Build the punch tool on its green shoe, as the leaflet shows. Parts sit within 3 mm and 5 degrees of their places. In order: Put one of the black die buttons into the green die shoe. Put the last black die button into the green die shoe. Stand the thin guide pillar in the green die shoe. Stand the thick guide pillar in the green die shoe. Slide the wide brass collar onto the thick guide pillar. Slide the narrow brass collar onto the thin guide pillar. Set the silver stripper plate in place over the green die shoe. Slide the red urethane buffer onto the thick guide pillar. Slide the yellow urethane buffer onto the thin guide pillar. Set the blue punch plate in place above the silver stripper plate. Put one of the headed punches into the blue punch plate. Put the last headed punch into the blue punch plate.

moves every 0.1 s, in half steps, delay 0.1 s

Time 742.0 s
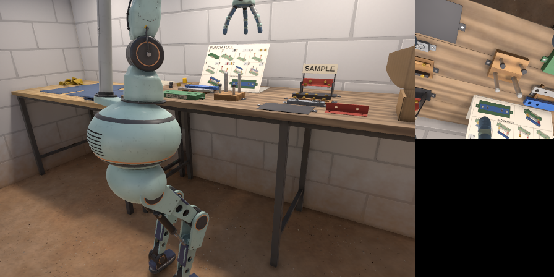C520 R539487544500600501429500570142t500418647i571541647m429541647e459414506

hold
B501501500
B502505500
B504511500
B506516500
B508520500
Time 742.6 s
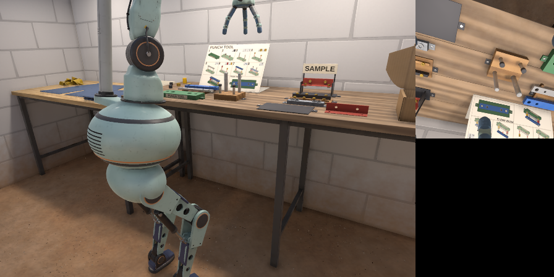C520 R538487545500600501429500570142t500418647i571541647m429541647e458414509

B510524500
B512529500
B513532500
B514533500
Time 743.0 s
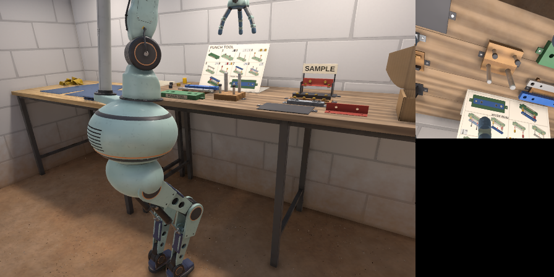C520 R533487556500600501429500570142t500418647i571541647m429541647e454414519

B515535500
B515536500
B515537500
B514536500
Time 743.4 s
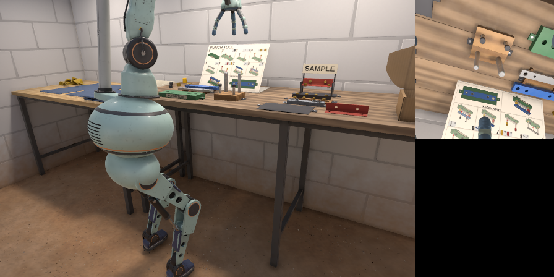C520 R527487571500600501429500570142t500418647i571541647m429541647e448414534

B513534500
B513532501
B512529501
B511526500
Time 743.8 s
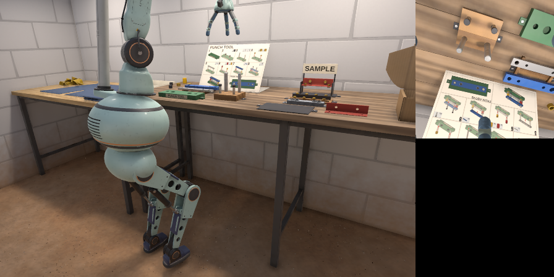C520 R520487587500600501429500570142t500418647i571541647m429541647e441414549

B509522500
B507517500
B505512500
B503507500
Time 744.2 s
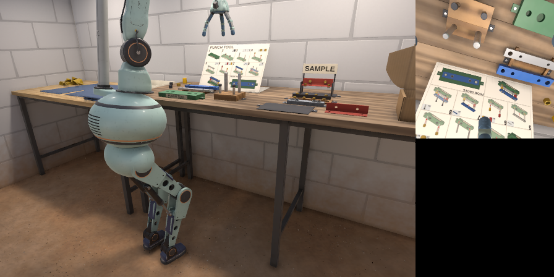C520 R516487597500600500429500570142t500418647i571541647m429541647e437414559

hold
hold
R495494507500504500500t500502500i498499500m502499500
R487492520500508500500t500512500i490494500m510494500
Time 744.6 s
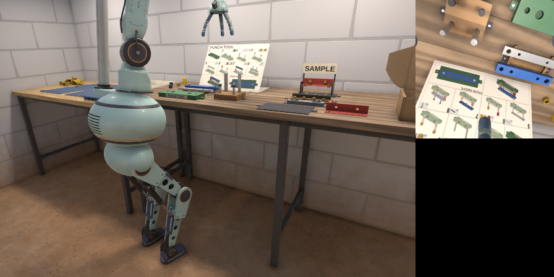C520 R515487598500600501429500570142t500418647i571541647m429541647e436414561

R474502538500514500500i490494500m510494500
R465514551500518500500t500510499i491495499m509495499
R460524560500522500500t500507499i491495499m509495499
R457530564500524500500t500506500i490495500m510495500
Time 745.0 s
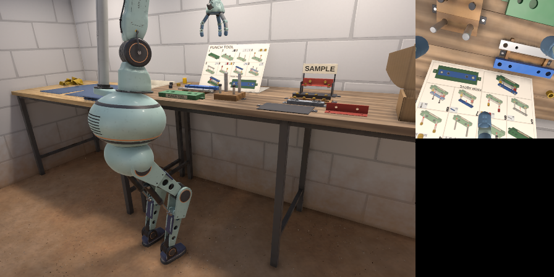C520 R510487606500600500436500577123t500430647i560535647m440535647e435414561

R457534566502524500500t500506500i489494500m511494500
R457536566502524500500t500506500i489494500m511494500
R458536562502524500500t500507500i490494500m510494500
R458536562502522500500t500508500i490494500m510494500
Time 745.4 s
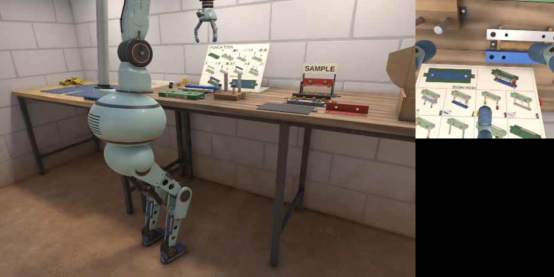C520 R501495620501600500451500587100t500438646i548528647m452528647e436415563

R457536564500522500500t500508500i490494500m510494500
R457536566500524500500t500509500i490494500m510494500
R457536564502524500500t500509500i490494500m510494500
R458536562502524502500t500510500i490494500m510494500
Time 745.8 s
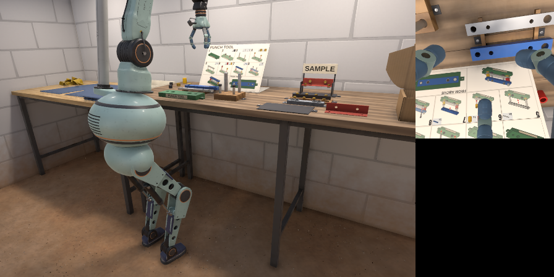C520 R491503635501600499467501594076t500447646i537521647m463521647e438416569

R457536564502524500500t500512500i490494500m510494500
R459536564502524500500t500512500i496497500m504497500
R457536566502524500500t500512500i496497500m504497500
R457536566502524500500t500511500
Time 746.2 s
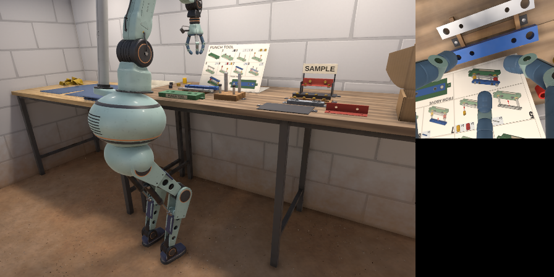C520 R482511649501600500485500599050t500461647i526515647m474515647e441419577

R457536564502524500500t500504498i491495497m509495497
R458536562500524500500t500504500i499500500m501500500
R457536566500524500500t500506498i492496497m508496497
R457536566502524500500t500514496i485492493m515492493
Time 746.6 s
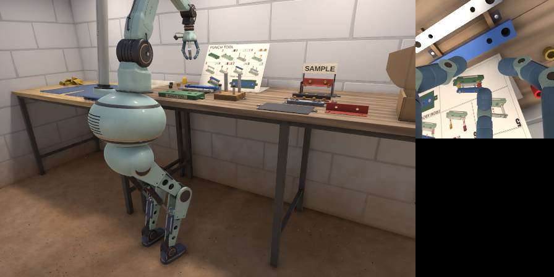C520 R472519663501600500504500600036t500470645i521512645m479512645e442424588

R457536566502524500500t500501500i499499500m501499500
R457534564502522500500t500496502i507504503m493504503
R457536564502524500500
R457536564502524500500
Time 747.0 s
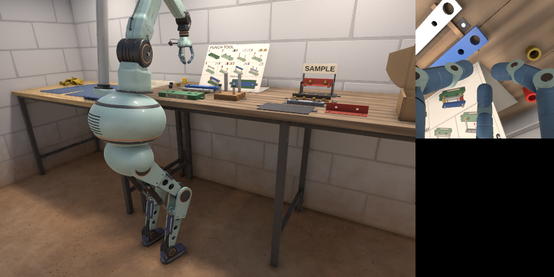C520 R463527678501600499521500598026t500475645i517510644m483510644e441431600

R457536564502522500500
R457536564502524500500
R457536564502524500500
R457536566502522500500
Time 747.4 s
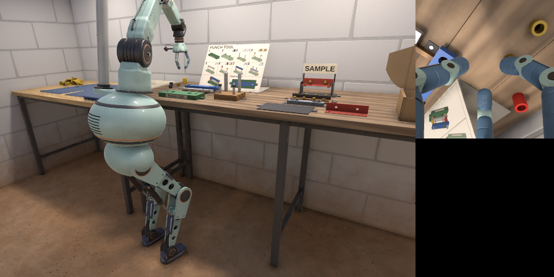C520 R453535692501600500539500592038t500472646i523513647m477513647e439440612

R457536566502520500500
R459536564502516500500
R459538564
R460540562
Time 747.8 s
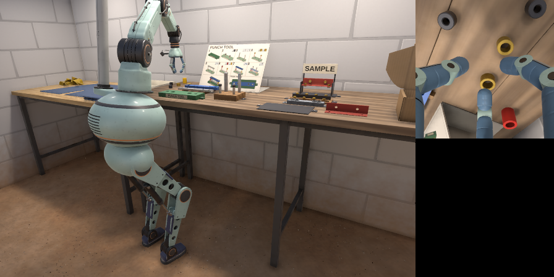C520 R444543706500600500553500585038t500472646i523514647m477513647e435453623

R462542557500500500500
R468542549
R476536535
R487528520502500500500
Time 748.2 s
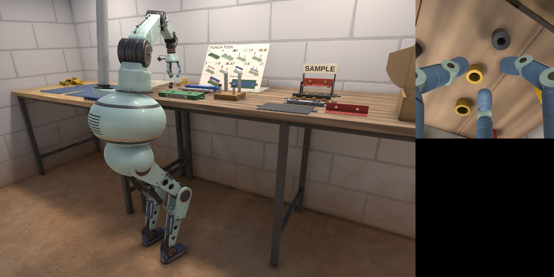C520 R435552719500600499553500585038t500472646i524514647m476514647e430470634

R497514508
R500504502
hold
hold
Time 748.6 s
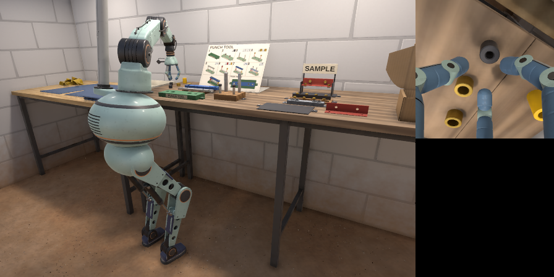C520 R434555721500600500553500585038t500472646i524514647m476514647e429475636

R489516506
R478532513t500504500i497498500m503498500
R482538509t500506498i493496497m507496497
R493534505t500504500i497498500m503498500
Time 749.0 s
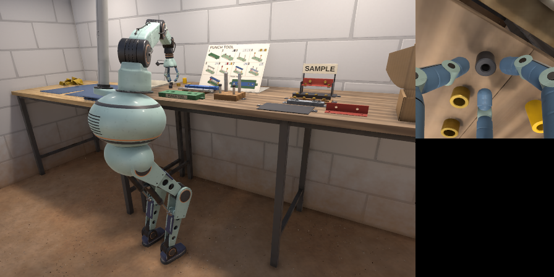C520 R431560723500600500553500585036t500474646i522513647m478513647e428479637

R500520500t500507497i491495496m509495496
Rt500500501i501501501m499501501
Rt500505498i493496497m507496497
Rt500499501i500500501m500500501
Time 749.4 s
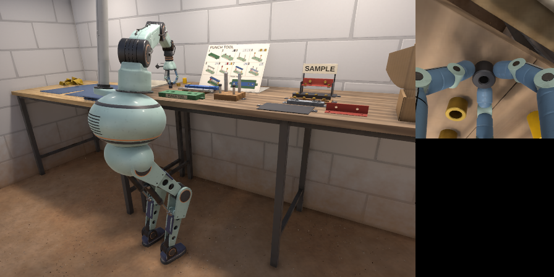C520 R431564723500600500553500585024t500479645i517510645m483510645e428481638

Rt500509496i488493494m512493494
Rt500517492i479488487m521488487
Rt500520490i476486484m524486484
Ri478487485
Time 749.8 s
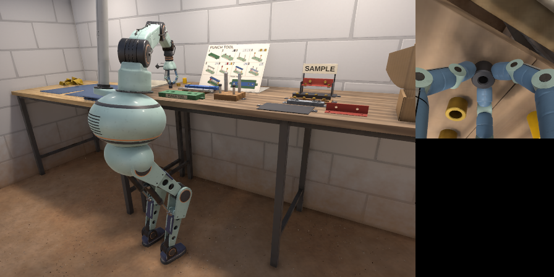C520 R431564723500600500553500585018t500481645i514508644m486508644e428481638

hold
hold
R501482494
R503466484
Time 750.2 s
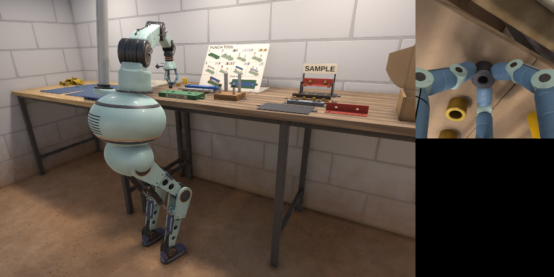C520 R431563723500600500553500585018t500481645i514508644m486508644e428481638

R507460455500500502500
R511464421
R514474403
R515482395
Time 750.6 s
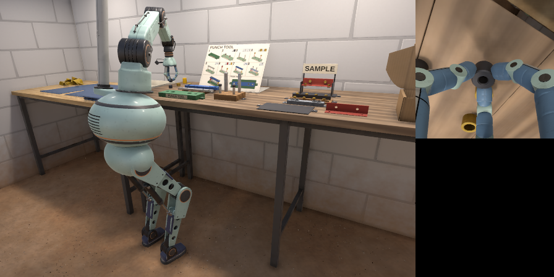C520 R432556711500600500553500585018t500481645i514508644m486508644e430464631

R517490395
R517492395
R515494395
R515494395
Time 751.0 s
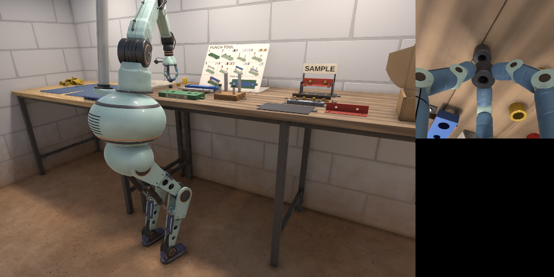C520 R436553688500600501553499585018t500481645i514508644m486508644e433444617

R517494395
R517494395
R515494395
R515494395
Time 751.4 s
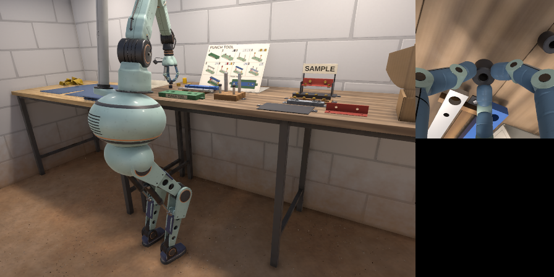C520 R439552666500600501554499584000t500490641i506503639m494502639e435431602

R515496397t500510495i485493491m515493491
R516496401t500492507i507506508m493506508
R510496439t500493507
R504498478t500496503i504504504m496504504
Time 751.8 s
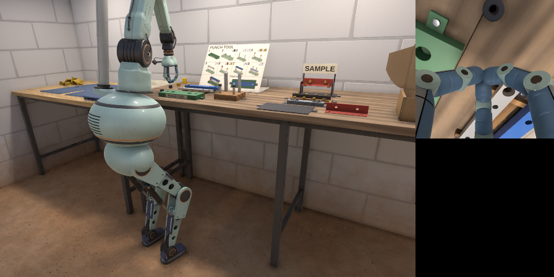C520 R443551644500600501554500584002t500488644i507503643m493503643e436423588

Rt500499501i503502502m497502502
R500500502500500500500t500499500i503502501m497502501
R494494501t500487500i513507501m487508501
R485488504i512507501
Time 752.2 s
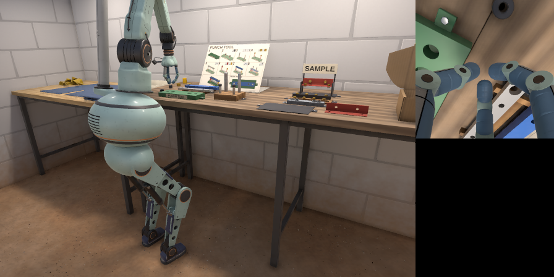C520 R442551643500600501554500584013t500485646i512507646m488507646e436422586

R468494511t500490500
R451508516
R440520519
R440528519500500500500
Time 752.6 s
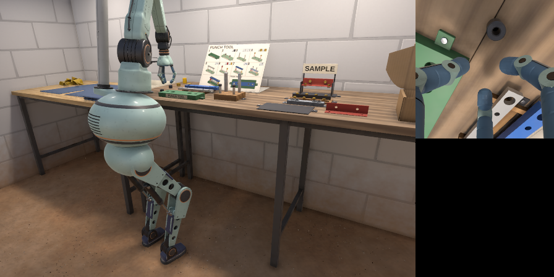C520 R434551646500600500554500584038t500473646i523513647m477514646e433422587

R455530515
R474526508
R489516502500500500500
R498508500
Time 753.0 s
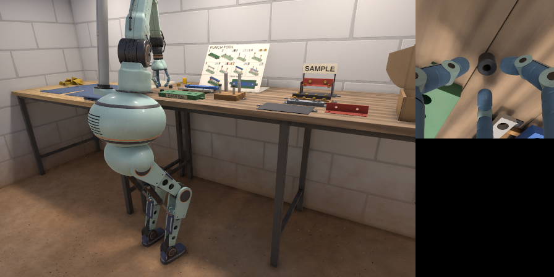C520 R426557648500600500554500584038t500473646i524514647m476514646e430425594

hold
hold
R504510503
R507522507500500502500t500504500i497498500m503498500
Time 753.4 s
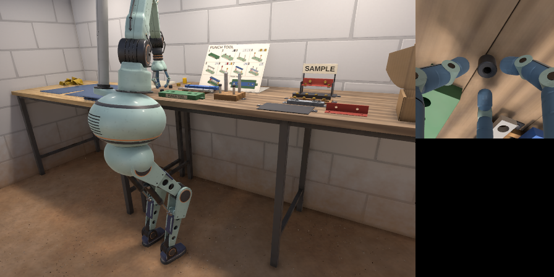C520 R426557648500600500554500584038t500473646i524514647m476514646e430425595

R505528505t500506498i492495497m507496497
R502526500t500503500i497498500m503498500
R500516500t500507498i490494496m509495497
Rt500498501i501501501m498501501
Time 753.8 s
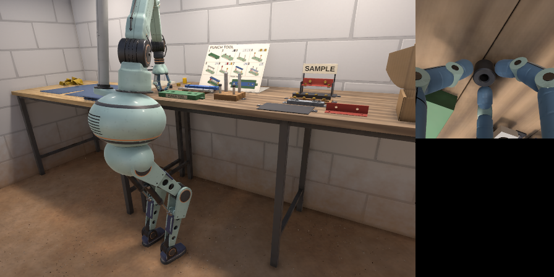C520 R427563649499600500554501584028t500477646i519511646m481511645e431428599

Rt500499501i502501501m498501501
Rt500498501i502501501m498501501
Rt500509497i490494495m510494496
Rt500518492i478488488m521487488
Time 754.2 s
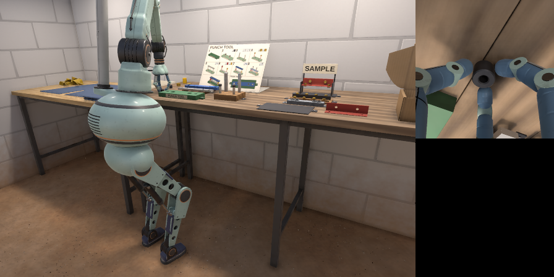C520 R427563649499600500554500584028t500477646i518511646m481511646e431428599

Rt500503501i498499501m502499501
Rt500503499i496498499m504497499
Rt500512494i485492492m515492492
Rt500521488i475485482m526485482
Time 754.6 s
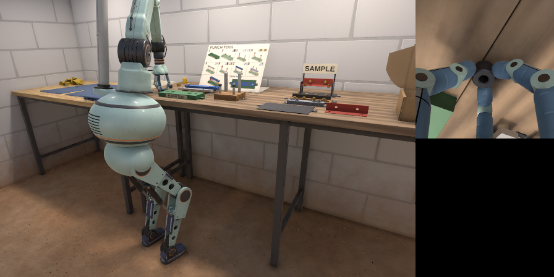C520 R427563649499600500554500584020t500481646i515509646m484509646e431428599

Rt500520489
Rm524486483
hold
Ri476487483m523486484
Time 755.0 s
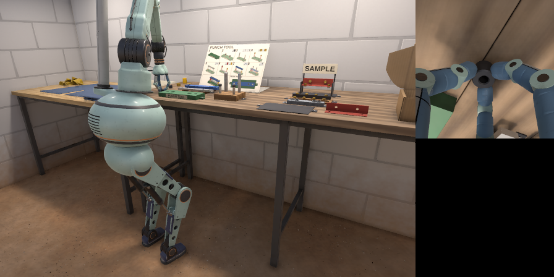C520 R427563649499600500554500584018t500482645i514508645m486509645e431428599

hold
hold
R503482496
R508464487
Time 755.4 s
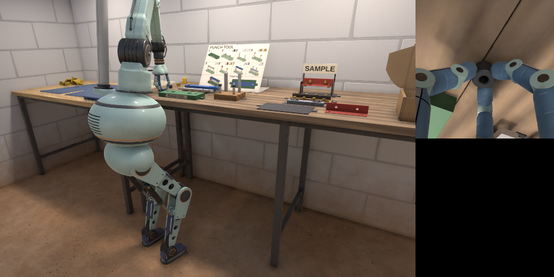C520 R427563649499600500554500584018t500482645i514508645m486509645e431428599

R524456461
R542456438
R553464422
R556476416
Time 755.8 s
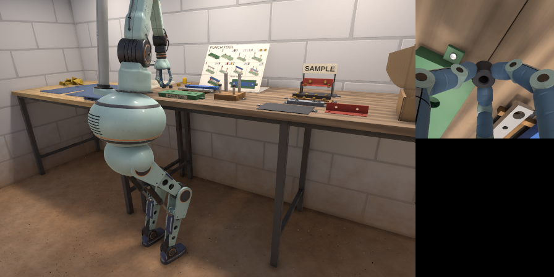C520 R433553639499600500554500584018t500482645i514508645m486509645e433422588

R556488418
R553498423
R538512443
R522522467
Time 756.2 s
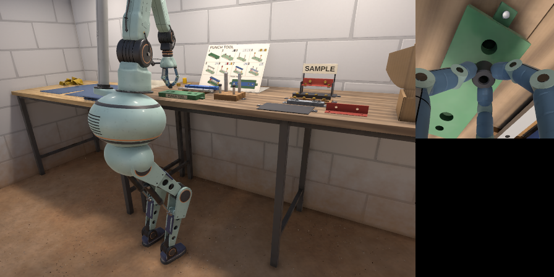C520 R445552622499600501554500584018t500482645i514508645m485509645e435417574

R508518487
hold
R500500500
hold
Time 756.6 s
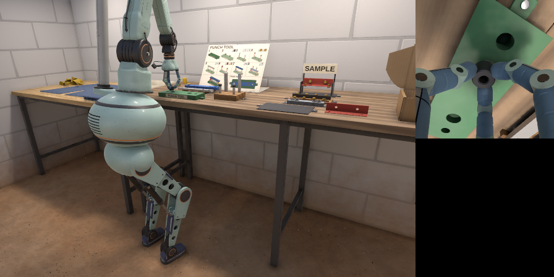C520 R447555619499600500554500584018t500482645i514508645m486509645e436417575

R502500502
R504502503
R507504505
R507506505
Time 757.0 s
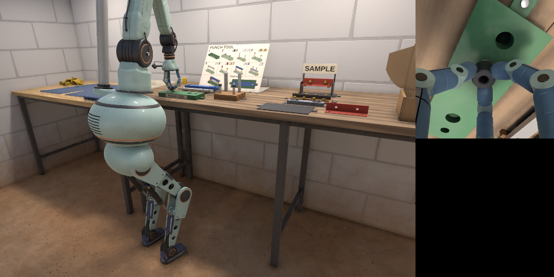C520 R447555620500600500554500584018t500482645i514508645m486509645e436418575

R504508503
R502510500
R500512500
R500512500
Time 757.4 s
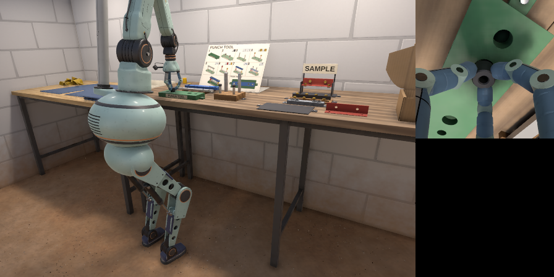C520 R448557620500600500554500584018t500482645i514508645m486509645e437419577

R500512500
hold
hold
hold
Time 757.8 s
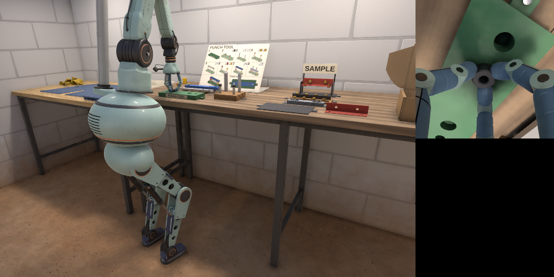C520 R448559620500600500554500584018t500482645i514508645m486509645e438420580

Rt500510495i487493493m512493493
R500498500t500501500i499500500m501500500
Rt500498500i502501500m498501500
Rt500496500i503502500m497502500
hold
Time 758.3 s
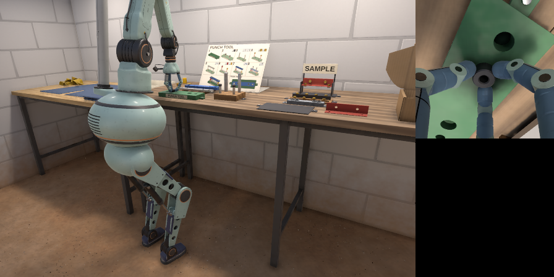C520 R448559620500600500554500584022t500480646i516509645m483510645e438419579

hold
R499484506t500497501i505503501m496502501
R497468520t500496501i505503501m495502501
R490468547t500496501i505503501m495502501
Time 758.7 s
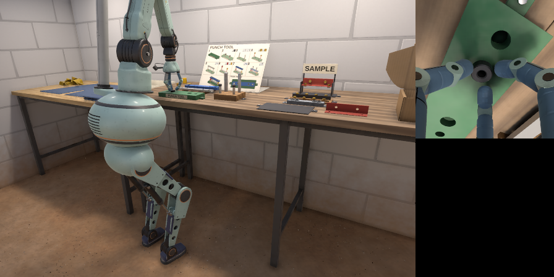C520 R448556622500600500554500584029t500477646i519511645m481512645e437419578

R484474576m497502501
R483484594i502501501m498501501
R482494600t500499500
R479500602
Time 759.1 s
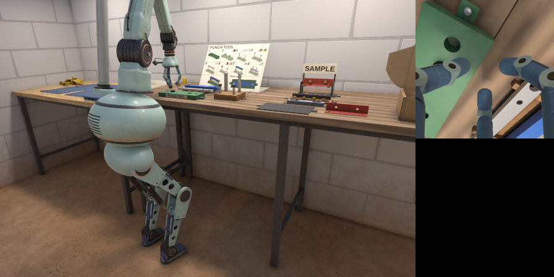C520 R445551638500600499554501584037t500473646i523513646m477513646e436420582

R479502602i501500500
R479502602
R479502602
R480504600
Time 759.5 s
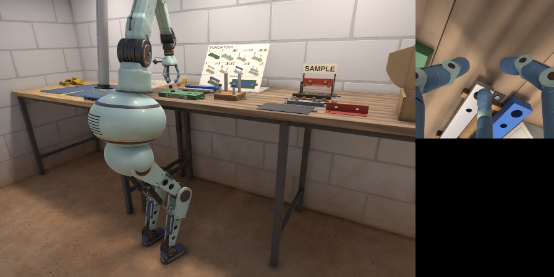C520 R440551661500600499554501584038t500473646i524513647m476513647e435427596

R480506600
R482510598
R483514590
R487520569
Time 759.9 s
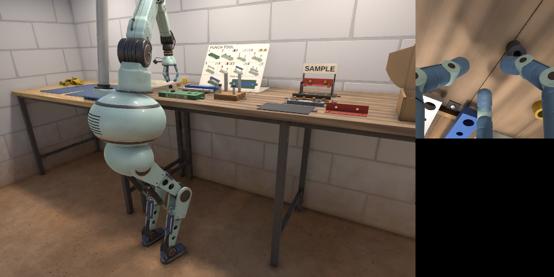C520 R436553682499600499554501584038t500473646i524513647m476513647e434437610

R491522541
R495514517
hold
R500500500
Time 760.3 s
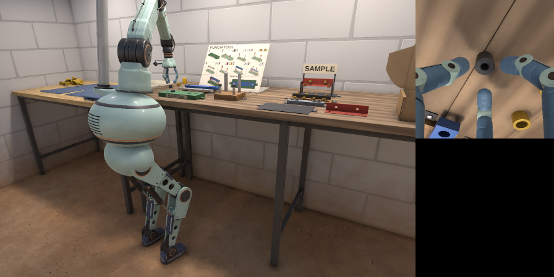C520 R434557690499600500554501584038t500473646i524513647m476513647e433445618

hold
R500504500
R500514500
R500524500t500504500i496498500m503498500
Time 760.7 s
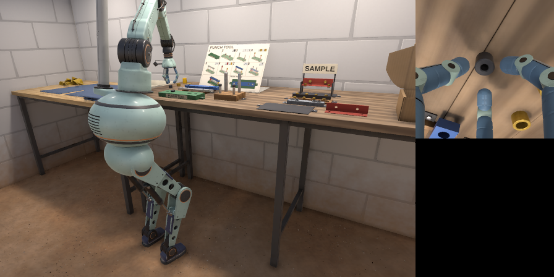C520 R434557690499600500554500584038t500473646i524513647m476513647e433445618

R500528500t500505498i492496497m508496497
R500526500t500503500i497499500m503499500
R500516500t500507498i491495496m509495496
Rt500498501i502501501m498501501
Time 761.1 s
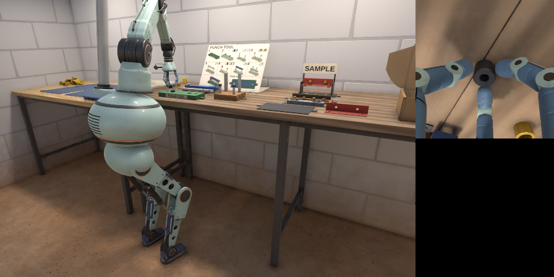C520 R434563690499600500554501584028t500477646i519511646m481511646e433448620

Rt500505498i492495497m508495497
R500500500t500502501i504502502m496502502
Ri503501501m498501501
Rt500505498i493496497m507496497
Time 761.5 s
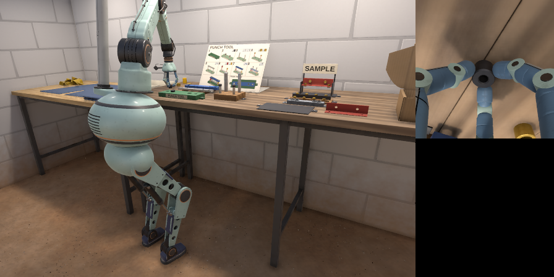C520 R434563690499600500554500584023t500480646i517510645m483510645e433448620

Rt500515492i479488488m521488488
Rt500520489i472484482m528484482
Ri475486484m525486484
hold
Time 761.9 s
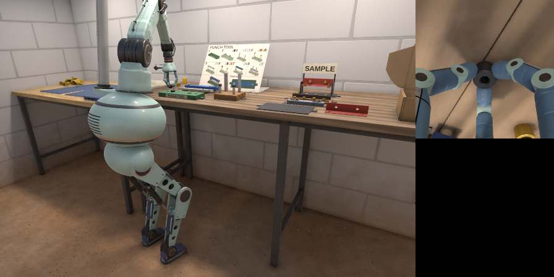C520 R434563690499600500554500584018t500483645i515508644m485508644e433448620

hold
R503484492
R509472479
R522470451
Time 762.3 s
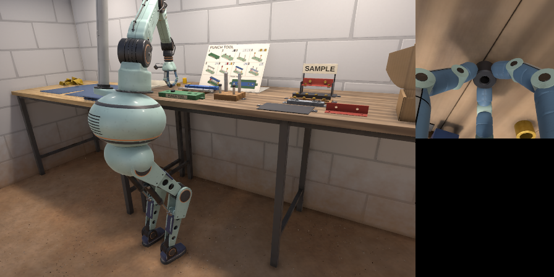C520 R435561689499600500554500584018t500483645i515508645m485508645e433447619

R534472427
R541478411
R541484407
R541488407
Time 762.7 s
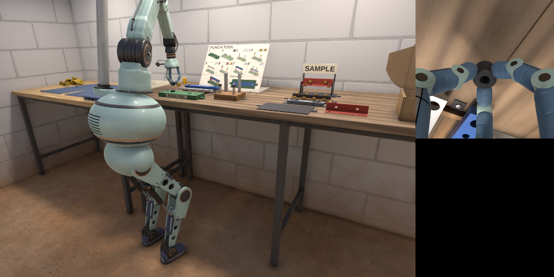C520 R442556673499600501554500584018t500483645i515508645m485508645e436437609

R542490405
R542490403
R544490406
R544490406
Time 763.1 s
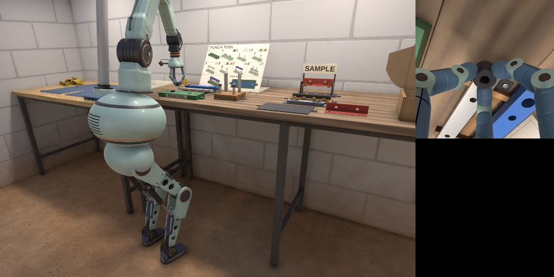C520 R451554652499600501554500584018t500483645i515508645m485508645e439428595

R542490405
R541490407
R541490407
R541492407
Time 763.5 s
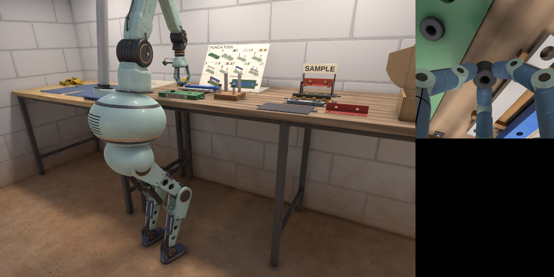C520 R462551629499600501554500584018t500483645i515508645m485508645e440420579

R541494407
R541498411
R538506417
R528516442498500500500m524485484
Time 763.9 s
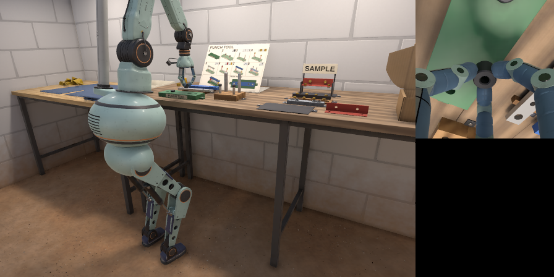C520 R470551611499600501554500584018t500483645i515508645m485508645e440417571

R515522468
R508516489
hold
R500500500
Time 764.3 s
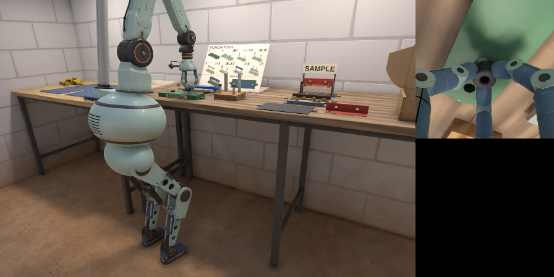C520 R473554605499600500553500584018t500483645i515508644m485507645e442418570

hold
R500500500
R502506498500500498500
R503512496
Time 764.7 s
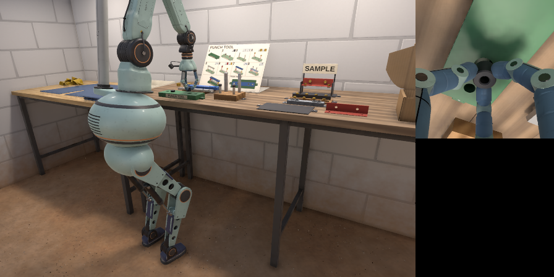C520 R473555605500600500553500584018t500483645i515508644m485507645e442418571

R502516498500500498500
R502516500
R500512500
R500508500
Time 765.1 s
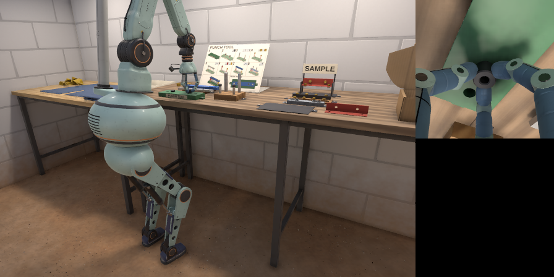C520 R473558604501600500553500585018t500483645i515508644m485507645e444419573

R500504500
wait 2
Rt500510496i487492493m513492493
R500498500t500501500i499500500m501500500
Rt500498500i502501500m498501500
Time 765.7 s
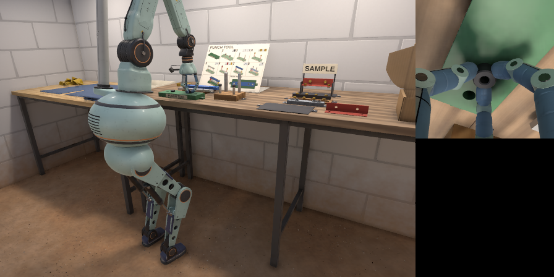C520 R473559604501600500554499584018t500483645i515508645m485508645e445419574

Rt500497500i503502500m497502500
Rt500497499
hold
R500496500t500501500i500500501
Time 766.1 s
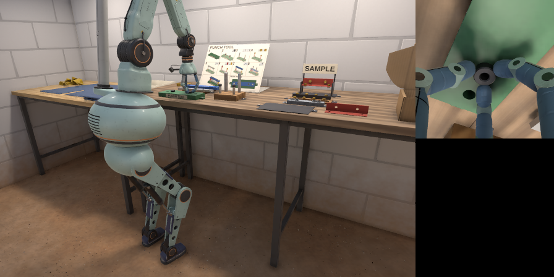C520 R473559604501600500554499584024t500479645i518509645m482509645e444419573

R502480500t500500501i500501501m499501501
R506460499t500499502i501501501
R521436495m499502501
R542422493i501501501
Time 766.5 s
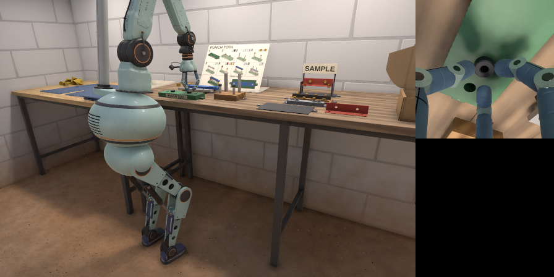C520 R474554604501600500553499585026t500479646i518510646m481510646e441417570

R567426489t500499500
R585440485
R596456485
R600468484
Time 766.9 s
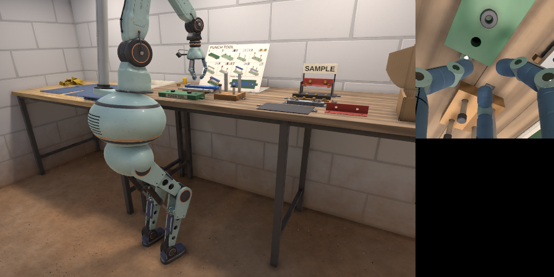C520 R487538602501600501553499585029t500477647i520511647m481511646e437415563

R604474482498500500500
R606476481
R604478482
R606478483500500500500
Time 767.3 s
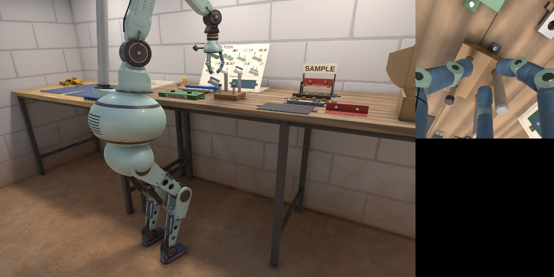C520 R510532598500600500553500585029t500477646i520511647m481511646e446418566

R604484482
R598490481
R575502486
R548512492
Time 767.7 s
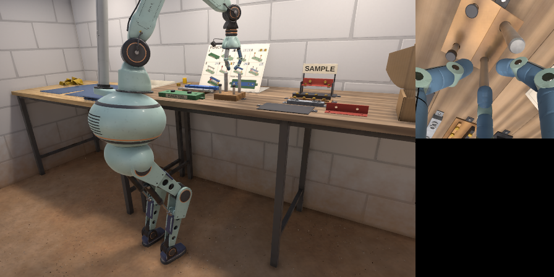C520 R532528593499600500553500585029t500477646i520511647m481511646e460424568

R523510498
R506504499
hold
hold
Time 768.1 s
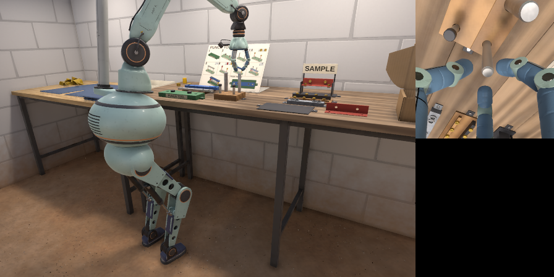C520 R539530592500600500553500585029t500477646i520511647m481511646e465426569

R507510505
R513522508
R509530506
R504530501t500504500i497498500m503498500
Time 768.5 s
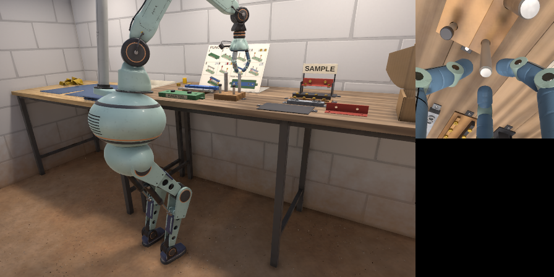C520 R540532593500600500553500585029t500477646i520511647m481511646e467428570

R500528500t500506498i492495497m507496497
R498526500t500503500i497498500m503498500
R500516500t500507497i491495495m508495496
Rt500498501i501501501m498501501
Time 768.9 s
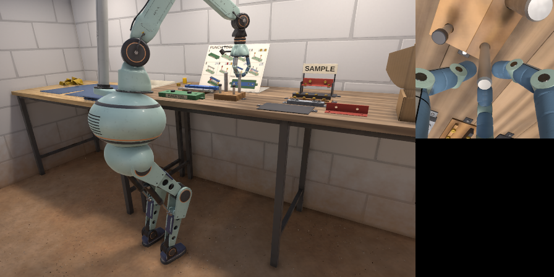C520 R541539593500600500553500585019t500482645i515508646m485509645e470430571

Rt500499501i502502501m498501501
Rt500500501i500500501m500500501
Rt500511495i487492493m513492493
Rt500520490i476486484m524486485
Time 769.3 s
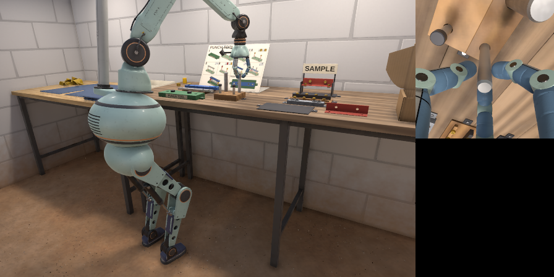C520 R541539593500600500553500585019t500481646i515509646m485509646e470430571

Rt500500501i500500501m500500501
Rt500507497i491495495m509495495
Rt500516492i482490488m519489488
Rt500520488i476487482m524486482
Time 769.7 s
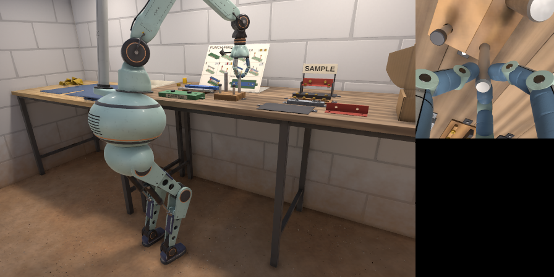C520 R541539593500600500553500585012t500485646i511506645m488507645e470430571

Ri477487483m523486483
Rt500518489i478488484m522487484
hold
Rm522486483
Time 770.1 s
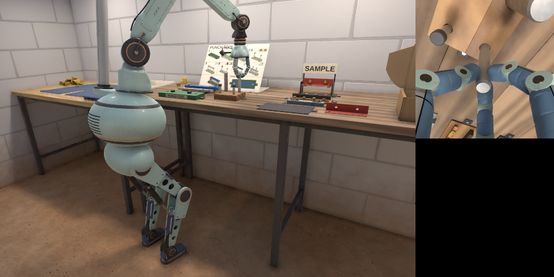C520 R541539593500600500553500585009t500486645i510506644m489507644e470430571

R500496500
R500482500
R500462500
R500446500
R498434500
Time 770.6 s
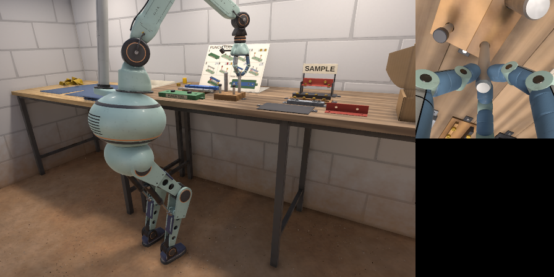C520 R541535593500600500553500585009t500486645i510506644m489507644e468429570

R492418501
R482410501
R461412504
R440426507
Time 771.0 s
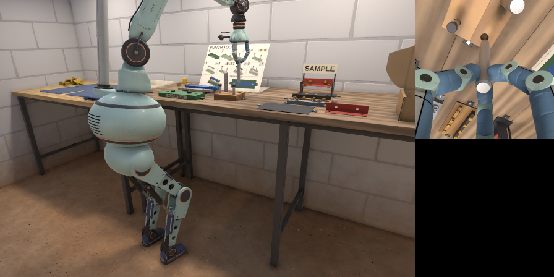C520 R539518593500600500553500585009t500486645i510506644m489507644e461424568

R418454509
R405484509
R399504508
R399518508
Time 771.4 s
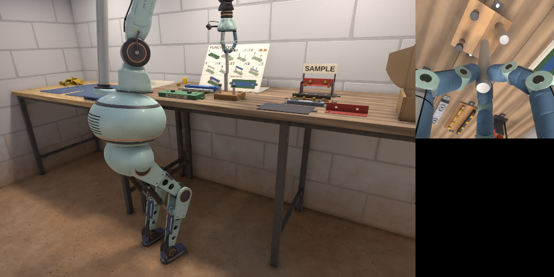C520 R522508595501600500553500585009t500486645i510506644m489507644e445417564

R401526510500500502500
R403528509
R408534507
R414544508500500502500
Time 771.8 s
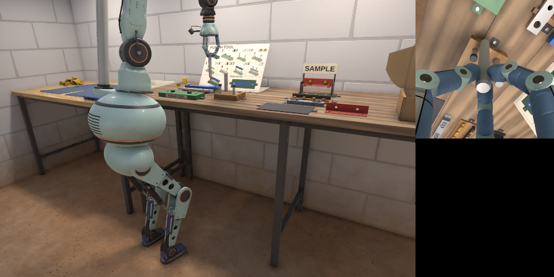C520 R500513597500600500553500585009t500486645i510506644m489507644e431413558

R428558507t500518489m522485483
R442568505
R467560503500500502500
R488544502
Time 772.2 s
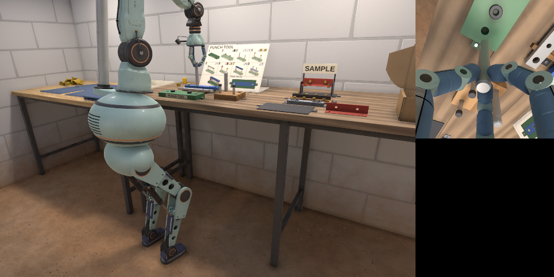C520 R484526599500600499553501585009t500486645i510506644m489507644e427413556

R498522500
hold
hold
R500498500
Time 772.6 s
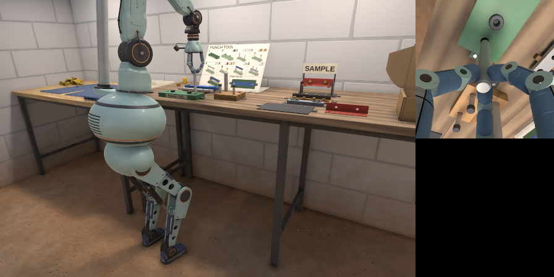C520 R482532599499600499553501585009t500486645i510506644m489507644e430413558

R500500500
R500504500
R502508500
R502510500
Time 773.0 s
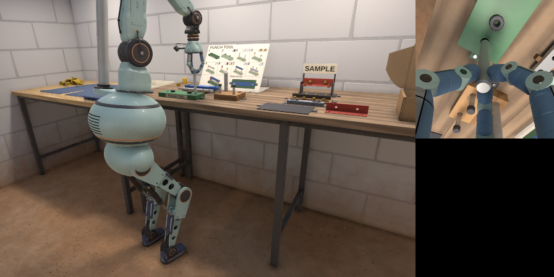C520 R482532599499600499553501585009t500486645i510506644m489507644e430413558

R502510500
R500510500
R500510500
R500510500
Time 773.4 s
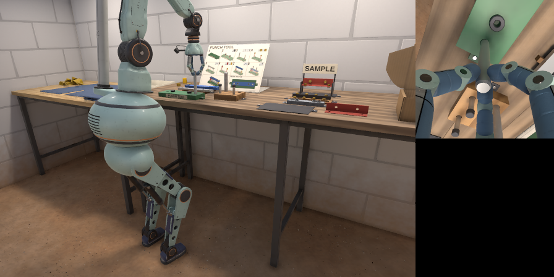C520 R482535599499600499553501585009t500486645i510506644m489507644e432414559

R500510500
R500510500m521484483
R500510500
R500510500
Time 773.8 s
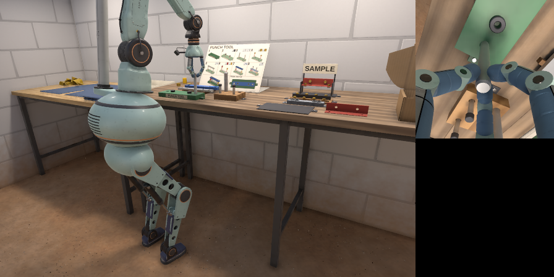C520 R482537599499600499553501585009t500486645i510506644m489506644e433414561

R500510500
R500508500
hold
R500498500
hold
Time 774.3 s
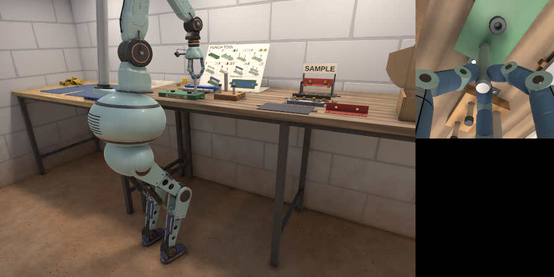C520 R483539599499600499553501585009t500486645i510506644m489506644e435414562

R500500500
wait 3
Rt500512494i486493492m514490491
R500498500t500502499i497499499m503498499
Rt500498500i501501500m499501500
Rt500497500i502501500m498501500
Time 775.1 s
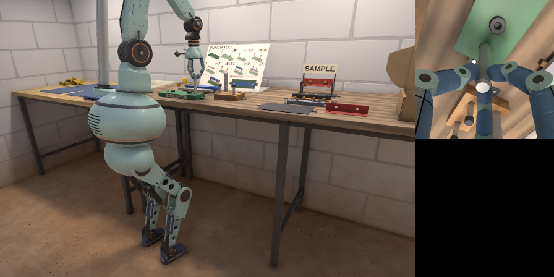C520 R483539599499600499553501585011t500485645i510506645m488507645e434414561

hold
hold
R500484500
R504468501t500496500i506503500m495503500
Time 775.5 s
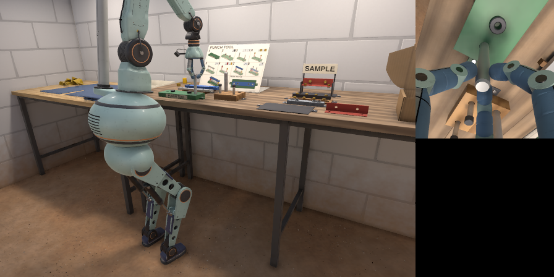C520 R482538599499600499553501585015t500482645i512507645m487507645e434414561

R526460502t500495501i507504501m494504501
R554458505t500495501i508504501m493504501
R576468508t500496501i505503502m495503502
R589480510i503502501
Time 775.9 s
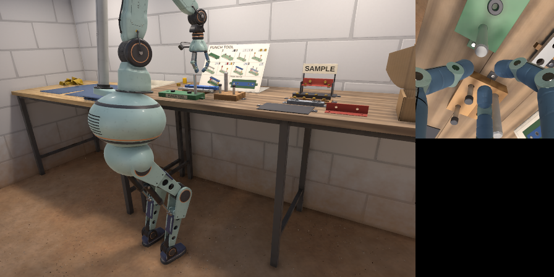C520 R490530600499600499553501585028t500477646i519511645m481511645e433414560

R594488509
R592490509i501501500
R588496508
R582504509
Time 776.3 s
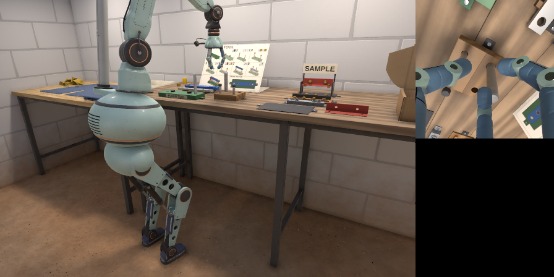C520 R511527602499600499553501585033t500475646i521512646m479512647e444417566

R560512508
R536518504
R514512500
hold
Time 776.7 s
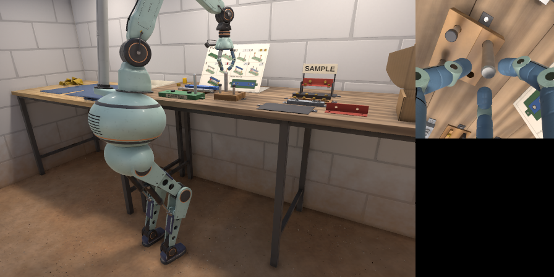C520 R522530603499600499553501585033t500475646i521512646m479512647e455422570

R500500500500500498500
hold
R500502502
R505510505
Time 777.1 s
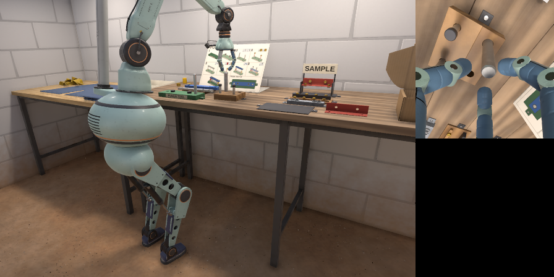C520 R522530603500600499553501585033t500475646i521512646m479512647e455422570

R511520508
R509526506
R504530503502500498500t500504500i497498500m503498500
R500530500t500505498i493496497m508496497
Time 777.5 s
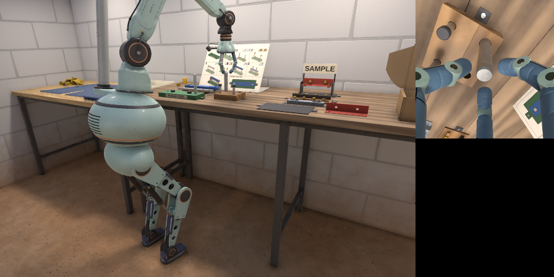C520 R524535604500600499553501585033t500475646i521512646m479512647e458424572

R498526498500500500500t500503500i497498500m503499500
R498516500t500506498i492495497m509495496
R500504500t500500501i501501502m498501501
R500500500t500505498i494496497m507496497
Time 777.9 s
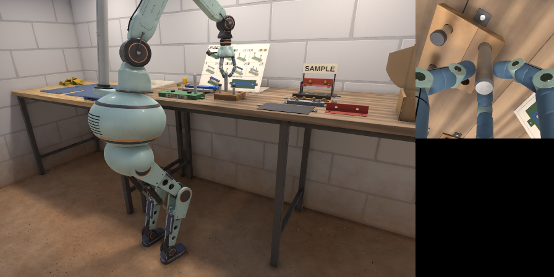C520 R524539604500600500553500585019t500481645i515509645m485509645e460425573

Rt500497502i499500502m496502502
Rt500497501i498499501
Rt500501500i498499500m502499500
Rt500513494i486492491m516491491
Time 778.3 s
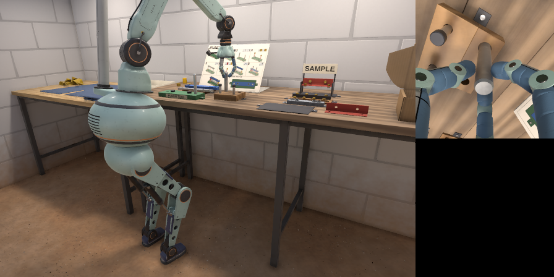C520 R524539604500600500553500585021t500479646i514508646m483510646e460425573

Rt500522489i477486483m526485483
Rt500521489i476486482m525485482
Ri477487483
Rm523485483
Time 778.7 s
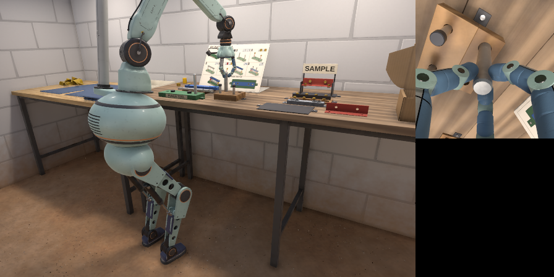C520 R524539604500600500553500585013t500484645i511506644m488508644e460425573

Ri478487484
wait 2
R500480500
R500460500
R492446501
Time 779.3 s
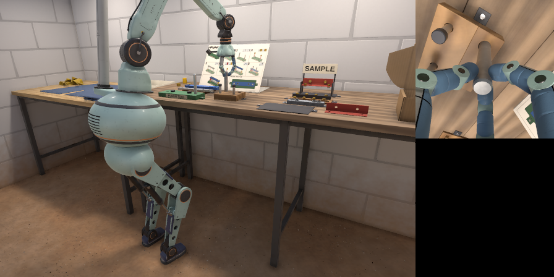C520 R524537604500600500553500585013t500484645i511506644m488508645e459424573

R479440505
R445454513
R414474520
R397488526
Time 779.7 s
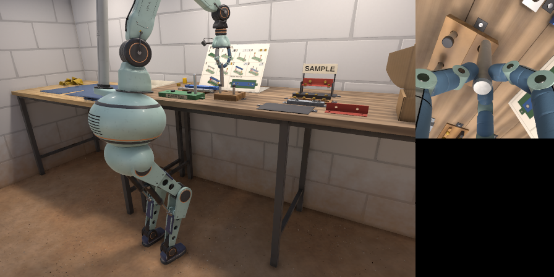C520 R515526606500600500553500585013t500484645i511506644m488508645e451420569

R395496525
R397500526
R397500526
R397500526
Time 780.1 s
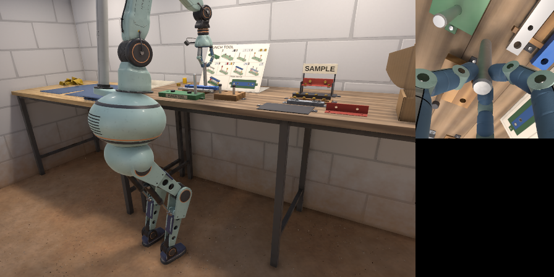C520 R493526612501600500553500585013t500484645i511506644m488508644e438415564

R395500525
R397500526500500502500
R397500526
R399502526
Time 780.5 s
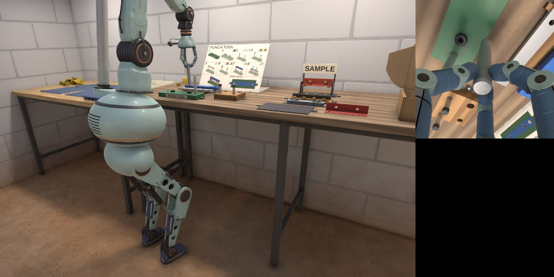C520 R469526618501600499553500585013t500484645i511506644m488508644e430413558

R399504526
R399508524
R405514523i478488484m523484483
R432522517
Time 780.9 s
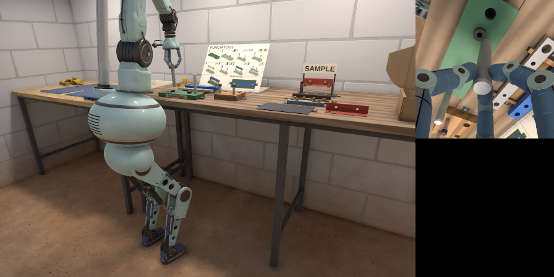C520 R447527623501600499553500585013t500484645i511506644m488508644e429413555

R464526510
R485518504
hold
hold
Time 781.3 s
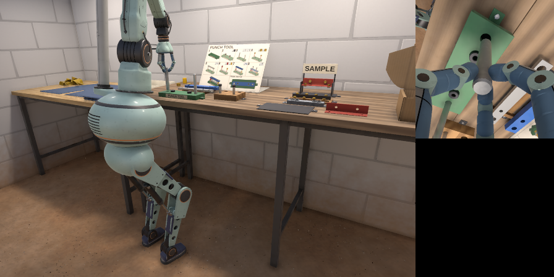C520 R440532625500600499553501585013t500484645i511506644m488508645e430413559

hold
R498500502498500500500
R495504503
R495508505496500501500
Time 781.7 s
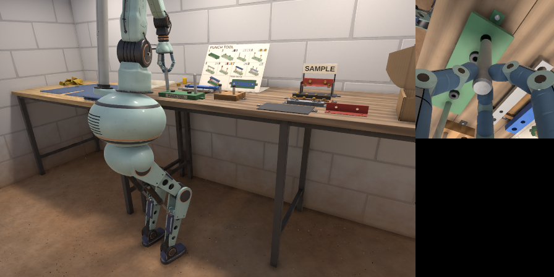C520 R440532626500600499553501585013t500484645i511506644m488508645e430413559

R495508503
R498508502
R500508498
R500510498t500520488i478489485m522484483
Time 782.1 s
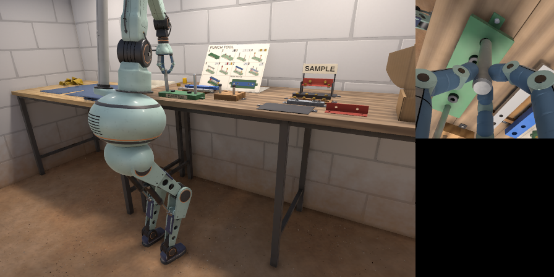C520 R439534626499600497553503584013t500484645i511506644m488508645e431414562

R500510500
R500510500
R500508500
R500508500
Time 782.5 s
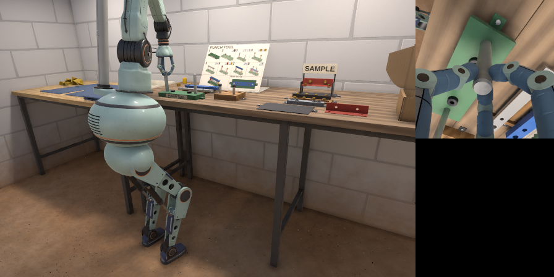C520 R439537626499600497553503584013t500484645i511507644m487508645e431414564

R500510500
R500510500
R500506500
hold
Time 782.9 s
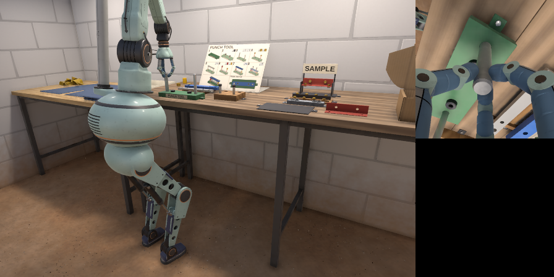C520 R439539626499600497553503584013t500484645i511507644m487508645e431415566

hold
Rt500513493i485492491m516489490
Rt500503498i496498498m504497498
Rt500498500i501501500m499501500
Rt500497500i503502500m497502500
Rm498501500
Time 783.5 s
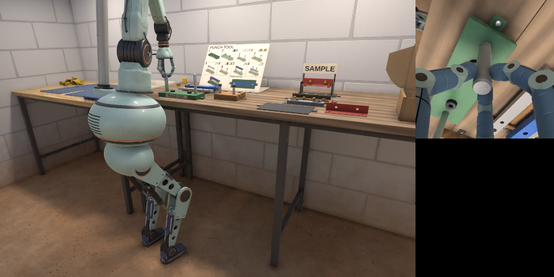C520 R439539626499600497553503584017t500482645i512508645m486509645e431415566

Ri501501500
R500496500
R500482500i502501500m499501500
R501466504t500493501i509505501m493504501
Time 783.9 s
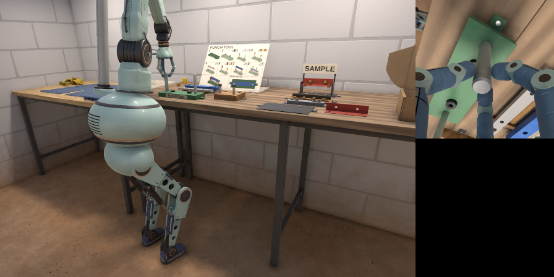C520 R439538626499600497553503584020t500480645i514509644m485510645e431415566

R510454528t500490501i512506502m490506501
R518456554t500490501m491505501
R526480577m494503501
R530506592i503502501
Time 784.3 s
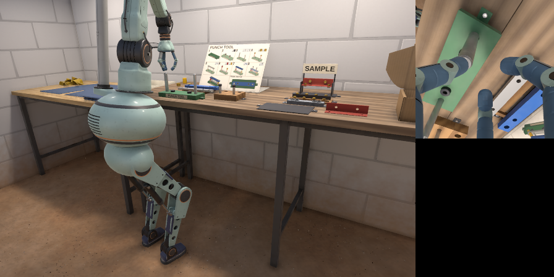C520 R441529634499600497553503584041t500471646i524514646m476515646e431414565

R531522594
R531528594502500498500m499500500
R530532592
R531534594
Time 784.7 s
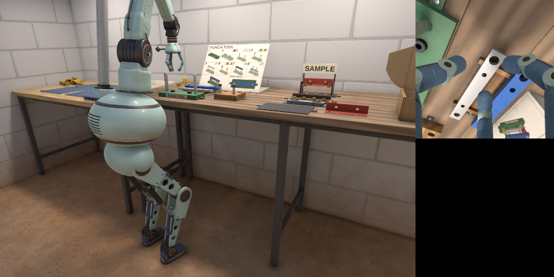C520 R448534655499600497554503584045t500469646i526515647m474515647e435420583

R532534592504500499500
R532534592
R530532592
R531534594
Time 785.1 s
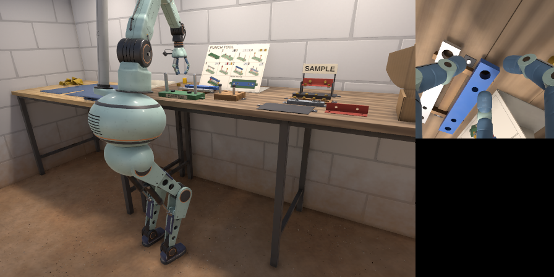C520 R455542675500600498554502584045t500469646i526515647m474515646e440431601

R530534592
R530536592
R528540588504500499500
R526542579
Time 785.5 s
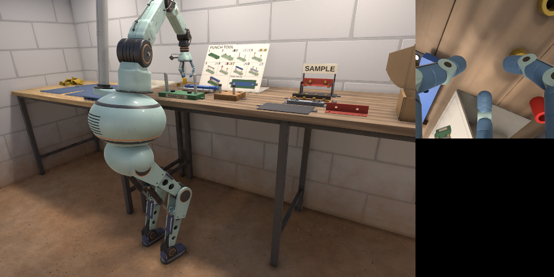C520 R462549695500600498554502584045t500469646i526515647m474515646e443447617

R519538558
R512532536
R506520515
hold
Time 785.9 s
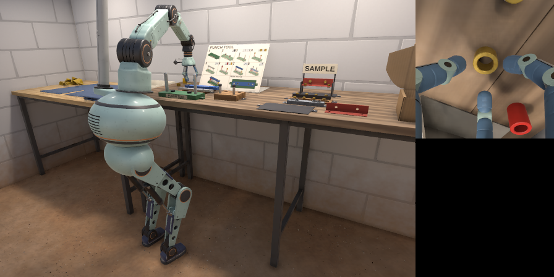C520 R466557705500600499554501584045t500469646i526515647m474515646e446462627

R500500500
hold
R498502500
R496514499
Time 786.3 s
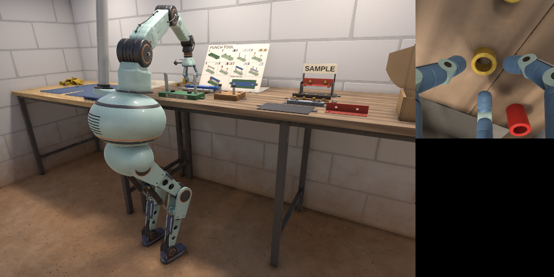C520 R466557706500600500554500584045t500469646i526515647m474515646e446463627

R496526499t500504500i497498500m503498500
R496530499t500505499i492495497m507496498
R498528500t500503501i497498500m503498500
R500516500t500507498i490494496m509495496
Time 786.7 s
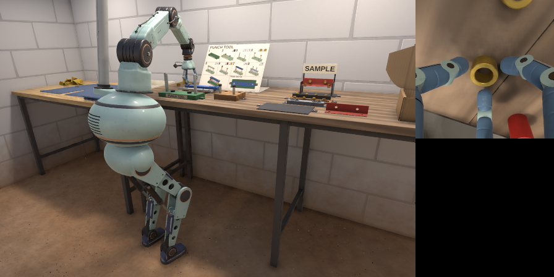C520 R465563705500600499554500584036t500473646i522513646m477513646e446465628

Rt500499501i501501501m499501501
Rt500499500i503501501
Rt500501500i499499500m501500500
Rt500512496i486492494m514492494
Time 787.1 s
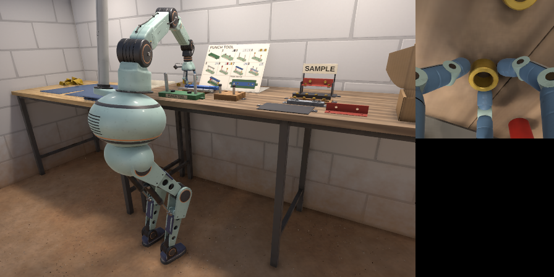C520 R465564705500600500554500584035t500474646i522512646m478513646e446465628

Rt500521491i475486486m524486486
Rt500499501i501501501m499500501
Rt500507497i491495496m509495496
Rt500515493i481489490m519489490
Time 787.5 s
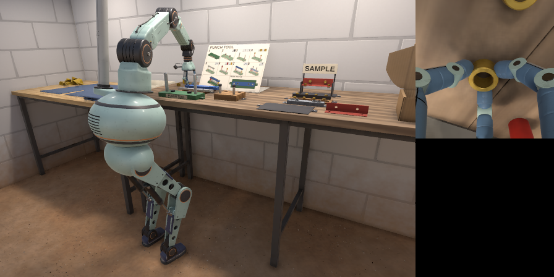C520 R465564706500600500554500584027t500477646i518510645m481511645e446465628

Rt500521489i475485484m525485484
Rm525486484
Rt500520490
hold
hold
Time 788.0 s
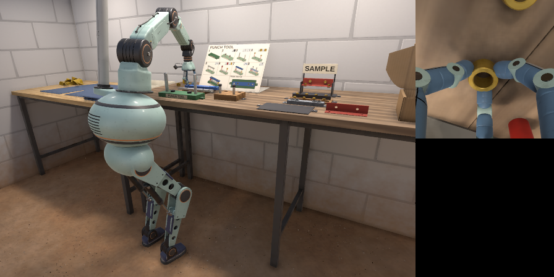C520 R465564706500600500554500584024t500478645i517510645m482510645e446465628

R497484493
R495468483500498500500
R486454459500496500500
R480450436500496500500
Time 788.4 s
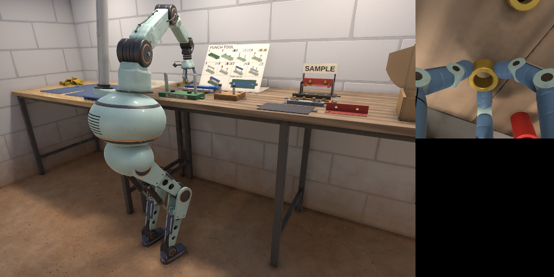C520 R464560703500600500553500585024t500478645i517510645m482510645e445462626

R474450421500496500500
R471454414500494500500
R472456412498494502500
R472456410498494502500
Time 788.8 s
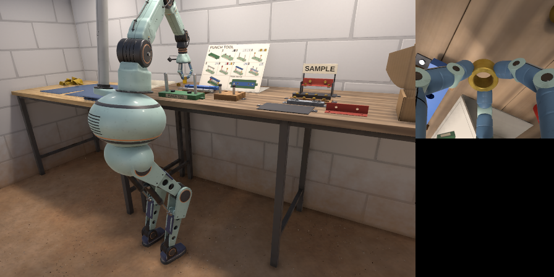C520 R458549686501600501549499587024t500478645i517510645m482510645e442443614

R472458410498494500500
R472458410498494500500
R470458412
R470458412498496502500
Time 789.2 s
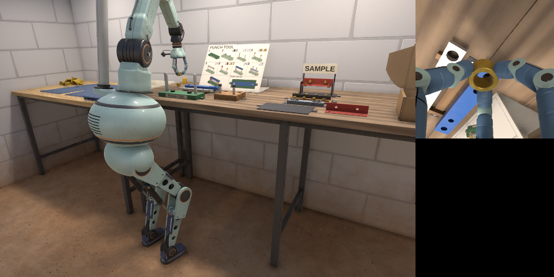C520 R452540666501600501546499589024t500478645i517510645m482510645e439429597

R472460412498494502500
R474460413498494500500
R472458410498494500500
R470460410498494500500
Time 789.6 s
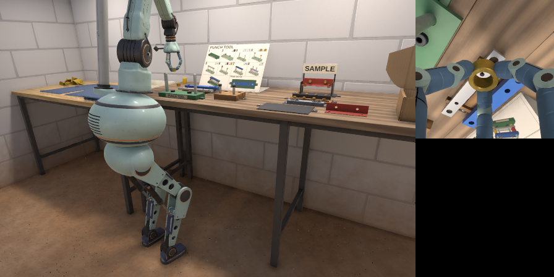C520 R446531647501600501542499591024t500478645i517510645m482510645e434419579

R472466412498494502500
R475474419498496502500
R481494440
R487510466498498500500
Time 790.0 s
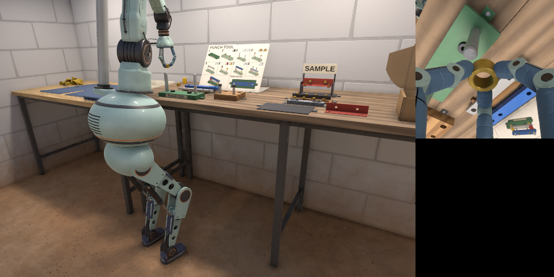C520 R440524629501600501539499592024t500478645i517510645m482510645e430413558

R494510487
hold
hold
R500508500
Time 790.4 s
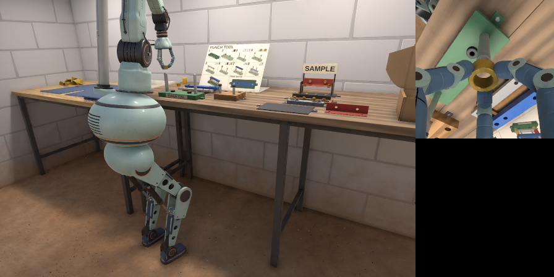C520 R439526626501600500538500592024t500478645i517510645m482510645e429413555

R500516500
R500518500
R500518500
R500518500
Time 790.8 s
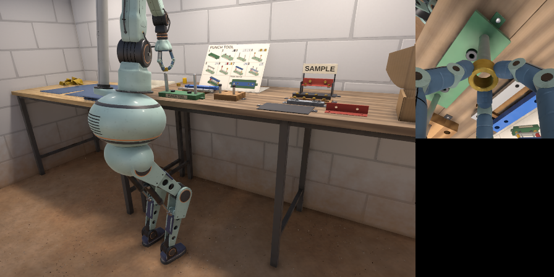C520 R439529626501600500538500592024t500478645i517510645m482510645e430413557

R500516500
R500518500i477485484
R500522500
R500532500
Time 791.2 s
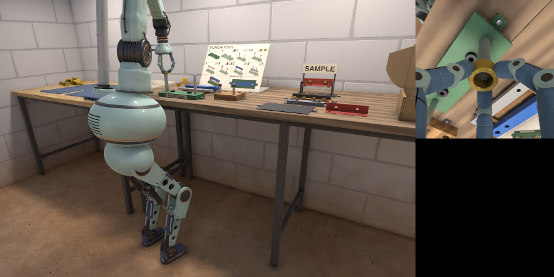C520 R439534626501600500538500592024t500478645i517509645m483510645e430413560

R500542500
R500550500
R500556500
R500556500
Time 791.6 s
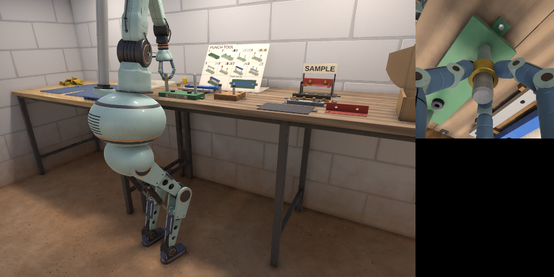C520 R439544626501600500538500592024t500478645i517509645m483510645e432415567

R500556500
R500546500
R500536500
R500522500
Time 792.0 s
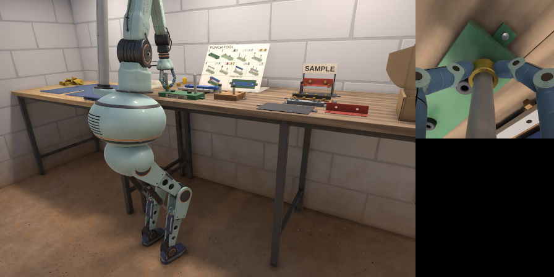C520 R439555626501600499539500592024t500478645i517509645m483510645e434418578

R500512500
R500506500
hold
hold
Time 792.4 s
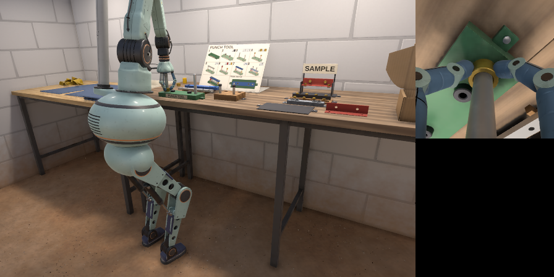C520 R439558626501600500539500592024t500478645i517509645m483510645e435420582

hold
Rt500510496i488492494m513493494
R500498500t500501500i499500500m501500500
Rt500498500i502501500m498501500
Rt500496500i503502500m497502500
hold
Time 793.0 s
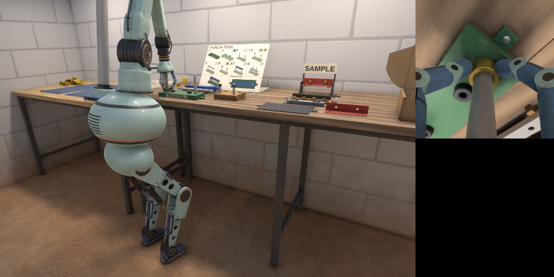C520 R439557626501600500538500592029t500476646i519510645m481511645e435420581

hold
R500482500i503502500m498501500
R500460500t500499501i504502501m497502501
R500434500t500498501i504502501m496502501
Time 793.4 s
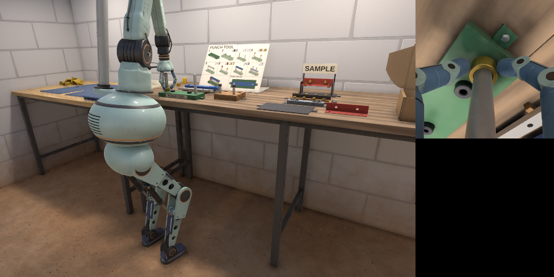C520 R439555626501600500539500592034t500474645i521512645m479513645e434419580

R500416500i503502501
R500406502m498501501
R502406512t500499500
R503434545500504500500
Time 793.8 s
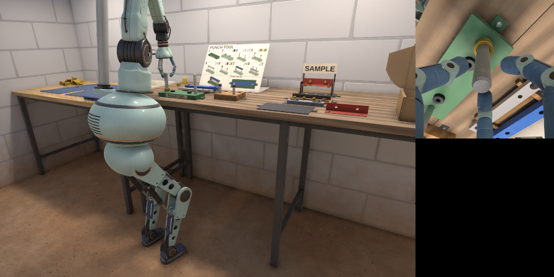C520 R439536626501600500538499592040t500472646i525514646m475514646e431414564

R505468580500506500500
R508498599498506502500
R510516603
R508526599502504500500
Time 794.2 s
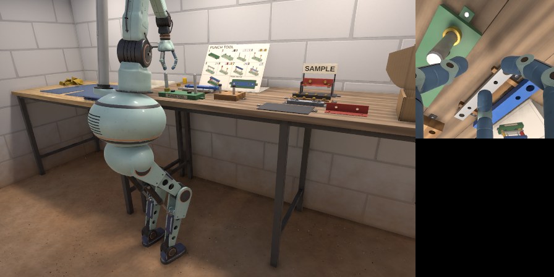C520 R440530643500600499542501591041t500471646i525514646m475515647e432416570

R506532598502506498500
R507532596502506500500
R506532598502506500500
R509532597
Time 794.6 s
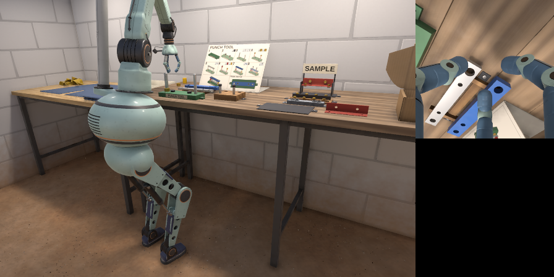C520 R442537665500600499545501589041t500471646i525514646m475515647e434424591

R508534599502504498500
R507532596502506500500
R506532598502506500500
R508534599502506500500
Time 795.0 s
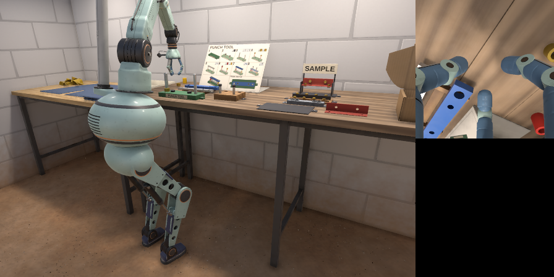C520 R443544686500600499549501587041t500471646i525514646m475515647e436436608

R507536596502506498500
R507538592502504498500
R507540584502504500500
R506540562502504500500
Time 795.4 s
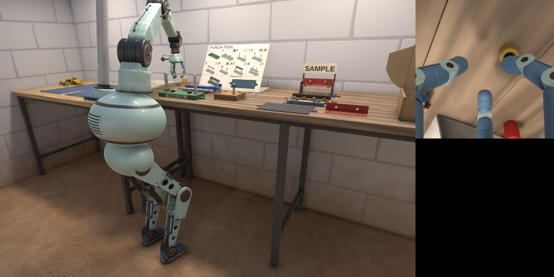C520 R445552706500600499552501585041t500471646i525514646m475515647e436454624

R504534537
R501518516
hold
hold
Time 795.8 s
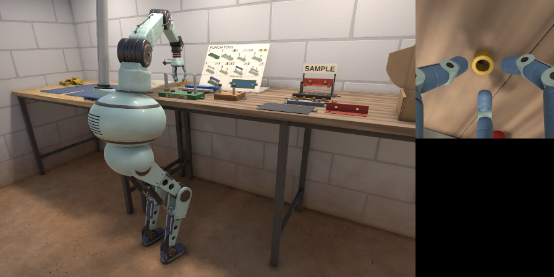C520 R446557713500600499553501585041t500471646i525514646m475515647e436467631

R498514498
R496528497t500504500i497498500m503498500
R496532497t500505499i493496498m508495498
R498528500t500503500i497499500m503498500
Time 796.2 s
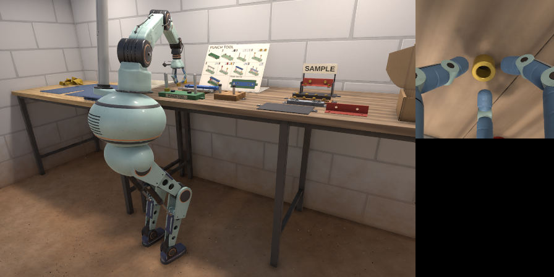C520 R445561713500600500553500585038t500473646i524513646m476514647e436467632

R500518500t500507498i491495497m510494496
Rt500499501i501501501m499500501
Rt500499501m498501501
Rt500501500i499499500m501499500
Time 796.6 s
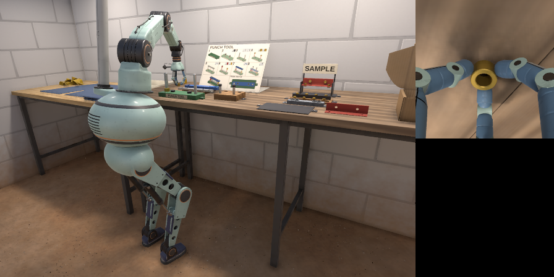C520 R445564713500600500553500585027t500477646i519511645m482510645e436469632

Rt500512495i486492493m514492493
Rt500521490i475486485m525486485
Rt500499501i501501501m499501501
Rt500507497i492495496m509495496
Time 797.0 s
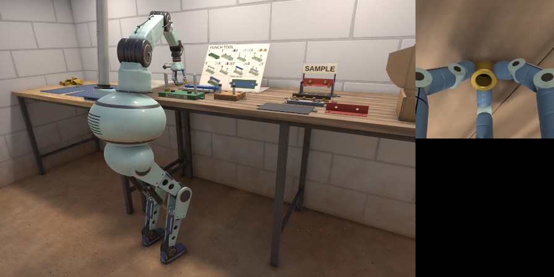C520 R445564713500600500553500585021t500480645i516509644m484509644e436469632

Rt500515493i482489490m519489489
Rt500521489i475485484m525486483
Ri476486484
hold
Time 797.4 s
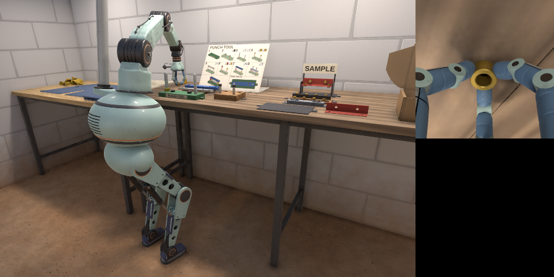C520 R445564713500600500553500585021t500480645i516509644m485508645e436469632

hold
R503484492i477486485
R507468483500502500500
R513460456
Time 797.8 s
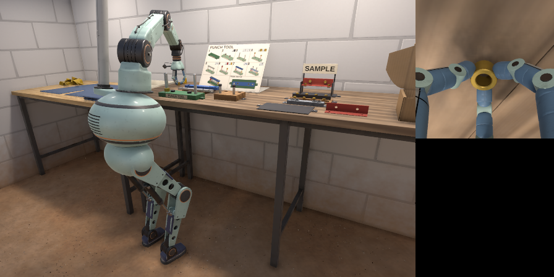C520 R445562712500600500553500585021t500480645i516509644m485508645e436468632

R521458431500504500500
R526458415
R529464411500504500500
R529468409498504500500
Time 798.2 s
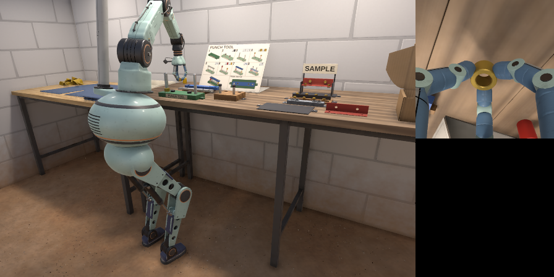C520 R450553697500600501555499583021t500480645i516509644m485508645e439451622

R529468407498504500500
R529470407498504500500
R529470407498504502500
R529470407498504502500
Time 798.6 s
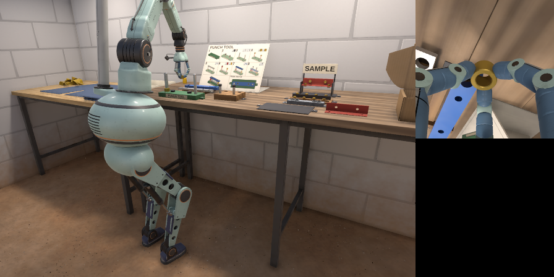C520 R457547677500600501558499581021t500480645i516509644m485508645e441436607

R531468408498504500500
R529468407498504500500
R529470409498504500500
R529470411498504500500
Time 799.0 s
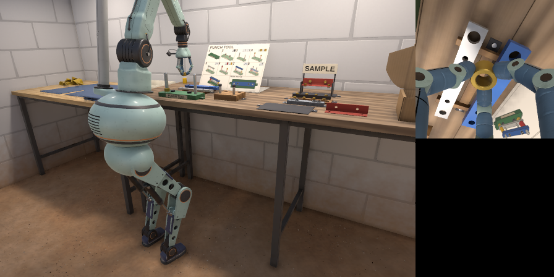C520 R463540656500600501561500580021t500480645i516509644m485508645e441426591

R529470411498504500500
R529470409498504500500
R531470410498504500500
R531470410498504500500
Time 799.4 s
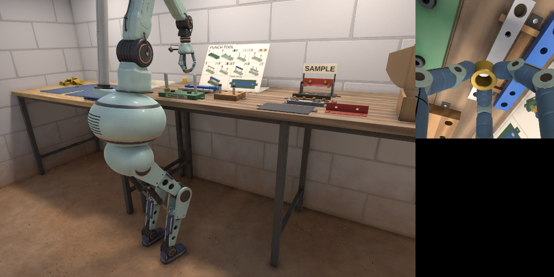C520 R469533636500600501563499578021t500480645i516509644m485508645e439418575

R529470409498504500500
R529472411498504500500
R529472409498504500500
R529478411498504500500
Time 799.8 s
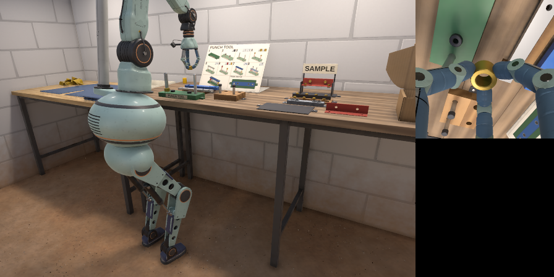C520 R476527616500600501565499576021t500480645i516509644m485508645e432414561

R528486415498504500500
R522502441
R513514468498502500500
R506512487
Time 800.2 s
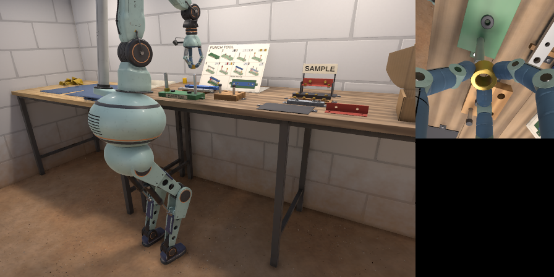C520 R481525601500600501567499574021t500480645i516509644m485508645e426412554

R503504496
hold
hold
R504506501498500500500
R506514499
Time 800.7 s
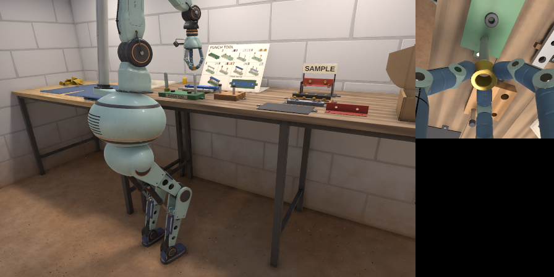C520 R481526599500600500567500574021t500480645i516509644m485508645e426413555

R506518499
R504518499498500502500
R502518498
R500516500500500500500
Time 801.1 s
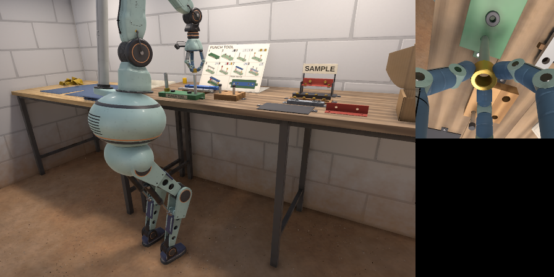C520 R482530599500600499567501574021t500480645i516509644m485508645e429413557

R498518500
R498522500
R500532500
R500542500
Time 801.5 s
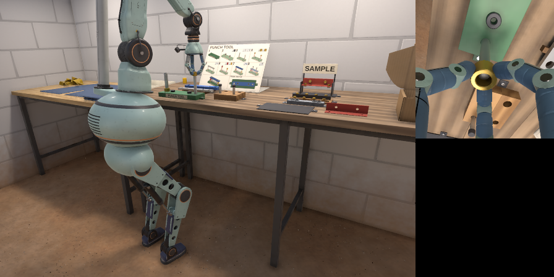C520 R482534599500600499567501574021t500480645i516509644m485508645e432414559

R500550500
R500556500
R500558500
R500556500
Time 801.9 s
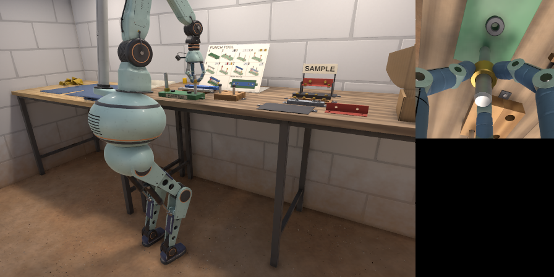C520 R483545599499600498567502574021t500480645i516509644m485508645e439416565

R500546500
R500536500
R498524500
R498514500
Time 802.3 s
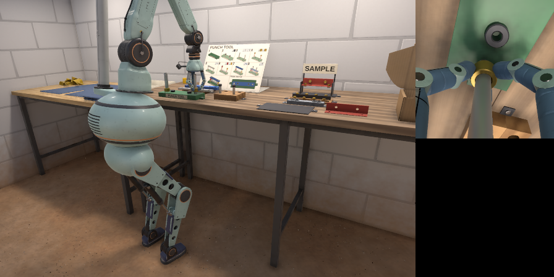C520 R483556599499600498567502574021t500480645i516509644m485508644e446419571

hold
R500500500
Ri478485485
hold
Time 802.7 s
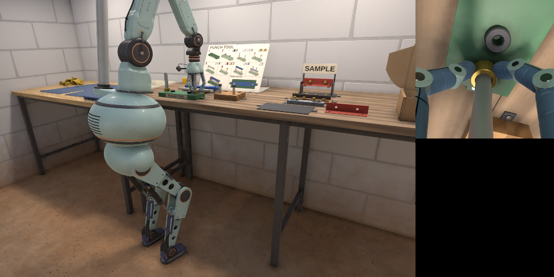C520 R482558599500600499567501574021t500480645i516509644m485508644e448420572

Rt500515493i483488490m519490489
Rt500505498i494496497m507496497
R500498500t500499500i500501500m499500500
Rt500497500i502502500m497501500
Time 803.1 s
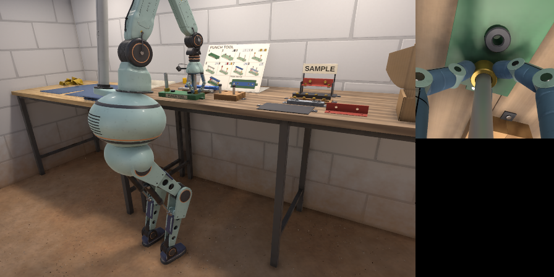C520 R483558599500600499567501574022t500479645i517509645m484509645e448420572

Rt500497500i502502500m497501500
hold
Rt500499500m499501500
R500498500t500499500i503501500m497502500
R500482500t500498501i503502501m497503501
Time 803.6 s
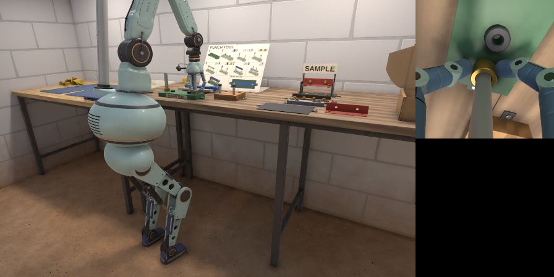C520 R483557599500600499567501574028t500476645i519511645m481510645e447420572

R500462500i504502501m496503501
R500438500t500498501
R500418502t500493500i507504501m493504501
R501410508t500487500i512507501m489507501
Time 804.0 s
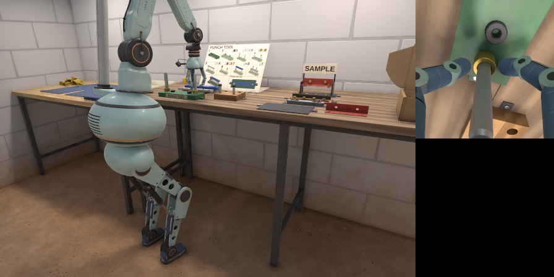C520 R483549599500600499567501574035t500474646i522513646m478513646e441417567

R498422522500498500500
R498466552500494500500i507504500m493504500
R495512580500492500500
R495536594500490502500
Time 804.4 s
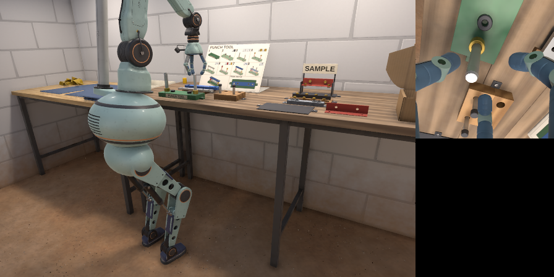C520 R482534605500600499566501575059t500462646i533519647m468519647e433414561

R495542592502490500500
R493546590502490500500
R493550590502490500500
R494552584504490501500
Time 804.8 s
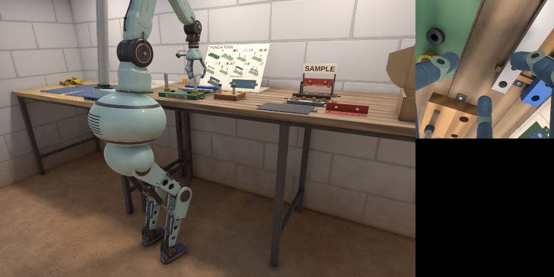C520 R481543625500600498560501580061t500461646i534519646m466519647e443419575

R496554576504490501500
R497548556502492498500
R499536534
R498520514502498500500
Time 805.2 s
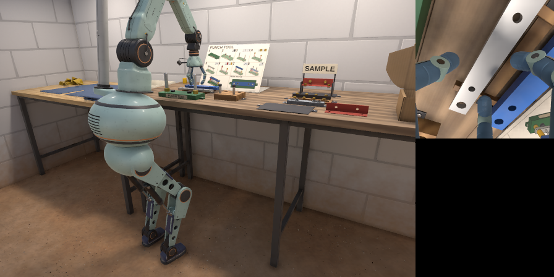C520 R480554641500600499554501584061t500461646i534520646m466519647e449427590

hold
hold
hold
R504512503
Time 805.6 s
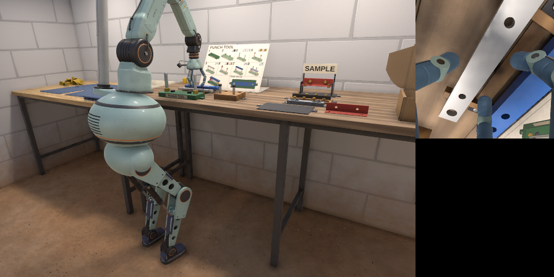C520 R479556643500600500553500585061t500461646i534520646m466519647e450429592

R507524505500498500500i499500500m501500500
R506530503t500505499i494496499m506496499
R502526500t500501500i499500500m501500500
R500516500t500506499i492495498m508495498
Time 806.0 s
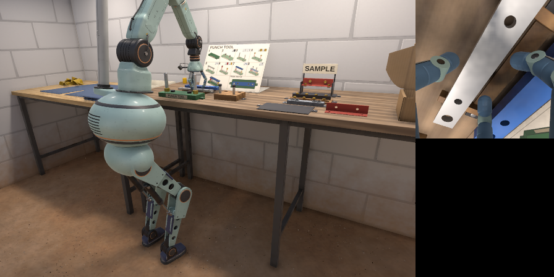C520 R481561644500600500553500585059t500462646i533519646m467519646e452431594

Rt500499501i501501501m499501501
R500500500
Rt500503501i498499501m502499501
hold
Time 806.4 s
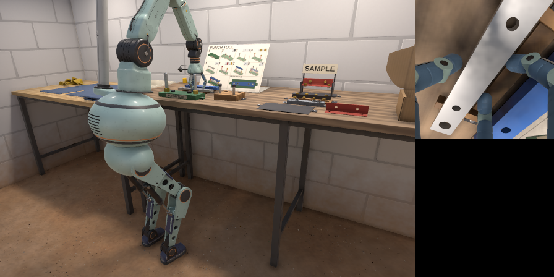C520 R481563643500600500553500585054t500464647i530518646m470517647e453432595

Rt500505500i496497500
Rt500504499i495497499m505497499
Rt500510497i489493496m512493496
Rt500517494i480488491m520488491
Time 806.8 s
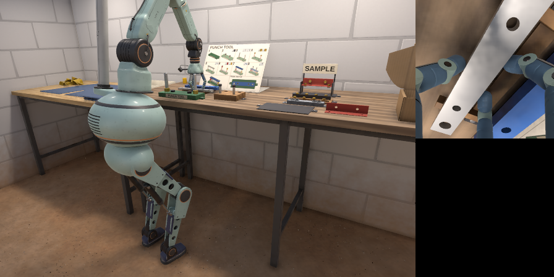C520 R481563643500600500553500585045t500469647i526515647m474515647e453432595

Rt500524490i474484485m526484485
Rt500524489i482485489m518485489
Rt500527488i490485493m510485493
Ri498484497m502484497
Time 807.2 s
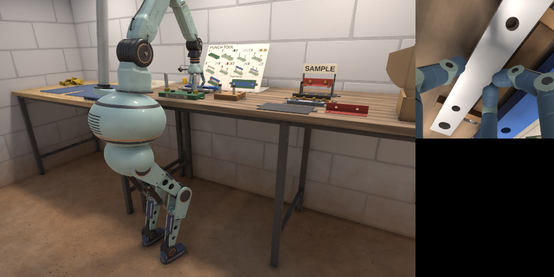C520 R481563644500600500553500585023t500470646i507512640m493512640e453432595

Rt500526488i498483496m501483496
Ri498482495m501482495
hold
Rt500527488i500481495m500481495
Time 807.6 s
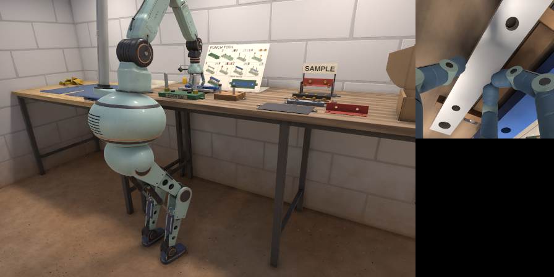C520 R481563644500600500553500585022t500470646i507512641m492512641e453432595

hold
R500498500i502480495m498480495
R498484500
R498466498t500528487i503480496m497480496
R494442487498500502500i504480496m496481496
R486424475493500503500t500528488i488487490m512487490
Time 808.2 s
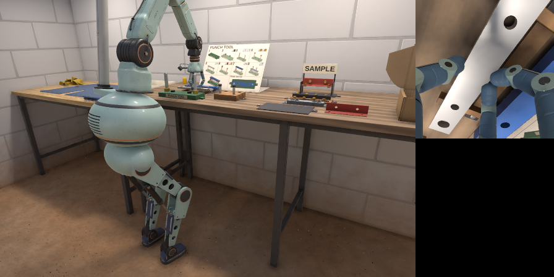C520 R480558643500600500553500585023t500469647i509511642m491511642e450429591

R478416462493500503500
R471422453493500505500
R469426444493500505500
R467434440493500505500
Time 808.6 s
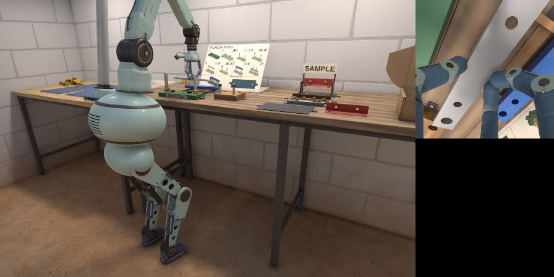C520 R476543636497600496553505585022t500471647i506512641m494512641e444422582

R465440440493500505500
R467450442493500503500t500525489i491484490m509484490
R474476457493500503500
R484500473
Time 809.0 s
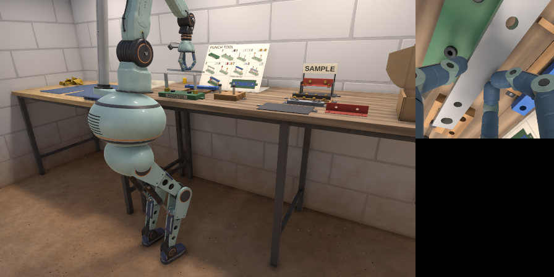C520 R468530623495600492552509585022t500471647i506512641m494513641e436416567

R494506489496500501500
R500500498
hold
Ri491483490m509483490
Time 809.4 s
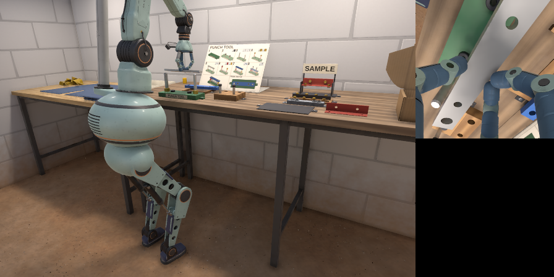C520 R466531619494599489552512584022t500471647i506512641m494513641e435415566

hold
R496496497504500499500
R493498493507500497500
R492498489507500495500
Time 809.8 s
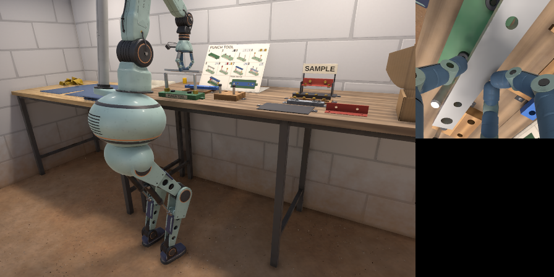C520 R466531619494599491552511584022t500471647i506512641m494512641e434415565

R492496489507500493500
R492496489509500493500m508482491
R492498489509500495500
R493498491507500495500
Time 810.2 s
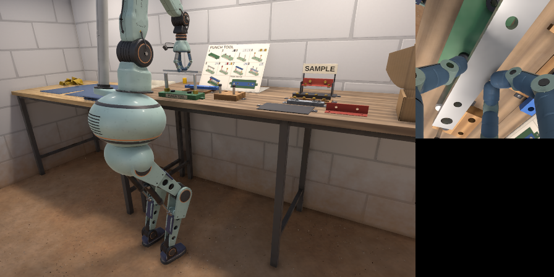C520 R464531617499600497553503585022t500471647i506512641m494512641e431413560

R493496491507500495500
R491496491507500495500
R491496491509500493500
R493498491507500495500
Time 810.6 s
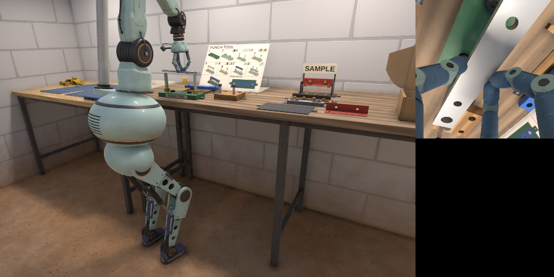C520 R463531615503600503553496585021t500471647i506512641m494512641e428413554

R495498491505500497500i492482490
R497502495
R498506500
R500508502500500500500
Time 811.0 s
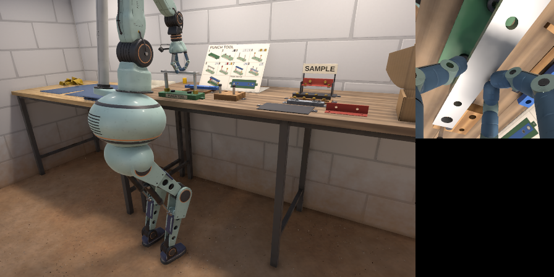C520 R462531613506600507553491585021t500471647i506512641m494512641e426412551

R500508500
R500508498
hold
hold
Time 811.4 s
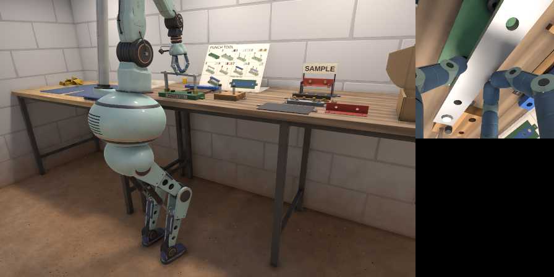C520 R462534614506600507553491585021t500471647i506512641m494512641e427412553

Ri493482491m507482491
hold
R498498500
R498506502499500496500
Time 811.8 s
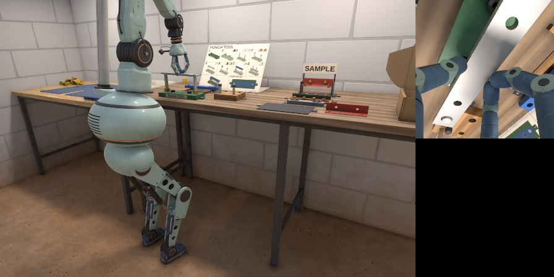C520 R462534614506600507553491585021t500471647i506512641m494512641e427412553

R498516502499500494500
R498528502499500496500
R500538500
R500546500
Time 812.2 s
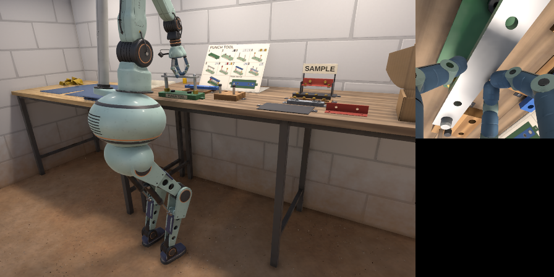C520 R462538614509599506552490585021t500471647i506512641m494512641e429413556

R498550500m506481491
R498542500
R500534500
R500522500
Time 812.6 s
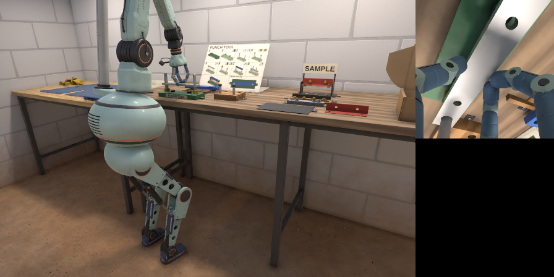C520 R462549614509599506552490585021t500471647i506512641m494512641e434415565

R498512500i490486490m510486490
R498504500
hold
hold
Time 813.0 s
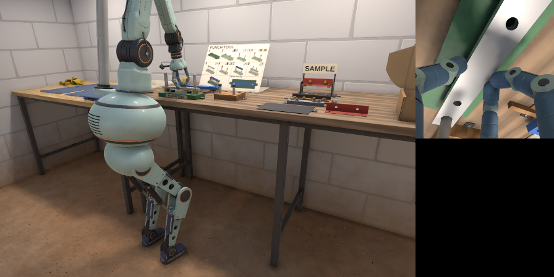C520 R462553614510599506552490585021t500471647i506512641m494512641e436416569

Ri489489491m512489491
R500498500t500519492i495493495m505493495
Rt500505497i510502502m491502502
Rt500493500i521508505m478508505
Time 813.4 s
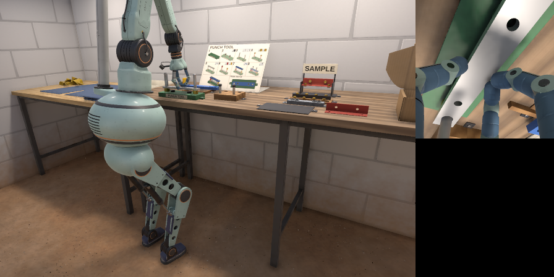C520 R462553614510599506552490585022t500472646i506514641m494514641e436416569

Rt500490500i524509505m476509505
Rt500490501i524505504m478504504
Rt500495501i512500502m489500502
R500496500t500504501i499495501m502495501
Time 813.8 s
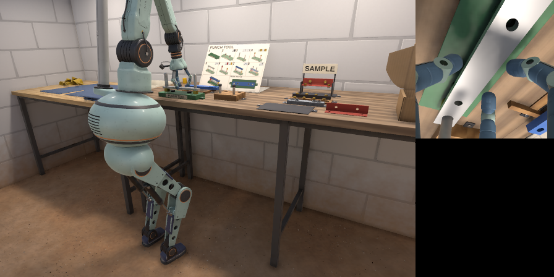C520 R462553614510599506552490585055t500464646i528521646m472521646e436416569

R499482506500498498500t500505500i496497500m504497500
R497464516t500506500i495497500m505497500
R495450542502496498500t500502499i498499499m502498499
R493446568502494498500t500507498i491495497m509494497
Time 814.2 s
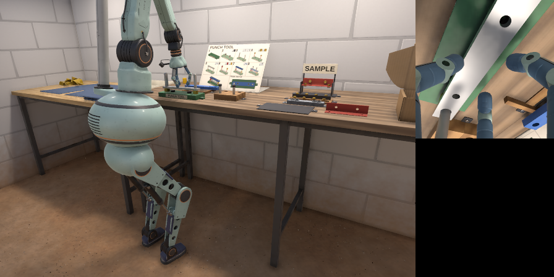C520 R462549616510599506552489585050t500467647i529517647m472517647e434415566

R492450586500492498500t500502500i497499500m502499500
R491456594500492498500t500506499i493496498m508496498
R490458598502492498500t500498501i502501501m498501501
R492460598502492498500t500499501m497502501
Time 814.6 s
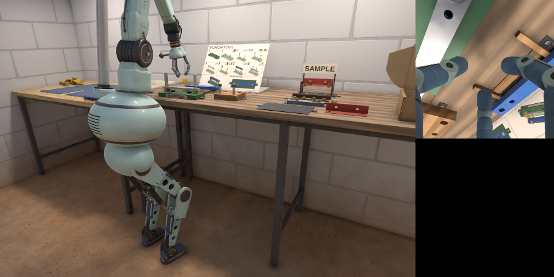C520 R460537633512599507547488588039t500471646i524514646m477513646e433415568

R498462599502492498500
R504460602502492498500
R510460601502492498500
R517460598502492498500
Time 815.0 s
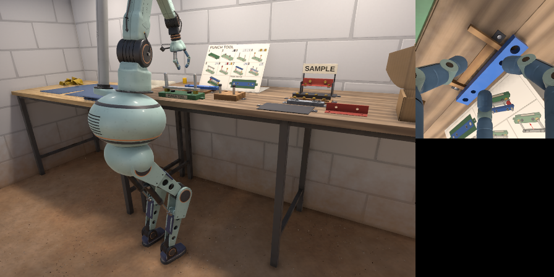C520 R459529655512599509541487590043t500470647i526515646m474515647e435418578

R523460597503492496500
R529460594503492496500
R536460593502492498500
R542460590502494498500
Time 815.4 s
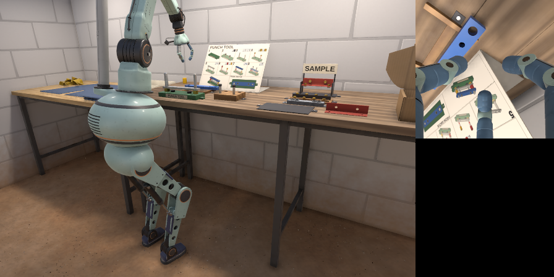C520 R464520676513599510535485592043t500470647i526515646m474515647e438424591

R549460587503494496500
R553460586503492496500
R559466585503492496500
R562476581505492497500
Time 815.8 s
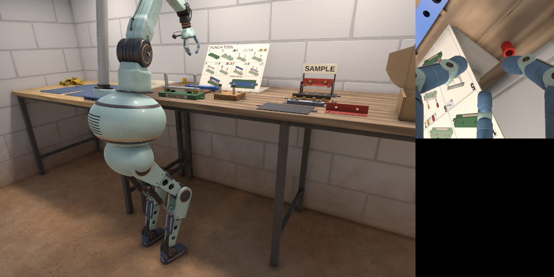C520 R476510697514598512529484594043t500470647i526515646m474515647e444439608

R562508577505492497500
R556542568503492496500
R544574556503492496500
R530592539503494496500
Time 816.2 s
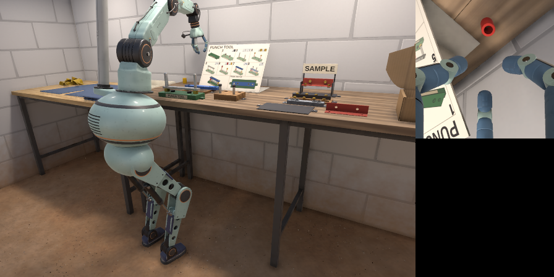C520 R487512711515598514524483596043t500470647i526515646m474515647e449454620

R519602523503496496500
R512604516502496498500
R507602509
R505596505
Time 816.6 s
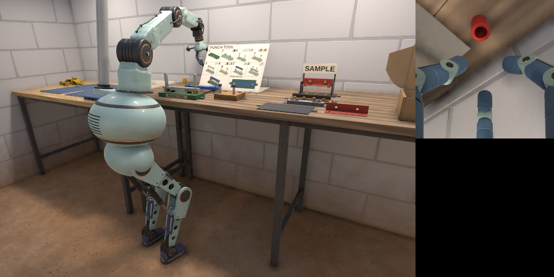C520 R492534717516598515520482596043t500470647i526515646m474515647e452466626

R504576503
R502554500
R500528500
hold
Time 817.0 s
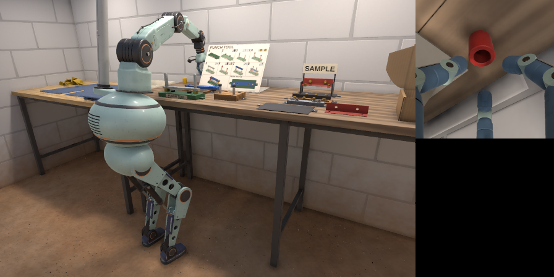C520 R493551718516598516520481596043t500470647i526515646m474515647e453471628

hold
hold
R496510499
R494522499
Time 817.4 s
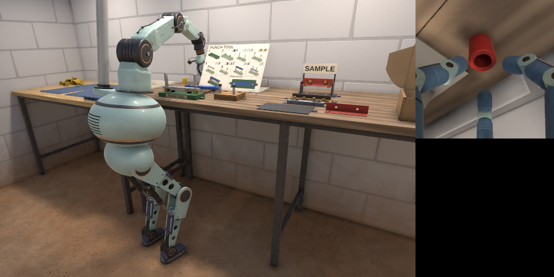C520 R493552718516597516520481596043t500470647i526515646m474515647e453472628

R496528499
R498528500t500501500m501499500
R500526500t500505498i496498499m505497498
R500524500t500501500i498499501m502499500
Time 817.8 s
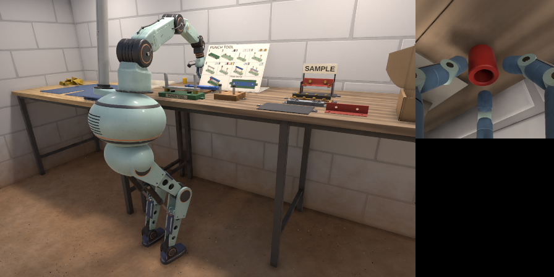C520 R492558718516597516520481596043t500471647i526515646m474515647e453473629

R500514500t500504499i495497499m505497498
Rt500499501i500500501m499501501
hold
Rt500504501i497498501m502499501
Rt500505500m504498500
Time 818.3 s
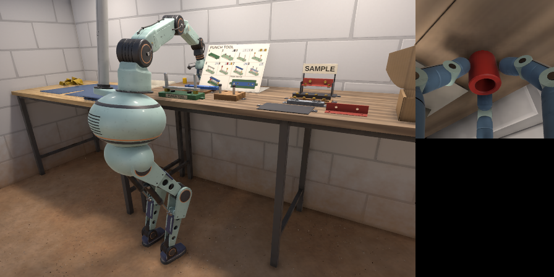C520 R492561718516597516520481596037t500473647i523513646m477514646e453474629

Rt500506500i495497500m504497500
Rt500501500m502499500
Rt500509496i488493494m511493495
R500502500t500518491i478487487m522487487
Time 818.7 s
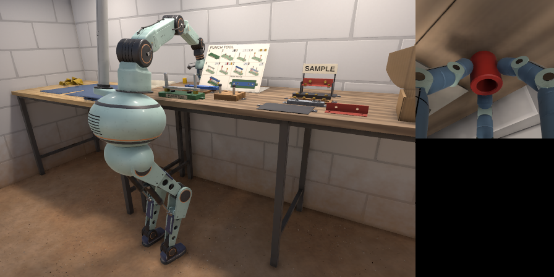C520 R492560718516597516520481596032t500477647i521512648m479513647e453474629

Rt500525487i471483480m529483481
Rt500523488
Ri472485482m527484483
hold
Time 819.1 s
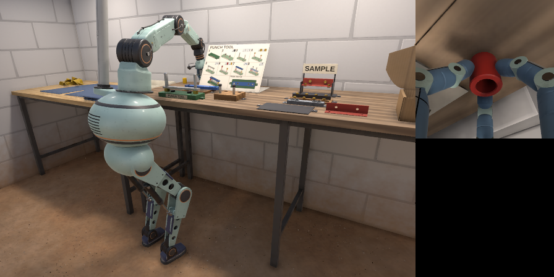C520 R492561718516597516520481596027t500479646i519510646m481511645e453474629

hold
R495484495
R484468487500502500500
R462456470500506500500
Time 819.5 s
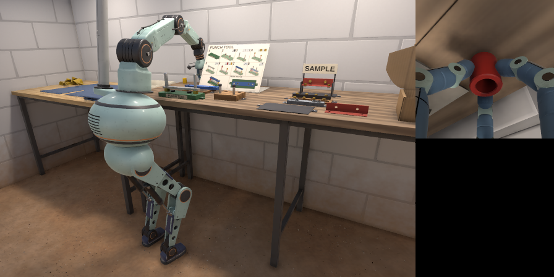C520 R491560718516597516520481596027t500479646i519510646m481512645e453473629

R441456454500508502500
R428458444498508502500
R425462439498508502500
R423464437498508502500
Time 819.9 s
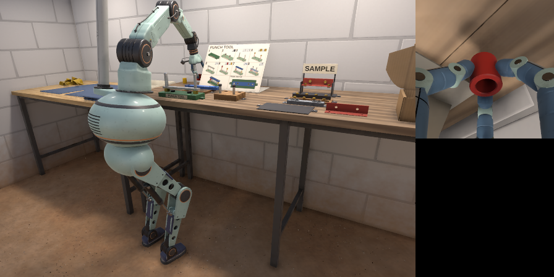C520 R480550709516598515525481595027t500479646i519510646m481512645e447456622

R425466435498508502500
R428466432498510502500
R433466428497510504500
R438466423497508504500
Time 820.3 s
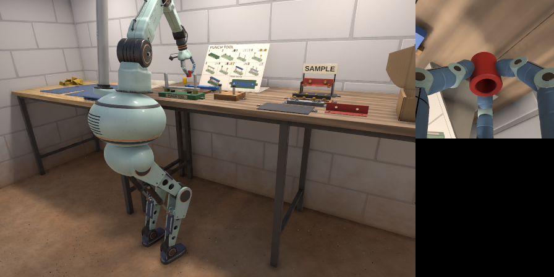C520 R463543695517598513531482593027t500479646i519510646m481512645e440439611

R444466420498508502500
R449464415498508502500
R456464412498510502500
R462466411495510503500
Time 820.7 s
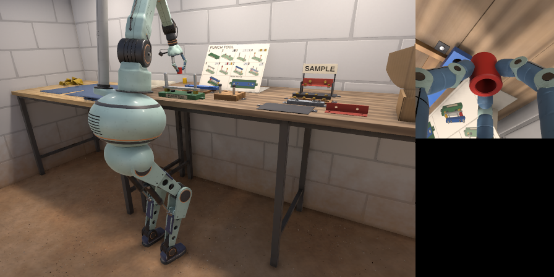C520 R451535677516598512537483591027t500479646i519510646m481512645e434427596

R468466408495508503500
R475466405498508502500
R481466404498510502500
R485468402498510502500
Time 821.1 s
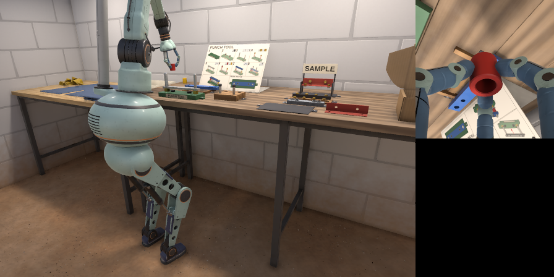C520 R443528657516598510543484589027t500479646i519510646m481512645e431418577

R487470403498508502500i471486482m526483483
R489474405495508503500
R490484409495508503500
R492500434498506502500
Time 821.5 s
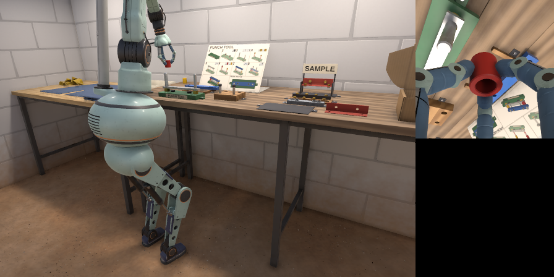C520 R440521635515599508549485586027t500479646i519511646m481511646e430413556

R496514463498504500500
R500512486
R500504498498502502500
hold
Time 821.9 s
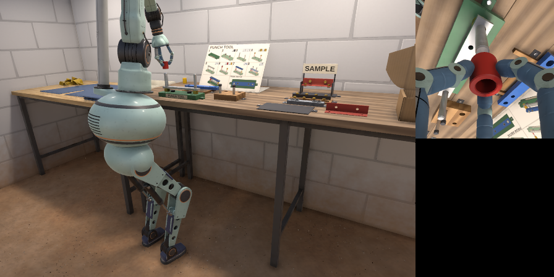C520 R439522625515599507552486584027t500479646i519511646m481511646e429413548

hold
R498508500
R498518500
R498522500
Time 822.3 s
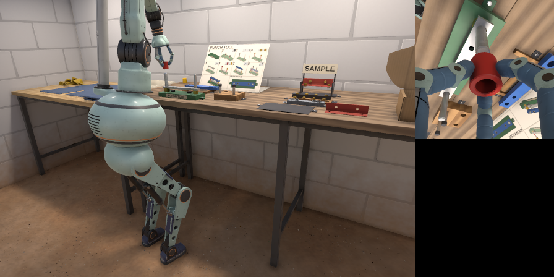C520 R439523625514599506553487584027t500479646i519511646m481511646e429413549

R498520500
R498518500
R500516500
R500518500
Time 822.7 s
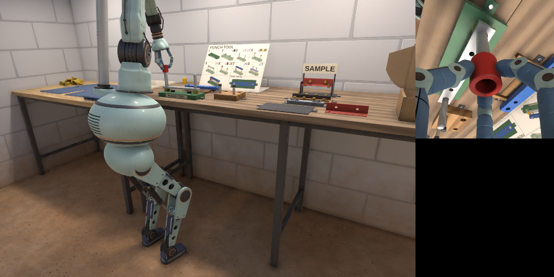C520 R438528625514599506553487584027t500479646i519511646m481511646e429413552

R500522500
R500530500
R500538500i472484482
R500546500502500500500
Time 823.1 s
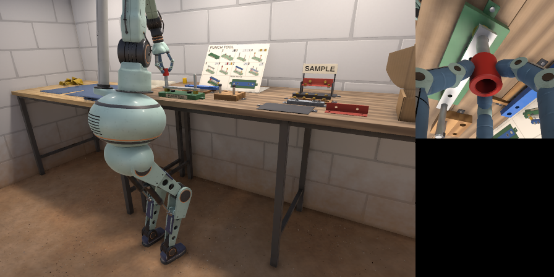C520 R438533625514599506553487584027t500479646i519511646m481511646e430413556

R500550500
R498546500
R498536500
R500522500
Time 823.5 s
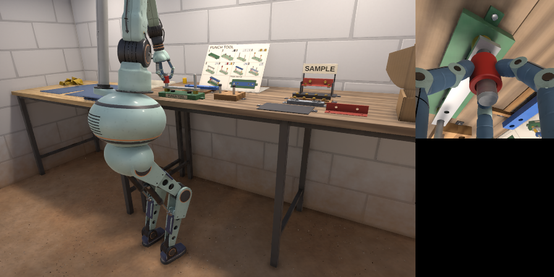C520 R438543625514599507553487584027t500479646i519511646m481511645e430414565

R500512500
R500506500
hold
hold
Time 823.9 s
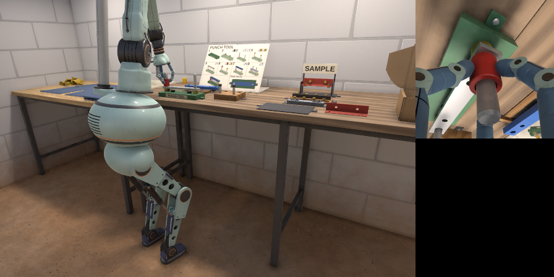C520 R438547625514599507553487584027t500479646i519511646m481511645e431415568

hold
Rt500512495i485492493m514491494
R500498500t500501500i499500500m501500500
Rt500498500i502501500m498501500
Rt500496500i503502500m497502500
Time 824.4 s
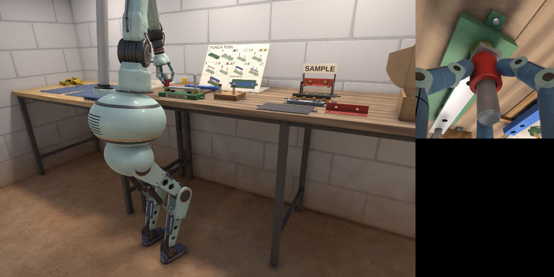C520 R438547625514599507553487584030t500478647i520511647m480512646e431415568

Rt500493499i505503499m495503499
Rt500493500i505503500m494503500
Rt500496500m497502500
R500496500m499500501
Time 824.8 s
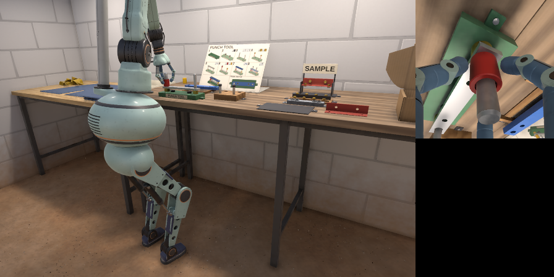C520 R438547625514599507553487584042t500471646i525514646m475515646e431415568

R500480500
R500460500i499500500m499500500
R501434504500498498500t500505499i493496498m506497498
R502416514502496498500t500500501i499500500m501500500
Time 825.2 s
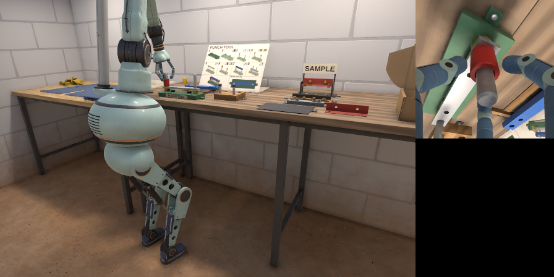C520 R438540626514599507553486584043t500470646i526515646m474515646e430414564

R506434548504494501500t500506498i492495497m509495497
R511460583506490501500t500499501i502501501m499500501
R514490602508490499500
R514506604508490499500m496502502
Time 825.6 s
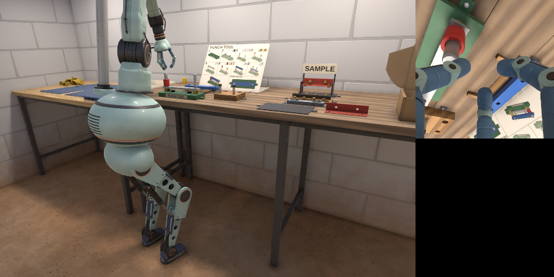C520 R440528638514598512548483586034t500474646i521512645m479512645e430413559

R514514604510488500500t500499500
R514518604510488500500
R516522604510490500500
R515522606510490500500
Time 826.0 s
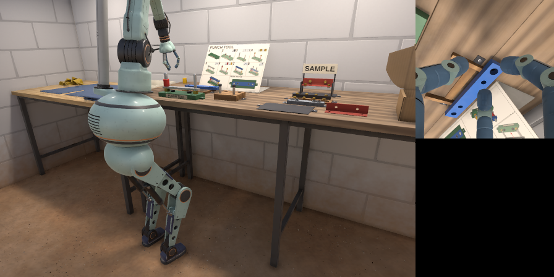C520 R443531661513597519540478589039t500472647i524514646m476514647e432417576

R514522604510488500500
R514522604510488500500
R514522604510490500500
R514520604510490500500
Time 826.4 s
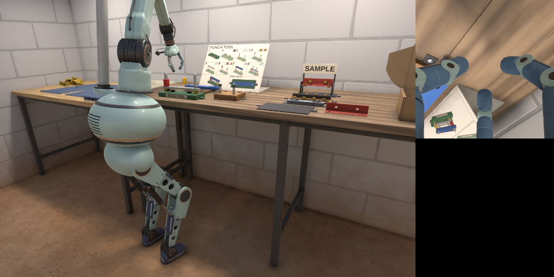C520 R446536684511596525533472590040t500472647i524514646m476514647e434425594

R516520604512490500500
R515522606512490498500
R515522606511488498500
R513522605510488500500
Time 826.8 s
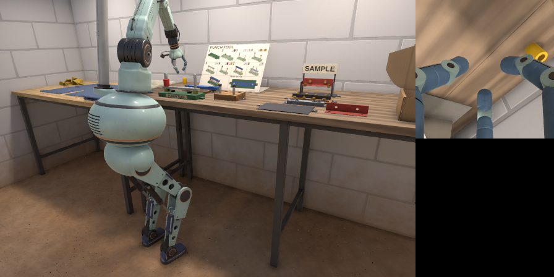C520 R450540707509594533526466590040t500472647i524514646m476514647e436436608

R514524604508492499500
R515524606508494499500
R514528604
R513532595
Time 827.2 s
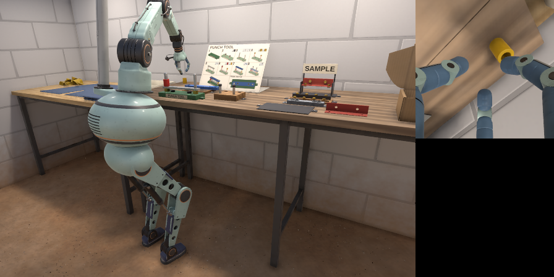C520 R453545729507592537521462590040t500472647i524514646m476514647e437453623

R509534570
R505532543
R503518519
R501506504
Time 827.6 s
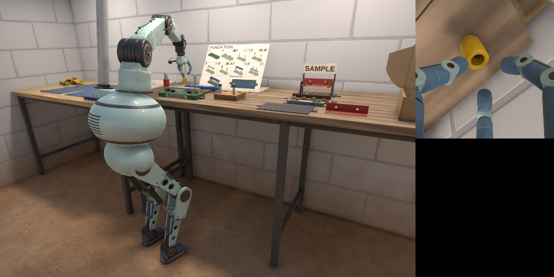C520 R454551742507592538520462590040t500472647i524514646m476514647e437473634

hold
hold
R498512500
R494524497
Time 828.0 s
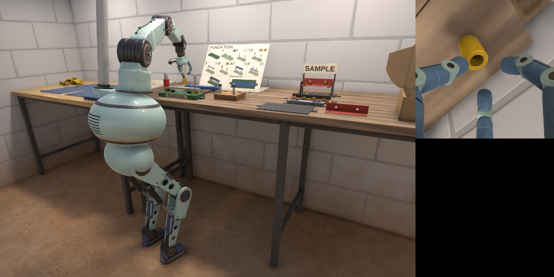C520 R454552743507592539520461590040t500472647i524514646m476514647e437474634

R494530497
R498528500i499500500m501499500
R500528500t500505499i494497498m507496498
R500526500t500501500i499500500m501500500
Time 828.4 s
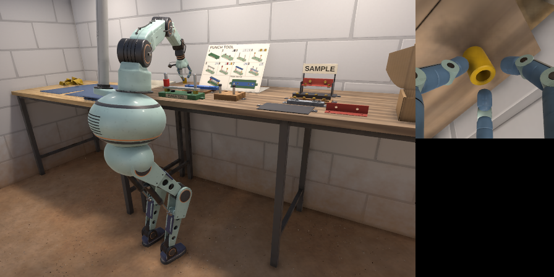C520 R454558742507592538520461590039t500472647i524514646m476513647e437476635

R500516500t500506498i493496497m508496497
Rt500500501i501501501m498501501
hold
Rt500498501i499499502m498501501
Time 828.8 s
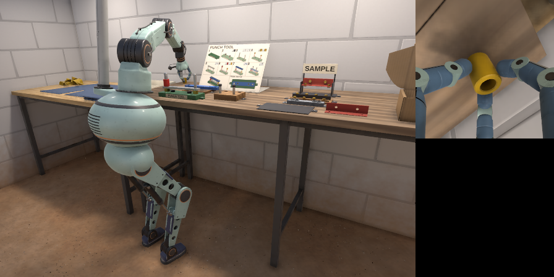C520 R454561742507592538520461590031t500476646i520512645m480512646e437477635

R500500500i497498501
hold
Ri495497500
Rt500505498i495497497m505497498
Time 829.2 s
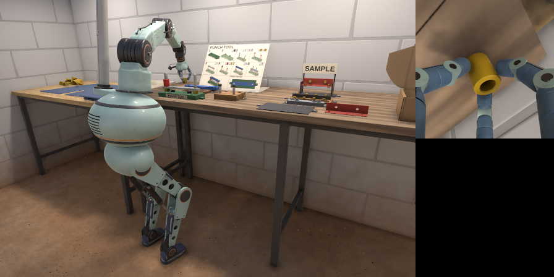C520 R454561742507592538520461590032t500474647i518511647m479512646e437477635

Rt500514494i484491491m516491492
Rt500500501i500499500m501500500
Rt500507498i490494496m509495497
Rt500515493i480489489m519489490
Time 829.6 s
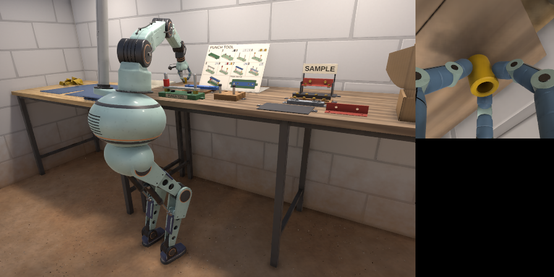C520 R454561742507592538520461590027t500476646i516509646m481511646e437477635

Rt500523488i472484480m527484483
Ri473485481m526485483
hold
Rt500520490
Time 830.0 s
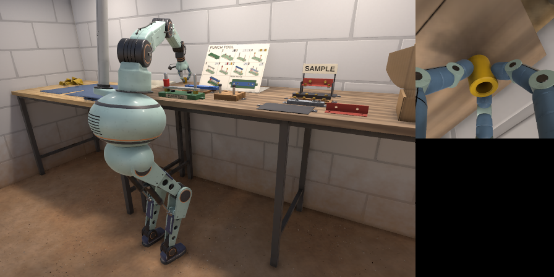C520 R454561742507592538520461590023t500478645i514508645m482510645e437477635

Ri475485482
Rm526486483
R500498498
R501486492
R505470481
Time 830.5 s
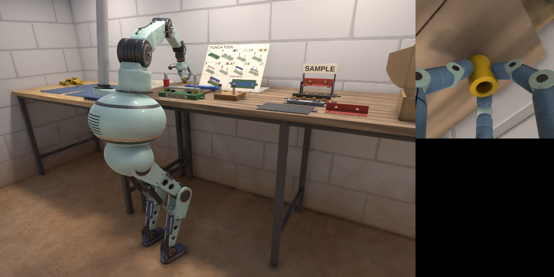C520 R454560742507592538520461590023t500478645i514508645m482510645e437477635

R510462453
R514460425
R517462408498496502500
R518468402496494501500
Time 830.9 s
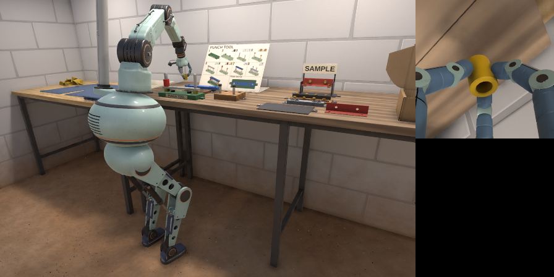C520 R456552730507592539520460590023t500478645i514508645m482510645e439462628

R518474402496494499500
R518476402496492499500
R518474400496492499500
R520474402494492499500
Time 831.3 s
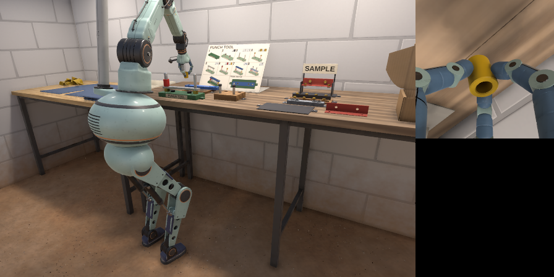C520 R460546708505592538515462591023t500478645i514508645m482510645e441443614

R518476404494492501500
R518476404494492501500
R518474404494494499500
R518474402496494499500
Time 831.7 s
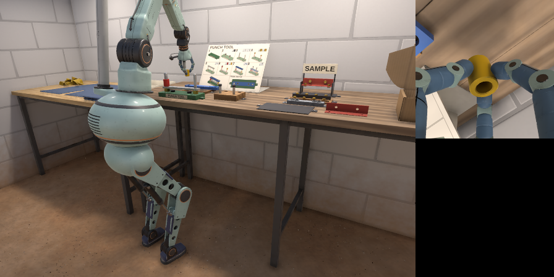C520 R464540687504593535510464593023t500478645i514508645m482510645e442431599

R520476404496492499500
R520474402494492499500
R520474404494492501500
R518474402494492501500
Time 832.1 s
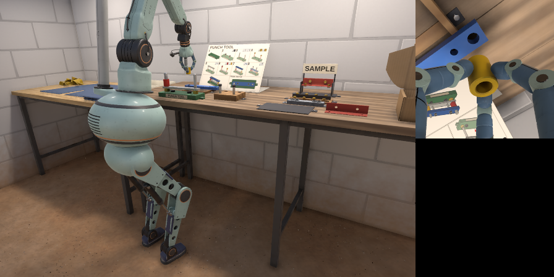C520 R468535665502594533504466594023t500478645i514508645m482510645e441422583

R518476402496492499500
R520474404496492499500
R520474404494494499500
R520474404494494499500
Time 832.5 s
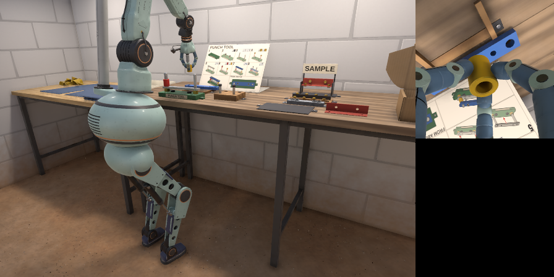C520 R472529644501595532499468595023t500478645i514508645m482510645e436416568

R520476404494492499500
R520476402494492499500
R520476404496492499500
R520476404496492501500
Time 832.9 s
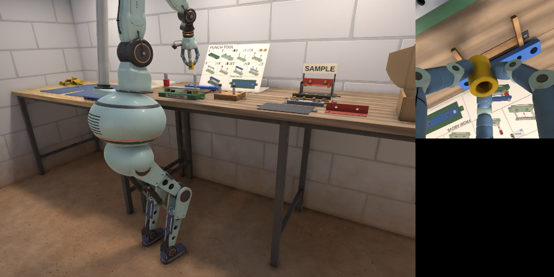C520 R476524622500596529493471595023t500478645i514508645m482510645e427413555

R519482406494492501500
R518490412494494499500
R513504435496496499500i474486483m526487484
R508516463496496499500
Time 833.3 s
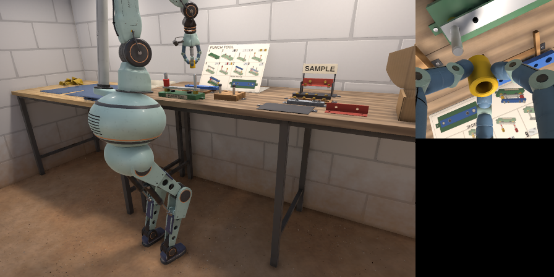C520 R479521603499596527488473596023t500478645i514508645m482510645e417412550

R507514485
hold
hold
R500500500
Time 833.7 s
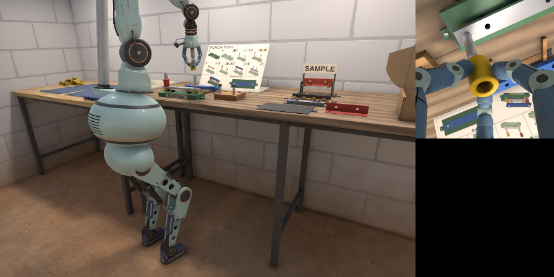C520 R480523599498597526487474596023t500478645i514508645m482510645e417412551

R500502498
R499508494500500502500
R496514489
R495518491500500502500
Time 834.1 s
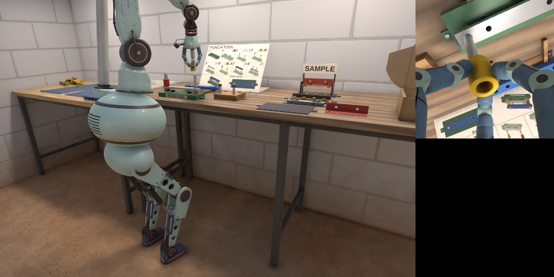C520 R480524598497597526487474596023t500478645i514508645m482510645e418412551

R497520493500500502500
R500520498
R500518500
R500518500
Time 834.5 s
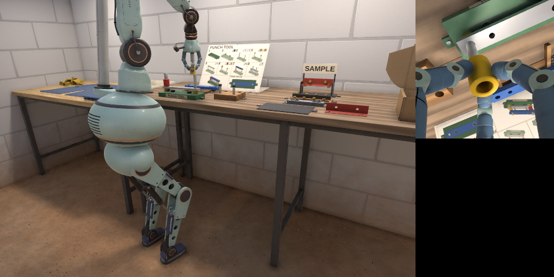C520 R480528597496597526487474596023t500478645i514508646m483511645e420412553

R500524500
R500538500t500521489i473487482m522486486
R500550500i472486480m521484487
R500560502
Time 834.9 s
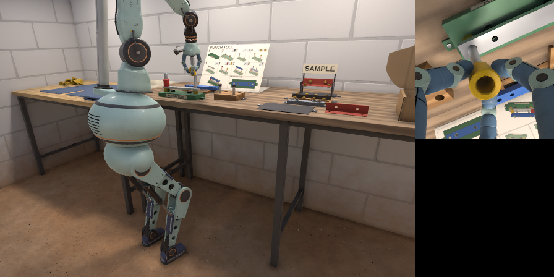C520 R480532597497596526487474596024t500479644i517507646m486516643e422412554

R499568504
R502556502t500518491i480491486m511480491
R500538500t500509497i489496494m506489496
R498522498t500511495i486495492m509487493
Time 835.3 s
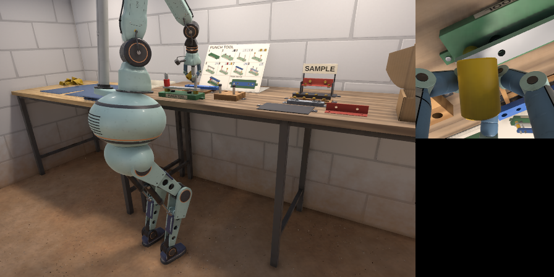C520 R480544598496597525487474596000t500488640i502499638m498509638e433414559

R498514498t500512494m510487492
Rt500495505i512510508m489503508
Rt500495504
hold
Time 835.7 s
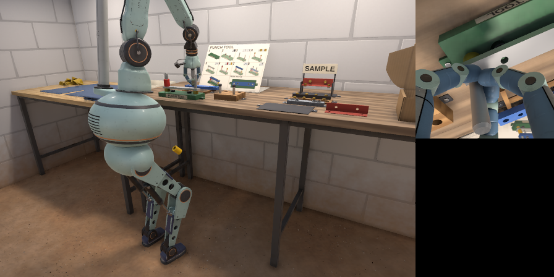C520 R479547597496597525487474596003t500487645i505500642m496511643e436414561

R502500500t500498501m493499503
R502500500m495497501
R500500500
Rm496495500
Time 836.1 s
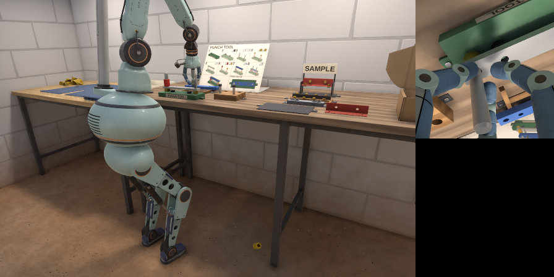C520 R479547597497597525487474596017t500483647i514508647m488513647e436415561

Rm496494500
Rm496494500
Rm495493500
Rm497493499
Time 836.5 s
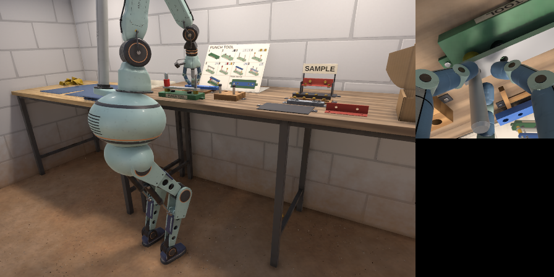C520 R479547598497597525487474596018t500483647i514508647m485511647e436414561

R500500498
Rm499493499
Rm501494498
Rm502494498
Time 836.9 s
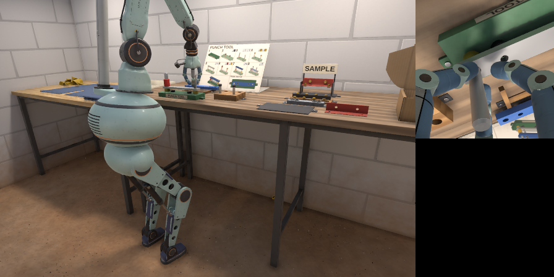C520 R479547598497597525487474596019t500483647i514508647m482509648e436414561

Rm503494498
Rm504494498
Rm505494498
Rm505494497
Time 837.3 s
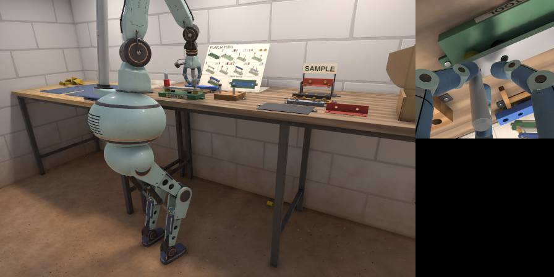C520 R479547598497597525487474596019t500483647i514508647m482509648e436414561

Rm506494497
hold
Rm507493497
Rm507493496
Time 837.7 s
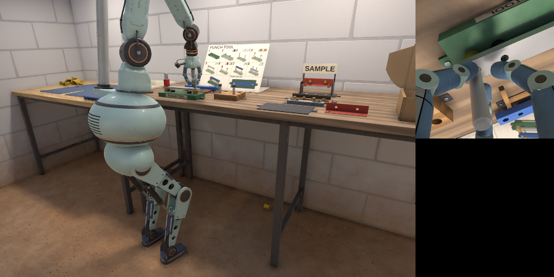C520 R480547598497597525487474596018t500483647i514508647m483509647e436414561

Rm507493496
Rm507493496
Rm507493496
Rm507493496
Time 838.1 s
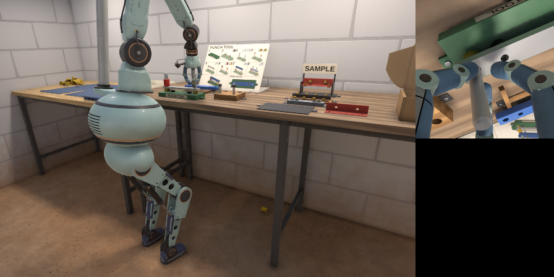C520 R480547598497597525487474596018t500483647i514508647m484509647e436414561

Rm508493496
hold
Rm508492495
hold
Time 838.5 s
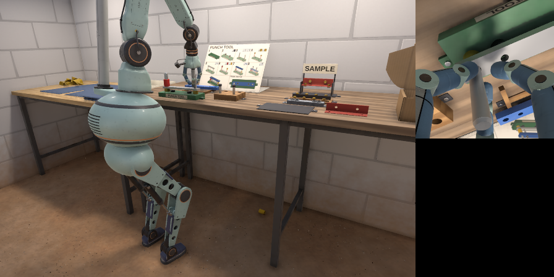C520 R480547598497597525487474596017t500483647i514508647m485509647e436414561

hold
hold
hold
hold
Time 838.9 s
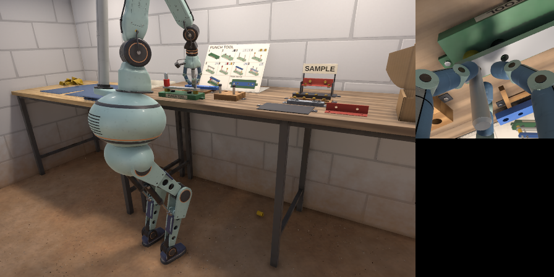C520 R480547598497597525487474596017t500483647i514508647m486509647e436414561

hold
hold
hold
Rm506491495
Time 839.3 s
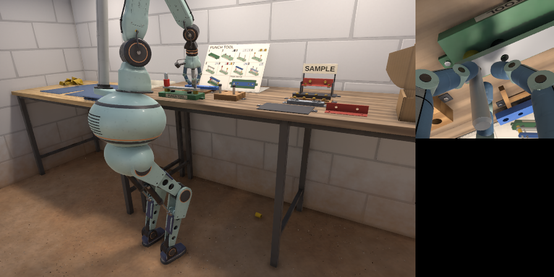C520 R480547598497597525487474596017t500483647i514508647m486509647e436414561

hold
hold
hold
hold
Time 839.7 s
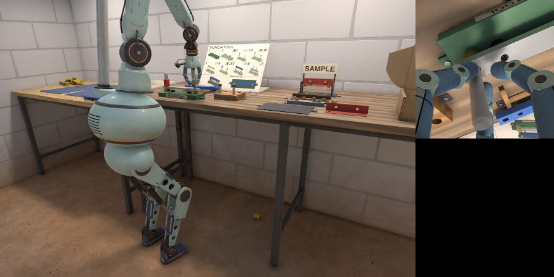C520 R480547598497597525487474596017t500483647i514508647m486509646e436415561

Rm506491496
hold
hold
hold
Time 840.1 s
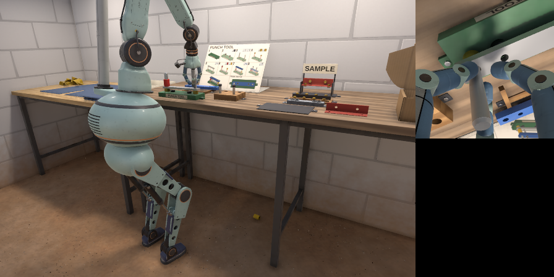C520 R480547598497597525487474596017t500483647i514508647m486509646e436415561

hold
hold
R502500498t500498500i502501500m504492496
R506500499t500487500i512507500m493498497
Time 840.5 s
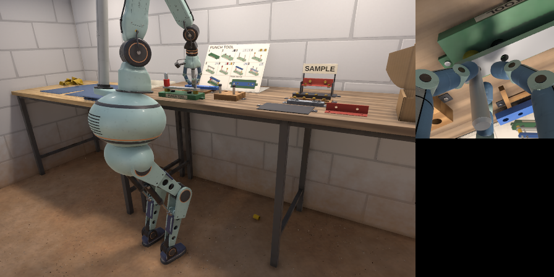C520 R480547598497597525487474596017t500483647i514508647m486509646e436414561

R508500499m490499497
R510500502m488501498
R510500504m491504500
R510500504m495507503
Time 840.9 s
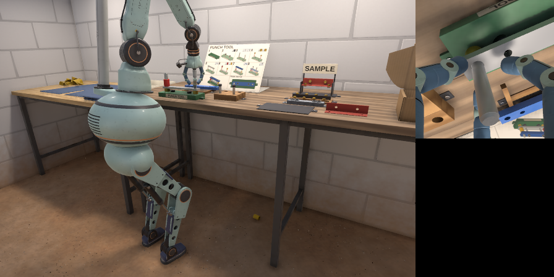C520 R482547598497597525487474596039t500471647i525515647m477508643e438415562

Rm498506503
Rm500504502
hold
hold
R500490502t500505500i495497500m504498500
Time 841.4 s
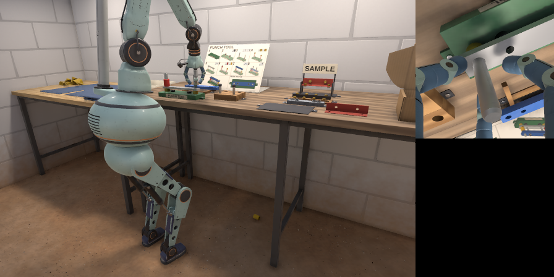C520 R483547598497597525487474596044t500470647i526515647m474515646e438415562

R500478502
R500472500t500505500m504498500
R500474500t500505500i495497500m504498500
R502480502m504498500
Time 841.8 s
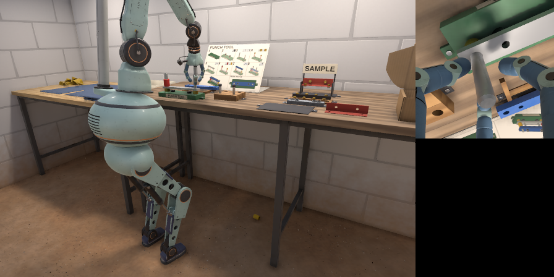C520 R483543599497597525487474596035t500475647i522513647m477513646e435414560

R500488502m504498500
Rt500505498i493496497m506497498
Rt500501500i500499500m502499500
R502500500t500505500i496498500m504498500
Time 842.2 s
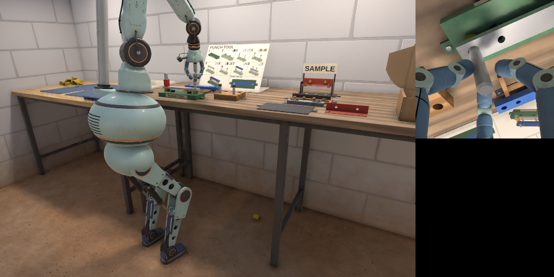C520 R482540599497597525487474596025t500479646i517510646m481510646e432414559

Ri498499501m502499501
Rt500504500m503498500
Rt500502499i498498499m502499499
Rt500507496i491495495m509495495
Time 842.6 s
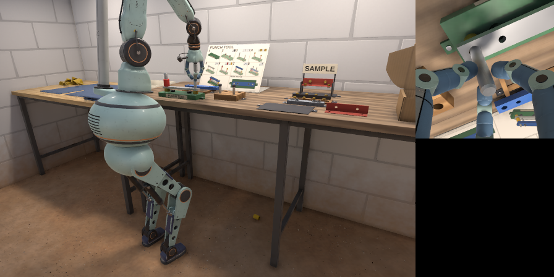C520 R483540599497597525487474596018t500483647i514508647m485509646e432414559

Rt500509495i488493493m511494494
hold
Rt500508496m509495495
Rt500509496i489493493m510494494
Rt500507497i491495495m508495496
Rt500502499i497498499m503499499
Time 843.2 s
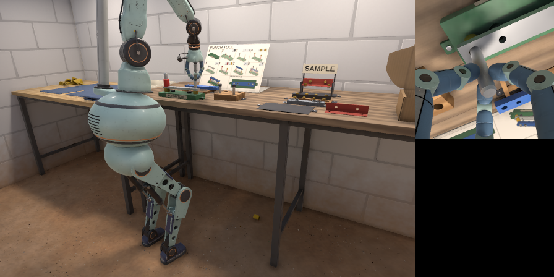C520 R483540599497597525487474596012t500485645i512507645m488507645e432414559

Rt500499500i501501500m499501500
Rt500497500i503502500m497502500
Rt500495500i504503500m496503500
Rt500493501i507504501m494504501
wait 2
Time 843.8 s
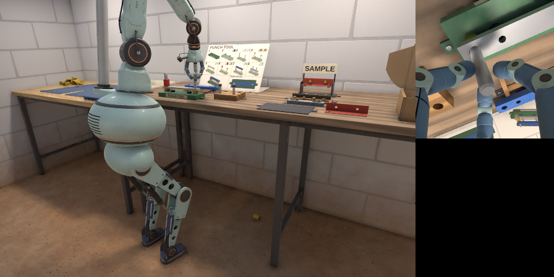C520 R483540599497597525487474596024t500479646i517510646m483510645e432414559

R500498500t500496500i504502500m496502501
R500480500t500497500
R501460496
R503440484
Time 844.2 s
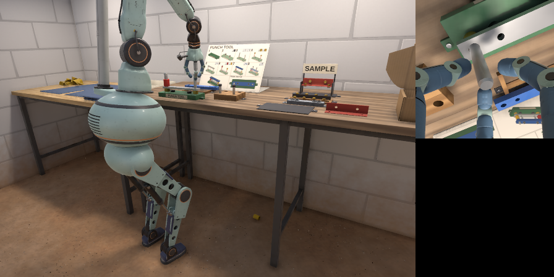C520 R483537599497597525487474596033t500475646i521513646m479512646e431413558

R507430469498498498500t500493500i506503500m494504500
R518444440495494493500t500482500i516509500m483510500
R524472413494490489500t500479500i519511500m481511500
R526492401494490489500
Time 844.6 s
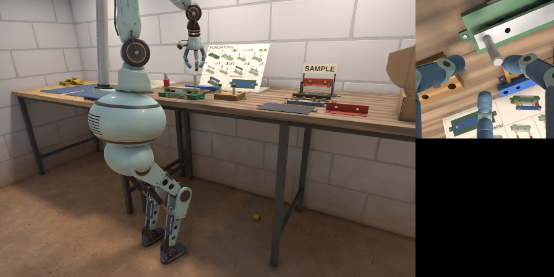C520 R485524589500597524483477596055t500463646i530517646m470518647e419412554

R527504399492490489500
R526508403492490487500i503502500
R525508407492490487500
R520506424493492491500
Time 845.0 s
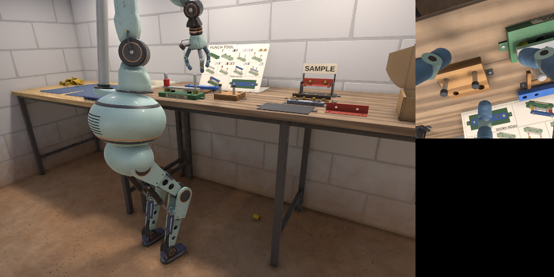C520 R491525567507598520474482595079t500453646i541524646m459524646e415413557

R515504448495496493500
R508504473494498497500
hold
hold
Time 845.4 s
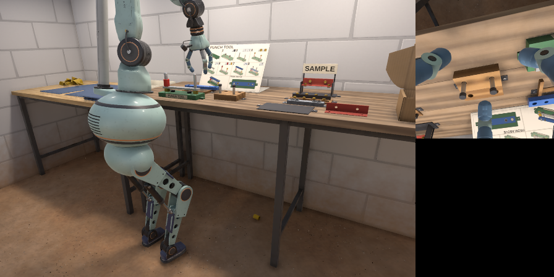C520 R494525557510598517471487595079t500453646i541524646m459524646e418413559

hold
B499498500
B495494500
B490488500
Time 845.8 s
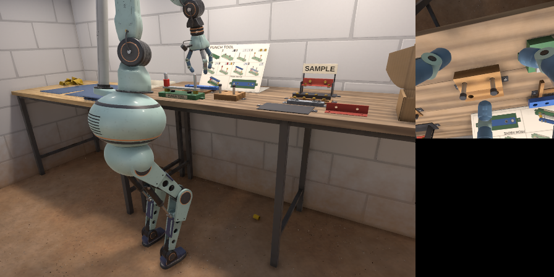C520 R494525557510598516471487595079t500453646i541524646m459524646e418413559

B485481499
B481475499
B477471499
B475468500
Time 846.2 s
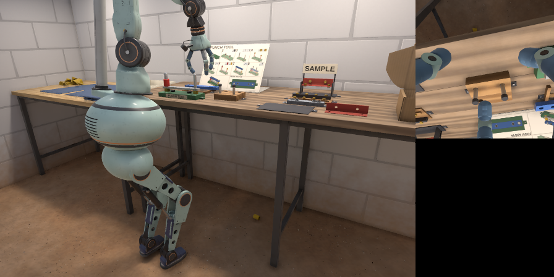C520 R496525545510598516471487595079t500453646i541524646m459524646e419413549

B474466500
B474466499
B474467499
B477470499
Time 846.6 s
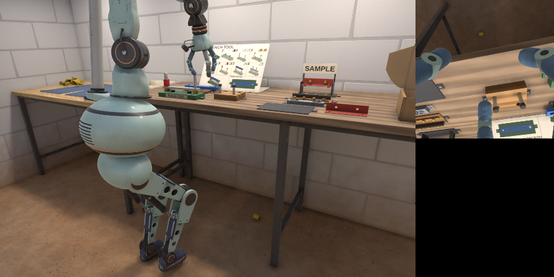C520 R498525526510598516471487595079t500453646i541524646m459524646e421413531

B480474499
B483479500
B487484500
B493491500
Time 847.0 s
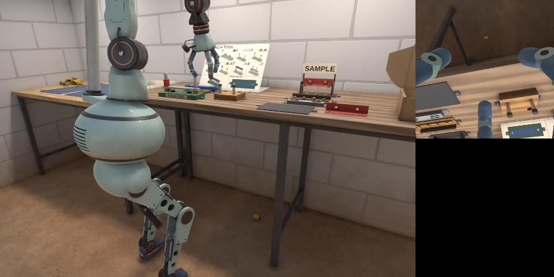C520 R500525512510598517471487595079t500453646i541524646m459524646e423413516

hold
hold
hold
hold
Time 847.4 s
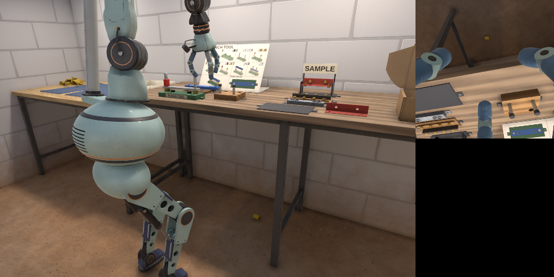C520 R500525511510598516471487595079t500453646i541524646m459524646e424413513

hold
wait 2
R500502500
R500506500e500506500
R500516500e498516500
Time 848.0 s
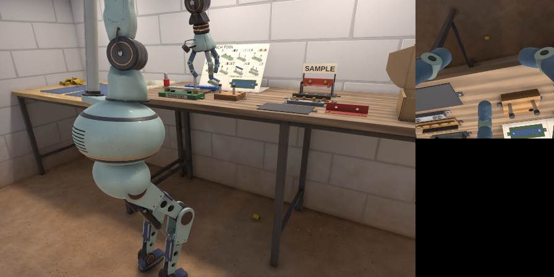C520 R500526511510598516471487595079t500453646i541524646m459524646e424413513

R498526498e498528502
R498534498e498538502
R500538500e498542502
R500548502e504542501
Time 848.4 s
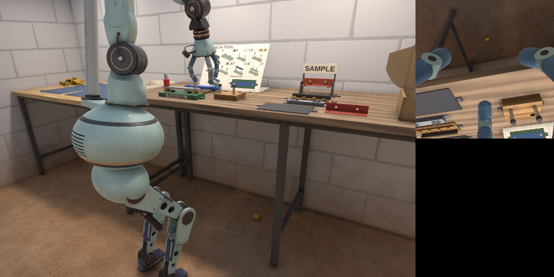C520 R500531510510598516471487595079t500453646i541524646m459524646e424418513

R500548500e508538501
R502544500e506538501
R502542500e504540503
R500542500e502540502
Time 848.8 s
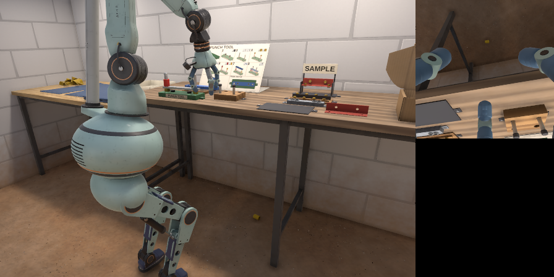C520 R500542511510598516471487595079t500453646i541524646m459524646e425427513

R500540500e499540504
R500540500e499540504
R500538502e501540506
R500542502e503540507
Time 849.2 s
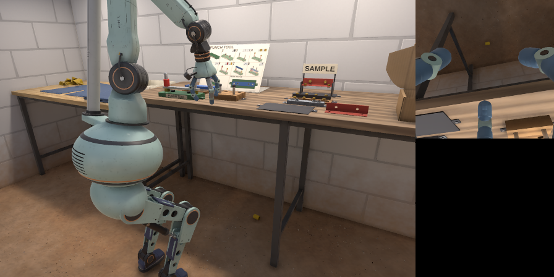C520 R500551511510598516471487595079t500453646i541524646m459524646e425436514

R502542500e503542507
R502542500e503544509
R500540500e498544510
R500542500e500546510
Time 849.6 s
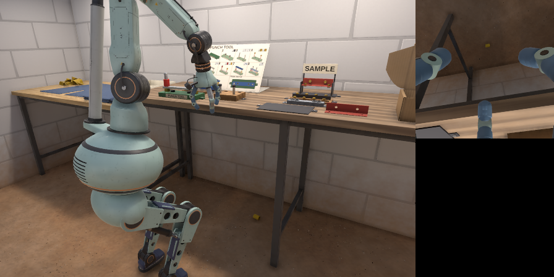C520 R500560511510598516471487595079t500453646i541524646m459524646e426445516

R502538500e498546512
R502544502e502548512
R500544502e500548514
R500540500e497548516
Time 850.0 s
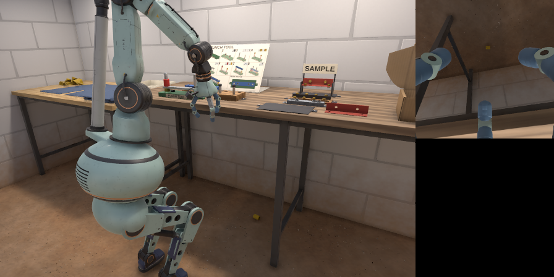C520 R500569511510598516471487595079t500453646i541524646m459524646e426455519

R500538500e497548516
R500538500e499546516
R500538500e500544514
R500538500e502542514
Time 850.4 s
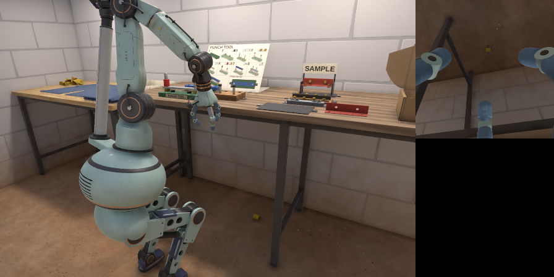C520 R500579511510598516471487595079t500453646i541524646m459524646e426468523

R498538500e502540512
R498532498e498536510
R498524498e499530508
R500516500e499516504
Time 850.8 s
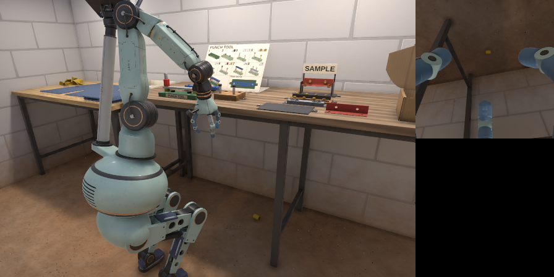C520 R500586511510598516471487595079t500453646i541524646m459524646e426474525

R500508500
hold
hold
hold
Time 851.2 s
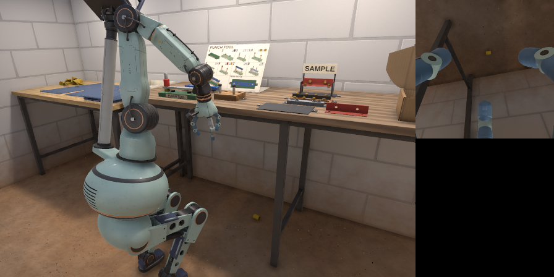C520 R500588511510598516471487595079t500453646i541524646m459524646e426476525

R504520488497502504500t500493500i506503500m494504500
R510542473492506509500t500485500i513508500m487508500
R518568454488510514500
R521588443485510518500t500491500
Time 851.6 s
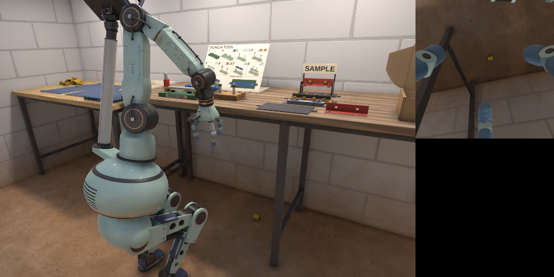C520 R501594507506599513475489596097t500443646i549528647m451529647e432476524

R526600439483510518500
R526602441483510516500
R523608443484510514500i501500500m499500500
R523610447484508514500
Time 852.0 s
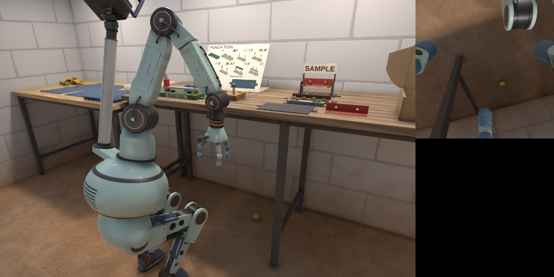C520 R506616493493600502483497599109t500437646i554532646m446532646e462481517

R518612452486508512500
R513616456488508510500
R511616459489508508500
R514618462491508509500
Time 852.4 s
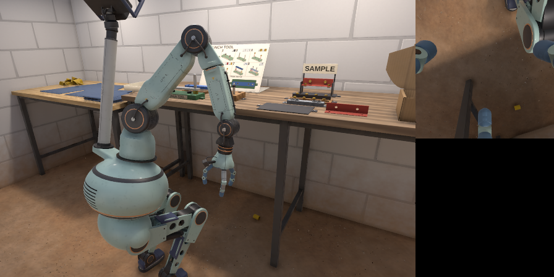C520 R509641483483598493489505599109t500437646i555531646m446531646e490496509

R520618463491508505500
R524616465490506500500
R527618468490506496500
R529616470493508495500
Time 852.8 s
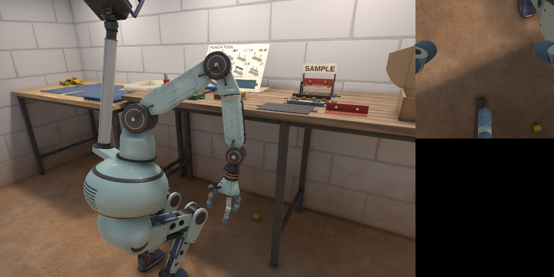C520 R513667475479597488494511599109t500437646i555531646m446531646e509519502

R529616472493508493500
R530616477493508493500
R529620482495510493500
R526620490495510491500
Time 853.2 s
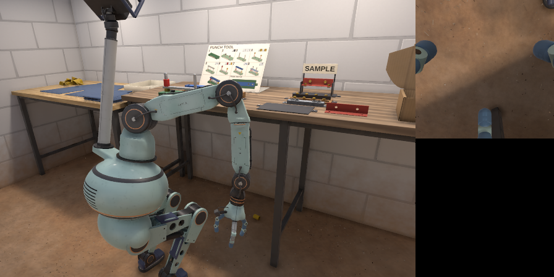C520 R519693469481597484501516599109t500437646i555531646m446531646e520544497

R528622503495508491500
R534616518498504489500
R535612532500502490500
R537606547500500488500
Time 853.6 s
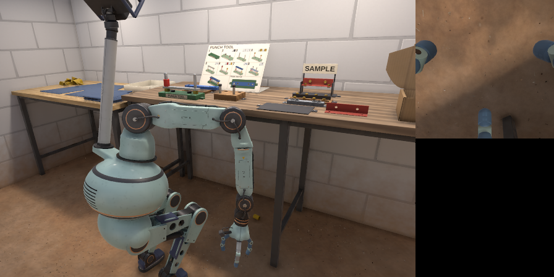C520 R525720470486597483507518598109t500437646i555531646m446531646e522570497

R537604561500496486500
R535598571502494486500
R532590580504494487500
R528584592504492487500
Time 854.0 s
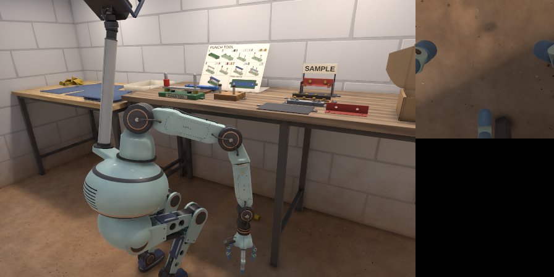C520 R533742484494598484506517598109t500437646i555531646m446531646e520593505

R524570599506492487500
R519560606506490487500
R514548612508490487500
R509538619510490489500
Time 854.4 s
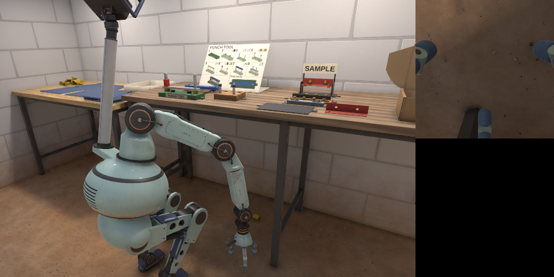C520 R538757506504599487501513599109t500437646i555531646m446531646e512609518

R504530622510488489500
R499526621509488491500
R491524620509488491500
R484520623511488492500
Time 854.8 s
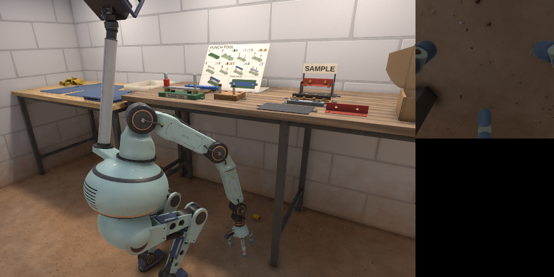C520 R539763532511599494493507600109t500437646i555531646m446531646e504618530

R476516622511488494500
R466514620511488496500
R457510617511488498500
R451508616511486498500
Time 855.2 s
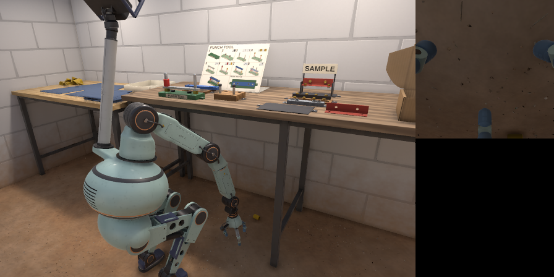C520 R533767559516599503484500599109t500437646i555531646m446531646e495623542

R441506612510486500500
R436504605508486499500
R429502600508486501500
R429502590508486503500
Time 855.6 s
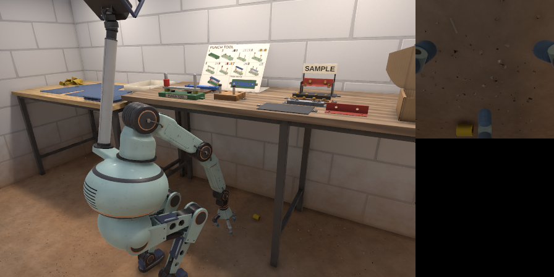C520 R520768583516598511474494596109t500437646i555531646m446531646e485626553

R438500569506488503500
R454500545504492501500
R474500524502496500500
hold
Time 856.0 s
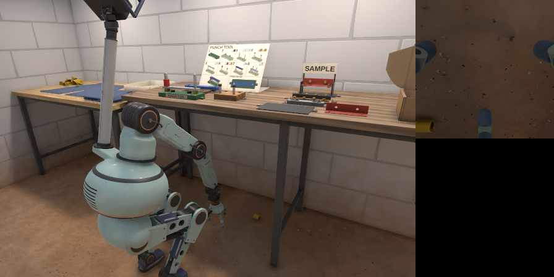C520 R508768597513598515467490594109t500437646i555531646m446531646e478627560

hold
hold
R502502502t500489500i510506500m490506500
R503506505502498498500t500483501i514508501m486508501
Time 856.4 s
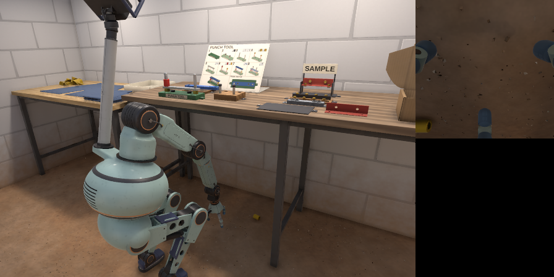C520 R508768597513598515467490594110t500437646i555532646m446531646e477627560

R503510505505498497500i514508500m486508500
R505510507505500497500i508505500m491505500
R505512509505500497500t500495499
R507512509505500497500
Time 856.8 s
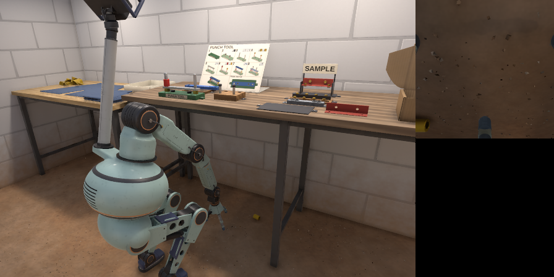C520 R509770599515597518466488593142t500420647i570541647m429541647e475630558

R505512505503500496500t500498500
R503508505503500496500
Rt500501500
hold
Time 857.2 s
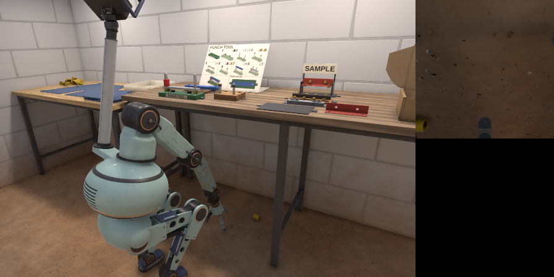C520 R510772600517596520465487593142t500417647i571541647m429541647e472636554

hold
B502499500
B508494500
B517487500
B527481500
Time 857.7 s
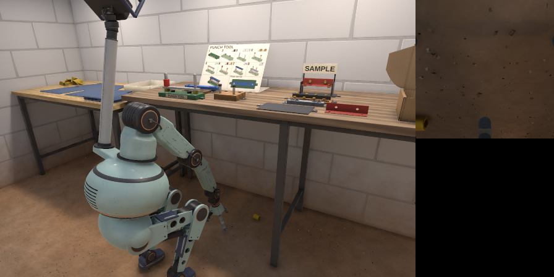C520 R512772600517596520465487593142t500418646i571541647m429541647e473636554

B534476500
B540471500
B544467500
B546466500
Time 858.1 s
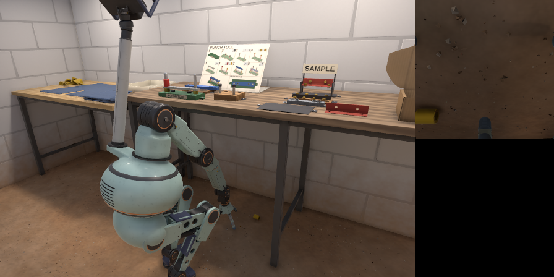C520 R529772603517596520465487593142t500418646i571541647m429541647e490636557

B547466500
B546467500
B542470500
B537473500
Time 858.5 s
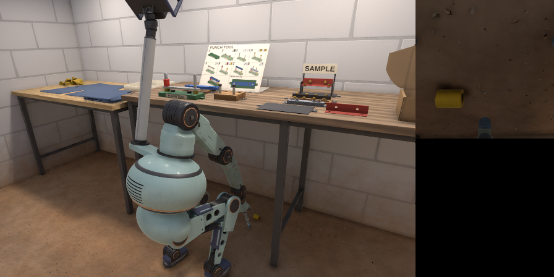C520 R553772607517596520465487593142t500418646i571541647m429541647e515636561

B531478500
B522484500
B513490500
hold
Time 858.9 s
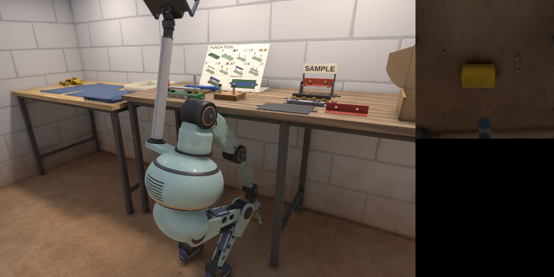C520 R570772610517596520465487593142t500418646i571541647m429541647e532636564

hold
hold
R502500500
hold
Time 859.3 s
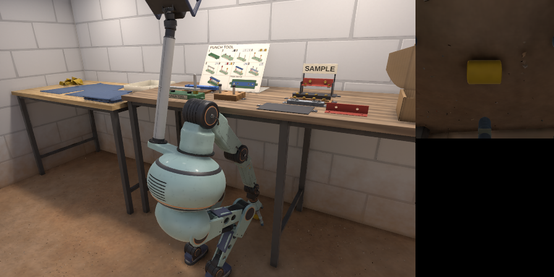C520 R572772610517596520465487593142t500418646i571541647m429541647e533636564

R500500500
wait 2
R490506486495498503500
R480510472493498507500
R477512470491498509500
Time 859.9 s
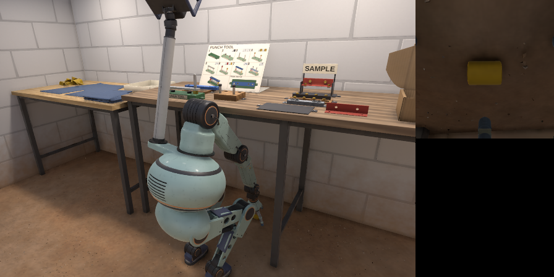C520 R571773609516597519465488593142t500418646i571541647m429541647e533636564

R476512472489500508500
R480512474491500507500
R483508479493500505500t500502500i499499500m502499500
R492504489t500506502i493496503m508495503
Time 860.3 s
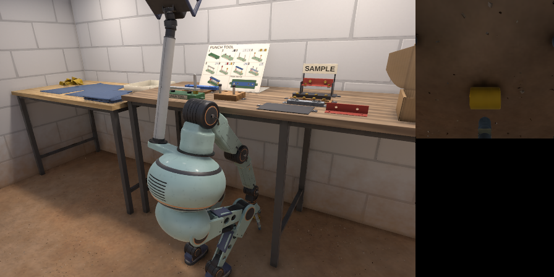C520 R566775602510599512465492593142t500418646i571541647m429541647e533636564

R496502497498500502500t500505500i496498500m504498500
Rm502499499
R498500500t500505501i495497501m505497501
R498500498t500502500i499499499m501499499
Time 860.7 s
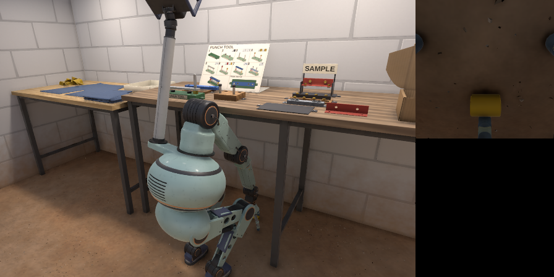C520 R564776601509599510465494594136t500424647i566538648m434538648e533637563

Rt500503501i496497501m505497501
R500500498t500511502i485491503m515491503
Rt500502499i499499499m502499499
R498502498500498500500t500501498i501501498
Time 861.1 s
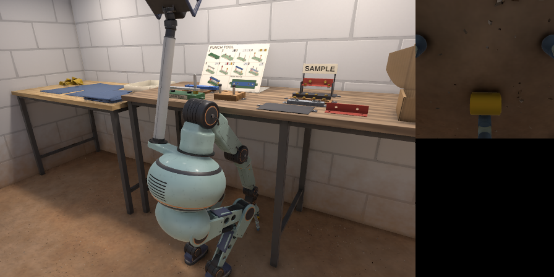C520 R564776600509599510465494594124t500429648i561535649m440535649e533636564

R501502496500496500500t500498498i503502497m496502497
R501500496498494500500t500502499i500500498m500500498
R503500496498492500500t500505500i498498499m503499499
R503500494498490500500t500506500i496498500m504498500
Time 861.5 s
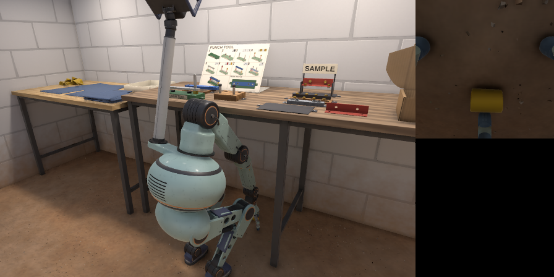C520 R564776600508599510463494593121t500431647i560535647m441534647e533636563

R505500493498488500500i495497500m505497500
R505500495498486500500i495497500
R505500495498484500500t500506500i496497500m504497500
R507500495498484498500t500502500i495497500m504497500
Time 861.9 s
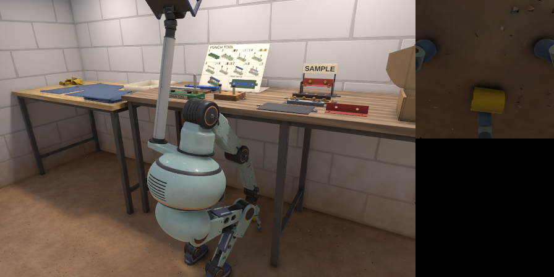C520 R565776598508599509454495589110t500437647i555532646m446531647e534636563

R507500495498484498500t500507500i495497500m505497500
R505500495498482500500t500501500i495498500m505498500
R505500495498482500500t500507500i495498500m505498500
R505500497500482498500t500501500i495498500m504498500
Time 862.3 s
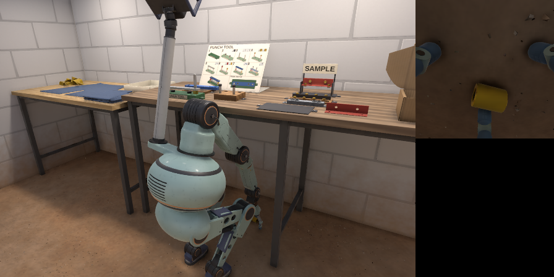C520 R566776597508599509443497582099t500442647i550529646m450528646e535636562

R505500497500482498500t500507500i495497500m505497500
R505498497498484498500t500501500i496497500m504497500
R503500496498486498500t500508500i496497500m504497500
R502500498498486500500t500501500i496498500m504498500
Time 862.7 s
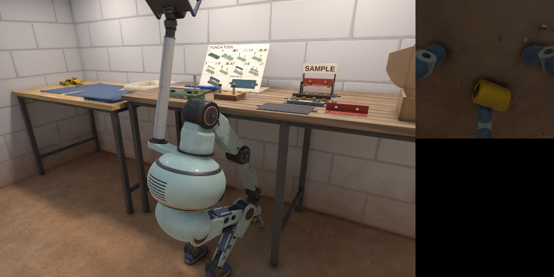C520 R567776596508599509433498574088t500447647i544526646m455526646e535636562

R500500498498486500500t500504500i496497500m505498500
R500500498500488498500t500504500i496498500m504498500
R500500498500492498500i496498500m504497500
R498502498498494500500t500505500i496498500m504497500
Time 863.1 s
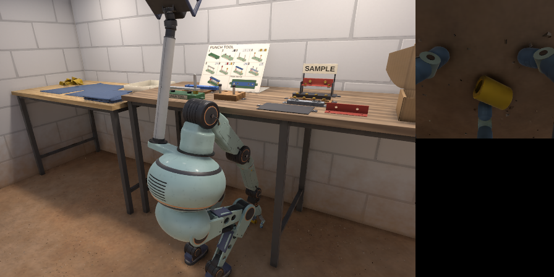C520 R568776596508599509425500567078t500451647i540523646m460523646e536636562

Rt500505500i496498500m504497500
R496500499500498502500t500505500i496497500m504498500
R496500501t500505500i496497500m504498500
R496502499t500505500i496498500m504498500
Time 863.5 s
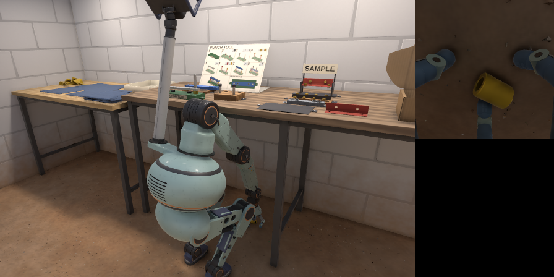C520 R567776596507599509423500564067t500457647i536521646m464520647e535636562

R494502499t500505500i496498500m504498500
Rt500505500i496498500m504498500
R496500499t500506500i496498500m504498500
R496500499498500500500t500505500i496498500m504498500
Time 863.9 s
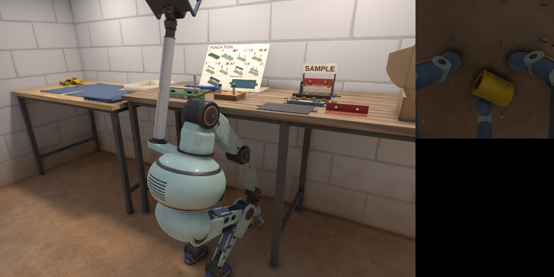C520 R566776596507599509423500564057t500463647i532518647m468518647e535636562

R496500501498500502500t500504500i496498500m504498500
Rt500507498i492495498m509495498
Rt500502500i498499500m502499500
Rt500507498i492495497m508495497
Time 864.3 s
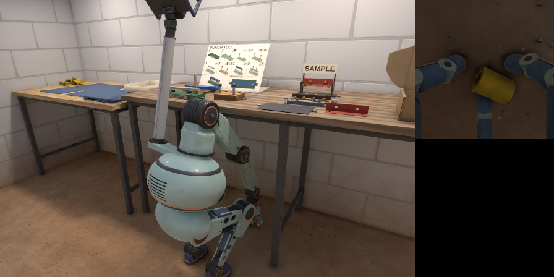C520 R565777596506599508423500564045t500469646i527515646m473515646e535636562

Rt500498501i502501501m498501501
R500502500i502501501
R498504498500502498500
R497504495500504498500
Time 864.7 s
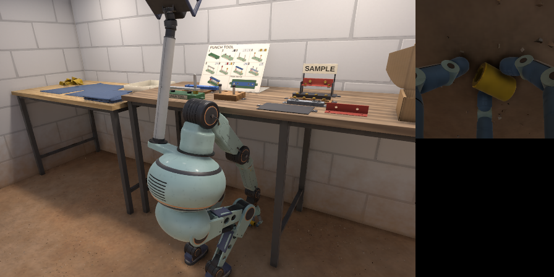C520 R565777596506599508423500564040t500471646i524514646m476514646e535637562

hold
R498502498
R498502500t500505500i497498501m504498500
hold
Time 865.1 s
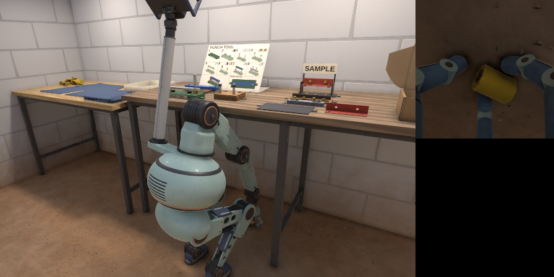C520 R565777595507599508424500566043t500470647i524514646m474515647e535636562

Rt500505500i497498501m504498500
Rt500505500i496498500m504497500
Rt500505500i495497500m504497500
Rt500501500i498499500m502499500
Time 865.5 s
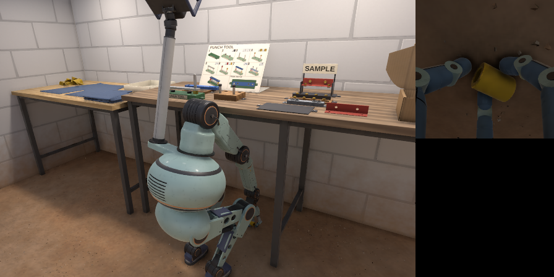C520 R565777595507599508424500566034t500476647i523513647m478513647e535636562

Rt500503499i494497498m505498498
Rt500506497i489494495m510495495
Rt500511495i483490492m515492492
Rt500510495m515492492
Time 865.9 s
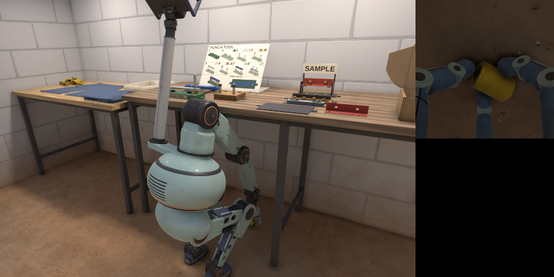C520 R565777595507599508424500566026t500482645i521510646m480509646e534637562

Rt500506497
Rt500503498m515495493
Ri485496493
hold
Rt500503499
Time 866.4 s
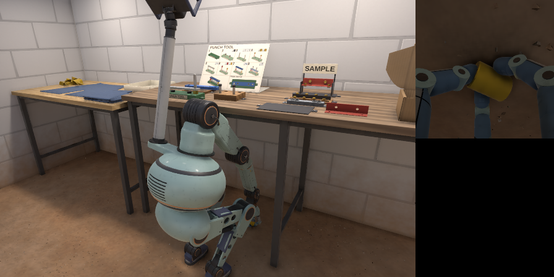C520 R565777595507599508424500566022t500486643i520507645m480507645e534637562

hold
Rm516496493
R502500500
R505498505502500498500
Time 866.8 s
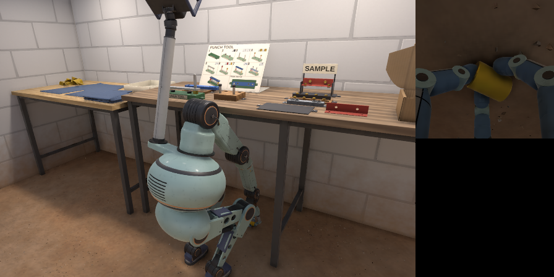C520 R565777595507599508424500566021t500486643i520507645m480507645e534637562

R512496512505500497500
R521492522507500493500
R526490528509500491500
R527486533509500491500
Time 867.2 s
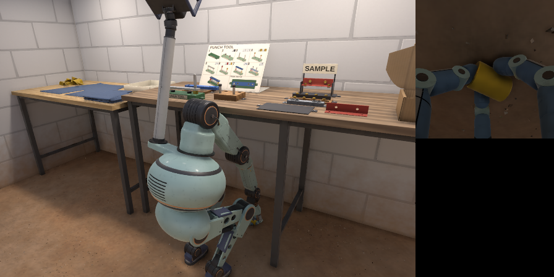C520 R568776599511599512424501566021t500486643i520507645m480507645e534637562

R527486531509500491500
R522488524509500491500
R514494514507500495500
R507496509
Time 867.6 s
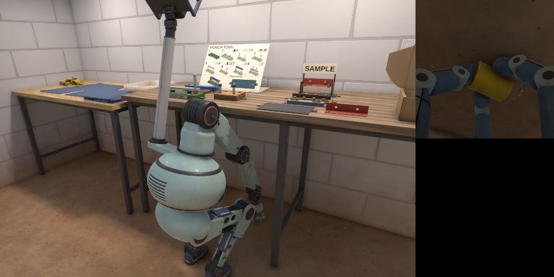C520 R574773605517597518425501566021t500486643i520507645m480507645e535636562

R502500502500500498500i484497494
hold
hold
B499501500
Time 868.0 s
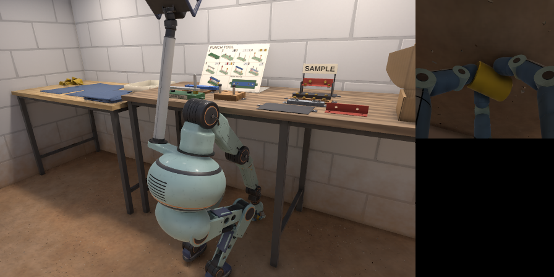C520 R574773605518597519425501566021t500486643i520508645m480507645e534637562

Ri484497493 B495504500
B487509500
Rm517497493 B477516500
B469522500
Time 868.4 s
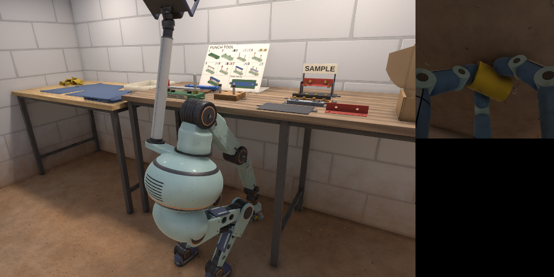C520 R570773604518597519425501566021t500486643i520508645m480507645e531637561

Rt500502499 B463527500
B457531500
B454534500
B453534501
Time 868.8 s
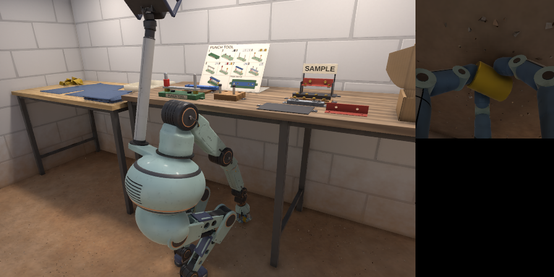C520 R549773601518597519425501566021t500486643i520508645m480508645e512637558

B454533501
B458530500
B462527500
R500500500 B468523500
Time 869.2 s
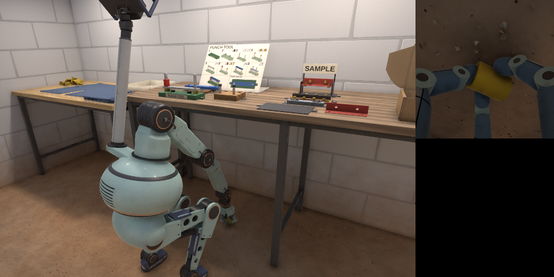C520 R525773597518597519424501566021t500486643i520508645m480508645e488637554

B476518500
B485511500
Ri483497493
hold
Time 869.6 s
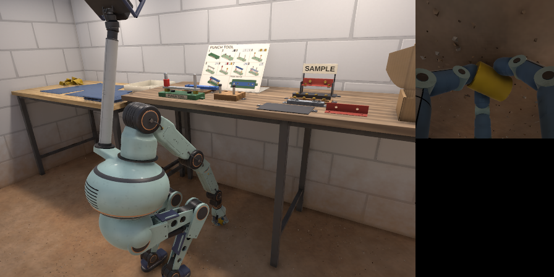C520 R513773595518597519424501566021t500486643i520508645m480508645e474636552

hold
hold
hold
hold
R489484506497500504500
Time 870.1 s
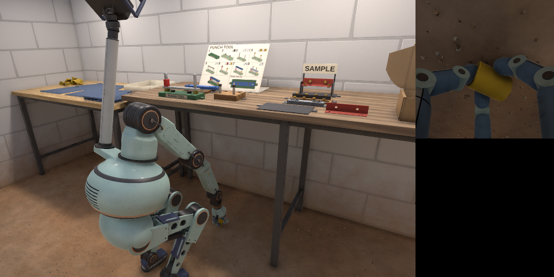C520 R514773596518597519424501566021t500486643i520508645m480508645e474636552

R477470506492502509500
R480470476488510512500
R494476438486518514500
R520482416488524512500
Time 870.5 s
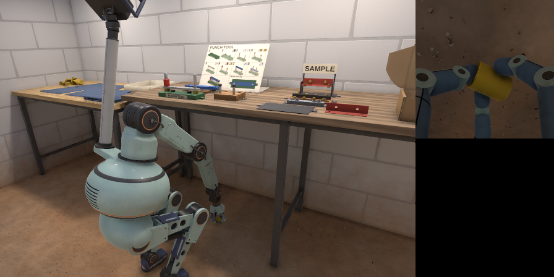C520 R510769594513598514426500568021t500486643i520508645m480508645e479627559

R539490409491526507500t500501500
R552494405491526503500
R553494409492524501500
R556494406494524501500
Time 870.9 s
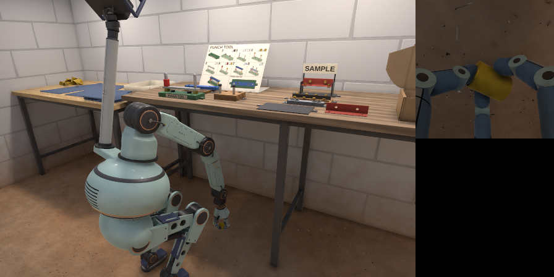C520 R517766575509599505440502580021t500486643i520508645m480508645e490621555

R554494405494524501500
R550494405494524499500m518497492
R546492402494524499500
R542490401494524499500
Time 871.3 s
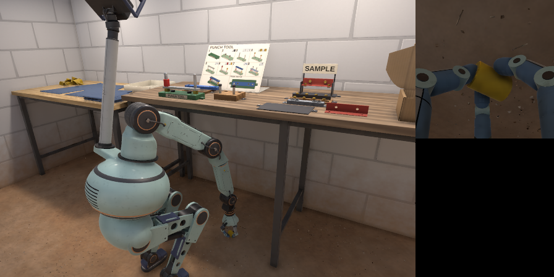C520 R529765554509600499456505590021t500486643i520508645m480508645e499619545

R538488403494526499500i483498492
R535486398494526499500
R529486397496524501500
R523484398496526501500
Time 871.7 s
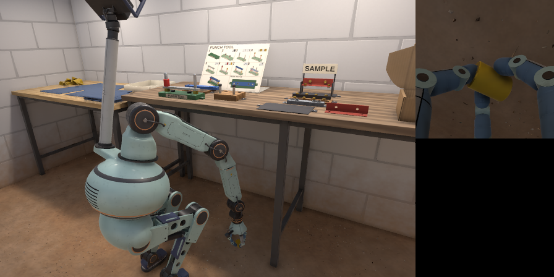C520 R537762532509599493474509596021t500486643i520508645m480508645e506616533

R515478395494528501500
R502472397493528503500
R496466400495530505500
R489456405495530507500
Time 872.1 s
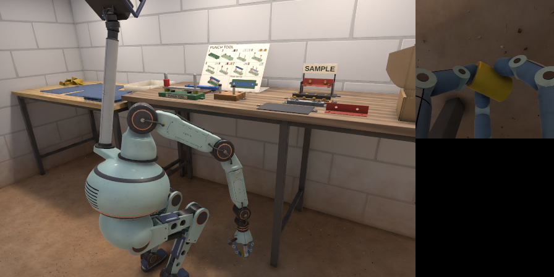C520 R540757509506599488494512599021t500486643i520508645m480508645e512611521

R484446408493530507500
R481438416495530507500
R480430422495528507500
R477424429495528507500
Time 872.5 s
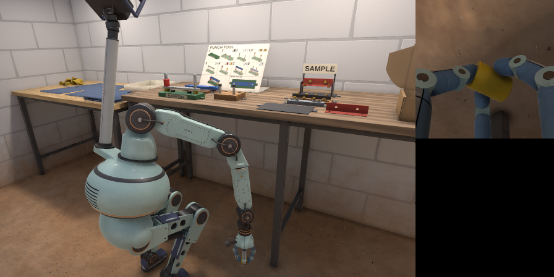C520 R536746489498599485516516597021t500486643i520508645m480508645e519599510

R474420437495528507500
R470412445495528505500
R469408452497526506500
R470406463497526506500
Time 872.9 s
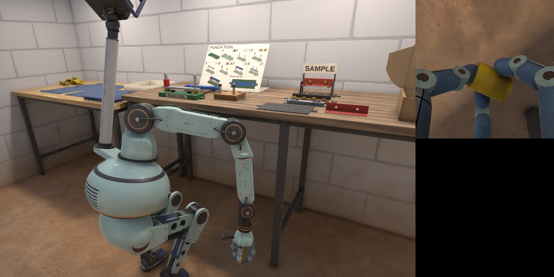C520 R530728474490598483536520591021t500486643i520508645m480508645e523581501

R470402471497526506500
R472398483497524504500
R474396496498524502500
R477396506498522502500m519497492
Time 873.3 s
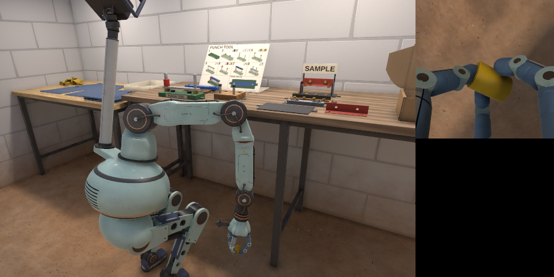C520 R524707468485597484552522583021t500486643i520508645m480508645e524560496

R480398513498522502500
R479398519498522502500i482497493
R476398522500522502500m518497492
R474398524500524502500t499500500
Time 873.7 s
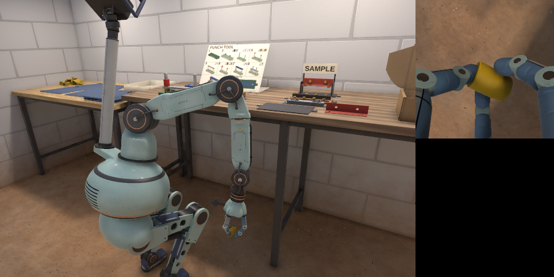C520 R519684470482597485565523572021t500486643i520508645m481508645e519538498

R473400526500524500500
R477400529500524498500
R479402529500524498500
R483402530501524496500
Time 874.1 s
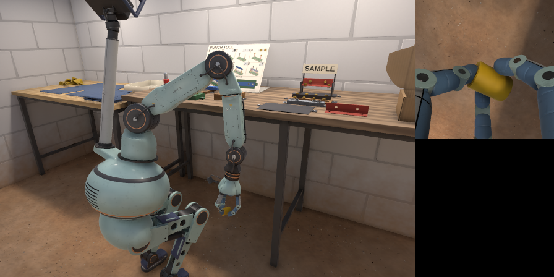C520 R513661476481597488577522559021t500486643i520508645m481508645e509516503

R487408528503522494500
R492426523503518494500
R497450518501512496500
R501474508500506498500
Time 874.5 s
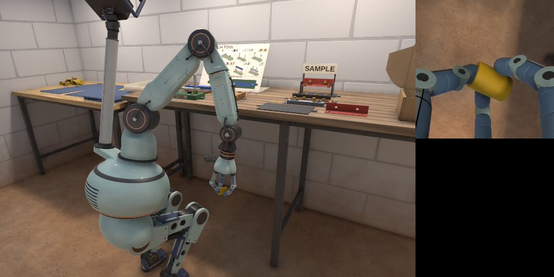C520 R510641482484598492587518546021t500486643i520508645m481508645e494499508

Ri482497492m519497492
hold
Rt500499501
Rm518497492
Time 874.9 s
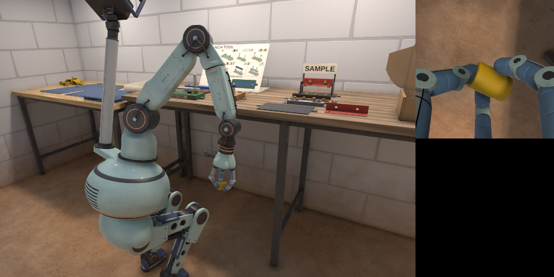C520 R511638483484599493588517543021t500486643i520508645m481508645e491496509

hold
hold
R502500500t500501500i482498492
hold
hold
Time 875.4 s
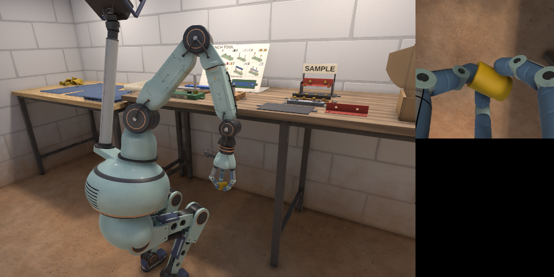C520 R511638483484599493588517543022t500485644i520508645m481508645e491497509

hold
R500498500t500499500i483498493m517498493
R500492500i484498493e498492500
R500484500m516498493e496484499
R500474500i483498493m518497492e494476499
R498464500t500501500m519497492e490466496
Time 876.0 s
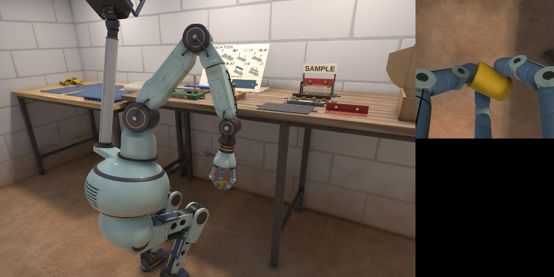C520 R511636483484599493588517543022t500485644i520508645m480508645e491495509

R498454500i482498492e488458496
R500448500m518497492e485452495
R500452500e487454494
R500456500e493458493
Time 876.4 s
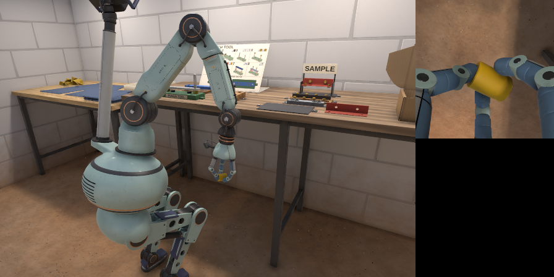C520 R511626483484599493588517544022t500485644i520508645m481508645e488486509

R500458500e497458491
R502458500e497456491
R502456500500500498500i483498493m517498493e495454491
R500460500e499458492
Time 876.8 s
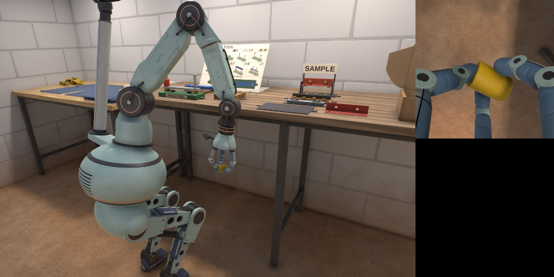C520 R511617483484599493588517544022t500485644i520508645m480508645e487476507

R500460500e499458492
R502460500e501460492
R500460500e501460492
R500458500e499458494
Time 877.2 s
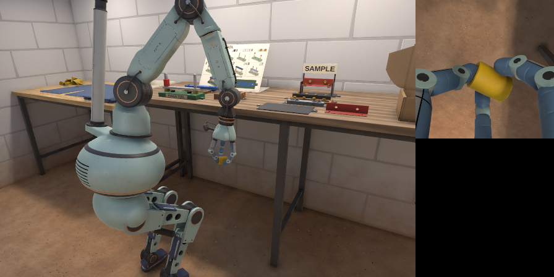C520 R511607483485599493589516543022t500485644i520508645m480508645e486467505

R500458500e499458496
R500458502e499460496
R502460502e499460496
R502460500e501460496
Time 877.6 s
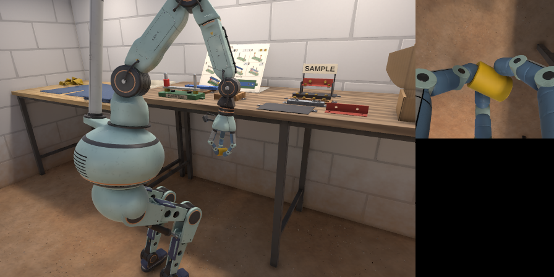C520 R511598484485599493589516543022t500485644i520508645m480508645e486457504

R500458500e501460496
R500456500e499456496
R500458500e501458496
R500456500e500458498
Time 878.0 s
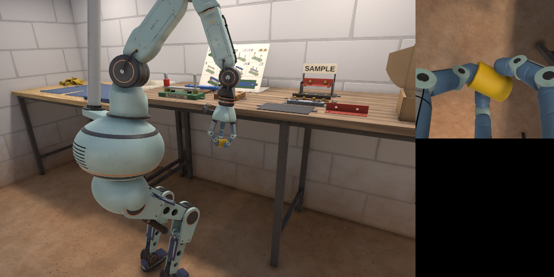C520 R511589484485599493589516544022t500485644i520508645m480508645e486448504

R502456500e500456498
R500458500e503458496
R500466500i484498493e509462495
R500476500e513470494
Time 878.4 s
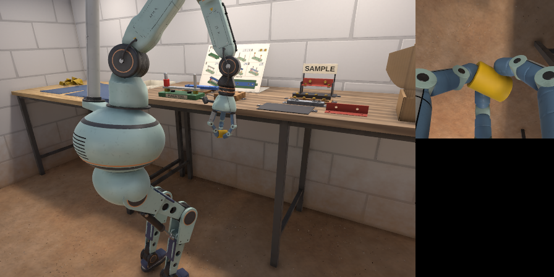C520 R511580484485599493589516543022t500485644i520508645m480508645e486439503

R498486500500500502500e511482496
Rt499501499i483498493m517497492
hold
Rm518497492
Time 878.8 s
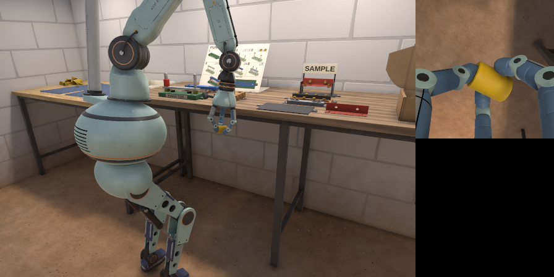C520 R511576484484599493588517543022t500485644i520508645m481508645e488434502

hold
hold
R495496507501506504500i483497493
R487494516503512509500
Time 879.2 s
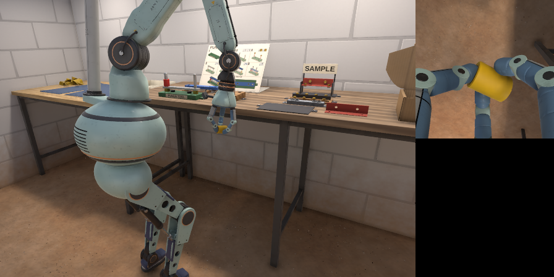C520 R511576484484599493588517543022t500485643i520508645m481508645e488434502

R481490527504518513500
R477488539507524517500
R477486545509528520500
R480484547509528520500
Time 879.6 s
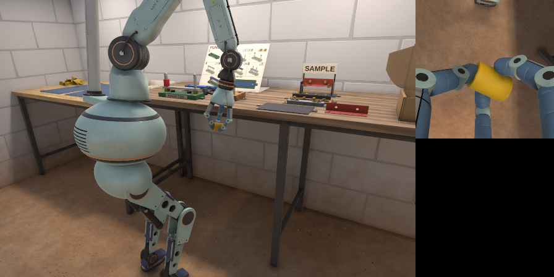C520 R507574490475597499592524532022t500485643i520508645m481508645e488434504

R484480550509528520500
R487478553509530520500
R491478553509530518500
R495476554509530518500
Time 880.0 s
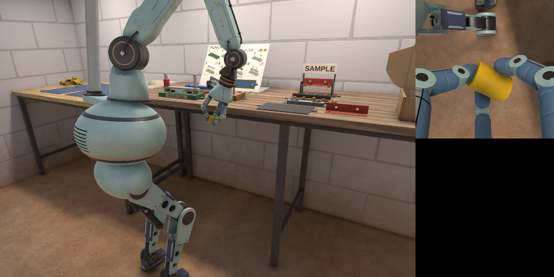C520 R503570501462592512592536513022t500485643i520508645m481508645e488435506

R503474559509530518500
R506472562509530518500
R510470562511530518500
R516470561512530516500
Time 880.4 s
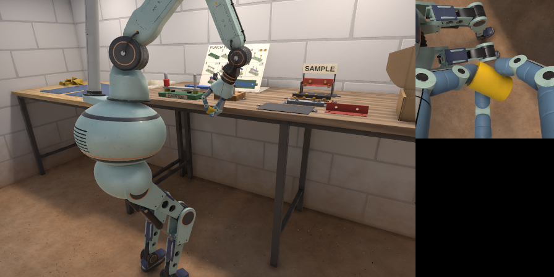C520 R502564514455585527588548496022t500485643i520508645m481508645e488435508

R522470562512532516500
R528468563512532516500
R534468562512532514500
R538468563512532512500
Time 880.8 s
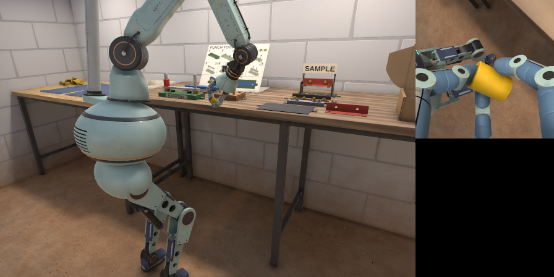C520 R507557529453576544578559481022t500485643i520508645m481508645e489436509

R543468562512532512500
R545470558510534512500
R548474552510534514500
R549478550512532514500
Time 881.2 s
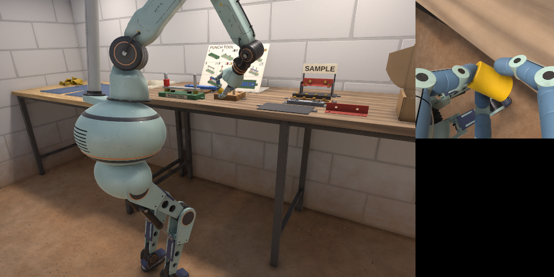C520 R516550543459568561566568468022t500485643i520508645m481508645e490437511

R549480548514530514500
R548480544512530514500
R550480543514530516500
R552484541514530516500
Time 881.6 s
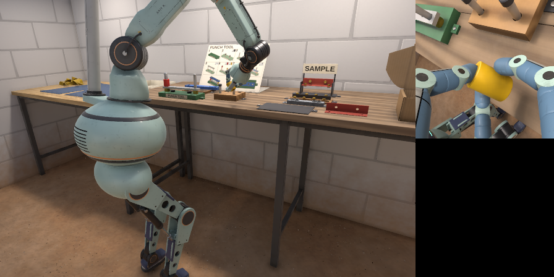C520 R527545554467558575550578461022t500485643i520508645m481508645e493440511

R553488537513530518500
R553488537515530519500
R553492533515528519500
R556498531515526519500
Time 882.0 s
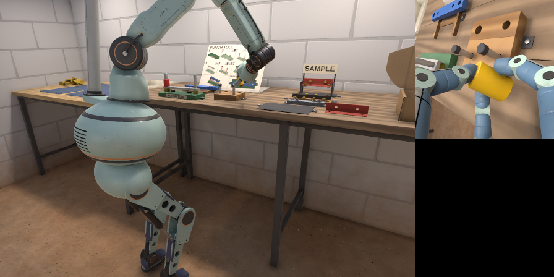C520 R539541563478546586529587461022t500485643i520508645m481508645e498445512

R558510530515524519500
R556526527515524519500
R543556521512518514500m517496492
R528580513507510509500
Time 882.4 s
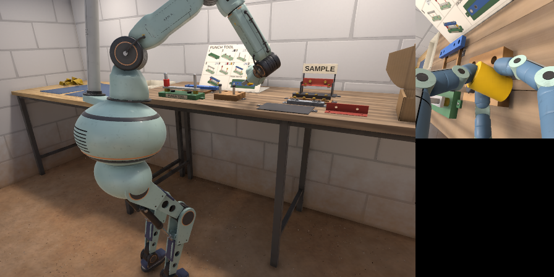C520 R552543569488533594509594468022t500485643i520508645m481508645e504454513

R512570504
R500546500m518496492
R496526499
R498516500
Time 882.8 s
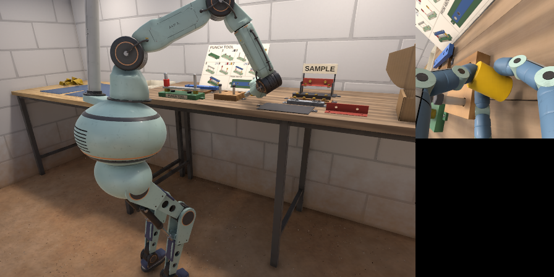C520 R555556571491529595504596471022t500485643i520508645m481508645e511466514

R500508500
hold
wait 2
R500502500
R500506500
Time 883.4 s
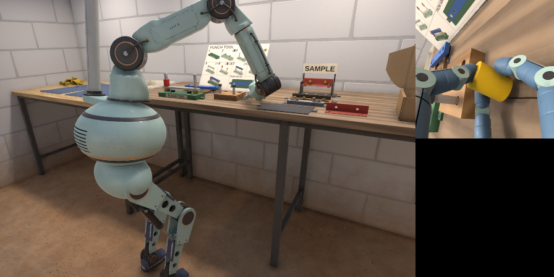C520 R555559571491530595504596471022t500485643i520508645m481508645e512467514

R500508500
R500508500
R500506500
R500504500
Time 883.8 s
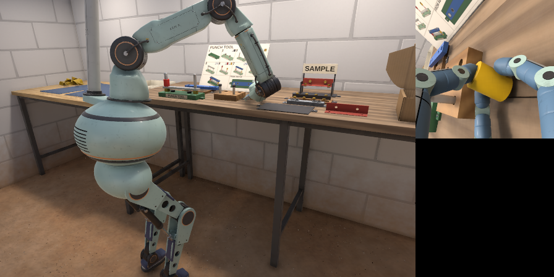C520 R555560571491530595504596471022t500485643i520508645m481508645e512468514

R500502500
R500502500
R500504500
R500504500
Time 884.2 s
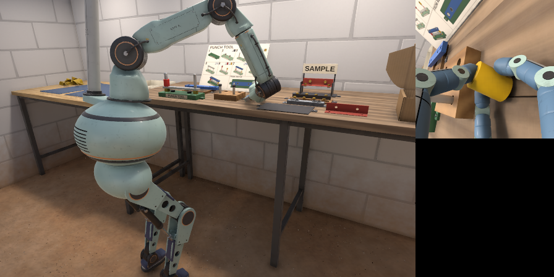C520 R555561571491530595504596471022t500485643i520508645m481508645e513469514

R500504500
hold
R500500500t499502499
hold
hold
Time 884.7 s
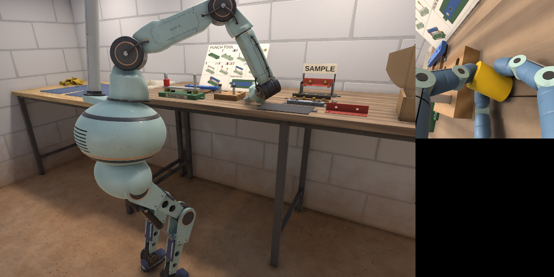C520 R555561571491530595504596471022t500485643i520508645m481508645e513470514

hold
Rt499501500
Rt499501500
Ri486496494m514496494
Ri494499498m507499498
R500498500t500499500i500501500m500501500
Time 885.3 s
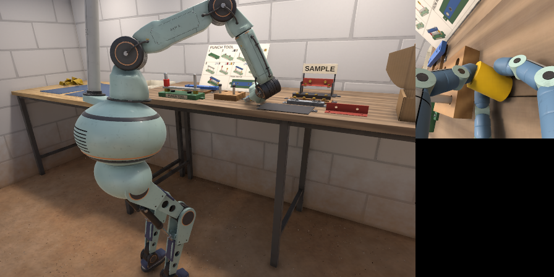C520 R555562571491530595504595471022t500485643i520508645m480508645e513470514

R500496500t500497500i502502500m498501500
R500496500t500495500i503503500m496502500
Rt500490501i505505500m495505500
Rt500490502i505505501m495506501
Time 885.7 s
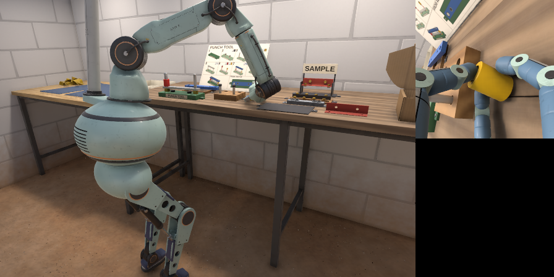C520 R555561571491530595504595471027t500483643i522510645m478509645e513469514

Rt500491502i502504501m497505501
Rt500495502
Rt500497501
hold
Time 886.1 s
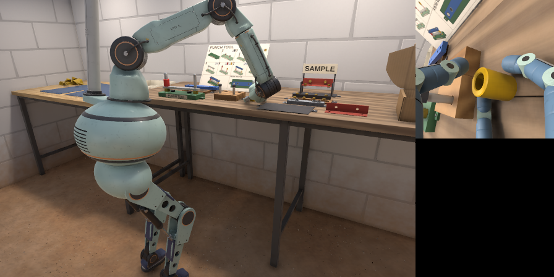C520 R555561571491530595504595471043t500471646i526515646m474515646e513469514

hold
hold
R500498500
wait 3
R500492500t500496500i503502500m498502500
R500480500
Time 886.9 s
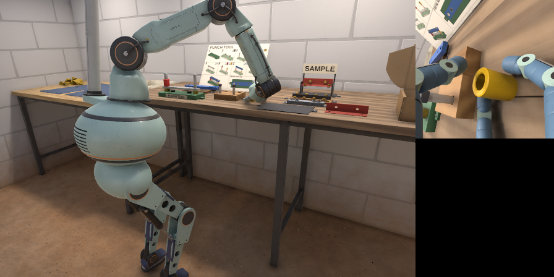C520 R555561571491530595504595471043t500471646i526515646m474515646e513469514

R498466500
R498460500500498498500m499501500
R502462500498486489500
R504472501495472479500
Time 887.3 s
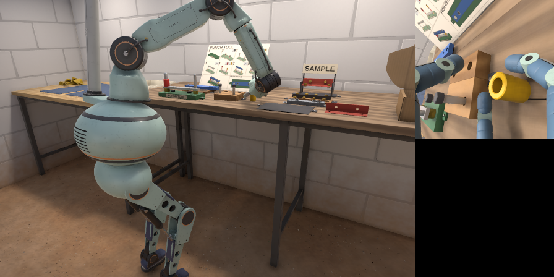C520 R555554571491530595505595471049t500467646i528516646m472516646e510464514

R504478501494464473500
R504482501493460470500
R504484501493458468500
R502486502493460468500
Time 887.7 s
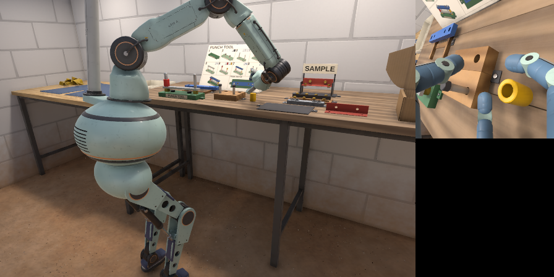C520 R555549571474538589530591470050t500467646i529517646m472517646e510463515

R502490502493460468500
R502494502493458470500
R504496503493458470500
R504496501493460470500
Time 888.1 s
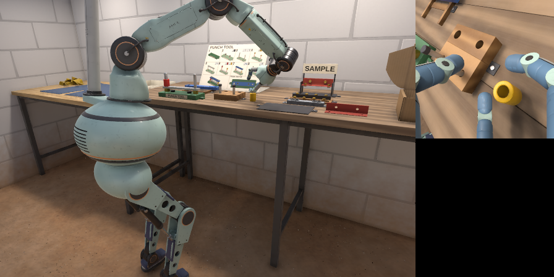C520 R555547571458550576559579480050t500467646i529517646m472517646e510465518

R502498502493460470500
R500498502493460470500
R500496502493458468500
R500496502493460468500
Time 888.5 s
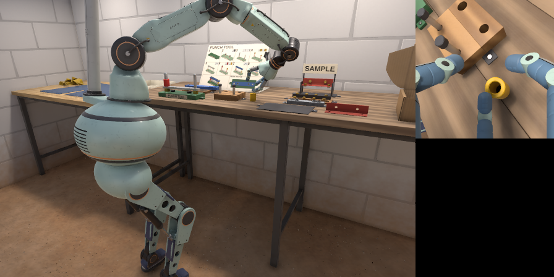C520 R555547571451565558578562497050t500467646i529517646m472517646e509466522

R500498502493460468500
R500498502493458470500t500503500i497498500m502498500
R500498502493460470500t500505499i493496498m507496498
R499500504491460468500t500503500i498499500m502499500
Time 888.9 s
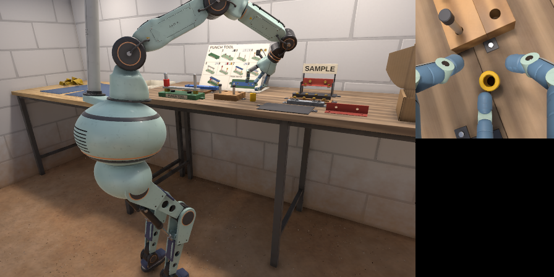C520 R555547571453579539588542521049t500467646i528516646m472516646e507463527

R499500504491460468500t500507498i491495497m509495497
R498504502493458468500t500499501i501501501m499501501
R498506500493458468500t500499501i502501501m498501501
R498506502493460468500
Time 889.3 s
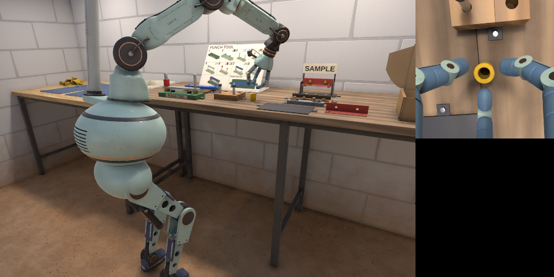C520 R555548571464591521586523546035t500473645i522513645m478513645e501457532

R498508502491460470500
R496510501491460470500
R498510502493460468500
R498508502493462470500
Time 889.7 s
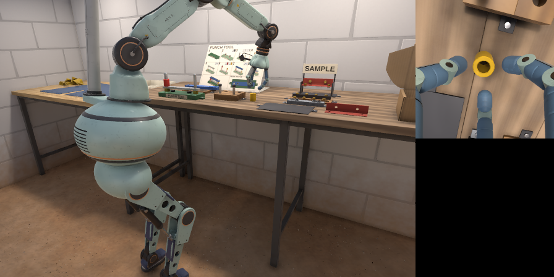C520 R555550571482598507571508570043t500470647i526515646m475515646e494450536

R498508500494470477500
R498506500496480485500
R500504500497490491500
R500502500
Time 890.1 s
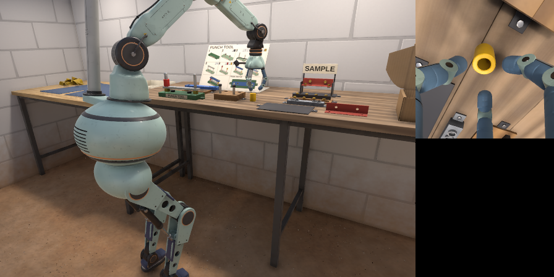C520 R556551571499600501554500584043t500470647i526515646m474515646e489444537

R500500500500500500500
hold
hold
R498518500
R496536499t500504500i497498500m503498500
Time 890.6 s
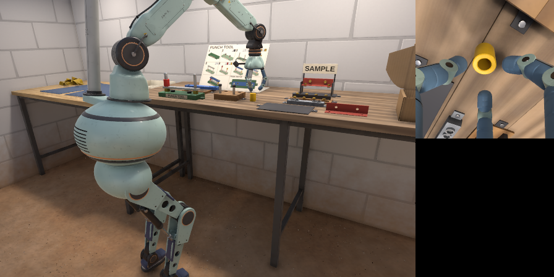C520 R556552571500600500553500585043t500470647i526515646m474515646e488444537

R496542499t500506499i493496498m507496498
R498538500t500503500i497498500m503498500
R500522500t500507498i491495497m509495497
Rt500499500i501501501m499501501
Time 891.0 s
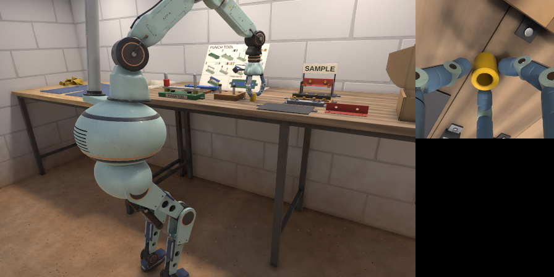C520 R555560570500600500553500585033t500475646i521512646m479512646e491447538

Rm498501501
Rt500502501m497502501
Rt500504501i501501501m499501501
Rt500502499i495497498m505497498
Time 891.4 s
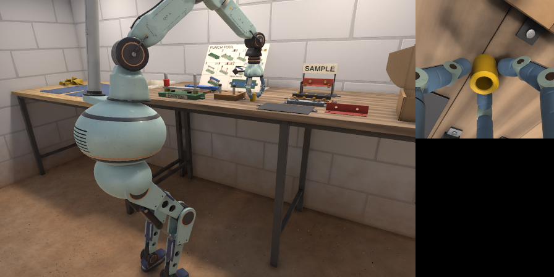C520 R555561570500600500553500585033t500475646i521513646m479513646e491448539

Rt500511495i482490492m517490492
Rt500505500i496498500m503498500
Rt500500501
Rt500509496i489494495m511494495
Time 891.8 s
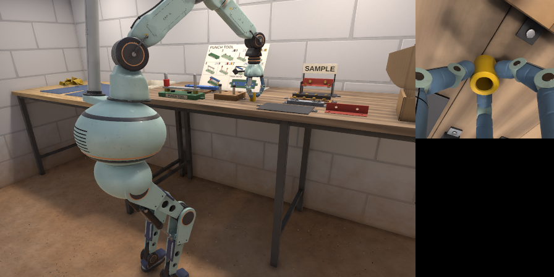C520 R555560570500600500553500585025t500480646i517510645m482510645e491448539

Rt500517491i478486486m523487486
Rt500520489i474484482m527485482
hold
Rt500519489i476485483m525486483
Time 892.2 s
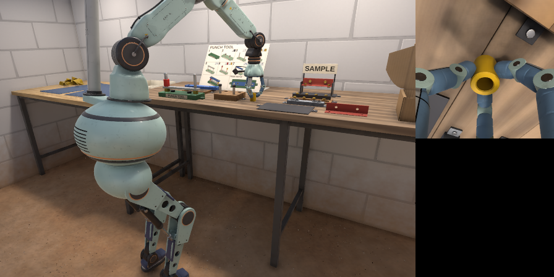C520 R555561570500600500553500585023t500481645i517510645m483510645e491448539

Rm525486484
hold
R500498500
R498482502
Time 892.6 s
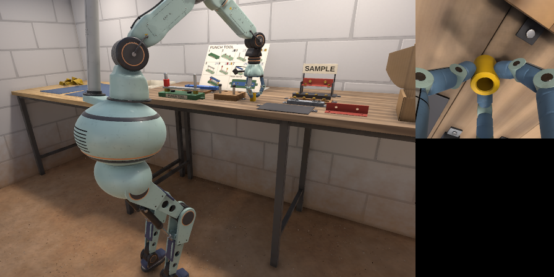C520 R555561570500600500553500585022t500481645i517510645m483510645e491448539

R496464501
R485442506
R470424511
R450422518
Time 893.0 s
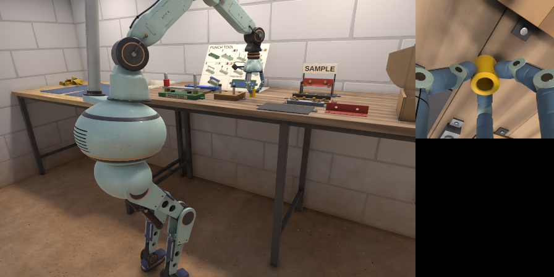C520 R554553571500600500553500585022t500481645i517510645m483510645e488443537

R435430524
R425446528
R416456533
R411464534
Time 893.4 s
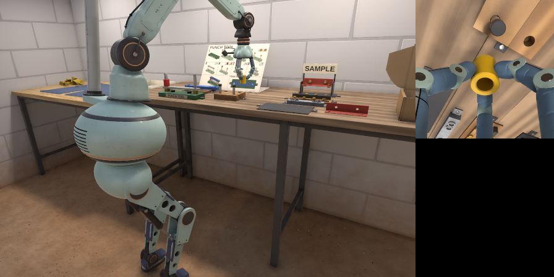C520 R541538576500600500553500585022t500481645i517510645m483510645e475433536

R412468532
R411470534
R411470534
R411470534
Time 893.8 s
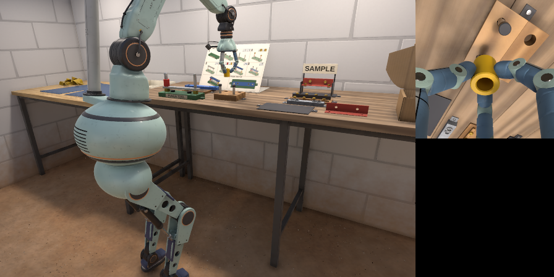C520 R518529585500600500553500585022t500481645i517510645m483510645e460424533

R411470534
R411472534
R411474534
R414480533
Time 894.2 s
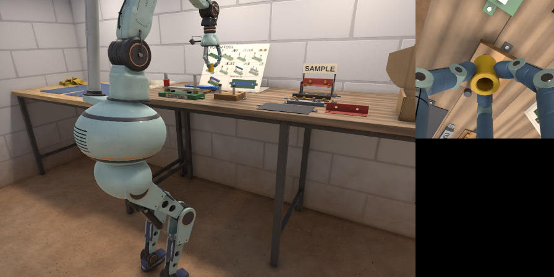C520 R501524592500600500553500585022t500481645i517510645m483510645e452420531

R418486531
R442502523
R468514513
R487514506
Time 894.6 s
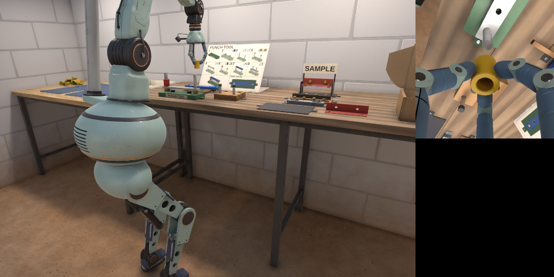C520 R484521598500600500553500585022t500481645i517510645m483510645e447418530

hold
hold
hold
R498508500
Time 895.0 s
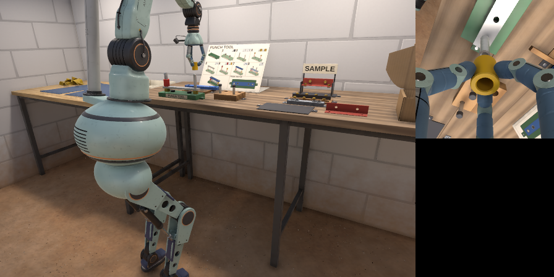C520 R482523599500600500553500585022t500481645i517510645m483510645e447419530

R496516499
R496520499
R498520500
R498518500
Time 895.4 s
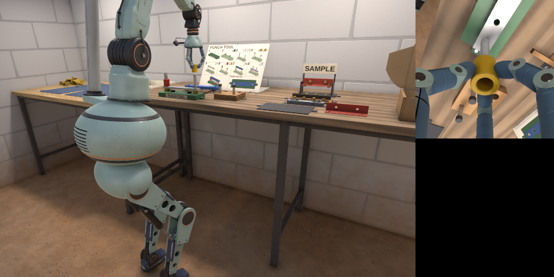C520 R482526599500600500553500585022t500481645i517510645m483510645e447419531

R500516500
R500518500
R500522500
R500530500
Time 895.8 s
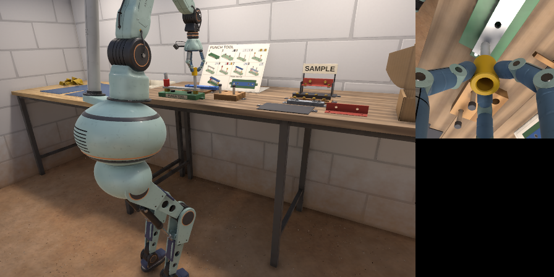C520 R481530599500600500553500585022t500481645i517510645m483510645e448420533

R500540500
R500548500
R500550500
R500544500
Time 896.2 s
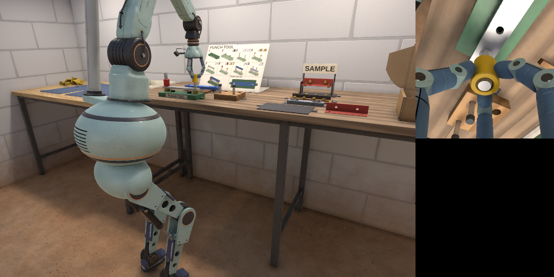C520 R482540599499600500553501585022t500481645i517510645m483510645e451422537

R500534498
R500522500
R500514500
hold
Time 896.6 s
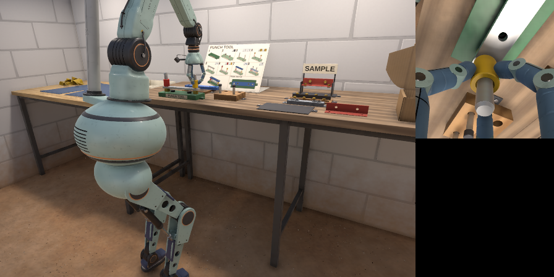C520 R482546599500600500553500585022t500481645i517510645m483510645e453424541

Rt500518490m525487483
hold
hold
Rt500510496i487492493m514493493
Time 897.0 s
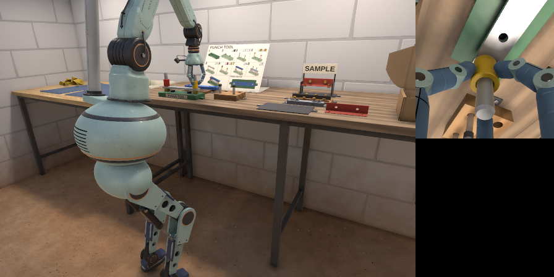C520 R482547599500600500553500585022t500481645i517510645m483510645e453425541

Rt500501500i499500500m500500501
R500498500t500498500i501501500m498501500
Rt500496500i503502500m496502500
hold
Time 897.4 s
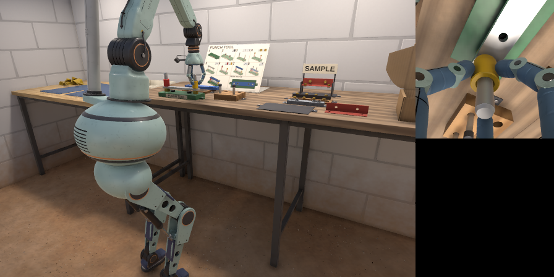C520 R482547599500600500553500585027t500479645i519511646m481511646e453425541

hold
R500482500t500498500i502502500m498501500
R500462500t500493501i507504501m494503501
R500438502t500481501i517510501m483509501
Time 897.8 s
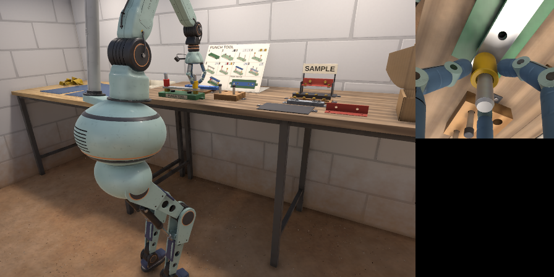C520 R482544599500600500553500585033t500475645i521512645m479513645e452424540

R500424510t500482501i516509501m484509501
R506438539
R512470573t500495500
R517500594t500498500
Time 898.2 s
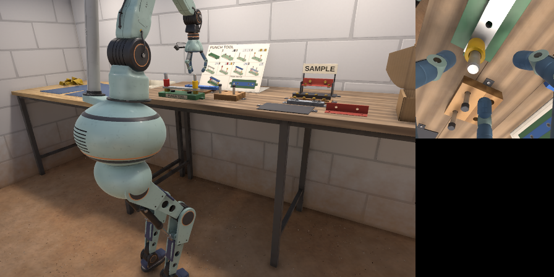C520 R482530605500600500553500585069t500457647i537521646m463521646e450421536

R519520598
R517530594i501500500
R516534592502500498500
R516536592
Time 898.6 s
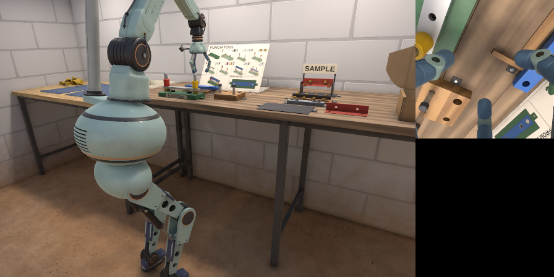C520 R486535625499600499553501585071t500456647i538522646m462522646e455431552

R515538594
R516540592
R516542590
R515548583
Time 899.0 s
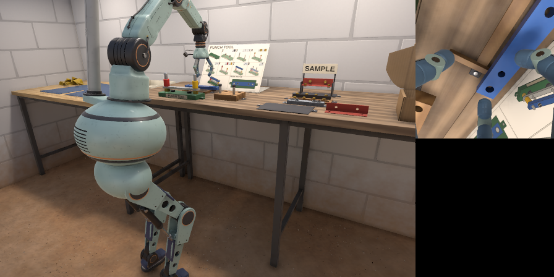C520 R489543645500600499553501585071t500456647i538522646m462522646e459447568

R512552575
R510548550
R506538525
R502520511
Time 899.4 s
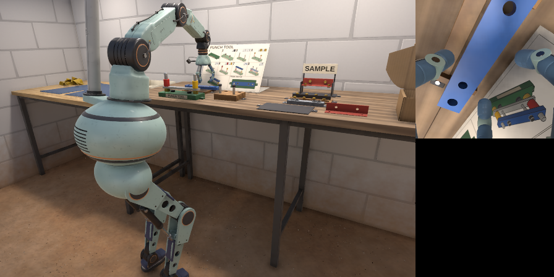C520 R492553659500600499553501585071t500456647i538522646m462522646e461467580

hold
hold
hold
R492512499
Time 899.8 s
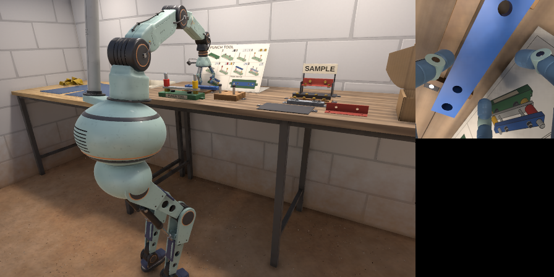C520 R492555660500600500553500585071t500456647i538522646m462522646e462469581

R484522497
R486528498500498500500
R496528499t500501500i499500500m501500500
R500530500t500505499i494497499m506497499
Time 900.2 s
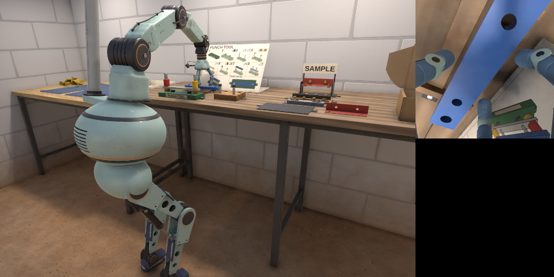C520 R490560659500600500552500585071t500456647i538522646m462522646e461469581

R502526500t500501500i499500500m501500500
R500516500t500505499i493496499m507496499
Rt500499501i502501501m498501501
hold
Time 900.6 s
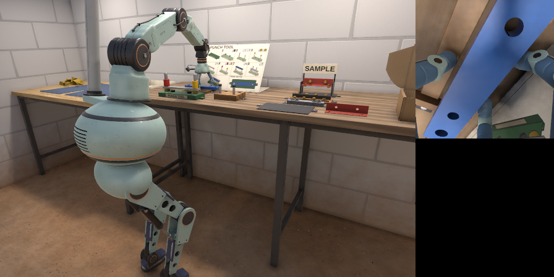C520 R490564659500600500552500585063t500459646i534520646m466520646e461471582

Rt500505501i496498501m504498501
Rt500512500i490494500m510494500
Rt500513500
Rt500510500i489493500m511494500
Rt500500499i489493500m511493500
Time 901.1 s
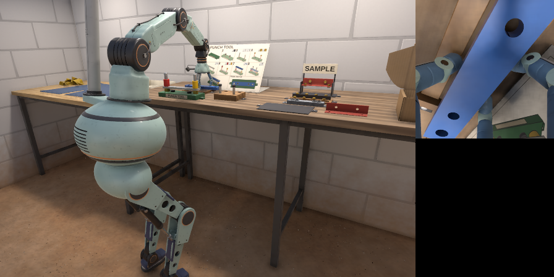C520 R490564659500600500552500585051t500465648i528517647m472517647e461471582

Rt500511496i490492496m510492496
Rt500521492i481486489m518486489
Rt500529488i475483482m524483482
Ri479483485m520483485
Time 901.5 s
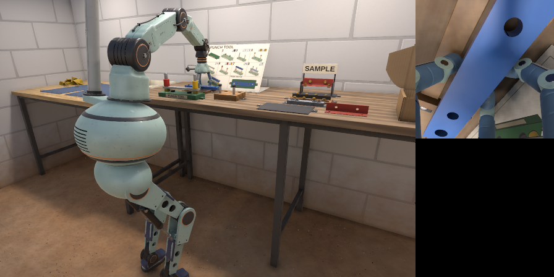C520 R490564659500600500552500585039t500465647i518515646m482516646e461472582

Rt500530488i488483490m513483490
Ri496483495m504483495
Ri497482496m504483496
Rm503482495
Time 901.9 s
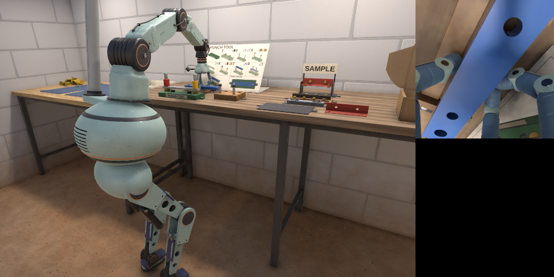C520 R490564659500600500552500585028t500465647i507515640m493514640e461472582

R500498500t500531488i498481495m503481495
R498484498
R495466491498500500500
R484444473498500502500t500532487i499480495m502481495
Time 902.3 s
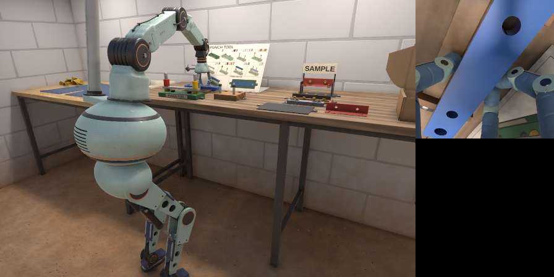C520 R490563659500600500552500585028t500465647i507514641m493514641e461471582

R473432453495500503500t500531488i490485491m510485491
R465426440493500503500
R462422435493502503500
R460426433493502503500
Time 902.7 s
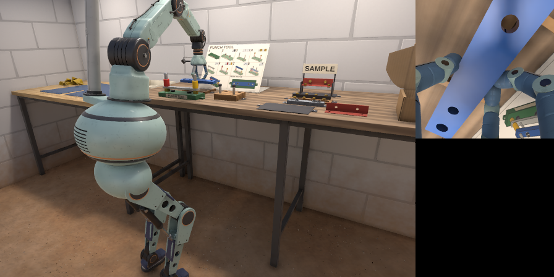C520 R483550649498600497553504585028t500465647i507515641m493515641e458456575

R458432432493500505500
R459436430493500505500
R459436430493500505500
R459442430493500503500
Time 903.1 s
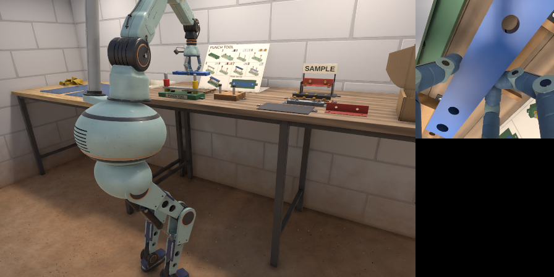C520 R474536634496600493553508584029t500466647i507515641m493515641e453440563

R460452435491502503500
R471476453493502503500
R482498473495500503500
R494502489
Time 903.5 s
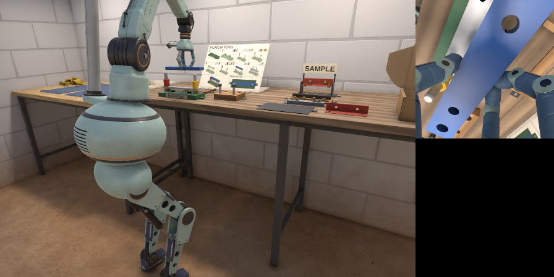C520 R467530622494599490553512584029t500466647i507515641m493515641e449430552

R499496496
hold
hold
hold
R498494498
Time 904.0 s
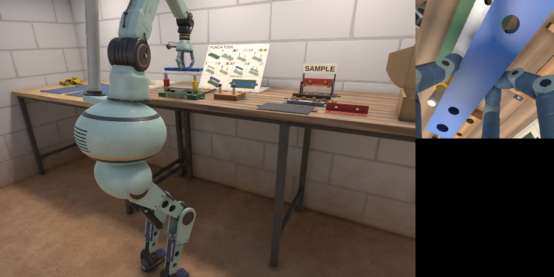C520 R466531621494599489553513584029t500466647i507515641m493515641e449430552

R495494493
R494494489
R494496489
R493496491
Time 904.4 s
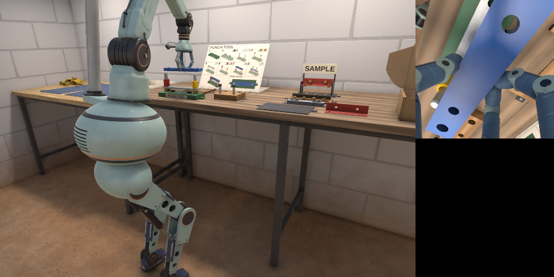C520 R465531619494599489553513584029t500466647i507515641m493515641e448429551

R493496491498500502500
R494494489
R494494489
R493494491
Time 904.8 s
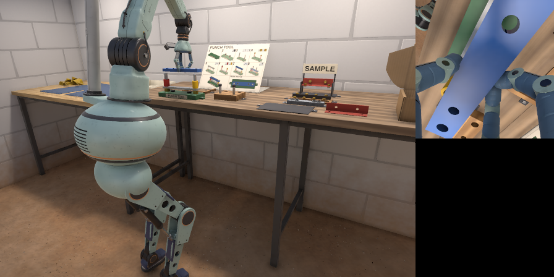C520 R464531617493599488553514584029t500466647i507515641m493515641e448428550

R493496491
R494496489
R494496489
R493498491
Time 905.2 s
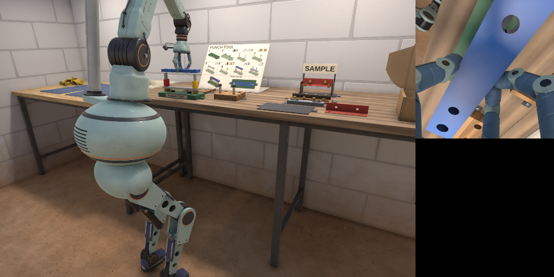C520 R462532615493599488553514584029t500466647i507515641m493515641e447427548

R495500495
R498500498
R500504498
R500506498
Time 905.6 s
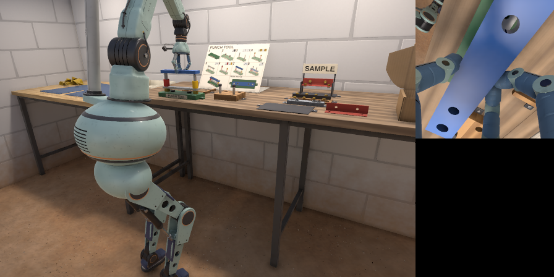C520 R462533614493599488553514584029t500466647i507515641m493515641e447427548

R500504500
R500504500
R500504500
R500504498
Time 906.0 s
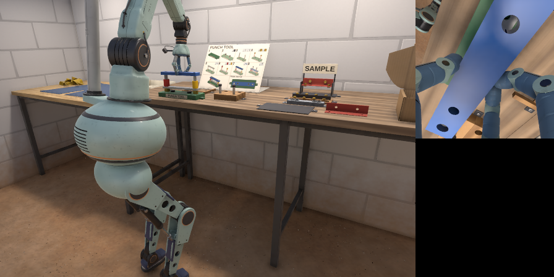C520 R462536614493599488553514584029t500466647i507515641m493515641e447427549

R500504498
R500504500
R500504500
R500504500
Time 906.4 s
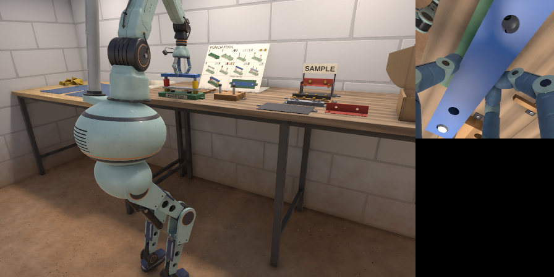C520 R462538614493599488553514584029t500466647i507515641m493515641e448428550

R500506500
R500506500
R500504500
R500502500
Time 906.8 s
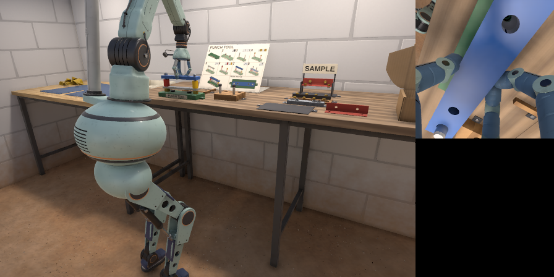C520 R462541614493599488553514584029t500466647i507515641m493515641e448429551

R500502498
hold
hold
R498500500500500500500t500529488i490486491m510486491
R498498500t500521492i497490496m503490496
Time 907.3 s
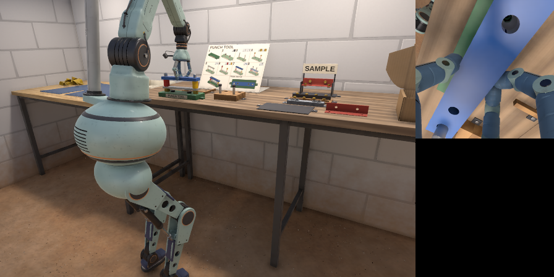C520 R462542614493599488553514584028t500466647i507515641m494515641e448429552

Rt500505497i514500503m486500503
Rt500493499i527507505m473507505
Rt500492499i530508505m470508505
Rt500492500i527507503m473507503
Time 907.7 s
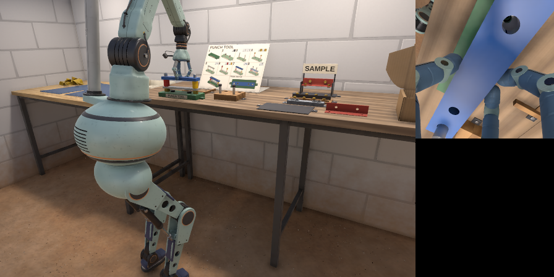C520 R462542614493599488553513584039t500464646i516517643m484517643e448429552

Rt500496500i513502501m487502501
R500498500t500506500i495495500m505495500
R502482500t500511500i490494500m510494500
R504464499t500512500i490494500m510494500
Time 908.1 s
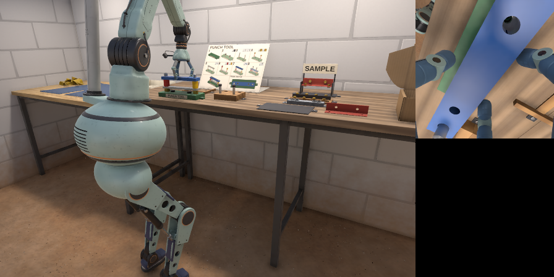C520 R461542614493599488553514584071t500458646i538522646m462522646e448429552

R520448489502500498500t500511500i490494500m510494500
R542440480505500497500i490494500m510494500
R566452470505500497500t500508497i489494496m511494496
R583474463505500497500t500504500i497498500m503498500
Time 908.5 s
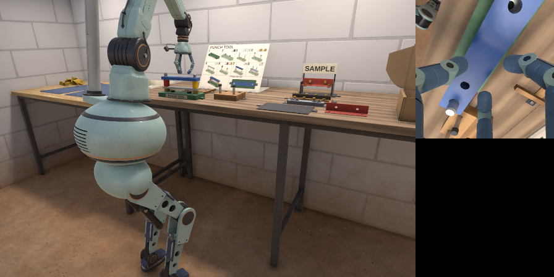C520 R466532612494599490553511584041t500472646i525514647m475515647e448425545

R589494462504500499500t500505499i493496498m507496498
R590504460505500497500t500512496i485492493m515491493
R590510460505500497500t500502499i497498499m503498499
R590512460505500497500t500496502i505503503m495503503
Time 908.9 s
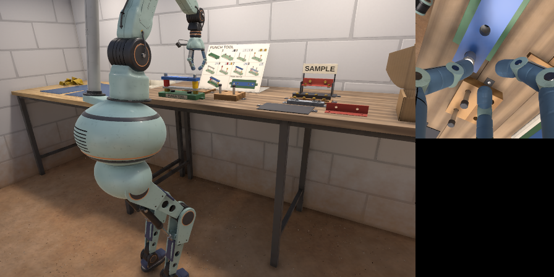C520 R485529604496600494553507584022t500480645i516509644m484509644e452424539

R590518460505500497500
R587524461503500496500
R579534464503500494500
R568544470505500495500
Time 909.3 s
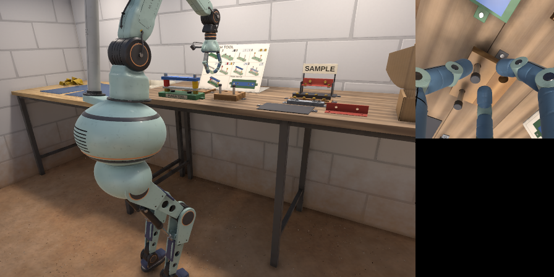C520 R505533595497600497554504584030t500476646i520512646m480511647e459425538

R544546479
R522538489
R507522497500500498500
hold
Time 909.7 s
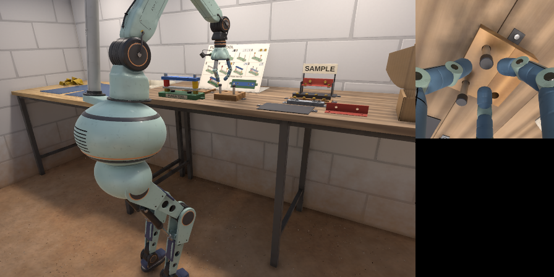C520 R516542590499600500554501584032t500476647i521512647m479512647e465429539

hold
hold
R495512503
R493524505t500504500i497498500m503498500
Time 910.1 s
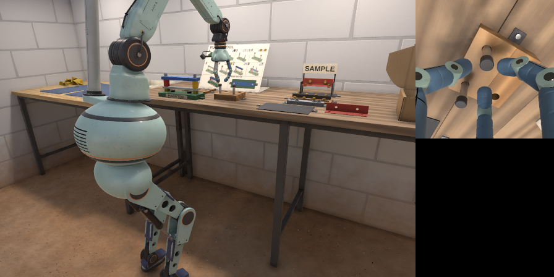C520 R516543590500600500554500584032t500476647i521512647m479512647e465429540

R495528503t500506498i492496497m508496497
R500526502t500503500i497498500m503498500
R500516500t500507498i491495496m509495496
Rt500498501i501501501m499501501
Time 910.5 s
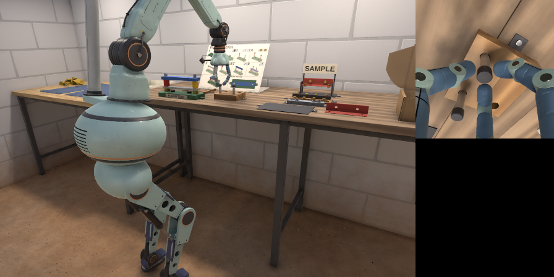C520 R515548590500600500554500584021t500480646i516509645m484509645e467431542

Rt500499501i502501501m498501501
Rt500501500i499499500m501499500
Rt500512495i487492493m513492493
Rt500520489i476486484m524486484
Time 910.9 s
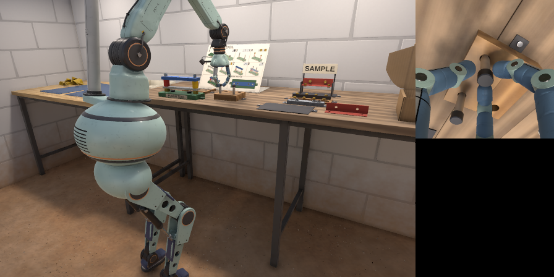C520 R515549590500600500554500584021t500481646i516509646m484509646e467431542

Rt500499501i501501501m499501501
Rt500507497i492495496m508495496
Rt500515493i482490489m518490489
Rt500521488i476486482m524486482
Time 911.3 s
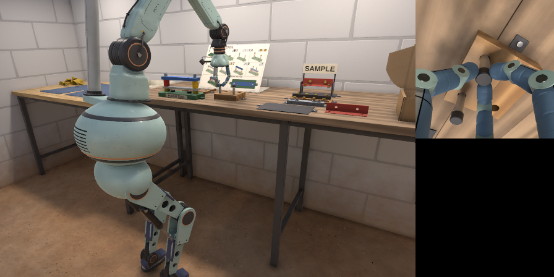C520 R515549590500600500554500584014t500484645i513507645m487507645e467431542

hold
Rt500519489i477486483
Rm523487483
hold
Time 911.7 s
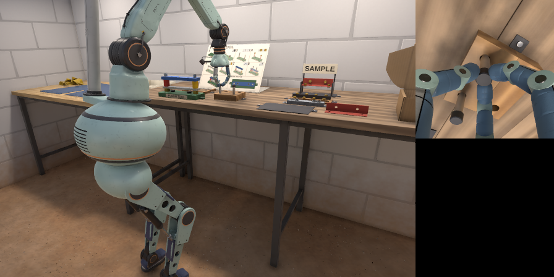C520 R515549590500600500554500584011t500485645i511507644m489507644e467431542

R500496500
R500482500
R500466500
R500450500
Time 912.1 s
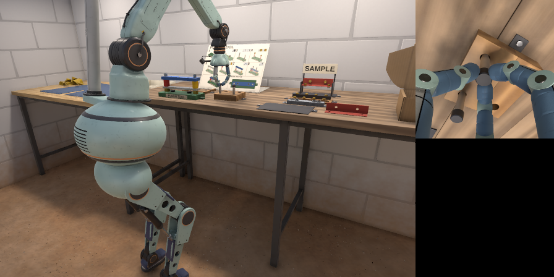C520 R515547590500600500554500584011t500485645i512507644m489507644e466430541

R498436502500498500500
R483426505500494500500
R466420513500492500500
R445426517500492500500
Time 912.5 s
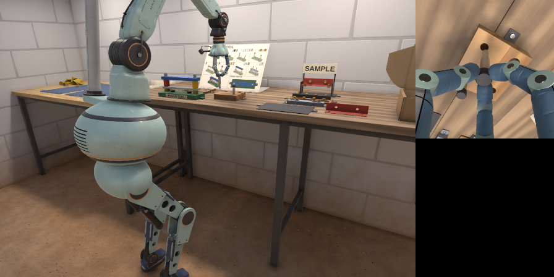C520 R513534591500600500552500585011t500485645i512507644m489507644e461426537

R429438523498492500500
R421448526498492502500
R417460527500492502500
R412466528500492502500
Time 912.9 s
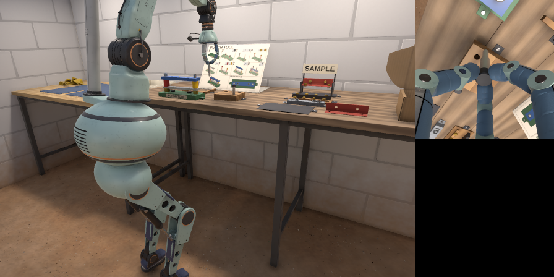C520 R499520596501600499546500589011t500485645i512507644m489507644e452420532

R410472530500492502500
R412492528500492502500
R421510526500492500500
R451526516500494500500
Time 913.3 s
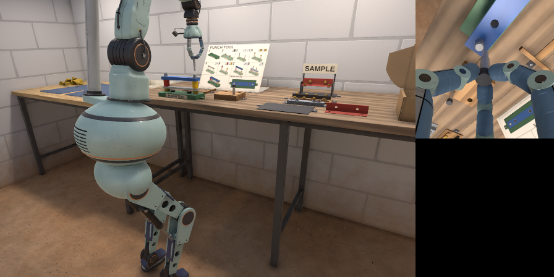C520 R479514602500600499541501591011t500485645i512507644m489507644e445418529

R479532507500496502500
R496522501m522486484
hold
R500500500
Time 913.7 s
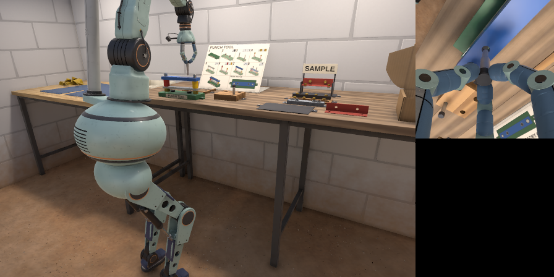C520 R472520604500600499538501593011t500485645i511507644m489507644e445419531

hold
hold
R502506502498500500500
R501514504494500501500
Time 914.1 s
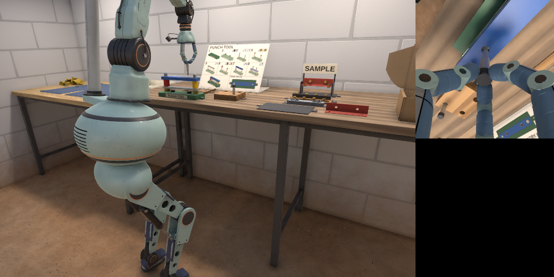C520 R472520604500600499538501592011t500485645i511507644m489506644e445419531

R499516504
R500516500
R500520498
R500526498
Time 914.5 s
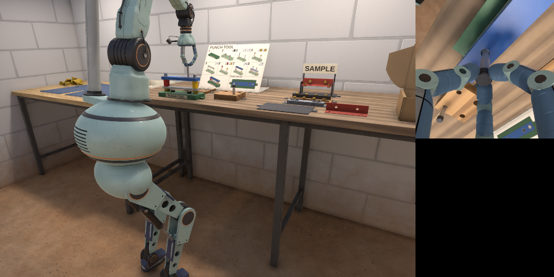C520 R472524605500600496538504592011t500485645i511507644m488506644e446420534

R500536500
R502544500
R500544500
R500536500
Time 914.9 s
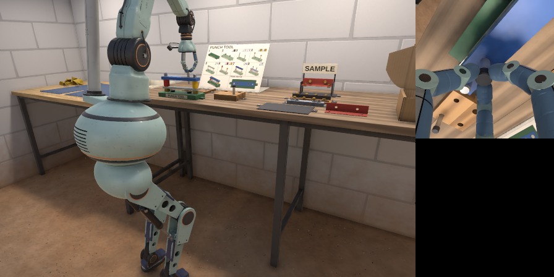C520 R473532605500600496538504592011t500485645i511507644m488506644e447422538

R500526500
R500518498
hold
hold
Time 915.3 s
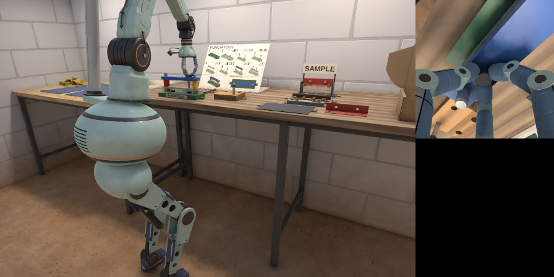C520 R473538605500600496538504592011t500485645i511507644m488506644e449423541

hold
Rt500515492i483489489m517489489
Rt500505498i494496497m506496497
R500498502t500499500i501500500m499500500
Rt500497500i503502500m497502500
R500500500
hold
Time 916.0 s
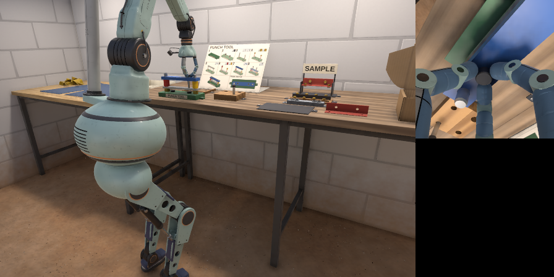C520 R473537605500600496538504592017t500482645i514508645m486508645e449423541

hold
R504482499t500496501i504502501m496502501
R511466496500502500500t500495501i505503502m495503502
R535464483500504500500i505503502
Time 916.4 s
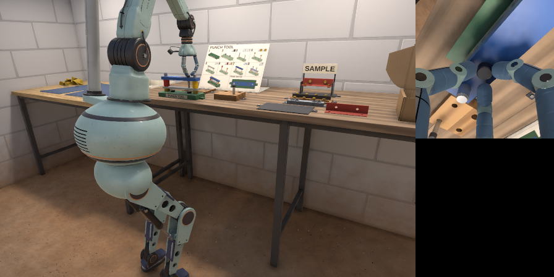C520 R473535605500600496538504592022t500480646i516509645m484509645e448423540

R563468474502506500500m497502501
R582480467502506498500t500499500
R589496462500506498500i501501500
R589508462500508500500t500499500m499501500
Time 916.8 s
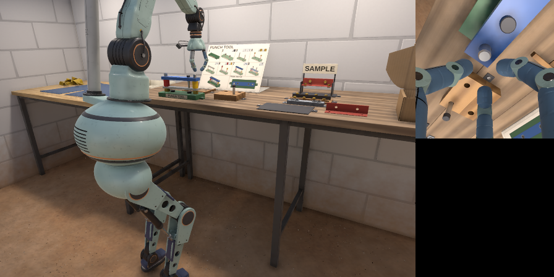C520 R488529598500600498542502591030t500477646i520511646m480511646e450421535

R589512464502508500500
R591514462502506498500
R591514462500506498500
R591516462500508498500
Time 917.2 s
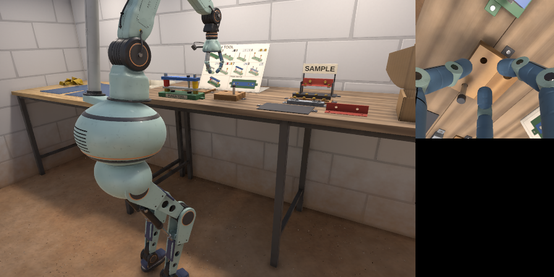C520 R508532590499600499547501588031t500476646i520512646m479512646e457423535

R589520464500508498500
R583528465500506498500
R576534470500506498500
R552534480502506498500
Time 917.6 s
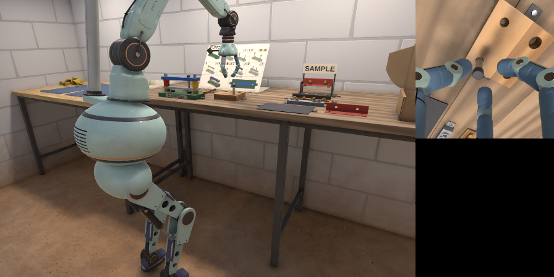C520 R527537582499600499551501586031t500476646i520512646m479512646e467428536

R528534488
R509520495
hold
hold
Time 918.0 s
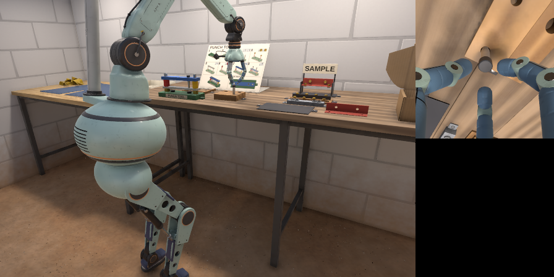C520 R532543579500600500553500585031t500476646i520512646m479512646e473432537

hold
R500512502
R498526502t500504500i497498500m503498500
R498530502t500505498i493496497m507496497
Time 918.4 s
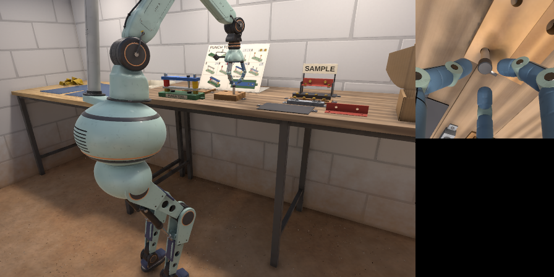C520 R532544580500600500553500585031t500476646i520512646m479512646e473432537

R500526502t500503500i497498500m503498500
R500516500t500506497i491495496m509495496
Rt500500502i502501502m499501502
Rt500505498i493496497m507496497
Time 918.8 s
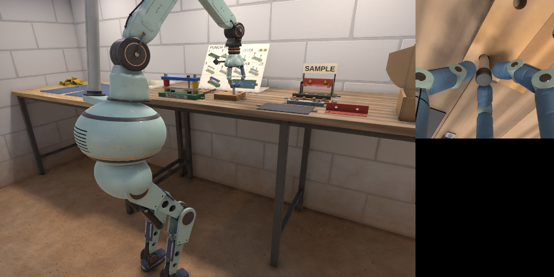C520 R532549580500600500553500585017t500482645i514508644m486508644e475434539

Rt500511495i486491492m515491492
Rt500521488i474485482m526485482
Ri477487484m523487484
Rt500519490
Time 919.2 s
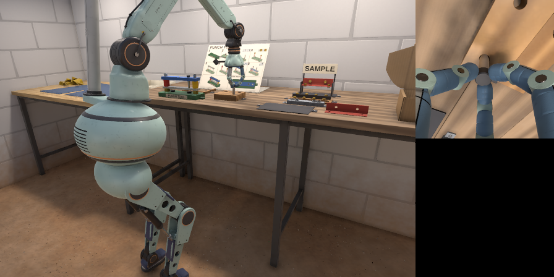C520 R532549580500600500553500585011t500484644i511506644m489506644e475434539

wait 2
R500480500
R500460500
R500444500
R496436501
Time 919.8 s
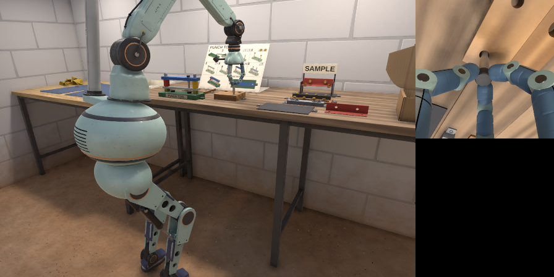C520 R532545580500600500553500585011t500485644i511507644m489507644e473432538

R484422510500502500500
R465418517498506500500
R445426526498506500500
R427442535500504500500
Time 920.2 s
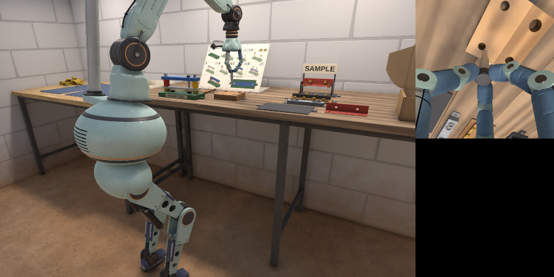C520 R528528582500600500555500583011t500485644i511507644m489507644e466426534

R416460541500504502500
R410474542500504502500
R410482542500506500500
R408484544
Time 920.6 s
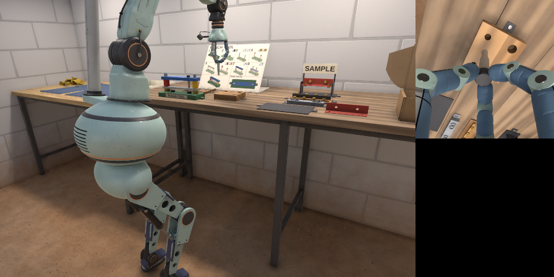C520 R511519590501600500558500582011t500485644i511507644m489507644e455421531

R406484545502504502500m521486485
R408486544502506502500
R408486544500506502500
R408486544500504502500
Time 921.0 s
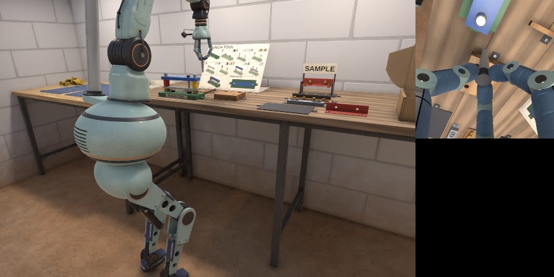C520 R490515600501600500561499579011t500485644i511507644m489507644e448419530

R408486544500504502500
R407486546502504502500
R410490544502504500500
R408496544500506500500
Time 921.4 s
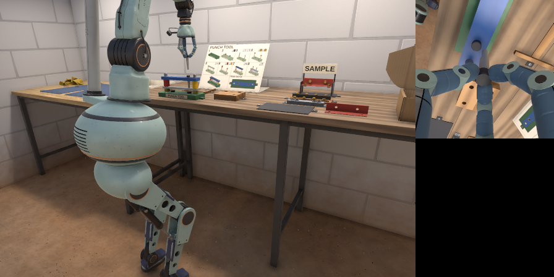C520 R470512610500600500564500577011t500485644i511507644m489506644e444419532

R412512542500506502500
R423528538
R451536525502502502500
R478538511i479487485m522487484
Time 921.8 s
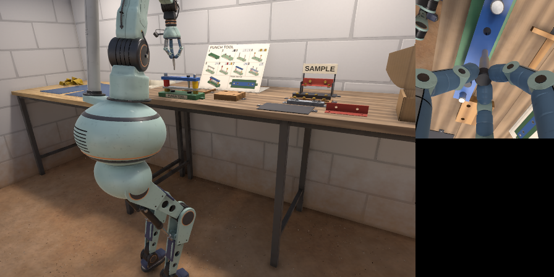C520 R451515619500600499566500575011t500485644i511507644m489506644e441420538

R495524503500502500500
hold
hold
R500500498502500502500
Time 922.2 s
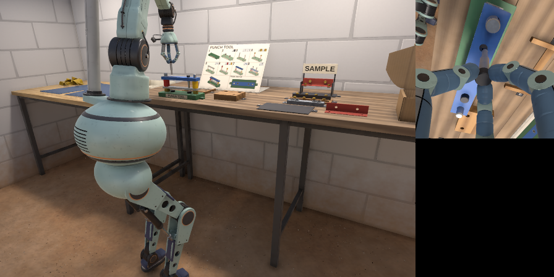C520 R448520621500600499567500574011t500485644i511507644m489507644e440422541

hold
R500500500500500500500
hold
R500500500
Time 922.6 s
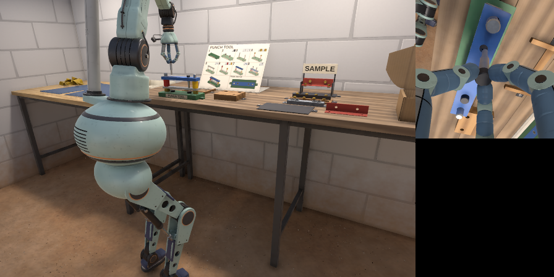C520 R448520620500600500567500574011t500485644i511507644m489507644e440422541

R500506500496500499500
R498512500492500499500
R498516502
R498516502
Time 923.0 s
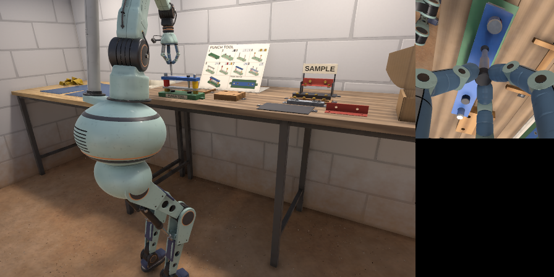C520 R448521620500600497567502574011t500485644i511507644m489507644e440422543

R500518500
R500524498
R500536500
R500544500
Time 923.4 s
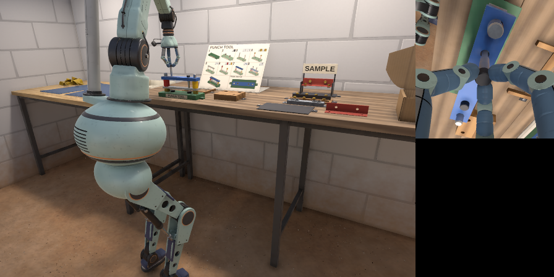C520 R448526620500600496567502574011t500485644i511507644m489507644e441424545

R502544500
R500538498
R500526498
R500516500
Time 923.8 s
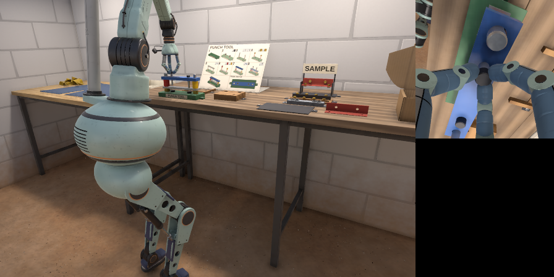C520 R448535620500600496567503574011t500485644i511507644m489507644e441426549

hold
hold
hold
Rt500510495i489493493m511492493
R500498500t500501500i499500500m501500500
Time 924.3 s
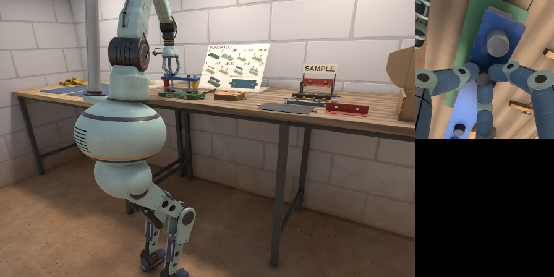C520 R448537620500600496567502574011t500485644i511507644m489507644e441426550

Rt500498500i502501500m498501500
hold
hold
hold
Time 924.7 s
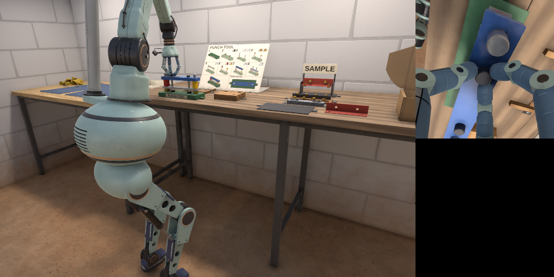C520 R448537620500600496567502574016t500482645i513508644m487508644e441426550

R500486500t500494500i505503500m494503500
R500468500t500491501i508504501m492504501
R500446500i508505502m492505502
R500430498t500496501i506503502
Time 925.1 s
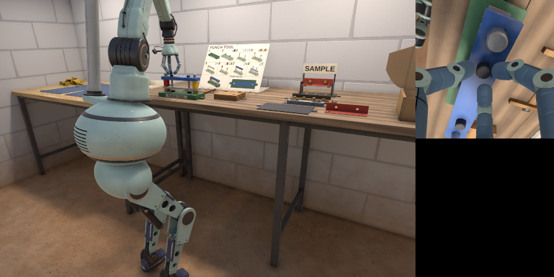C520 R448534620500600496567502574025t500477645i516510644m483510644e441425548

R500420490t500499501i504502502m497502502
R497420481m498501501
R494430465
R492450452
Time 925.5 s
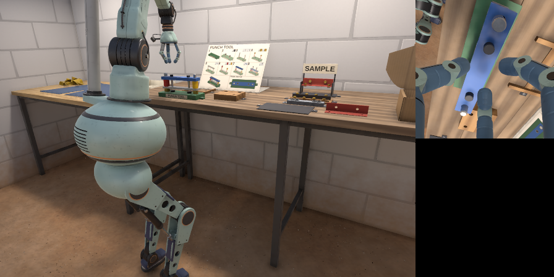C520 R447517618500600497567502574036t500474646i523513646m477513647e440421540

R492472452t500499500
R494490465
R497498481
hold
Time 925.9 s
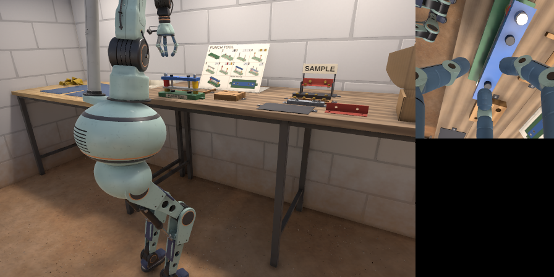C520 R446510609500600497567502574037t500473646i523513647m477513647e439417529

hold
hold
hold
hold
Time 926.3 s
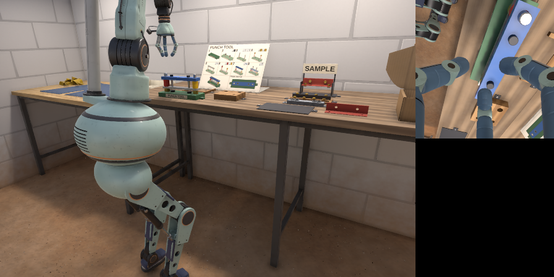C520 R445510608500600496567502574037t500473646i523513647m477513647e439417528

hold
hold
hold
hold
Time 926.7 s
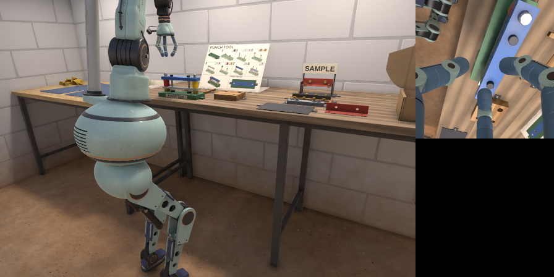C520 R445510608500600496567503574037t500473646i523513647m477513647e439417528

hold
hold
hold
hold
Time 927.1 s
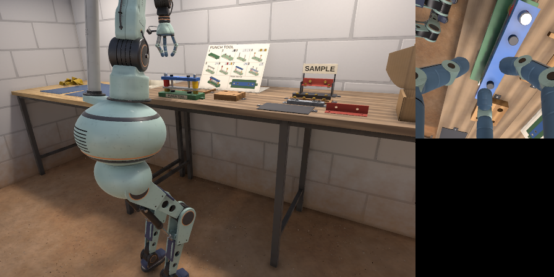C520 R445510608500600496567503574037t500473646i523513647m477513647e439417528

done
